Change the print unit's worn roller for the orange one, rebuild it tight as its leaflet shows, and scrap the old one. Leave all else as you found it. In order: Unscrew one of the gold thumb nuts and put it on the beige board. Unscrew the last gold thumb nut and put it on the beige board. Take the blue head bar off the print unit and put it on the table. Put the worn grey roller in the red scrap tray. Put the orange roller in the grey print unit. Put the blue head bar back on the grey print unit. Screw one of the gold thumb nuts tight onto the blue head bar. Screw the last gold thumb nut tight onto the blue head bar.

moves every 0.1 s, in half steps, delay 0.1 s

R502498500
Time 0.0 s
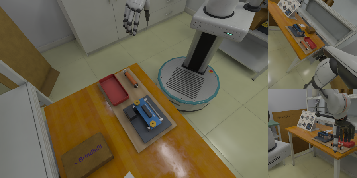C557 R503619442500600501445500417136t521485675i530648677m506649678r482650673l460647646e590482461

hold
Ri501500500m501500500r500485502l500497502
R500500500i503500500m502500500r501441491l502469509
Rm503500500r502416458l509424494
Ri503501500r503428424l511413455
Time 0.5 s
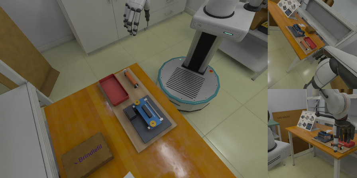C557 R503619442500600501445500417136t521485675i532648677m507649678r483610671l461628653e590482461

Rr501466433l506444432
Rr501493464l502483451
Rr501500491l501500480
Rr501500497l501502494
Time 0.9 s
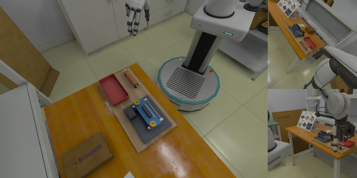C557 R503619442500600501445500417136t521484675i534648677m509649678r485557596l469554591e590482461

R502498500
Rl500501496
Re506506499
Re510510498
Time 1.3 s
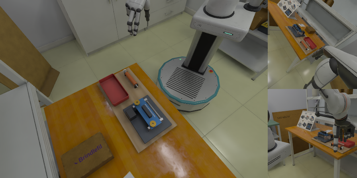C557 R503619442500600501445500417136t521484675i534648677m509649678r486557594l470555585e591482461

Re514514497
Re516514497
Re516516497
Re518520496
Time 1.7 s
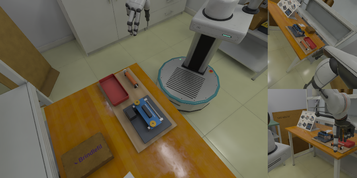C557 R503619442499600501445500417136t521484675i534648677m509649678r486557594l469555585e593485461

Re520524496
R502498500e522526496
Re522528496
Re524530495
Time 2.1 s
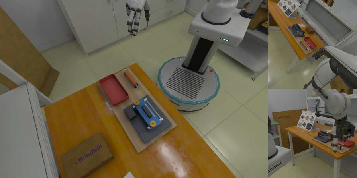C557 R503619442499600501445500417136t521484675i534648677m509649678r486557594l469555585e598491460

Re524534495
Re524536495
Re522536496
Re522538496
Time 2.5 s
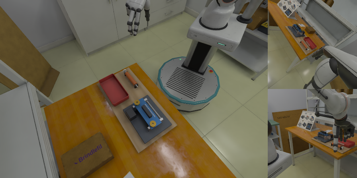C557 R503619442499600501445500417136t521484675i534648677m509649678r486557594l469555585e602497459

Re522538496
Re520538496
Re518538496
Re518538496
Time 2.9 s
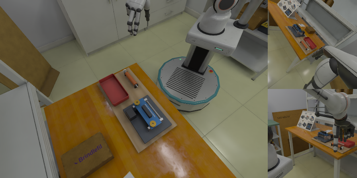C557 R503619442499600500445500417136t521484675i534648677m509649678r486557594l469555585e607505458

Re516540497
Re516540497
Re516540497
Re514540497
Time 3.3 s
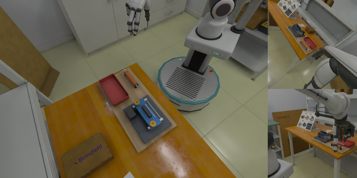C557 R503619442499600500445500417136t521484675i534648677m509649678r486557594l469555585e612515458

Re512540498
R500500500e512540498
Re512542498
Re510542498
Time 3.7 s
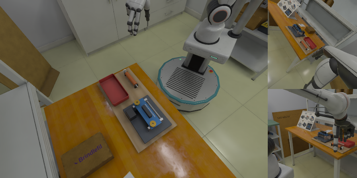C557 R503619442499600500445500417136t521484675i534648677m509649678r486557594l469555585e615524457

Re510540498
R502500500e508540498
Re506532499
Re504524499
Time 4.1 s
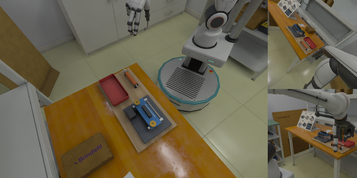C557 R503619442499600500445500417136t521484675i534648677m509649678r486557594l469555585e618532457

R500500500e502520500
Re502518500
hold
Re500510500
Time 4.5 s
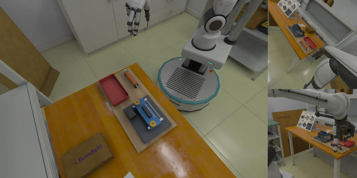C557 R503619442499600500445500417136t521484675i534648677m509649678r486557594l469555585e618536457

R500502500
hold
hold
hold
R500500471500508500500t500503501i500497501m500497500
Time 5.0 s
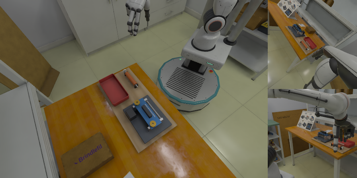C557 R503619442499600500445500417136t521484675i534648677m509649678r486557594l469555585e618537457

R498502437500516500500t500508502i500491501m500492500
R497504405502522500500t500512501i500488500m500488500
R497506386500528500500t500511501i500490500m500488500
R496504378500530502500t500510499i500491499m500488500
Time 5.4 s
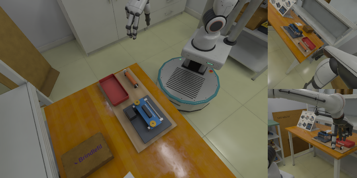C557 R503620430501600501436501423126t522492677i534638679m509642678r486557594l469555585e621537456

R496504378498530502500t500510500i500488500m500488500
R497504382498528502500t500511500i500489500m500488500
R497504384499528504500t500512500i500488500m500488500
R496504391499526504500t500511500i500488500m500488500
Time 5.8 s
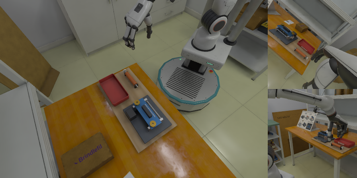C557 R502621405502600502421502439099t522505677i534625678m509626678r486557594l469555585e621537457

R496502391496526503500t500510500i500488500m500488500
R496504389496526503500t500510500i500488500m500488500
R495504383498528502500t500510500i500488500m500488500
R494504379498530502500t500510500i500488500m500488500
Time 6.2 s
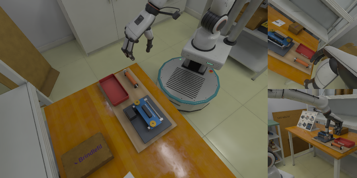C557 R501622381501600501410502456071t522518677i534610678m509611678r486557594l469555585e614537453

R493504377498530502500t500510500i500489500m500488500
R495504374498530502500t500510500i500495500m500495500
R495504376498530502500t500510500i500497500m500496500
R493504377498528502500t500507499i499494499m500495499r500501499l501500499
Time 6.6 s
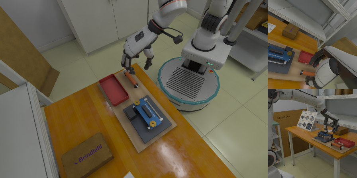C557 R500623354501600501403501478045t522531677i534597678m509597678r486557594l469555585e602540439

R494506381498528502500t499500500i500499500m500499500r500501500l501500500
R496510391498526502500t500503499i500498499m500499499
R497514417498520502500t500501500i500502500m500502500
R498516447498514500500i500501500
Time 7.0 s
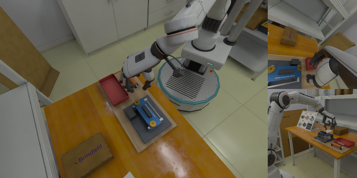C557 R499624328501600500400501500037t521536676i533594678m509595678r486557594l470555585e591551418

R498512478
R499508496
R500502502
R500502502500500500500
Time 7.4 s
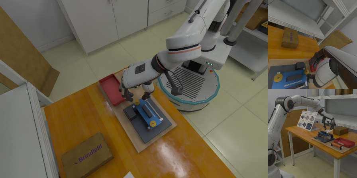C557 R499627321500600500400500506036t522538676i533595678m509596677r486557594l470555585e589556411

R500500502
hold
hold
hold
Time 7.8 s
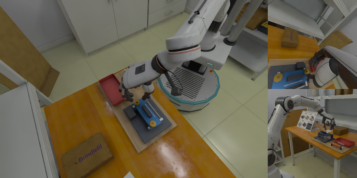C557 R499628321500600500400500506036t522538676i533595678m509596677r486557594l470555585e589556411

hold
R501496504
hold
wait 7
R500524502
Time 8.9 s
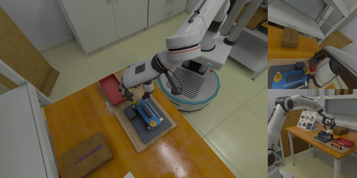C557 R499628321500600500400500506036t522538676i533595678m509596677r486557594l470555585e589556411

R498548500498498500500
R498556500
R500542502t500502500i500498500m500498500
R502526502t500507500i500493500m500493500
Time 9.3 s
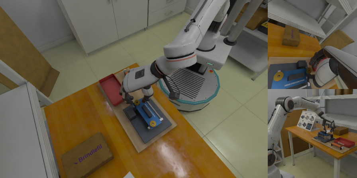C557 R498637321501600500400501505036t522538676i533595678m509596677r486557594l470555585e588557410

R500512502t500504500i500499500m500499500
R500504502t501521495i499491498m500491497r500500497l500501497
Rt504538485i497482493m499482492r500500496l501500496
Rt506549476i497474490m499475489r500500496l501500496
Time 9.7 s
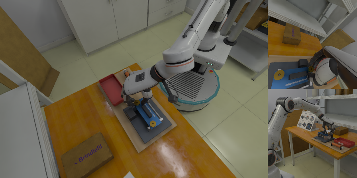C557 R498640321500600499400500505024t522545676i533591677m509591677r486557593l470555584e588557410

Rr500500496l501501496
Rt505542480i497477492m500480491r500500496l501501496
R498496502500494500500t505545478i495477492m499478491r500501496
R498496502500484500500m499478490r500501496l500501497
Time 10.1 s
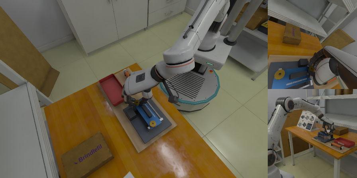C557 R499640321500600499400500505015t522550674i535586676m509588676r486557587l470557578e588556410

R498498502500458500500t505543479i495479492r500501496l500501497
R499498504498434500500t504539481i496481492m501481491r500501496l500501497
R497498507498432498500t503536484i497483494m501483493r499501496l500501497
R499498504498438498500t503533486i497484494m501484493
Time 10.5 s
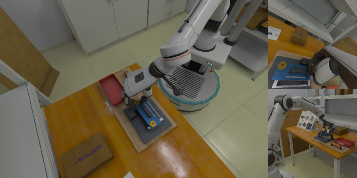C557 R499640321500600500403500476015t523550675i534586677m507587676r486558583l470558575e589553416

R498498502498442498500t502532487i497485495m500485494r499502498l500501498
R498498502498448498500t502530488i497486495m500486494l500501499
R500500502496450499500t502530488r500502499
R500500502496452499500t501525490i497489496m500489495
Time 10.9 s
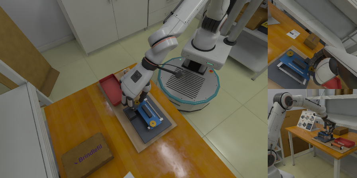C557 R498640321501600501422501438016t523550675i534586677m508587676r486560580l469559572e587551421

R500498502498462500500t501511497i499495499m500495499
R500498500498476498500t500499500i500501500m501500500r500499500
R500498500498494498500t500499500m500501500
R500498502498514498500t500499500i500502500m500502500
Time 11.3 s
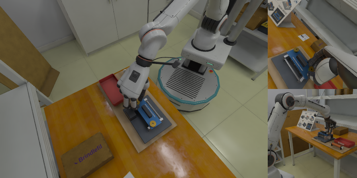C557 R498640322500600500443500418019t523547675i534587677m508588677r486560580l469559572e584551423

R502498502500530500500t500499500i500502500m500503500
R502498502500542500500t500496500i500505500m500505500r500500501l500499501
R502498500500546500500t500490500i500509500m501508500r500499503l501498505
R491498498500536502500t499491501i500507501m501506501r500498508
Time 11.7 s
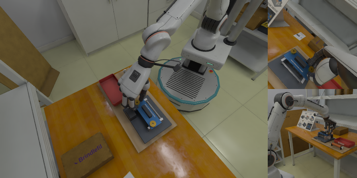C557 R498640321501600499425500434026t522544675i534591677m508593677r486559580l469559573e587550422

R478498492500518502500i499503501m501503501r500499506l501498508
R465498497502506502500m500500501r500499504
R457498509r500500503l500500504
R489496539r500500503l500500502
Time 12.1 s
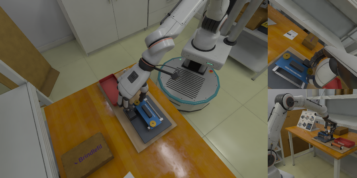C557 R494640320501600499417501444043t522532677i534596678m509597678r486558587l469556581e585552419

R539498570t500509499i500501500r500500503l501500502
R557496548r500500503
R537496492t500501500r500500503l501499502
R523500454i501496499r500500503
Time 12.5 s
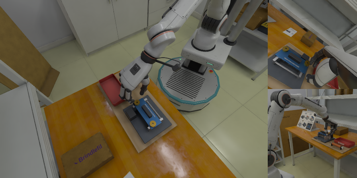C557 R498640330500600499417499445040t521538676i533601679m509597678r486557591l470556583e590547426

R530500447t500499500
R538500456i501490499
R542498463i500492499
R502500471i500499500m501491498
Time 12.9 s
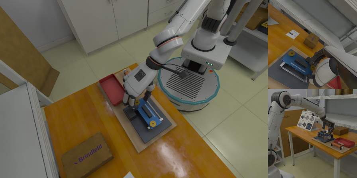C557 R502639321500600499417500445042t521537676i534596678m508604680r486557593l470555585e591549422

R443500479i499502500m500489497
R428500498m500494498
R459500520m500500499
R474496532m500502501
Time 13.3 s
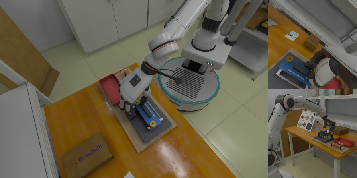C557 R496640317501600500417501444040t525533677i533596678m509594677r486557594l470555585e585553418

R463498530t495505499
R491498545t495508499
R541498569t497511498
R556496546t500504500
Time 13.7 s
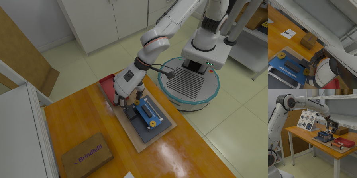C557 R493640326501600500417501444038t520536677i533596678m509596678r486557594l470555585e588549424

R535496493t501499500
R523500454
R532500447i502495499
R540500453i501491499
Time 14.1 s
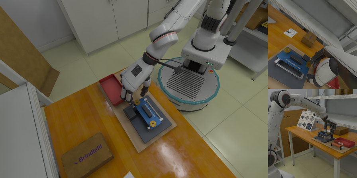C557 R499639326500600499416499445041t521537676i533603679m509596678r486557594l470555585e590548424

R542498463i500492499
R502500471i500499500m500491497
R443500479m500489497
R428502498i500503500m500494498
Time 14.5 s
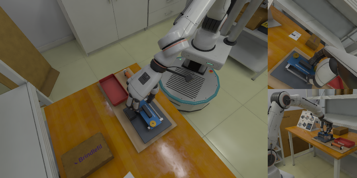C557 R504639317500600500417500444038t521537676i534594678m509599679r486557594l470555585e590550420

R459502520m500500501
R473496530m500502501
R465496528t496505499
R491498545t496508499
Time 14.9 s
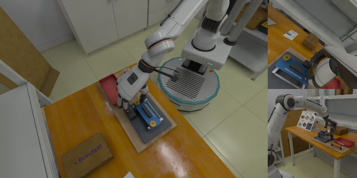C557 R493640320501600500417501444046t524529677i534597678m509596678r486557594l470555585e584553419

R541498569t497511499
R556496546t500504500
R535496491t501500500
R523502454t501498500i500496500
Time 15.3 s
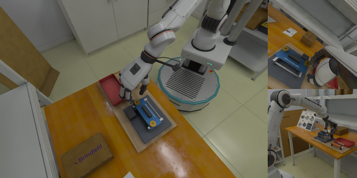C557 R498639330500600499417499444038t520539676i534600678m509596678r486557594l470555585e591547426

R532500447t501498500
R538500456i500491499
R542498463i500492499
R502500469i500499499m500491497
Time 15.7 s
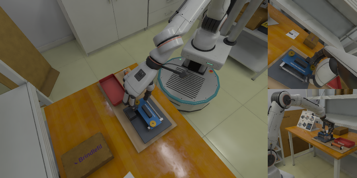C557 R502639321500600499417500445042t521537677i534596678m509604680r486557594l470555585e591549422

R444500477i500501500m500489497
R428500498i500503500
R460500522m500500501
R474496532
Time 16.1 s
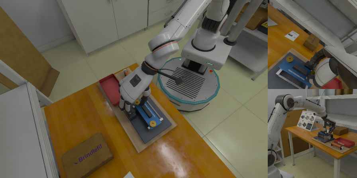C557 R495640317501600500417501444041t525533677i534596678m509594677r486557594l470555585e585553418

R465498528t495505499m500502500
R490498543t495508499
R539498570t497511498
R557496548t500504499
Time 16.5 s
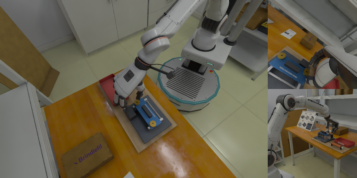C557 R492640324501600500417501444040t520535677i534597678m509596678r486557594l470555585e585552421

R535498491t501499500
R523502452
R532500445i501494499
R540500455i500491499
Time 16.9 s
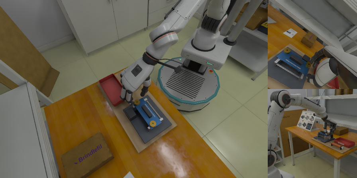C557 R499639326500600499416499445041t521538676i534603679m509596678r486557594l470555585e590548424

R542498463i499493499
R502500469i500499500m500491498
R442500477i500502500m500489498
R431502500
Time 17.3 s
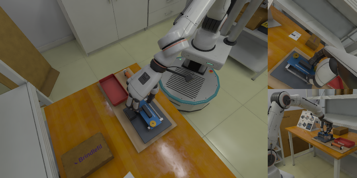C557 R502639317500600500417500444037t521537676i534594678m509597678r486557594l470555585e587552418

R466500525m500500501
R493496528m500502500
R497496517
Rt498504500
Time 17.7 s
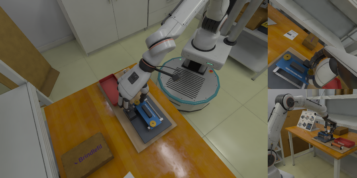C557 R495639320501600499417500444040t522534677i534596678m509596678r486557594l470555585e586552419

hold
Rt499504499
R485500505t499505499
R464500511
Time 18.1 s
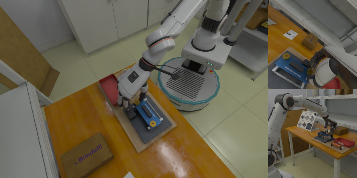C557 R494639320501600500417500444042t521533677i534596678m509596678r486557594l470555585e586552419

R487498537
R540498567t501509498
R558494545t501502499
R535496491t501498500
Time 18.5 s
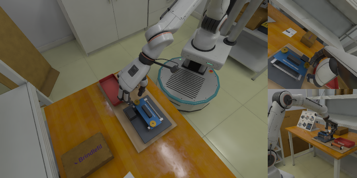C557 R497639330500600499417500444036t520540676i534597678m509596678r486557594l470555585e588549424

R523502454t501497501
R530500447i501493499
R538500458i501490499
R542498463i500492499
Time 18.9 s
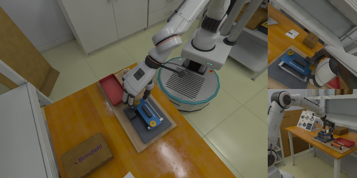C557 R502639321500600499417500445042t521537677i534596678m509604679r486557594l470555585e591549422

R502500469i500499500m500491498
R442500477i500502500m500489498
R428500498
R460500522m500499500
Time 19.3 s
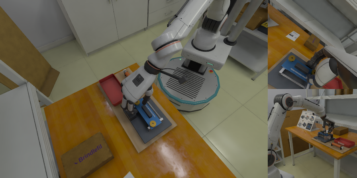C557 R497639316500600500417500444037t521537677i534595678m509595678r486557594l470555585e588552418

R474496532m500502500
R463498528t495504499
R488500543t495507498
R539498570t497511498
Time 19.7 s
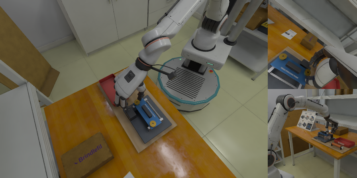C557 R491640324501600500417501444041t521534677i534596678m509597678r486557594l470555585e585552421

R558496545t500504499
R537496491t501500500
R523502454t501498501i500497500
R532500447i500494499
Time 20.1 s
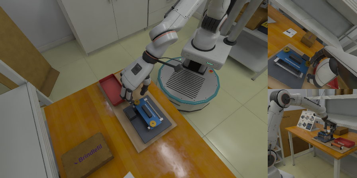C557 R498639327500600499416499445040t521538676i533603679m509597678r486557594l470555585e591547426

R540500455i500491499
R542498463i499492499
R502502469i500499500m500491498
R442502477i500502500m500489498
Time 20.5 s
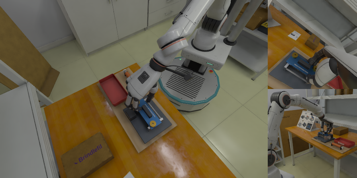C557 R505639318500600499417500444041t521536677i533594678m509603679r486557594l470555585e591549421

R428502498m500494499
R460500522m500499500
R473494530m500502500
R465498528t496505499
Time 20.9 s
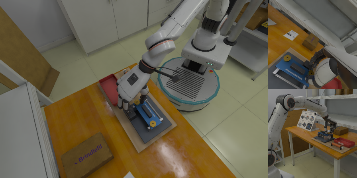C557 R494639320501600500417501444044t524530678i534596678m509595678r486557594l470555585e585553418

R490498543t496508498
R541498569t498511498
R559496547t500504499
R535496493t501500500
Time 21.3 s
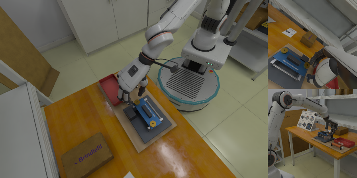C557 R497639330500600499417500444037t520538676i534597678m509597678r486557594l470555585e588549424

R521502453t501498500
R532500445i501494499
R540500455t500499501i501491499
R542498463i500492499
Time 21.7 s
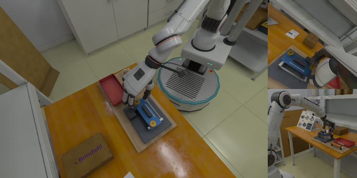C557 R502639321500600499417500445042t521537676i534596678m509604679r486557594l470555585e591549422

R502502469i500499500m500491498
R442500477i500502500m499489498
R428500498
R462500522m500500501
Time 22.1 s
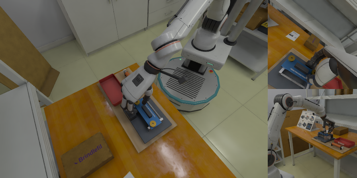C557 R496640316501600500417501444039t523535677i534596678m509594678r486557594l470555585e585554417

R473498530m500502500
R463498528t497505498
R490500543t498508498
R544500567t500508498
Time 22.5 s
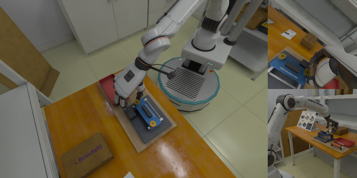C557 R491640324501600500417501444039t520536676i534596678m509596678r486557594l470555585e585552421

R558496545t501502500
R535496491t501499500
R523502452t501498501i500498500
R530504447i500495500
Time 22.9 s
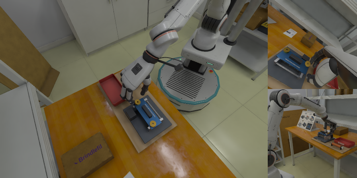C557 R498639327500600498417499445040t521537676i534602679m509596678r486557594l470555585e591547426

R536504458i499493499
R540500465i499495499
R502502471i500500499m501493499
R441502479i500501500m500491498
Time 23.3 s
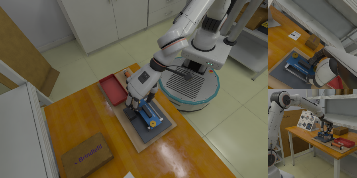C557 R506639318500600499417500444040t521536677i533595678m509601679r486557594l470555585e591549421

R431502502
R471500528m499500500
R504496532m500501500
R514498518t499503499
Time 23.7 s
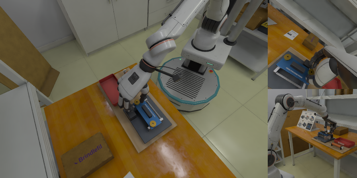C557 R496639320501600500417501444039t522535677i533596678m509595677r486557594l470555585e586552419

R516502507m500501500
R509498502
hold
Rt500499500
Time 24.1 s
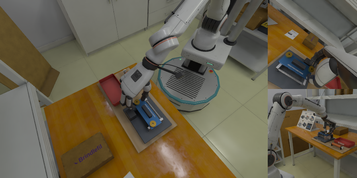C557 R498640321500600499417500444038t522537676i533596678m509596677r486557594l470555585e588550421

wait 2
R500498502500498500500t500503500i500497500m500497500
R500498502500494500500t500509500i500491500m500491500
R500498502498492500500t500504500i500499500m500499500
R500498502498492500500t501521495i499491498m500491497r500500497l500500497
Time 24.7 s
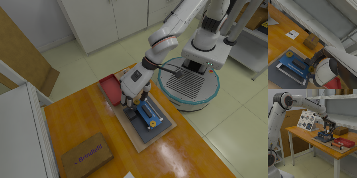C557 R498640321500600499419500441026t522542676i533590678m509590678r486557594l470555585e588550421

R500498502500494500500t500501500i500497500m500497500r499500500l501500500
R500498502500494500500t499500501i501497501m500497501r500500501l500500501
R500498502500494500500t500506498i500498499m500498499r500500501l500500501
R500500502500494500500t503530489i498488495m500489494r500501497l500501497
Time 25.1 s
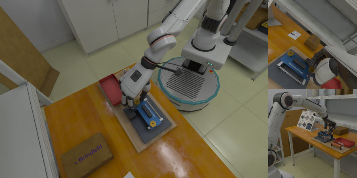C557 R498640321500600500422500437021t521545676i534588678m509589678r486557594l470555585e588550422

R502498502t506546478i496479491m499479489r500500496
R500494502t506546478i496477491m499478490r500500496l501501496
Rt505546478i496475491m499477490r500500496l501501496
R500494500i497475490m499477489r500500496
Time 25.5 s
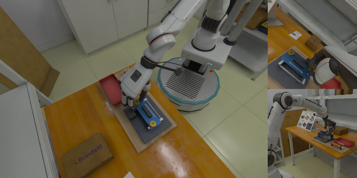C557 R498639322500600500423500436016t522550675i533588677m508587676r486557589l470557581e588550422

R500494502r500501496l501501497
R500490502t504542480i497477491m499479490r500501496l500501497
R500486502t504538483i496480493m499481492r500501496l500501497
R502484500t503534485i496482493m499483492r499501496l500501497
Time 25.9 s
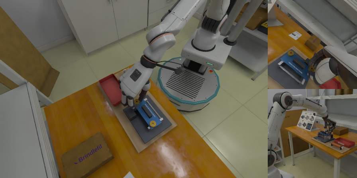C557 R498638321500600499423500436016t522550675i535587677m508588677r486558584l470558576e588550422

R502480502t502532487i496484494m499484493r499501497l500501497
R502478502t502529488m500485493r499501497
R500480502t502528489i497485495m500485494r500502498
R500486502m500486494l500500499
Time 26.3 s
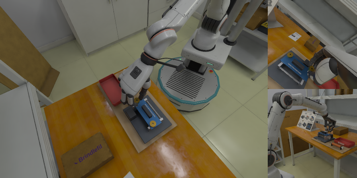C557 R498634321500600499423500436016t522550675i534587677m508588677r486559580l469559573e588550423

R500492502t502530488i497484494m500485493r500502499
hold
R500498502t502531487i497483494m500484493
Rt502533486i497482493m500483492
R501498506t503535485i497481493m500482492
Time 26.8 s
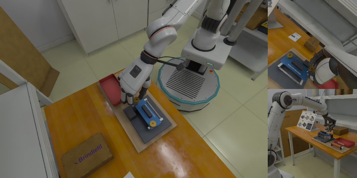C557 R498633321500600500423500436016t522550675i533587677m508588677r486561579l469559572e588549423

R507498525
R513498553500504500500
R519498584498508500500
R523506602500508500500t502534486
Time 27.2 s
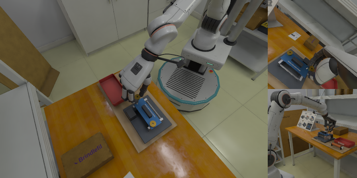C557 R499633327500600500422500437016t522550675i533587677m509588677r486561579l469559572e591547426

R520540590500510498500
R515576562502510498500
R507594533t502533487i497483494m499483493
R502586512502502500500
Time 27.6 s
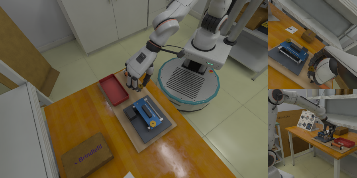C557 R503642345500600498418499443016t522550675i533587677m509588677r486561579l469559572e598542436

R500566502
R502542500t502531487m500484492
R502520502t502530488i498484494m500484493
R500508502
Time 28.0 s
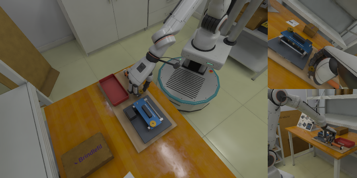C557 R503657346501600499417500444017t521549675i533587677m509588677r486561579l469559572e593544432

hold
hold
Rt501523491i498488496m499488495
R502498502t500508498i499496499m500496499
Rt500499500i500501500m500501500
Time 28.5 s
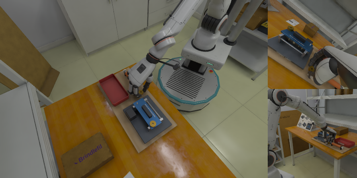C557 R503658346500600499417500444017t521549675i534587677m508588677r486561579l469559572e593544432

Rt500499500
Rt500499500i500502500m500502500
Rt500498500i500502500m500502500
R500498502t500493500i500506500m500506500r500499502l500499502
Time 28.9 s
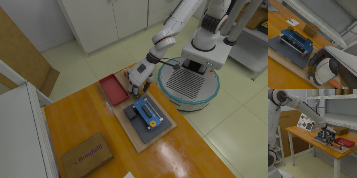C557 R503658346500600499417500444021t521547675i534589677m509590677r486561579l469559572e594544433

R500484502t500490500i500509500m500508500
R500462502500502500500t501489501i500508501r500497509l501497507
R500428500500512500500t500495501i500503501m500501501r500498506l501499504
R502400498500524500500t500500501r500498511l502498510
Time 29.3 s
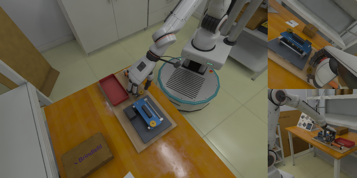C557 R503653346501600499416500445040t521536676i534598678m509598677r486558585l469557577e595543433

R506390478500534500500t500504500m500499500l501499506
R511396453502540500500t501515497i499494499m500495498r500500503l501499503
R520428418502540502500t500501500i500498500m500499500r500500502l500500502
R525464391502540502500t500497501l500500501
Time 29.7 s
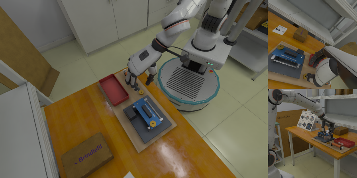C557 R506630337500600498404500472027t522545675i533593678m509593677r486557592l470556583e599543431

R528490376502540500500
R528500378502538500500i500501500
R529502390502534500500t500499500
R523502410500528500500
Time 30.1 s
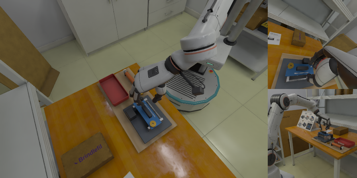C557 R511629314501600499400501497036t521538677i534595678m509595678r486557594l469556585e594552414

R519502421500526500500
R516508429500524500500
R515516442500518500500
R508516470498510500500
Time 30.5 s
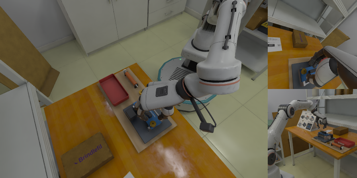C557 R515630297500600500402500518036t521538677i534595678m509595678r486557594l469556585e590573391

R504512491
R500504502
hold
R498500500
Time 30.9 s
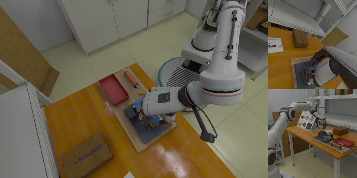C557 R516632295500600499402500519036t521538677i534595678m509595678r486557594l469556585e590574390

hold
hold
R501498504500500500500
R501500504
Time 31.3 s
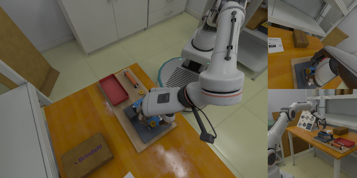C557 R516632295500600499402500519036t521538677i534595678m509595678r486557594l469556585e590575390

R498512502
R498526500502500500500
R498530500
R500524502t500503500i500498500m500497500
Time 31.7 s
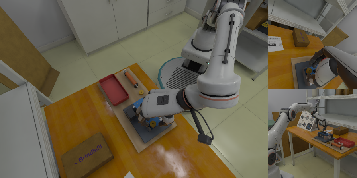C557 R515637295500600500402500519036t521538677i534595678m509595678r486557594l469556585e589576389

R501516504t500506500i500495500m500495500
R500508502m500495500
R500504502t500505500i500495500m500495500
Rt500504500i500495500m500495500
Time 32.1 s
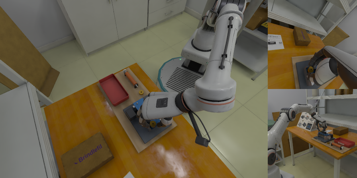C557 R515640295500600500402500519026t521543677i534591678m509590678r486557594l469556585e590576389

R500498502t500501500i500499500m500499500
Rt501512496i499495498m500494497r500500498l501500498
Rt502523492i498491496m500490495r500500496l501501496
R500498502500494500500t502524491i498489496m500488494r500500496
R498496502500484500500t503527490i498488496m499486494r500500496l501501496
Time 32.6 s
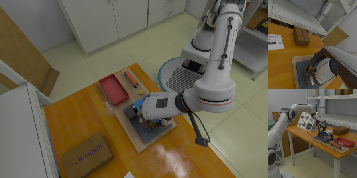C557 R515640295500600500402500518018t522548676i533587677m509588677r486557591l470556582e590575390

R498496502498462500500t503530488i498486495m499484493r500500496l501501497
R499496504498438500500t503532487i498485495r500500496l501501497
R499496504498426500500t504537484i497483494m500483492r500501496l500501497
R499496504498424500500t504540482i497481493m500481491r500501496l500500497
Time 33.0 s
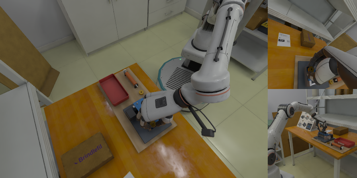C557 R515640295500600501400500491017t522548675i534586677m508586677r486557587l470557578e591566397

R499496504498426498500t504542480i496480492m499480490r499501496l500500497
R499498504496434499500t504540482i497481493m499481491r499501496l500501497
R498498502496442499500t503537484i497483494m499482492l500501497
R498496502498446498500t502531488i498485495m500485494
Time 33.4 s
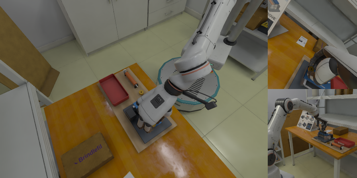C557 R515640296500600501419501441016t522549675i533587677m508586677r486558582l470558574e590558407

R498498502498456498500t501514495i499493498m500493497l500499500
R498498502496472499500t500500499i499500500m499500500r500500502l500499502
R498498502496492499500t500499500i499501500m499501500
R500496502498512498500t500499500i499502500m500502500
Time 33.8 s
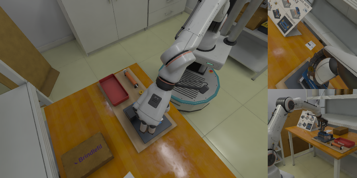C557 R515640296499600501442500418018t523547675i534587677m508587677r486558581l469558574e587557410

R500498502500530498500t500499500i500502500m500502500
R500498502500546500500t500498500i500504500m500504500
R500498498500550502500t499491500i500509500m500507500r500499503l501500502
R492496489500534502500t499491501i500509501r500500505l500500504
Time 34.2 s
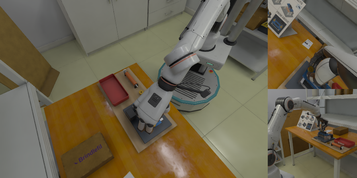C557 R515640296501600499427500431024t522545676i533590677m508590677r486558583l469558575e589557409

R483498485502516502500t499494501i500505501m501504501r500499505l501499505
R471500498i500499501l500500504
R471498516i500498500r500500503
R498498551r500500503l500500502
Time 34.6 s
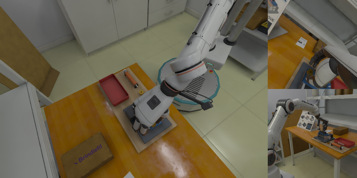C557 R512640294501600500417500444044t522531677i533598678m509596678r486557588l469557580e588560405

R533500571t499508499r500500503l500500502
R542496534r500500503
R527498482t500501500r500500503l501499502
R526500456t500499500
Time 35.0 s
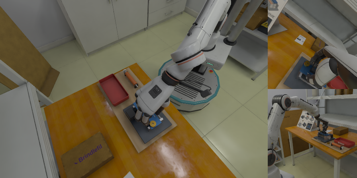C557 R515639303499600499417499444039t521537677i533599679m509596678r486557592l469557582e592553413

R535500452i501494499
R543498461i501493499l501499501
R538500464
R487500464i500501500m501491497
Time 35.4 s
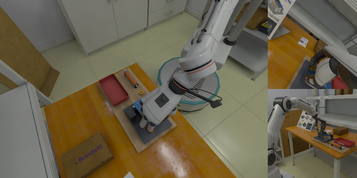C557 R520639294499600500417500444042t521536677i534596678m509604680r486557594l470556584e593556408

R427500470m500491497
R433500499m500498499
R473500530m500501500
R484494540
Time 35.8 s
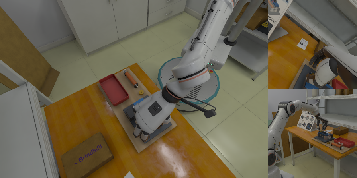C557 R513640289501600501417501444039t524535677i534597678m509595677r486557594l470555585e587564401

R478498541t494503499
R499498557t493506498
R531498573t494509498
R542496534t499503500
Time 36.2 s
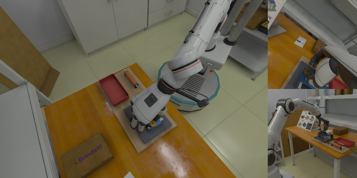C557 R512640300500600500417500444039t520536676i534597678m509596677r486557594l470555585e591554412

R527498482t501500500
R525502454t502499501i500497500
R535500452i500494499
R543498461i500493499
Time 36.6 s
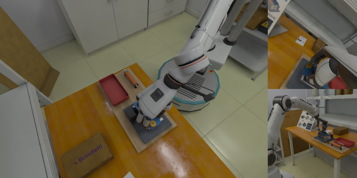C557 R516640299500600500417500445040t520537676i534602679m509596677r486557594l470555585e592555410

R538500464i500495499
R484502462i501500500m500491498
R428500468i500501500m499491498
R433500499m500498500
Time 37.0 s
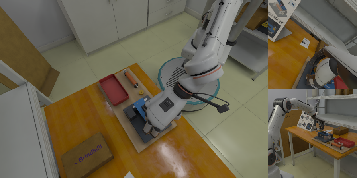C557 R521639290499600500417500444038t521537677i534594678m509597678r486557594l470555584e592559404

R471500530m500501500
R482494540
R477498539t493502499
R499498557t493506498
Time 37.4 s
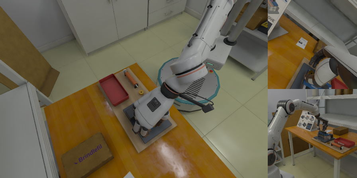C557 R512640293500600500417500444043t526532678i534596678m509596678r486557594l470555585e588561404

R531498571t494509498
R540496535t499503499
R527500482t501500500
R525502454t502499501
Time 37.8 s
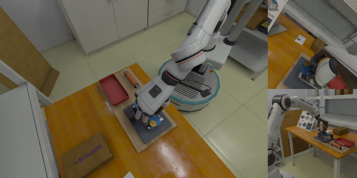C557 R515639303499600499417499444039t519538676i533600678m509597677r486557594l470555585e592554412

R535500452
R545498458i500493499
R538500464
R486502462i500499500m500491498
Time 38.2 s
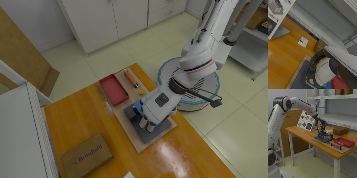C557 R521639293500600500417500444042t521537677i534596678m509605679r486557594l470555585e593557407

R426500468i500501500m500490498
R433502499m500497500
R471500528m500501500
R483494538
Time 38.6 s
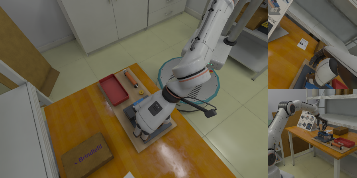C557 R513640289501600501417501444039t524535677i534596678m509594677r486557594l470555585e588563401

R477498539t494502499
R499500557t493505498
R531498571t495508498
R540496535t499503499
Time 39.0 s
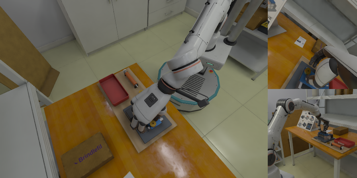C557 R511640298500600500417500444040t521535677i534596678m509597677r486557594l470555585e589557408

R527498482t501500500
R525502454t502499501
R535500452
R543500459i500492499
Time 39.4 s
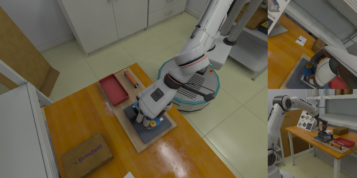C557 R516639299500600500417500445041t520537676i534602679m509597677r486557594l470555585e592555410

R537500462
R484502462i500499500m500491498
R428500468i500502500m500490498
R437502501m500497500
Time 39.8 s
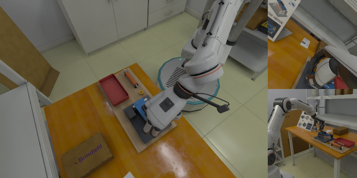C557 R518639289499600501417500444038t521536677i534594678m509597678r486557594l470555585e589562402

R482500532m500501500
R500494533
Rt495501499
Rt497502499
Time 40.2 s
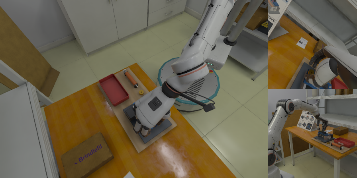C557 R513639293500600500417500444040t523535677i534596678m509596677r486557594l470555585e589560405

Rt497503499
R496498503t498504499
R482496510
R474498522t498505499
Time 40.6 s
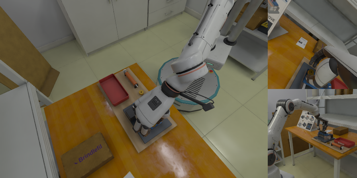C557 R513640293500600500417500444042t522534677i534596678m509597677r486557594l470555585e588560405

R498498551t498507499
R530496569t498509498
R540494535t500502500
R527498482t501499500
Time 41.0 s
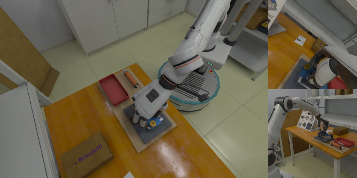C557 R513640302500600500417500444037t520538676i534597678m509597677r486557594l470555585e591554412

R525502454t502497501i500496500
R533500452i501494500
R541500461i500492499
R538500464
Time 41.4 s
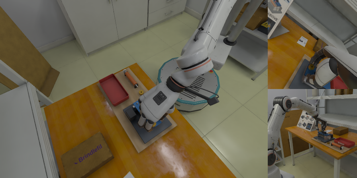C557 R518639296500600500417500444041t521537676i534598679m508600678r486557594l470555585e592556409

R486500462i500500499m500491498
R428500468i500502500m500490498
R431502500m500497500
R471500528m500501501
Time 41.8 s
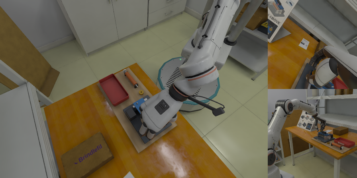C557 R516639289500600501417500444038t521536677i534595677m509596677r486557594l470555585e589562402

R483494538
R477498539t494502499
R500498559t493506499
R531498573t494509498
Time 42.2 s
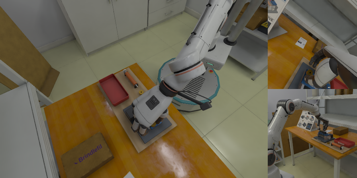C557 R510640296500600500417500444043t523532677i534596678m509596678r486557594l470555585e589557408

R540496535t499503500
R527498480t501500500
R525502452
R535502450i501494499
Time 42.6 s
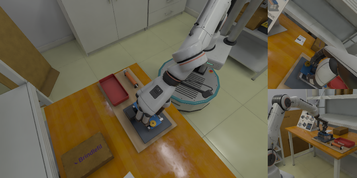C557 R516639300500600499417499445040t520537676i533602679m509596678r486557594l470555585e592555410

R543500459t501499500i500492499
R540498463m501496499
R486500462i499500500m501491497
R426500468i500502500m500490497
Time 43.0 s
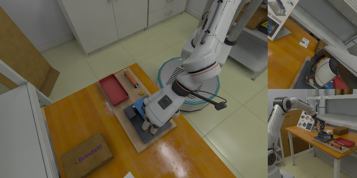C557 R522639292500600500417500444041t521537676i534594678m509603680r486557594l470555585e593557407

R430502498m500498499
R471500528m500501500
R483494538m500502501
R477498539t494502500
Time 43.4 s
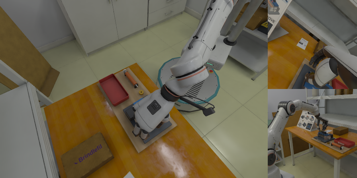C557 R513639291501600500417501444040t527535677i534596678m509595677r486557594l470555585e588562403

R499500557t493506499
R531500571t494509499
R539496533t499503500
R527498482t501500500
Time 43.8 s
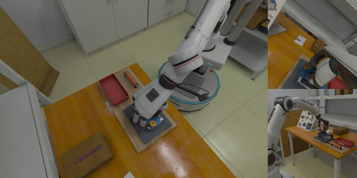C557 R514639304500600499417499444038t519538676i534598678m509596678r486557594l470555585e592553413

R525502454t502499500
R535500450t502499500i500494500
R543498459t501499500i500492499
R539500461
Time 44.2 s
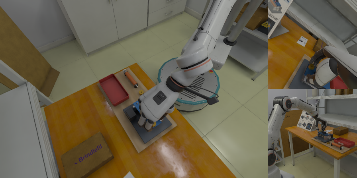C557 R519639296499600500417500444041t521537677i534597678m509602680r486557594l470555585e593556408

R486502462i500500499m500491497
R426500468i500502500m499491497
R433500499m500498499
R473500528m500501500
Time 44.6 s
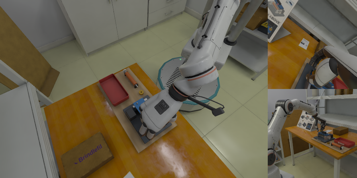C557 R513640288500600501417501444038t522536677i534596678m509595677r486557594l470555585e588563401

R483494538m500502501
R477498537t496504499
R501500555t496507499
R534500569t498508499
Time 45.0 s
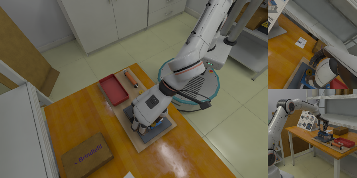C557 R510639295500600500417500444044t521531677i534596678m509597678r486557594l470555585e588560406

R541496532t500502500
R527498480t501499500
R525502452i500497500
R533502452i500493499
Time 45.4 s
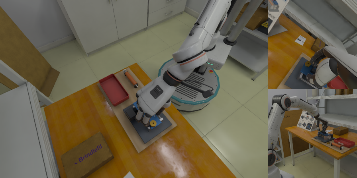C557 R515639301499600499417499444040t520538676i534602679m509597678r486557594l470555585e592554412

R541498461i499492499
R536500466i500497499m500495498
R485502464i500500501m500490497
R424500468i500502500m500491498
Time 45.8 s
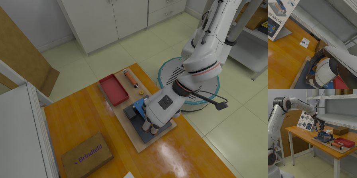C557 R523639291500600500417500444039t521537676i533594677m509599678r486557594l470555585e592559405

R437502501m500498500
R485500536m500501501
R511494543
R512498528
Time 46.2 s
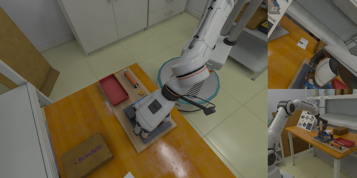C557 R514640292500600501417501444039t523535677i533596678m509595677r486557594l470555585e589561404

R508502511m500501500
R505500503
hold
hold
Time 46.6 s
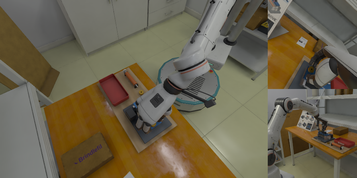C557 R515640295500600500417500444039t521536676i533596678m509596678r486557594l470555585e590558407

hold
R500498502500498500500t500505500i500496500m500494500
R500496502500494500500t500511500i500490500m500489500
R501496504500492500500t501505499i500498500m500498499
R501498504500492500500t502522494i499490497m499491496r500500497l500501497
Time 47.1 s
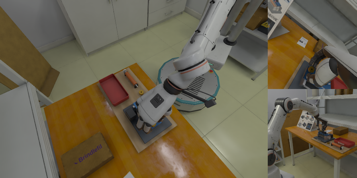C557 R515640295500600500419500442025t521543677i533590678m509589678r486557594l470555585e590557408

R500498502498494498500t500501500i500498500m500499500r499500500l500500501
R498498502498494498500t499494501m500502501l500500501
R498498502500494500500t500510497i499497499m500496498r500501500l501500500
R500500502500494500500t503532488i498487495m499486493r501500496l501500496
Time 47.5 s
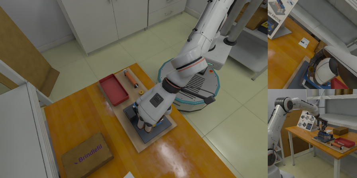C557 R515639295500600500422500438024t521543676i533588678m509590678r485557594l470555585e590557408

R500498502t507552475i496476490m499474488l501501496
R498494502t505544481i497478492m499478491r500500496l501501496
Rt506547477i496476490m499477489r500500496l501501496
R500492500m498477489r500500496
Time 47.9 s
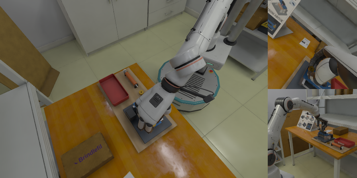C557 R515639296500600500423500436016t522549675i533586677m509587676r486557589l470557580e590557409

R500492500t505545478i497478491m499478490r500501496l500501497
R500490502t504542481i498479492m499480491r499501496l500501497
R500488502t503539483i498480493m500481492r499501496l500501497
R500482502t503535485i497482494m499482492r499501496l500501497
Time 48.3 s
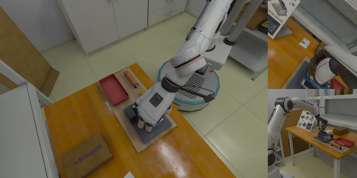C557 R515639295500600500423500436016t522549675i534586677m508587677r486558585l470558576e590557409

R500480502t502532487i497484495m499484493l500501497
R500478502t502528489i497486495m499485493r500502498
R500480502t501525491i497487495m500487494r500502498l500501499
R500484502t501524491
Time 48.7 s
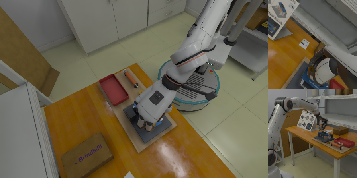C557 R515634295500600500423500436016t522549675i534587677m508587677r486559580l469559572e590556409

R500490502t501525491r499502499
Rt502529489i498486495m500486494
Rt503533486i497483494m500483492
Rt503535485
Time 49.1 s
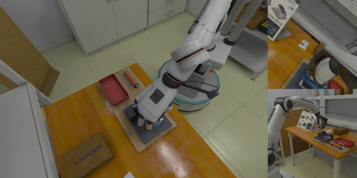C557 R515633295500600500423500436017t522548675i533586677m508587677r485561580l469560572e590556409

R497498505t503537485i497481494m499481492
R478498515i497481493
R455498528500502500500
R427498543500504500500t502534486i497482493m500482492
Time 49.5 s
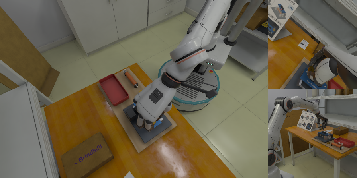C557 R512633297500600500423500436016t522549675i533586677m508587677r485561580l469560572e588556410

R407498554500506500500t502530489i498484495m500484493
R398498559498506500500t501528490i498485495m500485494
R398500559498506500500t501526491i498486496m499486494
R396498560500506500500t501525492i498488496m499487495
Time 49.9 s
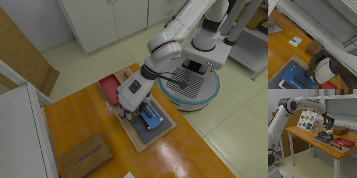C557 R492633308500600500421500439017t521548676i534586677m509587677r485561580l469560572e580559412

R401508557500506500500t501522493i498490497m500488495
R424542546500506502500t501520493m500489495
R448576533500506502500t501518494i498492497m500490496
R475594515t501516495m500491496
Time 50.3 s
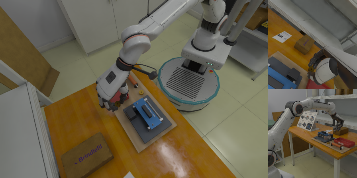C557 R474637318501600500418501442017t521548676i534586678m509587677r485561580l469560572e572564413

R493586506498502502500
R504564499t501520494i498491497m500489496
R506538499t501522493i498490497m499488495
R504518499t501523492
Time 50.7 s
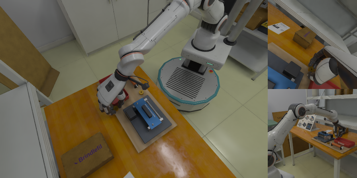C557 R470656320501600500417500444018t521547676i533586677m509587678r485561580l469560572e569568411

R502510502
Rt501521493
hold
hold
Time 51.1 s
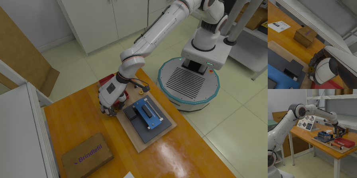C557 R470658320500600500417500444017t521548676i533586677m508587678r485561580l469560572e569568411

Rt501511497i499495499m500494498
Rt500501500i500500501m500499500
R502498500t500499500i500501500m500501500
Rt500499500i500502500m500502500
Rt500499499i500503499m500502499
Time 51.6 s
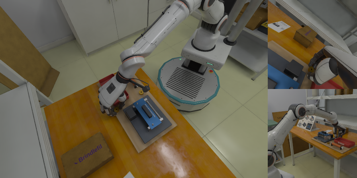C557 R471658320500600500417500444021t521545676i533587678m508588678r485561580l469560572e569568411

Rt500498500i500503500m500503500
R500498502t501492500i500508500m500508500r500497504l501497503
R500486502t501490500i500506500m500506500r501496505l500498504
R500472502t501489500r500498509l501497508
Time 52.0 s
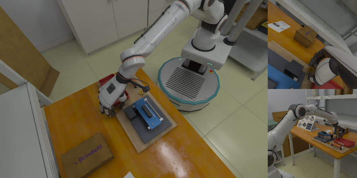C557 R471658320500600500417500444031t521541676i533593678m508594678r485559582l469558574e569568411

R500444502t500496500i500501500r500499506l501499505
R502422502t500502501m501499501r500500509l501498508
R508404500t500505501i500497501m501496501
R518398496t500505500
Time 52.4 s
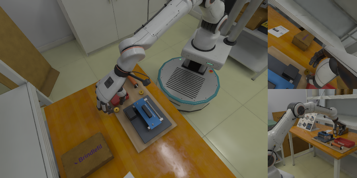C557 R471645320500600499417500444038t521536677i533595678m509596678r486557591l469555582e570566413

R545410489t500501500i501500500m500499499
R576436481t500509498i500497499m499495498r500500499l501501499
R599468474t500501500i500498500m500499500r500499500l501500500
R607488472t500505499i499497499m500497499r500500499
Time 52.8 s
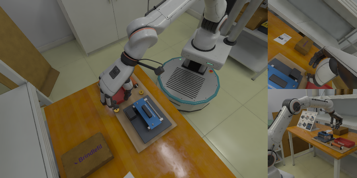C557 R482628317500600499417499444028t522542676i534592678m509591677r486557593l470556584e577560415

R605500475502500500500t501514496i499491498m500493498r500500497l500500497
R597502476t500499500i501500500m500501500r500500501l500500501
R576508481i501502501r500500501l500500501
R553512487t499490503
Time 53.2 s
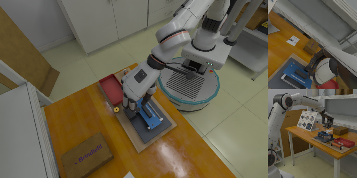C557 R505628311499600499417499444022t522546675i534589678m509590677r486557594l470555584e591551417

R527514494
R510510498
R500508502
hold
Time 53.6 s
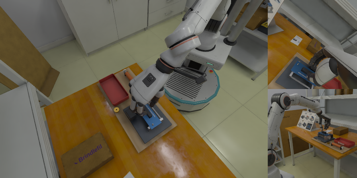C557 R509631310500600500417500444028t521541677i534591678m509591678r486557594l470555585e592551417

hold
hold
R503516504
R503534505
R503536504
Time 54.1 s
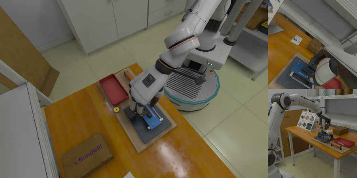C557 R509632310500600500417500444028t521541677i534591678m509591678r486557594l470555585e592551417

R500526502t500504500i500497500m500498500
R500518502t500506500i500495500m500496500
R500510502t500506500i500495500m500496500
R500504502500502500500t500505500i500495500m500496500
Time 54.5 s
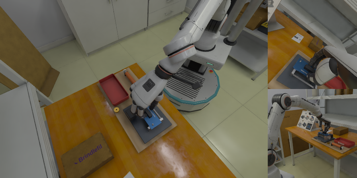C557 R509639310500600500417500444023t521544677i534588678m509590678r486557594l470555585e591552416

Rt500505500i500498500m500496500
Ri499500500m500496500
Rt500504498i499497499m500499499
Rt502516494i498490497m499494497r500501497l500501497
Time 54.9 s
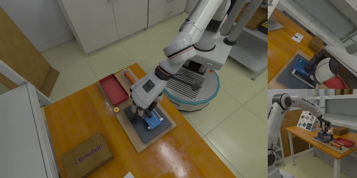C557 R509640310500600500417500444014t521550677i534586678m509585678r486557594l470555585e591552416

Rt503527489i498485495m499488494r500500496l501501496
R500492502t504534485i497482493m499484492r500500496
R500480502t505539482i497479492m499482491r500500496l501501496
R500468502r500500496
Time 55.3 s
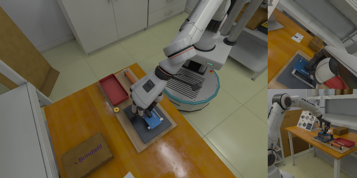C557 R509639310500600500417500444009t522553675i534584678m509584677r486557589l470556580e591552416

R502456502i496478491m499481491r500500496l501501497
R502452502t504537484i495479492m499482492r500501496l500501497
R500466502t504533485i496481492m499483492r500501496l500501497
Rt503531487i497482493m498485493r500501496l500501497
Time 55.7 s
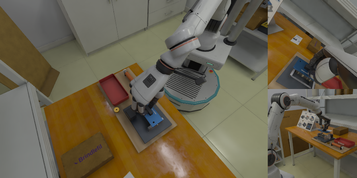C557 R509631310500600500417500444009t522553675i533584678m509584677r486558584l470558576e592550418

Rt503528489i498483494m499486494r499501496l500501497
Rt503526490i497485494m499487494l500501497
R504496499t503524491i497486495m499488495r499502498
R516496480t502523491
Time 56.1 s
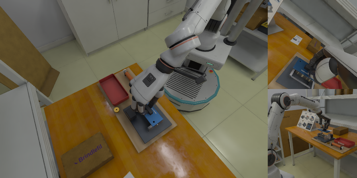C557 R509631310500600500417500444010t521553675i534584678m509584677r486559580l469559573e592551417

R532496457t503523492m499489495r500502499
R549498429t503524491m500488494
R561496410t503526490i498485494m500487494
R570498400
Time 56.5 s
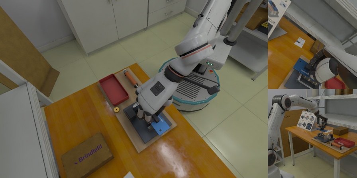C557 R519631296500600500417501444010t521552676i533583678m509584677r486561580l469559572e593555409

R572498400
R568502403
R565512405498498500500
R549548429
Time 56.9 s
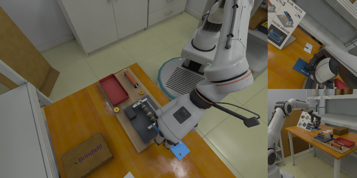C557 R534632274500600501417501444010t521552676i534583677m510584677r486561580l469559572e595567394

R532582455
R514598479
R503588495
R499564504
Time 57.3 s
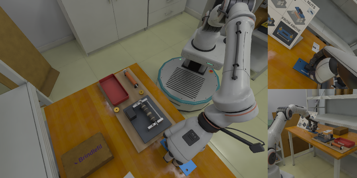C557 R539649268500600501417501444010t521552676i534583677m510584677r486561580l469559572e596573388

R497538505
R497518505
R497510505t504527490i497485495
hold
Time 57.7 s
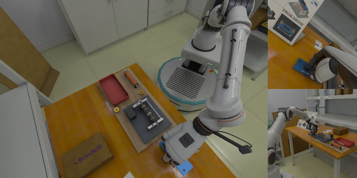C557 R539658268500600500417500444010t521552676i534583677m510584677r486561580l469559572e595575388

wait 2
Rt502514495i498493497m499493497
R500496502t500501500i500500499m500499500
Rt500499500i500501500m500501500
Rt500499500i500501500m500502500
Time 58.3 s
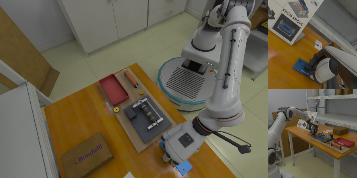C557 R539658268500600500417500444012t521551676i534584678m509584677r486561580l469559572e595574388

Rt500499499i500502500m500502499
Rt500498500i500503500m500503500
Rt500493500i500506500m500506500r500500504l500498504
Rt500493501m500504501r500499506
Rr500498505l501497508
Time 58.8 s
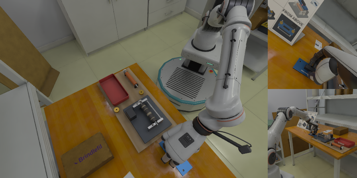C557 R539658268500600500417500444019t521547676i534588678m510589677r486561580l469559573e595574388

R501496504r500497508l501498506
R501482504r500500505l501500505
R498462502r500501505l500500504
R496428501503500495500r500500503
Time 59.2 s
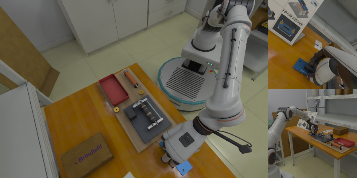C557 R539657268500600500417500444028t521542677i534591678m510591678r486558589l469556581e596574388

R495402503508500488500t500498500i500501500m499502500r500498504
R482396524511500482500r500499502l501500501
R465404548512500479500i500501500r500499501
R444438577514500479500
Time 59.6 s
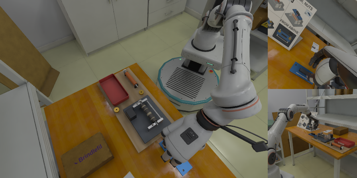C557 R536636271509599505417510445031t521540677i534592678m509593678r486557593l470556584e591578387

R434472597514498479500
R428496606514498479500
R426500607514500479500
R429506602514500479500
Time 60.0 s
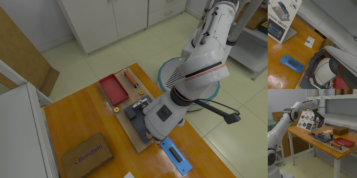C557 R522630291523596515420527446031t521540677i534592678m509593678r486557594l470556584e581576393

R430516600514500479500
R452530573511500484500
R472542544510500488500
R490534520
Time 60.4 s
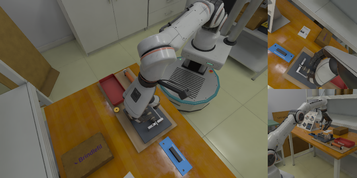C557 R510634309535591522425542449031t521540677i534592678m509593678r486557594l470556584e571581396

R498520509
R501504504
R502502502
hold
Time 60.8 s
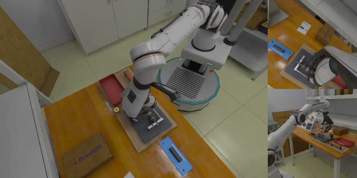C557 R509638310537590524426544449031t521540677i534592678m509593678r486557594l470556584e571581396

hold
hold
R501514504
R501530506
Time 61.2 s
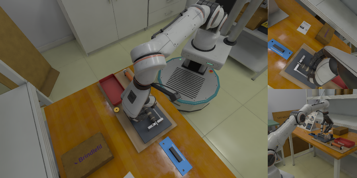C557 R509638310536590524426544450031t521540677i534592678m509593678r486557594l470556584e571581396

R501536506
R503530504
R503524504
R503516504t500503500i500498500m500498500
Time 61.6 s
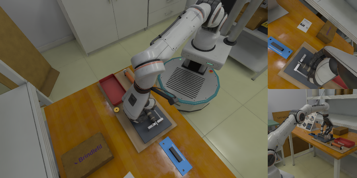C557 R510646311537590525426544450031t521540677i534592678m509593678r486557594l470556584e572579398

R501512504t500506500i500496500m500495500
R503510504i500496500
Rt500505500i500495500m500495500
R503500504500502500500t501505498i499498499m500498499
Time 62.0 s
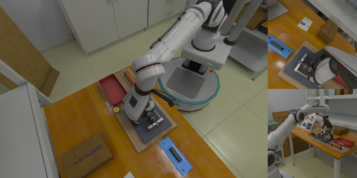C557 R510649311536590524426544449023t521545677i534589678m509589678r486557594l470556584e572578398

Rt502523492i498490496m500490495r500501497l500500498
Rt505539484i497482493m499482491r500500496l501500496
R500498502t506545479i496477491m499478489r500500496
Rt506547477i496476491m498476489r500500496l501501496
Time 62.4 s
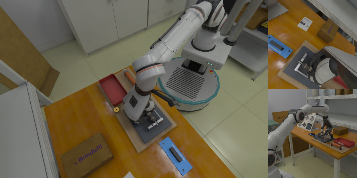C557 R510649311537590524425544450018t521548675i534588677m509588677r486557591l470556582e572577398

R500496502t506548476i496475490m498476488r500500496l501501496
R500488502t505542481i497478492m498478490r500500496
R500478502t505535486i498481494m499481492r499501496l500501497
R498464502r499501496l500501497
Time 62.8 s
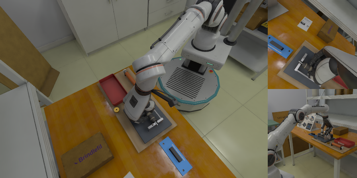C557 R510648311537590524426544450017t521550675i533588677m508588677r487557586l470557577e572578398

R500454502m500482492r499501496l500501497
R500454502t503530488i498484494m500484493r500501496l500501497
R502464502t503525491i498487496m500488495l500501497
R502480502t501517494i498491497m499491496r500502497
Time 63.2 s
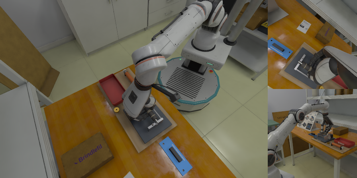C557 R510640311536590524425543450017t521549676i534587678m509588677r486558582l470558574e572578398

Rt502519494i498490497m499490496l500501499
Rt502521493r499502499
Rt503526491i498487496m499487495r499502500
R499494504t503529489i498485495m499486494
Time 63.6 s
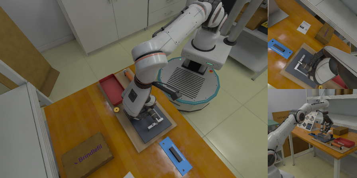C557 R510638311537590524425544450018t521548676i533587678m509588677r486560579l469560572e572579397

R494478509498500500500t503531489i498484495m499484494
R484464520497500505500t503530489
R461466540494500509500
R439482563491500514500t503527491i498486496m500487494
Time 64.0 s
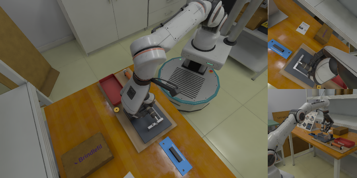C557 R508634313535591523425542450017t521548676i534587678m509587678r485561579l469560572e572577399

R424492579487500517500t502524492i498488496m500488495
R423496581487500519500t502521493i498489496m499489495
R421498581488500521500t501518494i498491497m499491496
R420498579487500519500t501516495i499492497m499492496
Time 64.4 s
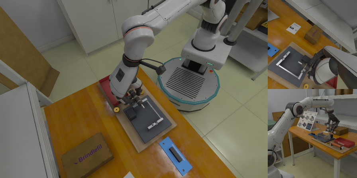C557 R490632329523596515420528446018t521548676i534587678m509587678r485561579l469560572e574562415

R420498579487502519500
R421502581488502521500t502518494m500491496
R433520571487500519500t502521493i498490497m500489496
R445540560487500519500t502524492i498488496m499488495
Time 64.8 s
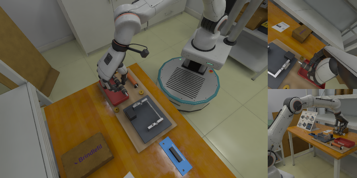C557 R474633343512599507418514445018t521548676i534587678m509587678r485561579l469560572e574557423

R467550537491500516500t502525491m499487495
R486546519494502511500
R499532506497502507500
R501516504t502524492m499488495
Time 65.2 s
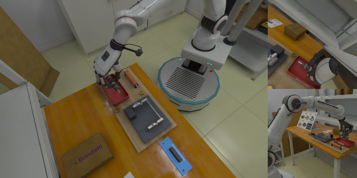C557 R465643351501600500417501444018t521548676i534587678m509587678r485561579l469560572e574554428

R500504502
hold
R502500500
hold
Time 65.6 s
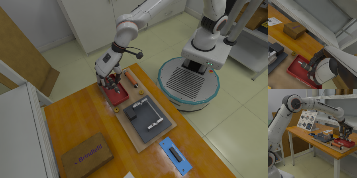C557 R465645352501600500417500445018t521548676i534587678m509587678r485561579l469560572e574554428

hold
R502498502
R502500502
R502518502
R502538502
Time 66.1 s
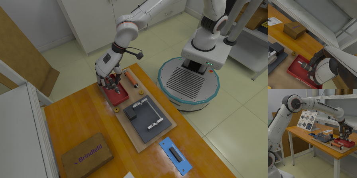C557 R465645351500600500417500445018t521548676i534587678m509587678r485561579l469560572e574555428

R502544502
R502536502
R502524502
R502510500
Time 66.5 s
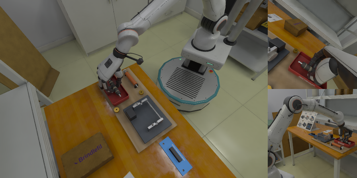C557 R465654352501600500417501445018t521548676i534587678m509587678r485561579l469560572e572556427

R500500500
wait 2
R502496502t502519494i498491497m500491496
Rt501507498i499496499m500496499
Rt500499500i500501500m500501500
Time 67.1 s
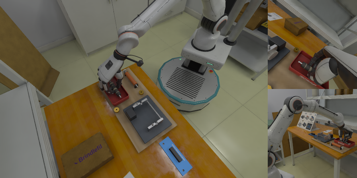C557 R465655351500600500417500445018t521548676i533587678m509587678r485561579l469560572e572556427

R500496502500498500500t500499500
Rt500499500i500502500m500502500
Rt500499500i500502500m500502500
R502498500
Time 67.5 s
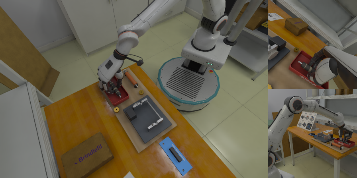C557 R465655352500600500417500444022t521546676i533589678m509589678r485561579l469560572e572556427

R502488500i501500500m500502500
R502474502t500498500i500499500
R507452505r500499501l500499501
R514434509502500498500t500497500i500501500m500501500r500498506l501498505
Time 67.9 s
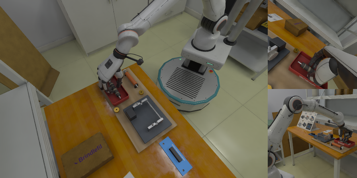C557 R465653351500600500417500444024t521545676i534590678m509590678r485561579l469560572e573556427

R538440527505500493500t500495500i500504500m500503500r500498505l500498504
R567462548508500488500r500498509l501497508
R579486557508500488500r500500506l501499503
R579498557508500488500r500500505l501500502
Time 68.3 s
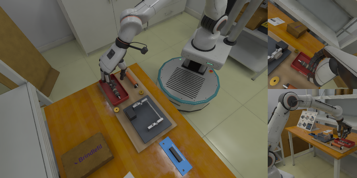C557 R473642357504600503417505444031t521540676i534593678m509593678r486558585l469557577e580550432

R562508545506500489500r500500503l501500502
R545514532506500491500r500500503
R526514517505500493500
R509510506r500499502l500500503
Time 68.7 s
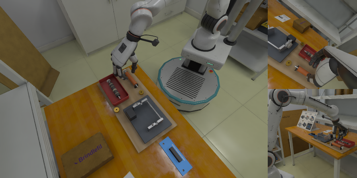C557 R487643368511599507418513445033t521539676i534593678m509593678r486558592l470556581e589544438

R502506502
R500504502
Rl501499501
R502500502
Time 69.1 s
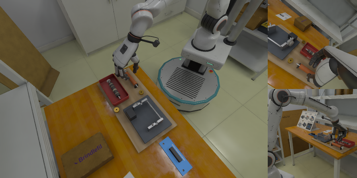C557 R488644368512599507418514445033t521539676i534593678m509594678r486557593l469556584e588544438

hold
hold
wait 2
R500520500
R498540500
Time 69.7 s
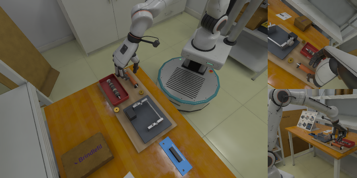C557 R488645368512599507418514445033t521539676i534593678m509594678r486557594l470555584e588544438

R498546502
R498536502t500501500i500498500m500497500
R502522502t500504500i500496500m500495500
R502510502m500495500
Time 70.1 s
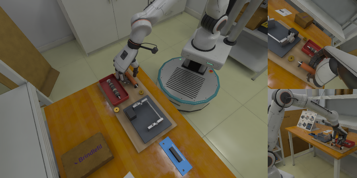C557 R487654368512599508418514445031t521540676i534592678m509592678r486557594l470555584e586546436

R502502502i500496500m500495500
Rt500503500i500496500
Rm500500499
Rt500503500m500501499
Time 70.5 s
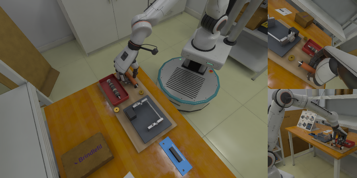C557 R487655368512599507418514445022t521544676i534587678m509587678r486557594l470555584e585546436

Rt501509498i499496499m500494498
Rt503529490i497486495m499484494r500501496l500501497
R500494500t506545480i496477491m499476490r500500496l501501496
R500488500t505543481m499478490r500500496
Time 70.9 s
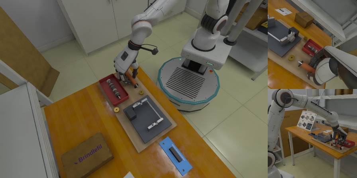C557 R487655368512599507418514445017t521547676i533586677m509586677r486558591l470556582e585546436

R502478502t505540483i497479492r500500496l501501496
R502464502t504537485i497481493m498480491r500500496
R502454502t503532487i497484494m498483492r500501496l501501497
R500456502t502526491i498487496m498485494r500501496l500501497
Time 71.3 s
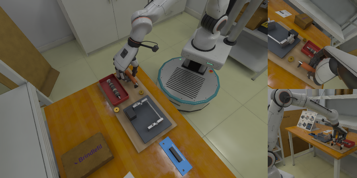C557 R487650368512599507418514445017t522547676i533586677m510586677r486557587l470557578e587545437

R500464502t502521493i499489497m498488495r500501496l500501497
R500478500t501519494i499490497m498489496r500501496l500501497
Rt501516495i499491497m499490496r500501496l500501497
R502498502t501514496i498492498m499491497r499501497
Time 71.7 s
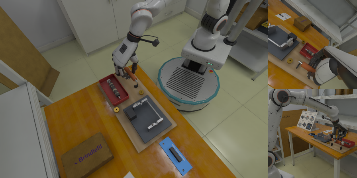C557 R487644368512599507418514445018t521546676i534586678m509586678r486558582l470558574e588544438

Rr499502498l500501498
Rt501517495i499491497m499490496
Rr500502499
R502484500t501516495i499492497m500492496
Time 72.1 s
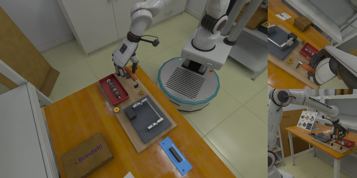C557 R487644368512599507418514445018t521546676i534585678m508585678r486560580l469560572e588544438

R502458500t501515496i499493498
R508442480502500498500t501516495
R521446443507500493500t501519494i499492497m500490496
R533464410510500488500t501520494i498491497
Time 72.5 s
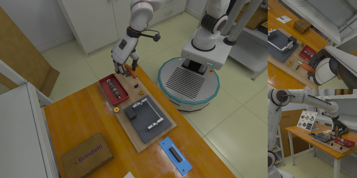C557 R489634363514599509418517445018t521546676i534585678m509585677r486561579l469560572e589545436

R540482394509500486500
R541496390507500486500t501521493i498491497m499489495
R541500388508500488500
R541500388507500486500
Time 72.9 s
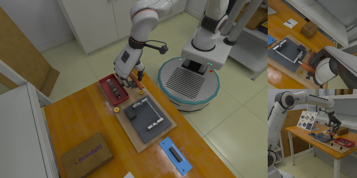C557 R499632339524596516420529447018t521546676i533585678m509585677r486561579l469560572e582553422

R541498390507500486500t502522493i499490497m499488495
R539504398508500488500t502523493i499489497
R533518412506498489500
R526528427504498489500
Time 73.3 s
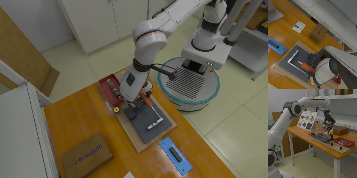C557 R507634318532592522423539449018t521546676i534585678m509585677r486561579l469560572e575569404

R515538454502500491500t501521493i498490496
R509542476503500493500t501519494i498492497m499489496
R503530493t501518494m499490496
R500512500
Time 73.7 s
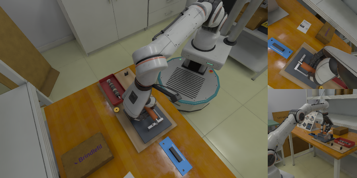C557 R510642311536590525425544450018t521546676i533585678m509585678r486561579l469560572e572578398

R499502504t501519494
Rt501520494i499491497m499489495
Rt502523493i499490497m499488495
hold
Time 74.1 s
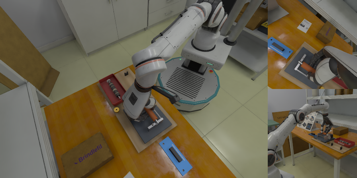C557 R510643311537590524426544450018t521546676i534585678m508585678r486561579l469560572e572579398

hold
R500502500t501522493
R498508500500498500500
R498512502t501520494i498491497m500489495
R500512502
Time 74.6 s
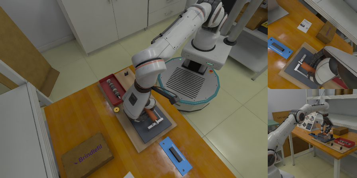C557 R510644310536590525426544449018t521546676i534586678m508585678r486561579l469560572e572579397

R500512502t501519494
R500514502i499491497
R500512502
R500508502
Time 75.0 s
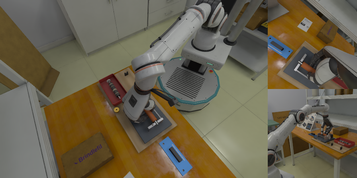C557 R510648311537590525426544449018t521546676i533585678m509585677r486561579l469560572e572579397

R502506502t501521493
R500506502
hold
hold
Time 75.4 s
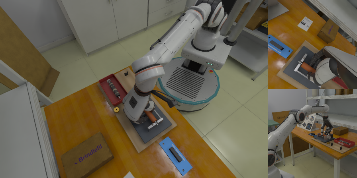C557 R510649311536590525426544449018t521546676i534585678m509585677r486561579l469560572e572579398

hold
Rt500511497i499495499m499494498
R498496500t500499500i500499500m500499500
Ri500501500m500501500
Rt500499500i500502500m500502500
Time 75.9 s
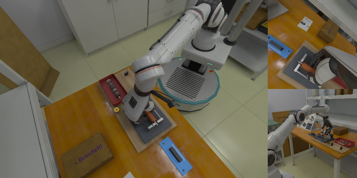C557 R509649310536590525426544449021t521543676i534586678m509586678r486561579l469560572e572579397

Rt500499500i500503500m500503500
Rt500498500i500503500m500503500
Rt500497500i500503500m500503500
R502486502
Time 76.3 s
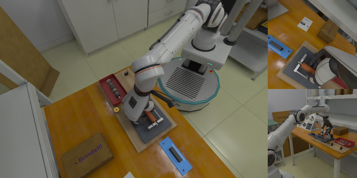C557 R509649310536590525426544449026t521542676i534589678m509589678r486561579l469560572e572579397

R502468502t500499500
R507436494497500505500
R517410482492500510500t500502500r500499502l500499502
R538416454489500516500m500501500r500498506l501498505
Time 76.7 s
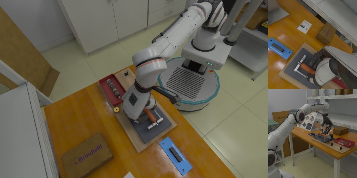C557 R510640309534591523425541449029t521540676i534591678m509590678r486561579l469560572e572578398

R558446425489500518500t500501500r500498505l501496506
R572480404489500518500r500498509l501498507
R577492397487500519500i500501500r500500506
R577500397486500521500r500500505l500500504
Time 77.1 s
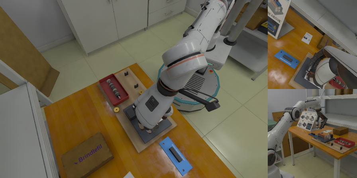C557 R524630289520597514420525446028t521542676i534591678m509591678r486558589l469556580e584575393

R574506399486500521500r500500503
R564534414486500519500r500500503l500500502
R550570435485500517500r500499502l501500502
R529580463487500515500r500499502l501500502
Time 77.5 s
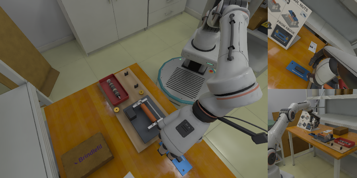C557 R537638270506600505417508444028t521542676i534591678m509591678r486558593l469556583e593576387

R516570487490500512500
R502546502493500507500
R501526504
hold
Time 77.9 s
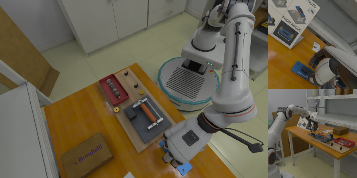C557 R539648268500600500417500444028t521542676i534591678m509591678r486557594l470556584e596573389

R498504502
hold
hold
hold
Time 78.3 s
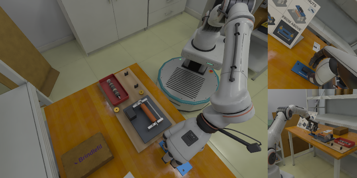C557 R539649268500600500417500444028t521542676i534591678m509591678r486557594l470556584e596573388

R499516504498500500500
R499532504498498500500
R499536504
R498526502t500502500i500498500m500497500
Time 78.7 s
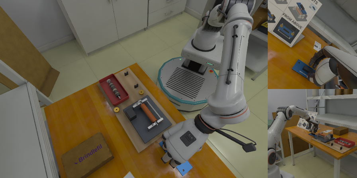C557 R539654268500600500418500443028t521542676i534591678m509591678r486557594l470556584e596573389

R500518502t500504500i500495500m500495500
R500510502t500504500m500495500
Rt500504500i500495500m500495500
Rt500504500i500495500m500495500
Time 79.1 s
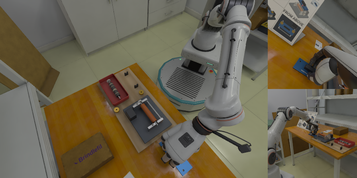C557 R539658268500600499418500443019t521546676i534586678m509586678r486557594l470556584e595574388

hold
Rt500504500i500497500m500500499
Rt501511497i499495498m500494497r500500499l500500499
Rt503525491i498488495m499487494r500500496l500500496
R500494502t504533486i497484493m499483492l501501496
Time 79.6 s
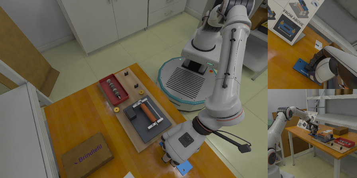C557 R539658268500600499418500443012t521550676i534583678m509583677r486557593l470556584e595574388

R500482502t503530487i497485494m499485493r500500496l501501496
R500468502t503530488i497484494m499484493r500500496l501501497
R498456502r500500496l501501497
R498452502r500501496l500501497
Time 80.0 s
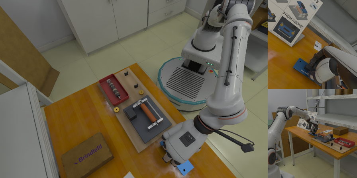C557 R539653268500600499418500443010t522551676i534582677m509582677r486557587l470557578e596573389

R498466502t503528489i497486495m498486494r500501496l500501497
Rt502525491i497487496m499487495r499501496l500501497
R500498502t502523492i498488496m499488495r499501496l500501497
Rt502522492m500489495l500501497
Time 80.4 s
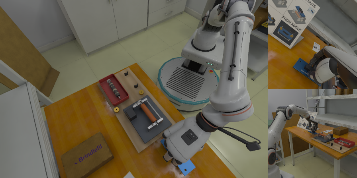C557 R539649268500600500418500443010t522551676i533582678m509582678r486558583l470558575e596572389

R500490502t501518494i499490497m499491496r500502498
R500466502t501516495i498492497m499492496r500502498
R497438507t501515495
R483416526t501514496i498493498m499493497r499502499
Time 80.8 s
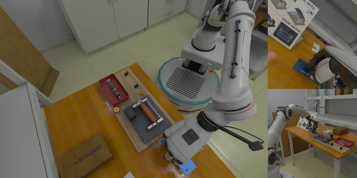C557 R539642268500600499418500443011t521550676i533582678m509582678r486560580l469559572e596571390

R467412549
R448438578t501517494i499491497m500492496
R434472597
R427494604t501516495i499492497m500493497
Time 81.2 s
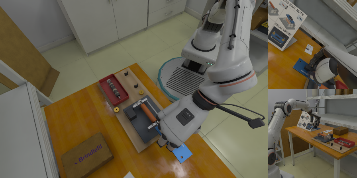C557 R528630283500600499418499443011t521550676i534582678m509582678r485561580l469559572e594560401

R431496604
R433498601t501518494i498491497m499491496
R435500595t501519494
R450506573
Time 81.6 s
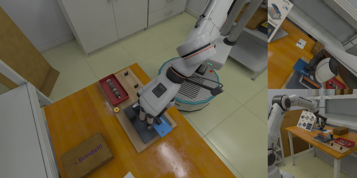C557 R513630304500600499418499443011t521550676i533582678m509582678r485561580l469559572e592552415

R467510549
R485512526
R496508511
R502504500t502517495i499491497
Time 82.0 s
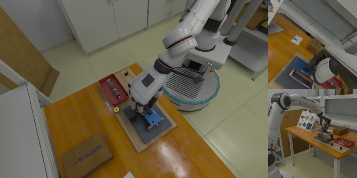C557 R508633310500600499418500443010t521550676i533582678m509582678r485561580l469559572e591551418

hold
hold
Rt501516495i498492497m500492497
Rt501515495i498493497m500493497
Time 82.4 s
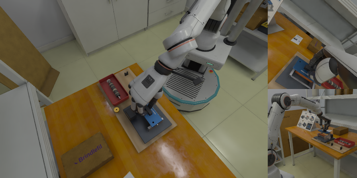C557 R508633310500600499418500443011t521550676i534582678m509582678r485561580l469559572e591551417

Rt501514495
Rt501513496i499494498
Rt501515495i499492498m499492497
Rt502520493i498490497m499490496
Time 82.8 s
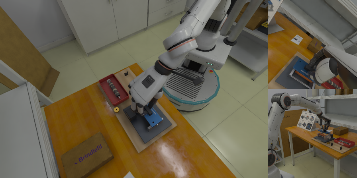C557 R508633310500600499418500443011t521550676i534582678m509582678r485561580l469559572e591551417

hold
hold
R500502502t501519494
R502506500t501518494m499491496
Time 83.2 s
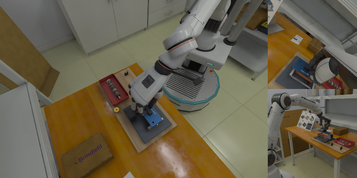C557 R508633310500600499418500443010t521550676i533582678m509582678r485561580l469559572e591551417

R502508500i499491497
R502506502t501517495
R501506504
R500508502t501516495m500492497
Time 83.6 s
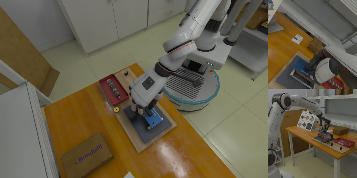C557 R509636310500600499418500443011t521550676i534582678m509582678r485561580l469559572e591551417

R500510502i498492497
R500510502t501514496i499493498m500493497
R500508502t501513496
R500508502t501512497i499494498m499494498
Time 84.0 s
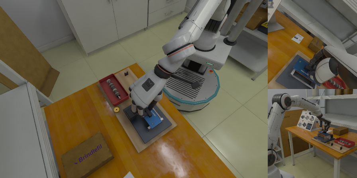C557 R508638310500600499418500443011t521550676i534582678m509582678r485561580l469559572e591551417

R500506502t500511497
R500502502t500510497i499495498m500495498
R500500502t500509497m500496498
Rt500508498i499497499m500497499
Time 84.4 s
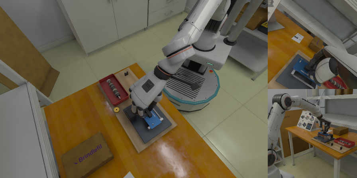C557 R508640310500600499418500443012t521549676i534582678m509582678r485561580l469559572e591552416

hold
Rt500512496i499495498m500496498
R500500502t500510497i500496498m500496498
Rt500503499i500499499m500499499
R500498502t500499500i500501500m500501500
Rt500498500i500501500m500501500
Rt500498500i500502500m500502500
Rt500497500i500503500m500503500
Rt500495500i500506500m500507500r500499502l500499502
R502496502t500495500i500506500m500507500r500500505
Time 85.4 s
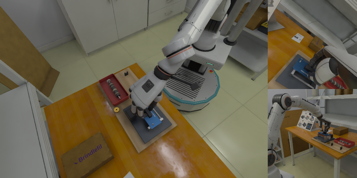C557 R508640310500600499418500443018t521545676i534585678m509585678r485561580l469559572e591552416

R502484502t500497500r500498505l501497507
R501470504r500497509l501499504
R497456523r500498507l501498508
R494450550t500498500i500502500m500502500r500501505
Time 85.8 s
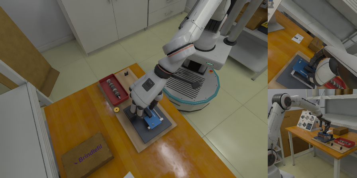C557 R509637310500600499418500443028t521542676i534590678m509591678r486559586l469557578e591551417

R490462582t500496500i500505500m500504500r500500503l501499505
R485484607r500500502
R484504613r500499502l501500502
R484516613502502498500r500499502
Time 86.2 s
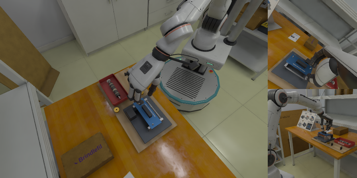C557 R506630326499600499418499443035t521538676i534595678m509594678r486558592l470556584e595545428

R488544590
R492572561
R496576531
R500560512
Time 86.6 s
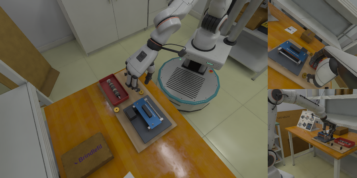C557 R503641346501600499417500444036t521538676i534595678m509595678r486557594l470556585e597542436

R500534502
R500516502
R500504502
R502502502
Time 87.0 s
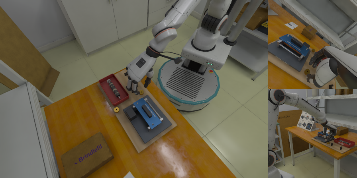C557 R503648346501600500417500444036t521538676i534595678m509595678r486557594l470556585e596543435

hold
hold
R502516502
R502534502498502500500
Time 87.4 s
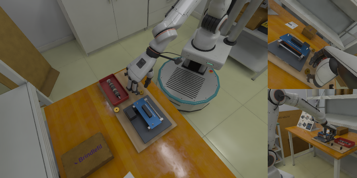C557 R503649346500600500417500444036t521538676i534595678m509595678r486557594l470556585e596543434

R502540502
R500528502t501503500i500499500m500497500
R500516502t501505500i500493500m500495500
R502510502i500491500m500495500
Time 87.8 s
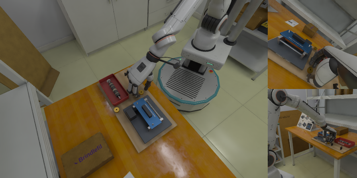C557 R503657346501600499417500445034t521539676i534595678m509594678r486557594l470556585e594544433

R502504502t500504500i500496500m500495500
Rt500503500i500496500m500496500
R500500502t500503500
Rt500499500i500501500m500499500
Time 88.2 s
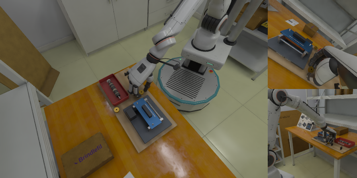C557 R503657346500600499417500444023t522544677i534588678m509588678r486557594l470556585e594544432

Rt501518494i498493497m499491496r500500498l500500498
Rt503536486i497484494m499483492r500500496l501500496
R500496502t505542482i497480493m499479490r500500496
R500488502t505545479i496477491m499477488r500500496l501501496
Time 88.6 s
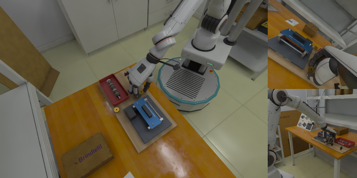C557 R503658346500600499417500445018t522547675i533586677m509586677r486557592l470556583e594544432

R500478500t505543480i496477491m498477489r500500496l501501496
R502464500t504540482i496479492m498478490r500500496
R502454502t503535485i497481493m498481491r500501496l500501497
R500454502t502530488i498483494m500484493r500501496l500501497
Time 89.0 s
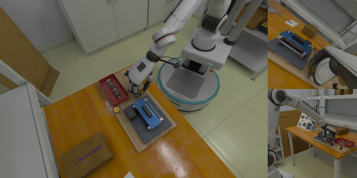C557 R503654346500600499417500445016t522549675i533586677m508586677r486557587l470557578e595543434

R500464502t502526490i498487495m500487494r500501496l500501497
R500478500t501522492i498488496m500488495r500501496l500501497
Rt501520493i498489496m500489495l500501497
Rt501519494i498489497r499502498
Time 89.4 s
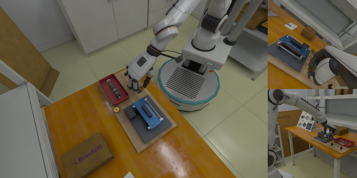C557 R503646346500600499417499445017t522548675i534586677m509586677r486558582l470558575e597542436

Rt501520493l500501499
R502494502t501525492i498487496m499487495r499502499
R502474502t501525491r500502499
R500452500500496500500t501526491m499487494
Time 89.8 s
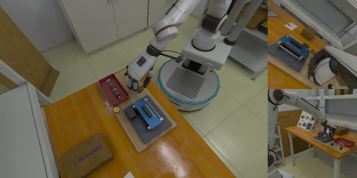C557 R503646346500600499417500445017t522547675i534586677m509586677r486560580l469559573e597542436

R498442492500482500500t502525491
R496444482500466500500
R494450473500458500500t502523492i497488496m500488495
R489460455500452498500
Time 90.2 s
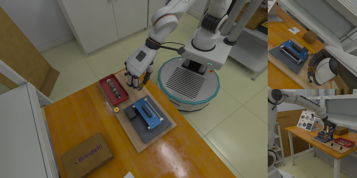C557 R503636344500600499425500434017t522548675i534586677m508586677r486561580l469559572e598542437

R485474438498446498500
R483492426498442498500
R482504422498442498500
R485518436496450499500
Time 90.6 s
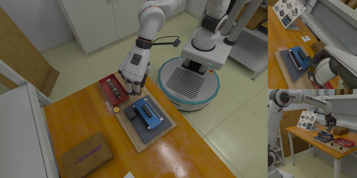C557 R500630332500600501455501411017t522547675i533586677m509586677r486561580l469559572e588547430

R490528459496460499500
R496524482496478499500
R499516494496492499500
R500506502
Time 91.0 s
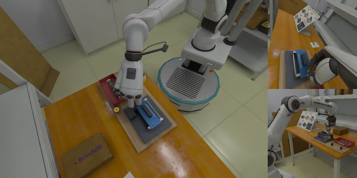C557 R498635322500600501483501401017t522547675i533586677m509586677r486561580l469559572e577556421

R500502502
hold
hold
hold
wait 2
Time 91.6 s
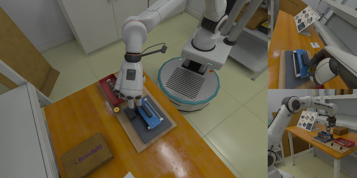C557 R498636322501600499484499401017t522547675i533586677m509586677r486561580l469559572e576556421

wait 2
R500504502
R500508502
R501508504
R500504502
R502504502t501523493
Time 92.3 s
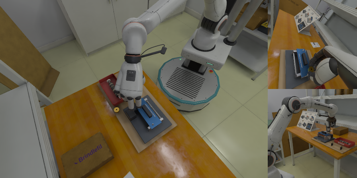C557 R497638322500600499484499401017t522547675i533586677m509586677r486561580l469559572e576557421

R502506502
R502506502
R500504502
Rt501520493i499490496m500489495
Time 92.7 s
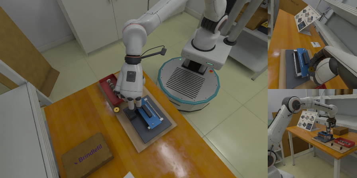C557 R497639322500600499484499401017t521547676i533586677m509586677r486561580l469559572e576557421

Rt501518494i499491497m500491496
Rt500517494
R502500502t500518494
R502500502500504500500t501520494i498490497m499490496
R502500502500522500500t501523492i498489496m499489495
R502500502502542500500t502524492i498488496m499488495
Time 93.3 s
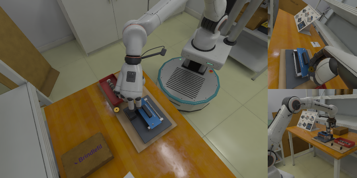C557 R497639322501600499483499402017t521547676i534586677m509586677r486561580l469559572e576556421

R502500502502550502500
R502500502502552502500
R502500502500552502500
R502502502500550502500
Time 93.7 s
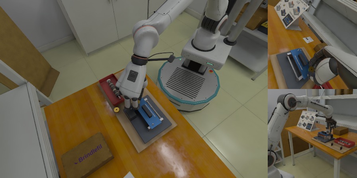C557 R498639322501600499451500413017t520547676i534585677m508586677r486561580l469559572e582552423

R502500502502548502500
R502502502502546502500t502518494i498491497m500491496
R502500502503540504500t500506498i499497499m500497499
R500500502503530504500t500499500i500501500m500501500
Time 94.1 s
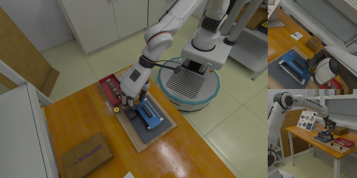C557 R498639321501600498421499439017t521547676i534585677m508586677r486561580l469559572e588550422

R500500502502520502500t500499500i500501500m500501500
R500500502502512500500t500499500i500502500m500502500
R501498504502498500500t500498500i500502500m500502500
R496498503502488500500t500494500i500506500m500506500r500499502l500499502
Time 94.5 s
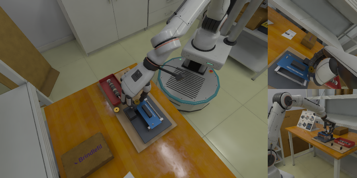C557 R498639321500600499413500450021t520545676i534588677m508588678r486561580l469559572e589550420

R485496499502490500500t501492500i500509500m500507500r500498506l500500504
R480498490500496500500r500498505l500499505
R485498476t501497501i500503501r500498509l501497508
R502498469t501500501
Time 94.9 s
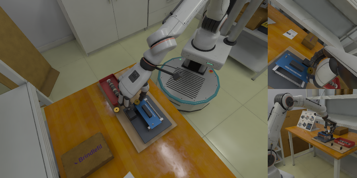C557 R495639321500600500417501445038t521536676i534596677m508595678r486559584l468559576e586552419

R545498483t502505500r500499507l501499503
R578496505t503509499r500500503l501500502
R546494525t501504500r500500503l501500502
R494498532t500501500
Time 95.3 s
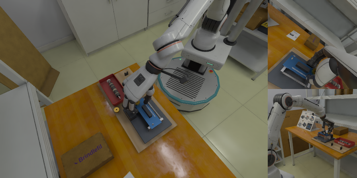C557 R503639318500600500417500445039t521536677i534596678m508597678r486557592l469556582e590550420

R468502543t500499500m500493498l500499502
R470502551m499491498
R479498555m500490498
R482500551
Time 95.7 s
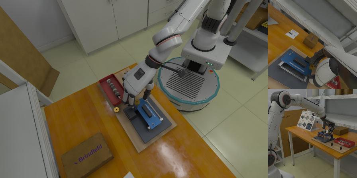C557 R500639324500600499417499444042t521537677i535602679m509598678r486557594l470555585e590548424

R460500502i498489498m500501500
R440500445i498490498
R467502439i499498499
R516500466i500501500
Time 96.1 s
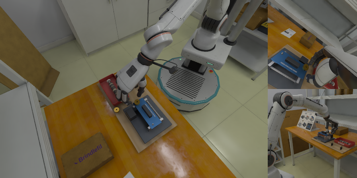C557 R490640322501600500417501445038t521536677i533594678m509596678r486557594l469555585e584554419

R529492474i501502501
R530496467498500502500t507503500i501502501
R553498481t508507499
R578498503t507510499
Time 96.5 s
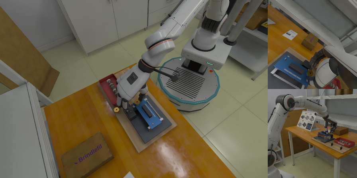C557 R495640318500600500417501445045t517529677i534596678m509596678r486557594l469555585e585553418

R546496525t502503500
R495496534t499500500
R468502543t498498500
R468500551m499491498
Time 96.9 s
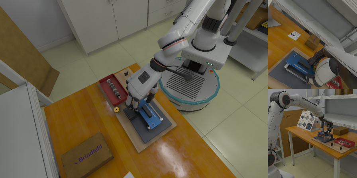C557 R504639320499600500417499444041t523538677i534596678m510604680r486557594l469555585e591549422

R480500553t499499500m499490497
R482500551i498494499m500495499
R458500502i497489498m500501500
R440500447i498489498
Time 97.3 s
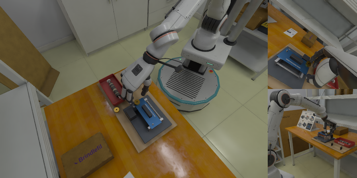C557 R497639330500600500417500445039t522536676i534599679m509594677r486557594l469555585e589548425

R468502441i500498499
R516500466i501501500
R529492472
R528496466t506503500
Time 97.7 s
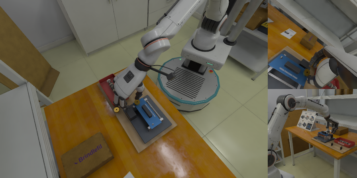C557 R493640320501600501417501445042t516533677i534595678m509596677r486557594l469555585e585553418

R551498481t508507500
R576498505t507510499i500501500
R546496525t502504499
R495496534t499500500
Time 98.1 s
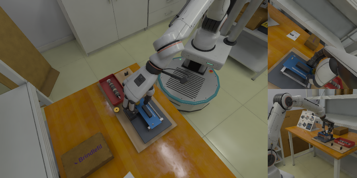C557 R503640317500600500417500445038t523537677i534596678m509597678r486557594l469555585e590550420

R466502542
R468502551m499491498
R481500555t499499500m499490498
R482500551
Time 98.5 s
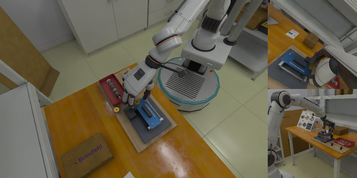C557 R500639324500600500417499444041t522537677i535601679m509598678r486557594l469555585e590548424

R457500500i498489499m500501500
R440500447i498489499
R470502443i499497500
R514500467i500501500
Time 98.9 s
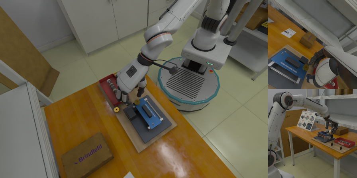C557 R492639324500600500417500445038t522536677i534595678m509596677r486557594l469555585e585552421

R527492472
R528496466t506503500
R553498481t508507500
R578498503t507510499
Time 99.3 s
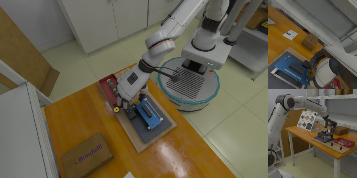C557 R497640317500600500417500445043t520532677i534596678m509596678r486557594l469555585e587552418

R544496524t502503500
R493498534t499500500
R466502544t498498500
R468502551t498499500m498491498
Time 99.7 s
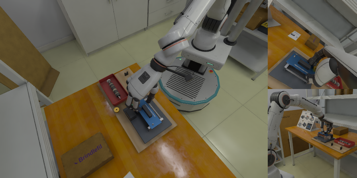C557 R502639321499600500417499444041t523538677i534596678m510604679r486557594l469555585e591549423

R480500553m499490498
R480500551
R458500502i498489498m500501500
R440500447i499489498
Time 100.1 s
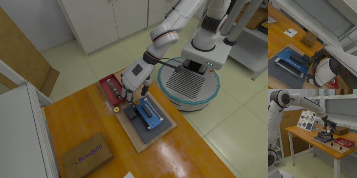C557 R498639330499600500417499445041t522537677i534603679m509594677r486557594l469555585e591547426

R472502444i500498500
R519500474i500501500
R529492490
R515496495t505501500i500502500
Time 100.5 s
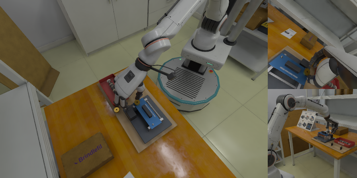C557 R493640322501600501417501445039t517535677i534595678m509596678r486557594l469555585e585553419

hold
Rt503503499
R500498498
R500498482t503504499
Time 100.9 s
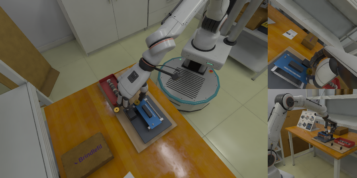C557 R495640321500600500417500445041t521534677i534596678m509596678r486557594l469555585e586552419

R508498470
R545498483t504508499
R575496505t503510499
R546494525t499502500
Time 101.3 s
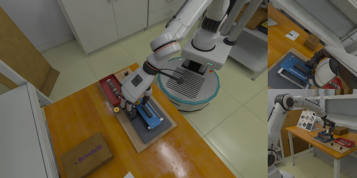C557 R501640317500600500417500445037t523538676i534597678m509596678r486557594l469555585e587552418

R494498532t498498500
R468502541
R470502551m499490498
R479500555t499499501m500490498
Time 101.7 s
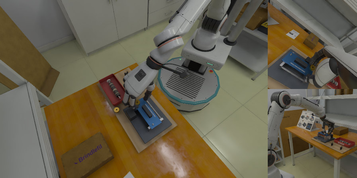C557 R501639323500600500417499444041t522537676i534599678m509601679r486557594l469555585e591549422

R482500551i499494499m500496499
R459500500i498489498m500501500
R440500445i499490499
R470502443i500498500m500502501
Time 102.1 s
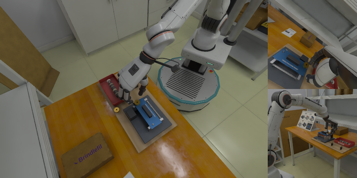C557 R493639326500600499417500445038t521536677i534596677m509595677r486557594l469555585e589549425

R514500467i500501501
R529492472
R528496468t507503500i500502500
R553498481t509507499
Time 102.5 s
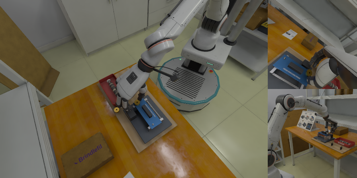C557 R495640318500600500417500445045t517529678i533596678m509596678r486557594l469555585e585553417

R578498503t508510499
R546496523t502503499
R493498534t498500500
R466502544t497498500
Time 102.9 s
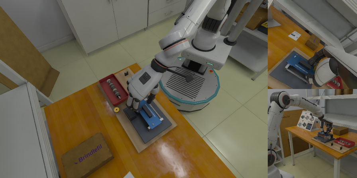C557 R504639320499600499417499444041t524538676i534596678m510604680r486557594l469555585e591549422

R468500551m499491497
R481500555m499491497
R480500551i499494499
R458500502i498489498m500501500
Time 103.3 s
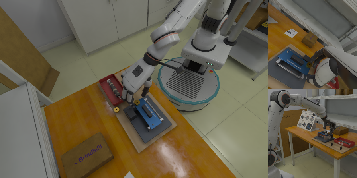C557 R498639330500600500417499445041t522536677i534603679m509594677r486557594l469555585e591547426

R440500445i499490499m500502501
R470502441i500498500
R516500466i500501500
R529492472t503502500i500502500
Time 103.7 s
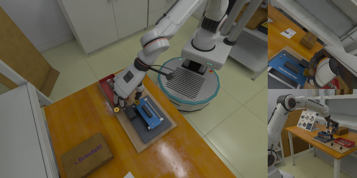C557 R492640321501600501417501445040t516534677i534595678m509596678r486557594l469555585e585553419

R526496468t507503500
R551498481t508507500
R576498505t507510499
R546496525t501503499
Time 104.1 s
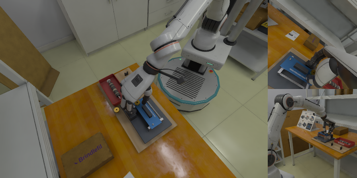C557 R501640317500600500417500445039t522536677i534596678m509596678r486557594l469555585e587552418

R495498534t499500500
R468502541t498498500m499493498
R469502549m499490497
R479500555t499499500m499490497
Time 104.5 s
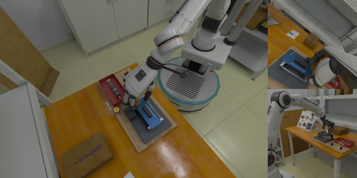C557 R500639324499600500417499444042t522537676i535601679m509598678r486557594l469555585e590548424

R480500551m500494498
R458500502i498489498m500501500
R440500447i499490498m500503501
R470502441i500498500
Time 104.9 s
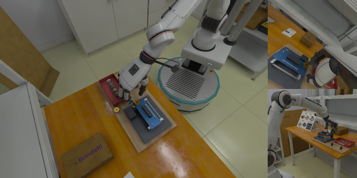C557 R493639327500600499417500445037t522536677i533596678m509594677r486557594l469555585e589548425

R516500466i500501501
R529492472
R526496466t506503500
R551498481t508507500
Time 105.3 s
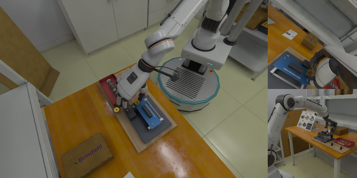C557 R495640318500600501417500445045t517529677i533596678m509596678r486557594l469555585e585553417

R576498505t507510499
R544496524t502503500
R493498534t499500500
R468502543t498498500m500493498
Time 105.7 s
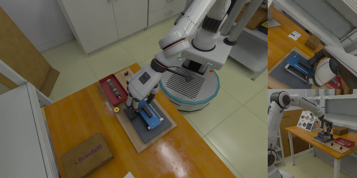C557 R505639319499600499417499444040t523538677i533596678m509603680r486557594l469555585e592549421

R470500551m499490498
R480500553t499499500m500490498
R480500551m500494498
R456502505i498488498m500501500
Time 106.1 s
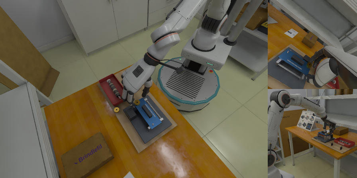C557 R498639330499600500417499445041t522536677i534603679m509593677r486557594l469555585e591547426

R440500447i499489498
R470502441i500498499m500503501
R513500465i500502500
R527492472
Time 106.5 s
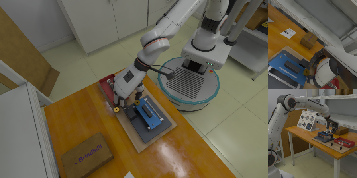C557 R491640321501600501417501445039t517535677i533594677m509596678r486557594l469555585e584553419

R526496466t507503500
R551498481t508507499
R578498503t507510499
R546496525t501503499
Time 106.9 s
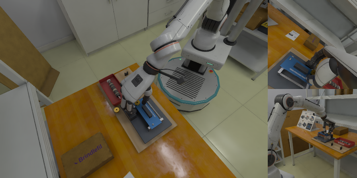C557 R501640317500600500417500445038t522536677i533596678m509596678r486557594l469555585e587552418

R492498532t499500500
R466502544t498498500
R464502554m498492498
R477500558m498490497
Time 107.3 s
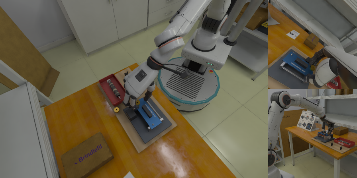C557 R500640324500600499417499444042t522537676i535602679m509599679r486557594l469555585e590548423

R480500553m499493498
R458500502i498488498m499500500
R440500445i499490499m501502501
R474502444i500497500m501503501
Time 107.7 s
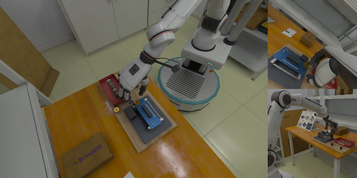C557 R492639324500600500417500445037t522536676i533595678m508595677r486557594l469555585e585552421

R528500476i500501500
R542492496m500501500
R529496502i500502500
R513500505
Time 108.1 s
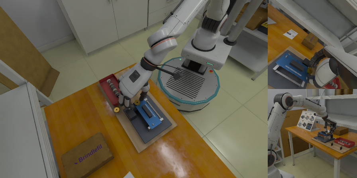C557 R497640321500600500417500445039t521536676i533595678m509596678r486557594l469555585e588551421

hold
hold
hold
R503498504500486500500t500505500i500495500m500494500
R503500504500470500500t500511500i500490500m500489500
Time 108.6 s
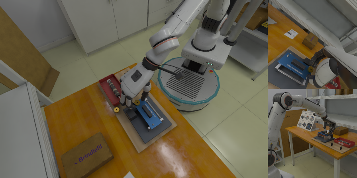C557 R498640322500600500417500444039t521536676i533596678m509597678r486557594l469555585e588550421

R500500502500464498500t500511500i500490500
R498498502500464498500t501512498i499495499m500495498r500500498l501501498
R501498504498464498500t503526490i498488495m499489493r500500496l501501496
R501498504498466498500t505542480i497479491m499481489r500500496
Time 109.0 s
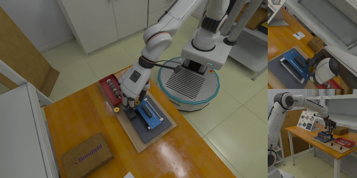C557 R498640322500600501435501424020t522547676i533589678m509588678r486558593l470556584e585551422

Rt505544478i497476490m499478489r500500496l501501496
R500496500498502500500t504545478i496473490m499477490r500500496l501501496
R502496500498524500500r500500496
R502496500500540500500t502546477r500501496l500501497
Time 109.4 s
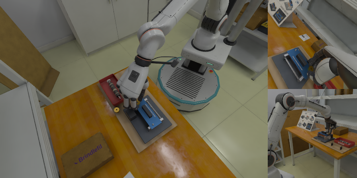C557 R498640322500600500442500418016t524550675i534588677m509586676r486558588l470557579e584551423

R500498500502548500500t503543479i496475490m499479490r499501496l500501497
R500498500502552502500t504539482i496478492m499480491r499501496l500501497
R500496502500554502500t506535485i496482493m499482492r499501496l500501497
R498496500500556502500t507530487i496485494m499484493r500501497l500501497
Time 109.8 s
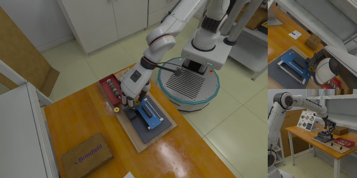C557 R498640322501600500419501441015t518550675i535586677m509587677r486558584l470558575e588550421

R498496500502564502500t508527490i496486495m500486494r500501497
R498496500502566502500t508526490i496487495m500487494r500502498
R498496502503544504500t509526491
Rm500487495r499502499
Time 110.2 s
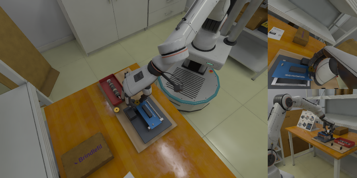C557 R498640321501600499402501482016t516549675i535586677m509586677r486559580l469559572e589553415

Rt512529489i497486495m500486494
R497496505502502500500t512531488i497485495m499485494
Rt513532487i496484494m499484493
Rt513534486i496484494
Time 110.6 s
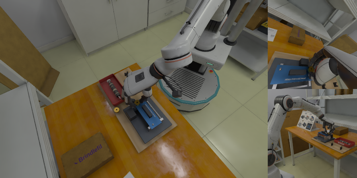C557 R498640321500600500401500490016t516549675i535585677m509586677r485561579l469559572e589554413

Rt510526491i497488496m500488495
R497494505t503509498i499496499m500496499
Rt500499500i500501500m500501500
Rt500499500i500501500m500501500
Rt500499500i500502500m500502500
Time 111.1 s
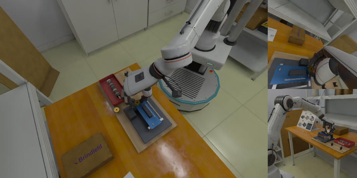C557 R498640321500600500401500490018t516547675i535587677m509586677r485561579l469559572e589554413

R500496502t500499500i500502500m500503500
Rt501495500i500506500m500506500r500499502l500499502
Rt504492500i499507500m500506500
Rm500505501r500497508l501497507
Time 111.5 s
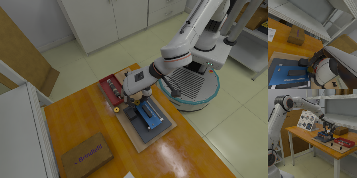C557 R498640322500600500400500491024t516544676i535590677m509590677r485561580l469559572e589554413

Rt504496501r500498506l501498505
R502498502t502499501l501498508
Ri500500501m500501500r500500503
Rr500500503l501499505
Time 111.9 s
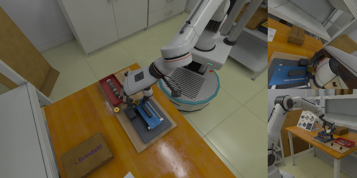C557 R498640321500600500400500491036t521537676i534595677m509595678r485558587l469556579e589554413

Rr500500503l501500503
Rr500500503
R500490500r500500503
R500474500
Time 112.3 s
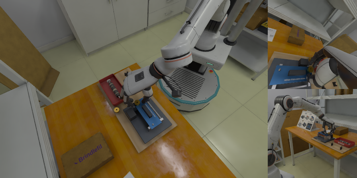C557 R498640321500600500400500491037t521537677i534595678m509595678r486558591l470555584e589554413

R484460501500494500500r500499502
R455454501500482500500
R422466497500470498500
R397488496500462498500
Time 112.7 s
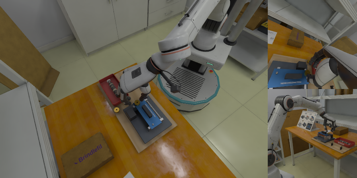C557 R494632321500600500401500484037t521537677i534595678m509595678r486557593l470556585e587555414

R396524499498458500500
R418562500496460501500
R449576500496466501500
R478568500496474503500
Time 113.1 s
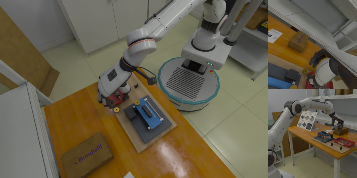C557 R474637320501600502410502456037t521537677i534595678m509595678r486557594l470556585e574564411

R494546501496484503500
R500526502
R500510502
R502504502498500500500
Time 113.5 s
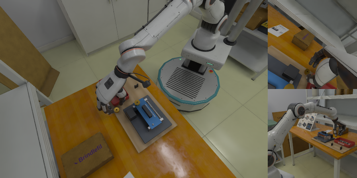C557 R471648320500600501417501445037t521537677i534595678m509595678r486557594l470556585e570567412

hold
hold
R500498502
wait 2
R500516502
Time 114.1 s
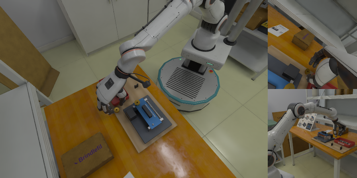C557 R471649320500600500417500445037t521537677i534595678m509595678r486557594l470556585e570566412

R501534504
R503538504
R500528502t500503500i500496500m500497500
R502518500t500505500i500494500m500495500
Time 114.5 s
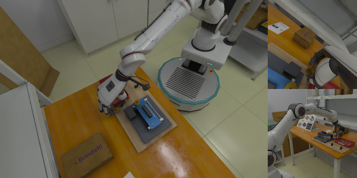C557 R471654320500600500417501445037t521537677i534595678m509595678r486557594l470556585e570567411

R502512502t500505500i500493500m500495500
Rt500505500i500494500m500495500
Rt500504500m500495500
R500498500t500504500i499498499
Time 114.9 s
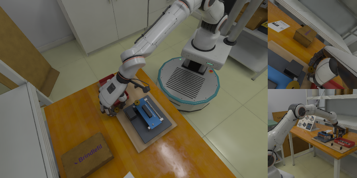C557 R471657320500600500417500445024t521543677i534588679m509589678r486557594l470556585e569568411

Rt501505498i499495498m500498498r500500499l500500499
Rt501507498i499493498m500496498r500501497l500500497
R500496502t501508498r500500496l501500496
R500494502t501509498m500496499r500500496l501501496
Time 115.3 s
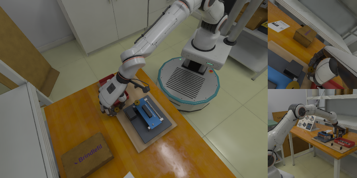C557 R471658320500600500417500445020t521545676i534586678m509587677r486557592l469556584e569568411

R500488502t501510498i499494499m500496499r500501496l501501497
R502478502t501511498l500501497
R502464502t501511497i499493498m500495498r500501497l500501497
R502454500t501513497i499492498m500494498r500501496l500501497
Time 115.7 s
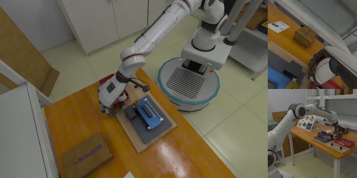C557 R471655320500600500417500445019t521546676i534585679m509587678r486558588l470557579e569567411

R500456500t501511497r500501496l501501497
R500464502t500508498i499494499m500496499r500501496l501501497
R500480502t500506498i499496498m500497499r500501497l500501497
Rt500505499i499496499m500498500r499502498l500500499
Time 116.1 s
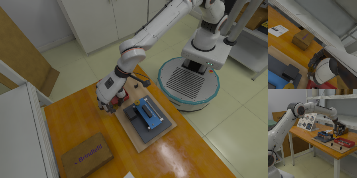C557 R471647320500600500417500445018t521546677i535585679m509586678r486559583l470558575e570566412

R502498502t501504499i499497499r499501501l500499501
Rr500500503l501499503
Rt501504499r500499503l501499503
Ri499497499m500499499r500499503l501499503
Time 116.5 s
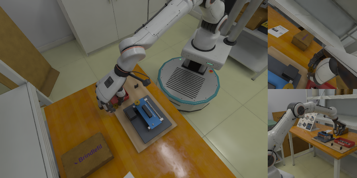C557 R471646320500600500417500445020t521545677i534585679m509586678r486559584l469558576e571566412

R500484502t500503499r500499503l501499503
R500456502500498500500i499498499r500499503
R517432493500488500500r500499503l500500502
R544422477500474500500l500500502
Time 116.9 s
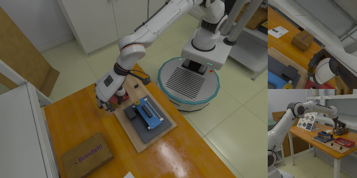C557 R471642320500600500417500444020t521544677i534585679m509586678r486558587l470556579e571565413

R572438461500464500500t501506499i500497499m500498499
R592466451500460500500t501508498i500496499m499497499r500501498l501500499
R605492442500458498500t501510498i499495499m499496499r500501496l501501497
R606498440500458498500
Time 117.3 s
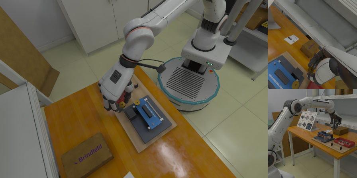C557 R484630313499600501433500426020t521545677i534585678m509586678r486558589l470556581e576561414

R605500444500460498500t501508499i499495499m500497499r500501496l501501497
R603504446497460496500t501506499i499496499r500501496l500501497
R583514455497466496500t500504499m500498499
R555526470500474498500i499497499r499500500l500499500
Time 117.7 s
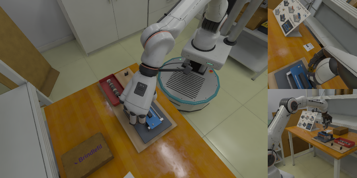C557 R507630300499600501458500409019t521545677i534585679m509586678r486559584l470558576e582558412

R531528483499484496500t500503499i500497499m500499499r500500503l501499502
R511518496r500499504l501499503
R500508502r500499504l501499503
R498504502t500503499m500499500r500499503l500499503
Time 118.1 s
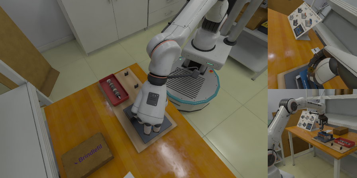C557 R515635295500600501470501405020t521544677i534585679m509586678r486559585l470557577e583559410

R500502502r500500503
Rr500500502l500500502
Rr500500502
Rl501500501
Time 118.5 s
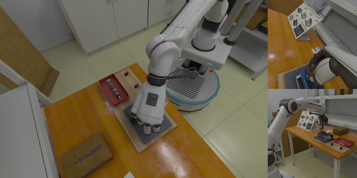C557 R515636296500600500470500405020t521544677i534585679m509587678r486558590l469556581e582559410

Rl501500501
Rr500500501
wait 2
Rt501503500
hold
R501498504
hold
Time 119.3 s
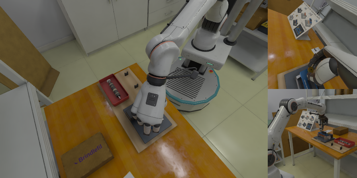C557 R515636296500600500470500405020t521544677i534585679m509586678r486558591l470556582e583559410

R498498502
hold
R500498502
hold
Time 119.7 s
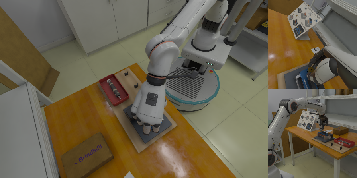C557 R514636296500600500470500405020t521544677i534585679m509586678r486558591l470556582e582559410

hold
R502500500
R504504499
R504504499
R502504502
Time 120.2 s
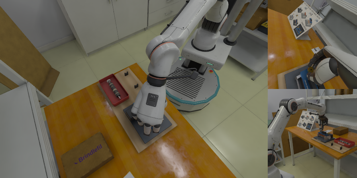C557 R515637295501600500470500405020t521544677i534585679m509586678r486558591l470556582e583559410

R500504502
R500506502
R500506502
R500504502
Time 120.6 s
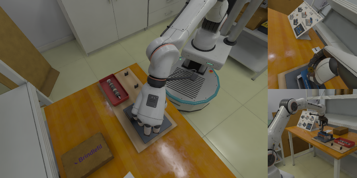C557 R515639295500600500470500405020t521544677i534585679m509586678r486558591l470556582e582560410

hold
hold
R500500502500522502500
R500500502500544502500
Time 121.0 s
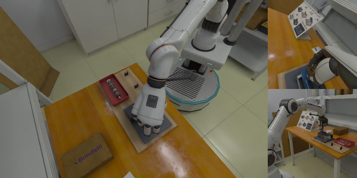C557 R515639295500600500468500405020t521544677i534585679m509587678r486558591l470556582e582560410

R502498502500552502500
R502498502500554502500
R502500502500552502500
R502500502502552502500t501502499i499498499
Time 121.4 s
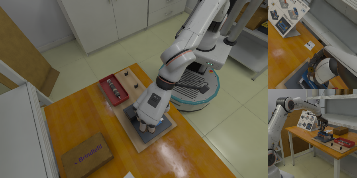C557 R515639295501600499431500428020t521544677i534585679m509587678r486558591l470556582e589557410

R502498500502544502500t500501500i500499500m500499500
R500498500503534504500t500499500i500501500m500501500
R500498502501524504500t500499500
R502498502500514502500t500498500i500502500m500502500
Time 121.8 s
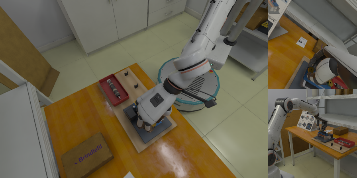C557 R515639295500600499414500448023t521543677i535586679m509588678r486558591l470556582e591558407

R501500504502500500500t500498500i500503500m500503500
R499500506502488500500t500495500i500505500m500505500
R492500500500488500500t501493500i499510500m500508500r500500502l500500501
R485496487t501495500m500506500r500499502l500500502
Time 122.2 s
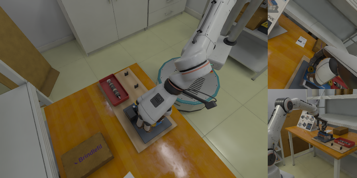C557 R515639296500600500416500446030t520540677i535590679m509592678r486558591l470556582e591558407

R483498469r500499502
R492498459t500500499r500499502
R534498479t501506499l500500501
R578498515t501509498i500499499m500500499
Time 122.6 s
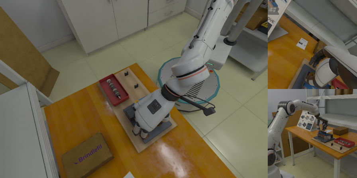C557 R515640289501600501417501445042t521534677i534597679m509597679r486557594l470556584e589562402

R560494537t500504499
R502496538t500501500
R464502542t500499500m500495498
R461502551m499490498
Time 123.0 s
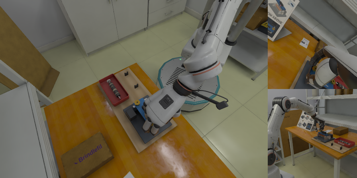C557 R519639296499600500417499444041t522537676i534596678m510604679r486557594l469556584e593555409

R476498552t500499500m499489497
R480500551m499492498
R469500508i498490499m499500500
R456500452i498489498m500503501
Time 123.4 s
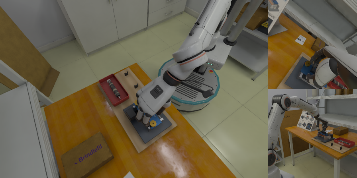C557 R514639303500600499417500445037t521537676i534598678m509593677r486557594l469556584e592554412

R471502437i499496499
R505502456i500501500
R518494466
R512494459t506507500
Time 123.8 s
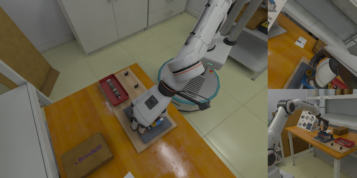C557 R512639292501600501417501445046t517529677i533595678m509596678r486557594l469556584e588562404

R539498480t506510499
R578498515t504512498
R559494537t500504499
R500494539t499499500
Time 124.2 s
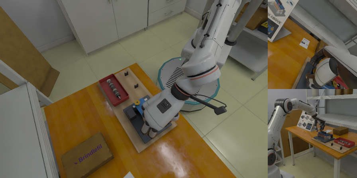C557 R523639292499600499417499445037t523539676i533596678m510600679r486557594l469556584e594556407

R462502542t498497501
R461502551m498491498
R476500552m499490497
R480500551m499493498
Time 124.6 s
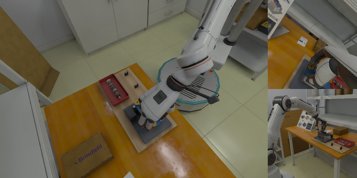C557 R517639299500600499417499444042t522537677i535603679m509597678r486557594l469556584e593555410

R469502508i498490499m500499500
R454500452i499489499m500502501
R471500437i500496499
R504500458i500501500
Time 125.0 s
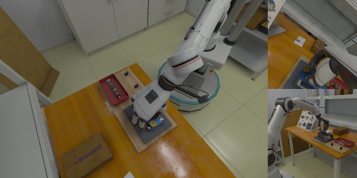C557 R510639296501600500417501445038t521535677i533594678m509595678r486557594l469556584e589557408

R518494466
R512496459t506507499
R541498480t507510499
R580498514t504513498
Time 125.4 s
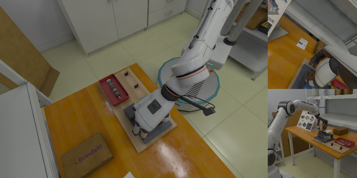C557 R513640289501600501417501445043t521531677i533596678m509596678r486557594l469556584e588563402

R557494538t501504499
R498496539t499499500
R462502542
R461502551m498492498
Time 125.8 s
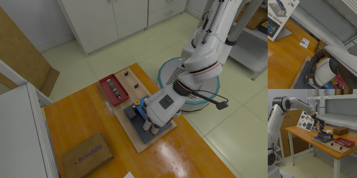C557 R519639296499600500417499444041t522538676i533596678m510604680r486557594l469556584e593555409

R476500552m499490497
R480500553t499499500m500493498
R469500510i499490498m500499500
R454500452i499489498m500502501
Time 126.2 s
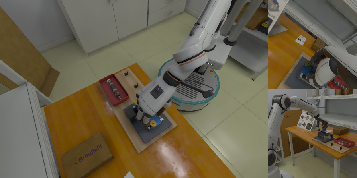C557 R514639303500600499417500445038t521537676i534598678m509594677r486557594l469556584e592554412

R471502437i500496499
R504502458i500501500
R518494466
R512494459t506507500
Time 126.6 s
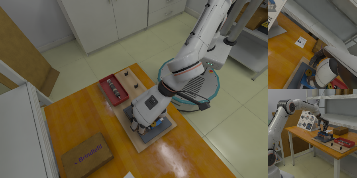C557 R512640293501600501417501445044t516530677i534595677m509596678r486557594l469556584e588561405

R539496480t507511499
R578498515t505512499
R559494537t501504499
R500496539t499499500
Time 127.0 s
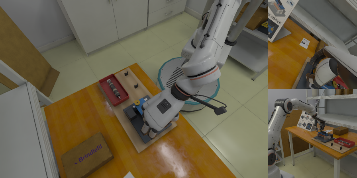C557 R523639291500600500417500445036t524539676i534596678m509597678r486557594l469556584e592559404

R462502542t498497500
R460502553m499492498
R474498554m499490497
R480500551i499496500m500493498
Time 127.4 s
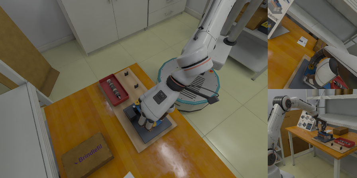C557 R516639300500600499417499444042t522537676i535605679m509596678r486557594l469556584e593554412

R469500508i498490499m500499500
R456500452i498489499m500502501
R473502438i499495499
R511502463i500501500
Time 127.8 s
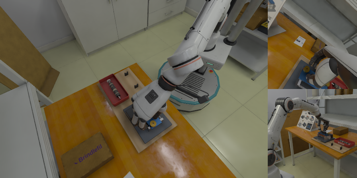C557 R510640295501600501417501445040t519533677i533594678m509596678r486557594l469556584e588560406

R522494485m500501500
Rt504506500
hold
Rt502505500
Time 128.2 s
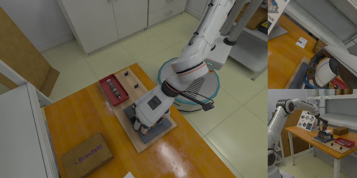C557 R513640293500600500417500445041t521534677i533596678m509596678r486557594l469556584e589560405

R500496500t502506499
R496498482
R495498464t502507499
R533498479
R577496515t500510498
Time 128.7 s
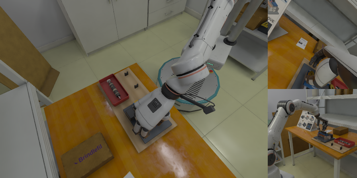C557 R513640290501600500417501445043t523532677i533596678m509597678r486557594l469556584e588563402

R559494537t499502500
R500496539t498497500
R464502542
R461502551t499497500m498492498
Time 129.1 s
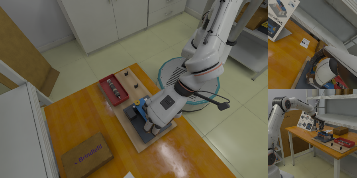C557 R522639293499600499417499444038t522540676i533596678m510603680r486557594l469556584e594556408

R476500552m499490497
R480500551m500493498
R469502508i498490498m500499500
R456500452i499489498m500502501
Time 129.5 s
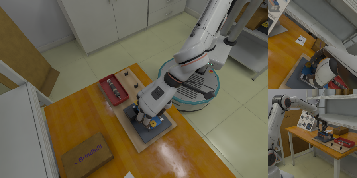C557 R515639303500600499417500444040t521537676i535604679m509594677r486557594l469556584e593553413

R471502437i500496499m500503501
R504500458i500501500
R518494466
R512496459t507507500i500502501
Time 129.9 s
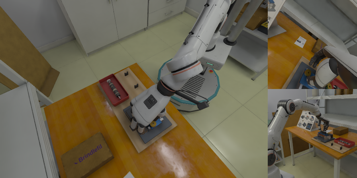C557 R511640294501600501417501445043t516531677i534594677m509596678r486557594l469556584e588561405

R539498480t507510499
R578498515t505512499
R560494537t501504500
R499496537t499499500
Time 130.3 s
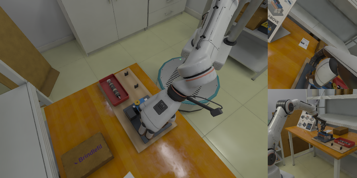C557 R523639291500600500417500445037t524539676i533596678m509597678r486557594l469556584e594556407

R462502542t498498500
R459502551t498498500m498492498
R474500554m499490497
R480500551m500493498
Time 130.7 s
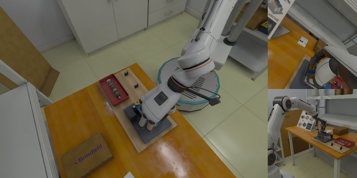C557 R517639299500600499417499444041t522537677i535602679m509597678r486557594l469556584e592554412

R469500508i498491498m500499500
R456500452i499490498m500502501
R471502438m500503501
R504502458i500501500
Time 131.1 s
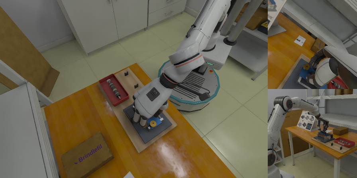C557 R511639298500600500417500445037t521537677i533595678m509594678r486557594l469556584e589557408

R516494466
R512496459t507507499
R541498480t507511499
R580498514t505513498
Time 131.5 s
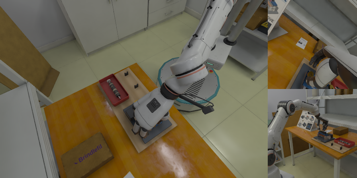C557 R513639290501600501417501445047t520528678i533596678m509596678r486557594l469556584e588563402

R557492538t501504499
R498494539t499499500
R462502542t498497501
R459502551m498492498
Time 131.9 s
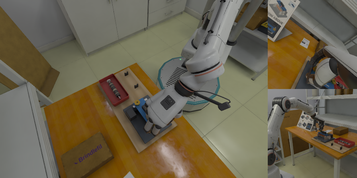C557 R522639293499600499417499444039t523539676i533596678m510603680r486557594l469556584e594556408

R474500554m499490497
R480500551m499493498
R469500508t499500500i498491499m500499500
R454500452i499489499m500502501
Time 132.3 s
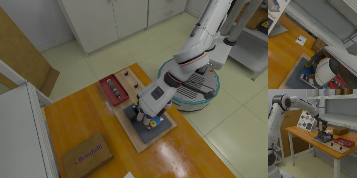C557 R515639303500600499417500444041t522537677i534604679m509594677r486557594l469556584e593553413

R476502442i500496500
R516502468i501500500
R531494494i500502500
R522494508t504504499i500502500
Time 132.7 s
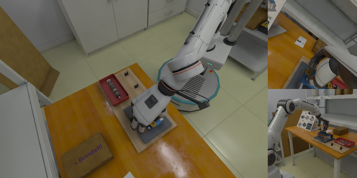C557 R512640295501600501417501445040t518533677i534594678m509596678r486557594l469556584e588560405

R511498512
R506498507t501500500
R503498504t500499500
hold
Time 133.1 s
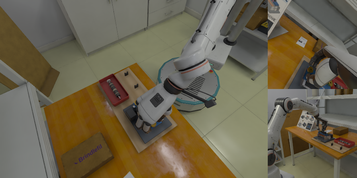C557 R515639296500600500417500445038t522537676i534596678m509596678r486557594l469556584e591557407

hold
R498498502500486500500t500501500i500498500m500498500
R498500502500470500500t500507500i500493500m500493500
R499500504500464500500t500508500i500492500
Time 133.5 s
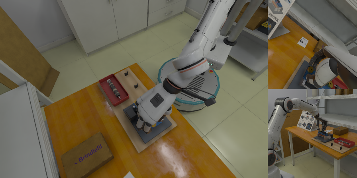C557 R515639296500600500421500439037t522537676i534595678m509595678r486557594l469556584e590557408

R499500504500464498500t501513497i499494498m500494497r500501498l501500499
R501498504498464498500t499500500i500498500m500498500r499500500l501499500
R499498504498468498500t499501500i500501500m500496500
Rt501514496i499492498m500493498r500500499l500500499
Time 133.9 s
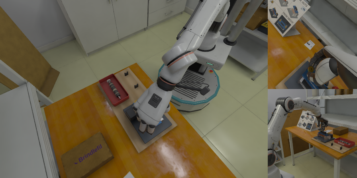C557 R515640296499600501442500419024t521544676i534590678m509588678r486557594l470555584e587557410

R500498502498502498500t504535486i497481493m499484492r500500496l501500496
R500498502498526500500t506548476i496473489m499477487
R500496500500544500500t506542481i497477492m499481491r500500496l501501496
R500496500500554500500t506545478i496475490m500481491r500500496l501501496
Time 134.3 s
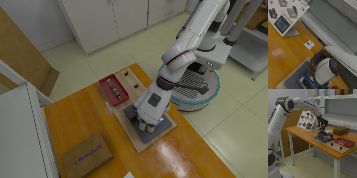C557 R515640296500600500433500425015t521549674i534588677m508584675r486556590l470555581e588556410

R500496498500560502500r500501496
R502496498501568504500t506544479m500483492r500501496l500501497
R501496496502572502500t506542480i495476491m499484492r500501496l500501497
R499494496502572502500t505540482i495478492m499485493r500501496l500501497
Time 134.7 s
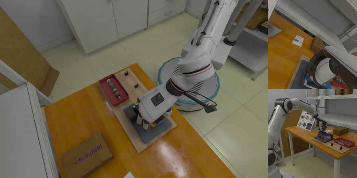C557 R515640296501600499405501470015t521549675i534587677m509584675r486557584l470557576e591560403

R500494498502548502500t505538483i496479492m499486493r500501496l500501497
Rt505536484i496480492m500487494
Rt505534486i496481493m500488495r499502498l500501498
Rt505533486l500501499
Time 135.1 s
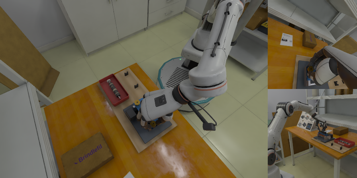C557 R516640296501600500400501491016t521549675i534588677m508584676r486558581l469559573e591565398

Rt504527490i497485495m500491496
Rt501511497i499494498m500496498r500499500
Rt500499500i501500500m500500499r501499501l500499501
R498494498i500501500m500501500
Rt500499500i500502500m500502500
Rt500499499i500503500m500502500
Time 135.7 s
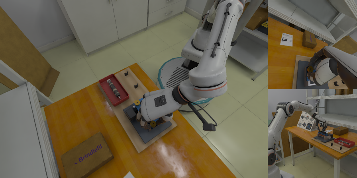C557 R515640296501600500400501490020t520545676i534589678m508585676r487558581l469558573e591565398

Rt501496499i500505500m500505500r500500501l501500501
R500496502500498500500t501493500i500505500m501509501r500497504l500500504
R501498504500478500500t501492501m501509501r499499508l501499505
R499500504500452500500t500496502m500505502r499499506
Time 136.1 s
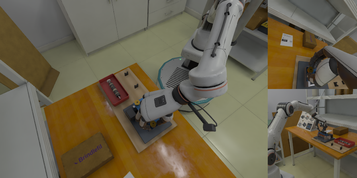C557 R515640295500600500401500488032t521540675i534594677m509593677r487557584l469558576e591564399

R497498505498438500500m500501501r499500504l502497505
R499498504498438500500t500500501i499501501m500500501r500500503l501498504
R493496497498458500500r500500503l501498504
R483496485496484499500m500501500r500500503
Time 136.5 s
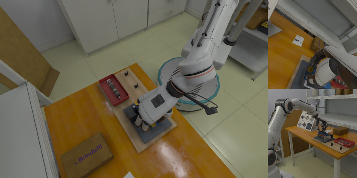C557 R515640296500600501413500451037t521537677i534595678m509596678r486556590l470555581e591559406

R482498469r500500503l500500502
R490498459r500501502l500501502
R533496479
R578496515t501510498
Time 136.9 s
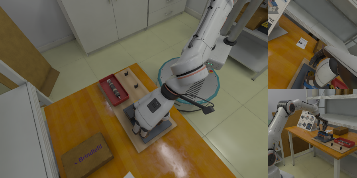C557 R513640289501600500417501445044t521531678i533596678m509597678r486557593l470555584e589562402

R560494537t500504499
R502496538t500501500
R464502542t500499501m499496499
R461502551t500499500m498492498
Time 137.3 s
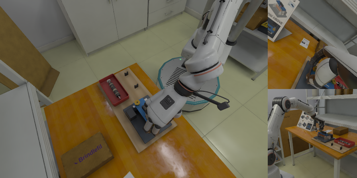C557 R522639293499600499417499444040t521538676i533596678m511603680r486557594l470556585e594556408

R476500552m498490498
R480500551i499496499m499493498
R469500508i498491498m500499500
R456498452502500500500i499490497m501502500
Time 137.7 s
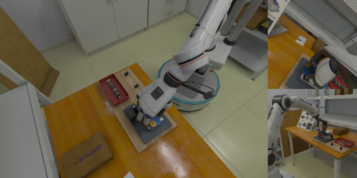C557 R515639303500600499417499445040t521537676i534603680m508594678r486557594l470556585e592553413

R478502441i500497499
R516502468i500501500
R531494494
R522494508t504503500i500502501
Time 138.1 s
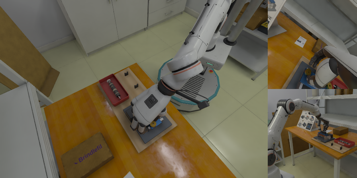C557 R513640294501600500417501444040t520534677i533595677m509596678r486557594l470556585e589559406

R511498512
R506498507t500502500i500499500m500499500
R503498504500488500500t500507500i500493500m500493500
R503500504500474500500t500511500i500488500m500489500
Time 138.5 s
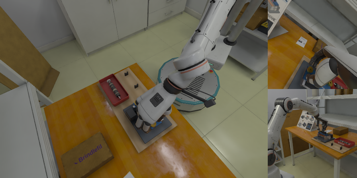C557 R515639296500600500417500445038t522537677i533596678m509596678r486557594l470556585e591557407

R501500504500466498500t501510498i500495499m500496499r500500499l500500499
R498498502500464498500t500499500i500498500m500499500r499500500l500499500
R498498502500464498500t500499500i500497499m500499500
R498496502498466498500t501520494i498486496m499489496r500500498l500500498
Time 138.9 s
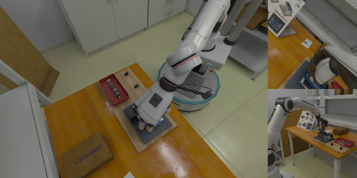C557 R515640296500600501434500425023t522545676i534590678m509589677r486557593l470555584e588557410

R499498504498480498500t504541483i497477492m499479491r500500496l501501496
R501498504498498500500t506551475i495471489m498475488
R500496502498522500500r500500496l501501496
R498496502500542500500m499477489r500500496l501501496
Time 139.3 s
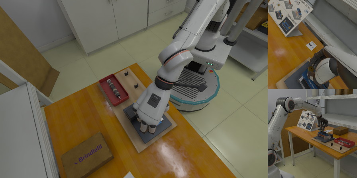C557 R515640296500600500441500419016t523549675i534587678m507585676r486557590l470556581e588556410

R498496502500552500500t505545478i496474489m501481490r500501496
R498496500500558502500t506540482i497477491m502483492r500501496l500501497
R498496500502566502500t506534486i497481493m501485493r500501496l500501497
R500496500502570502500t507527490i496485495m501489495r500501496l500501497
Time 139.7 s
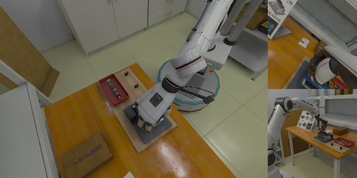C557 R515640296501600499417500444015t518549675i535585678m507585676r486557585l470557577e591557408

R500496500502574502500t508521493i496488496m500492497r500501496l500501497
R500496500502554502500t509518495i497490497m500493498l500501497
R500496500502524502500t509516496i497491497m500494498r500502498l500501498
R498496502t511515496
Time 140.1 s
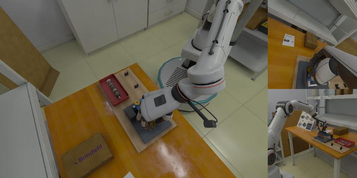C557 R515640295500600498401500488016t516548675i534585678m509585677r486558581l469559573e592564399

Rm500495497r499502499
Rt510515496i498492497m499496498
Rt504507499i500496499m500499500
Rt499500500i501500500m500501501r501499500
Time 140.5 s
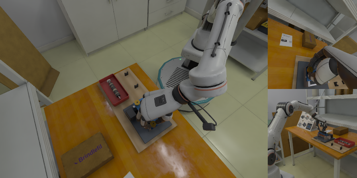C557 R515640296500600499400499491017t517547676i533586678m509584676r486560580l469559572e591565398

Rt499499500i500501500m501502501
Rt500499500i499502500m500503500
Rt501498500i499502500m500503500
R502498502t501497500i500504500m500504500
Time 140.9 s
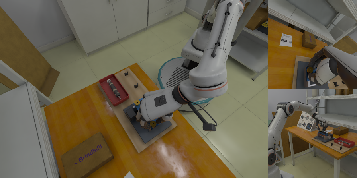C557 R515640296500600499400500491022t516544676i533588678m509587677r487559580l469559572e591565398

Rt503492500i500507500m500508500r499499506l501498505
Rt504494500r499499505l500498504
R500498502502494500500t504496500r499498510l501497508
R498498502502470500500m500502501l500499505
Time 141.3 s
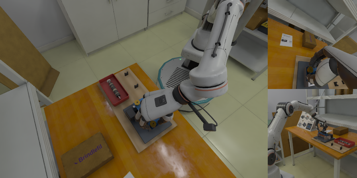C557 R515640295500600500400500490036t519537676i533595678m509594677r486558585l469557576e591565398

R499498504500446498500r500499506l500500505
R499498506498436498500t501500500r500500503l501500502
R498498502498440498500t501499500i500501500m500501500r500500503l501500502
R491496494498466498500l501500502
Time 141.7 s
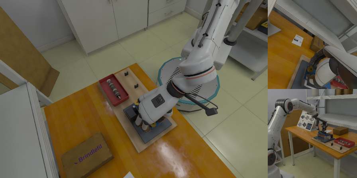C557 R515640296500600501412501453037t521537676i533595678m509596678r486557592l469556582e591559404

R482496481l500500502
R483498465l500499502
R501498463498500500500
R549498490t502508500
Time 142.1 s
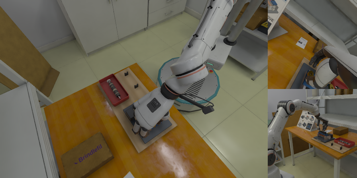C557 R513640290501600501417501445047t520528677i533596678m509596678r486557594l469556584e588562403

R580496523t501508499l501500500
R544494538t500503500
R485498538t499500500
R460504545m499494498
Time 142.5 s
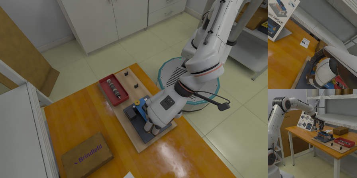C557 R523639293499600499417499444040t522538676i533596678m511603680r486557594l470555585e594556407

R464502554m498491498
R478498553t500499500m498491498
R480500543i499494499m499496499
R465500491i499490498m500501500
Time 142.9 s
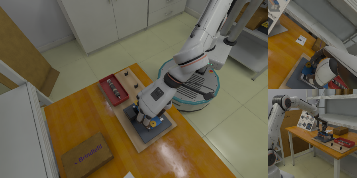C557 R515639303500600500417500444041t521537677i534603679m508594678r486557594l470555585e592554412

R458498443i499492499
R489502445i500498500
R523500475i500501500
R530494498t504503500i500502500
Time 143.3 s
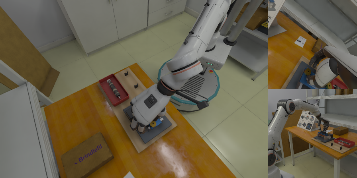C557 R511640295501600501417502445040t518533677i533594678m509596678r486557594l470555585e588560405

R518496511t503504499i500502500
R509500513t501501500
R503498505500496500500t500504500i500498500m500497500
R500496502500484500500t499508500i500492500m500492500
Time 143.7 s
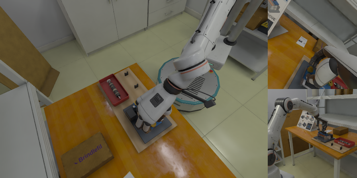C557 R515640296500600500417500445038t522537676i534596678m509596678r486557594l470555585e590558407

R503498504500470498500t500501500i500499500m500499500
R501500504500464498500t501515496i499493498m500493497r500500498l500500498
R499500504498464498500t500501500i500498500m500498500r500501500l501500500
R498500502498464498500t500502501m500497501r500500501l500500501
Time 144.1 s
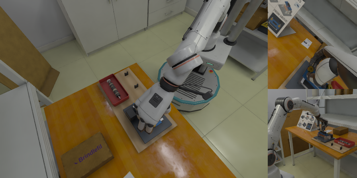C557 R515640296500600501431501428022t522546675i533590677m509590676r486557593l470555584e589557409

R498498502498470498500t500504499i500499500m500499500r500500501l500500501
Rt503526491i498489496m499489495r500500496l500501497
R500498502498506500500t505544479i497479492m499480490
R500496502498530500500t506546477i497477491m499479489r500500496l501501496
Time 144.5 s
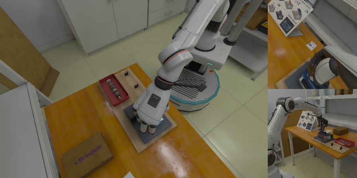C557 R515640296500600500443500418018t522549675i533588677m508587676r486557592l470556583e587557410

R498494500500546500500t506547477i496476491m499477489r500500496l501501496
R498494500500554502500i496476491r500500496
R498494498500562502500i495475491r500501496l501501497
R498494500502570502500t511545478i495477491r500501496l500501497
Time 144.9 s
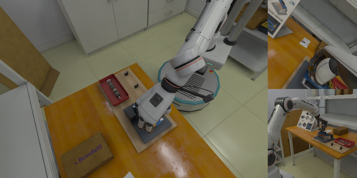C557 R516640296501600499416500446014t515551674i535586677m507586676r486557586l470557578e591557407

R496494501502574502500t514543480i495479492m500479491r500501496l500501497
R496494503503570504500t515540482i495482493m501481492r500501496l500501497
R496494503503548504500t516537484i496483494m501482493r500501497l500501497
Rt517534486i496485494m500484493r499501497l500501497
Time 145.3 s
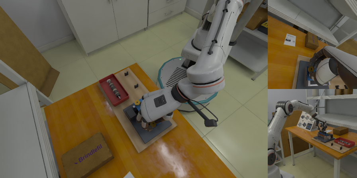C557 R516640295500600499401500488015t513550674i534586677m509586676r486558582l469559574e591564399

Rt517531488i497486495m499486494r499502498
Rt516529489i496487495m499488494
Rt512521493i497490496m500493497
R498494500t503507498i499496499m500498499r500499500
Rt499500500i501499500m500501501
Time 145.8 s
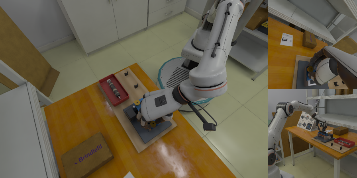C557 R515640296500600500401500490015t516549675i534587677m508584676r486560580l469560572e591565398

Rt499499500i501500500m500502500l500500501
R498494500t500499500i500501500m500503500
Rt500499500i500502500m500503500
Rt502494499i500506500m500506500r500499502l501499502
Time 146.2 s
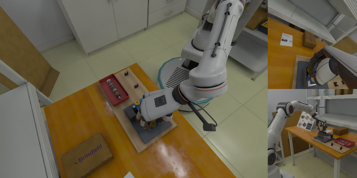C557 R515640296500600500400500490021t514545675i535589677m508587676r486559580l468560573e591565398

R500498502t505491500i499507500m500508501r500500505l500499502
Rt506491501i499505500m501506501r500499505l501497505
R500498502t504496501r500499509l502496506
R500484502t502500501l501498507
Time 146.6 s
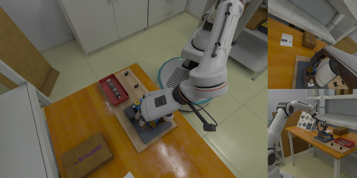C557 R515640295500600500400500490037t520536676i534595677m509595677r486557586l469556578e591565398

R501464504t501501501i500500501m500501501r500500506l501499505
R511436514500490500500r500500503l500501504
R522416530500476498500t501498500i500503500m500503500r500500503l501500503
R539418549500470498500t501492500i500508500m500508500
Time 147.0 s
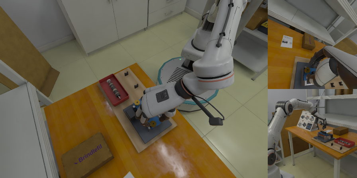C557 R518627298500600500402500482037t521537677i534596678m509596678r486557593l470556584e594559403

R550440567500468500500t501487500i500513500m500513500
R560454576500466500500t500483500i500516500m500516500
R563452581500464498500t500482500i500517500m500517500
R563454577500466498500t500482500i500518500m500518500
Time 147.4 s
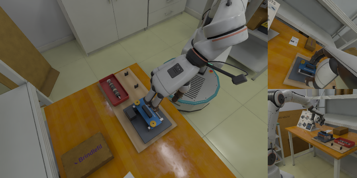C557 R528617311499600500408499460067t521522677i534611678m509611678r486557594l470555585e601547419

R550464563502474498500t500482500i500518500m500518500
R533478542502484498500t500482500i499518500m500518500
R515490522502492498500t500482500i499517500m500517500
Rt500483499i500517499m500517500
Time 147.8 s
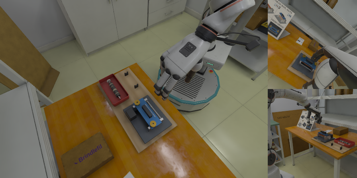C557 R537611323499600499417499445119t521496677i533637678m509637678r486557594l470555585e610539438

Rt500488499m500513500
R500498500t500494499
Ri500501500
hold
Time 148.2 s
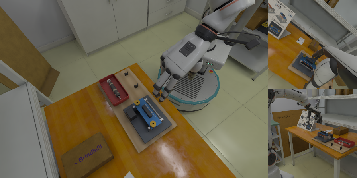C557 R537611323500600500417500445136t521485675i534648677m509649678r486557594l470555585e610539438

hold
hold
hold
hold
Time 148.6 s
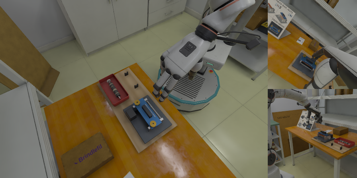C557 R537611323500600500417500445136t521485675i534648677m509649678r486557594l470555585e610539438

hold
hold
hold
hold
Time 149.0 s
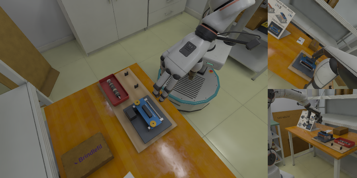C557 R537611323500600500417500445136t521485675i534648677m509649678r486557594l470555585e610539438

done
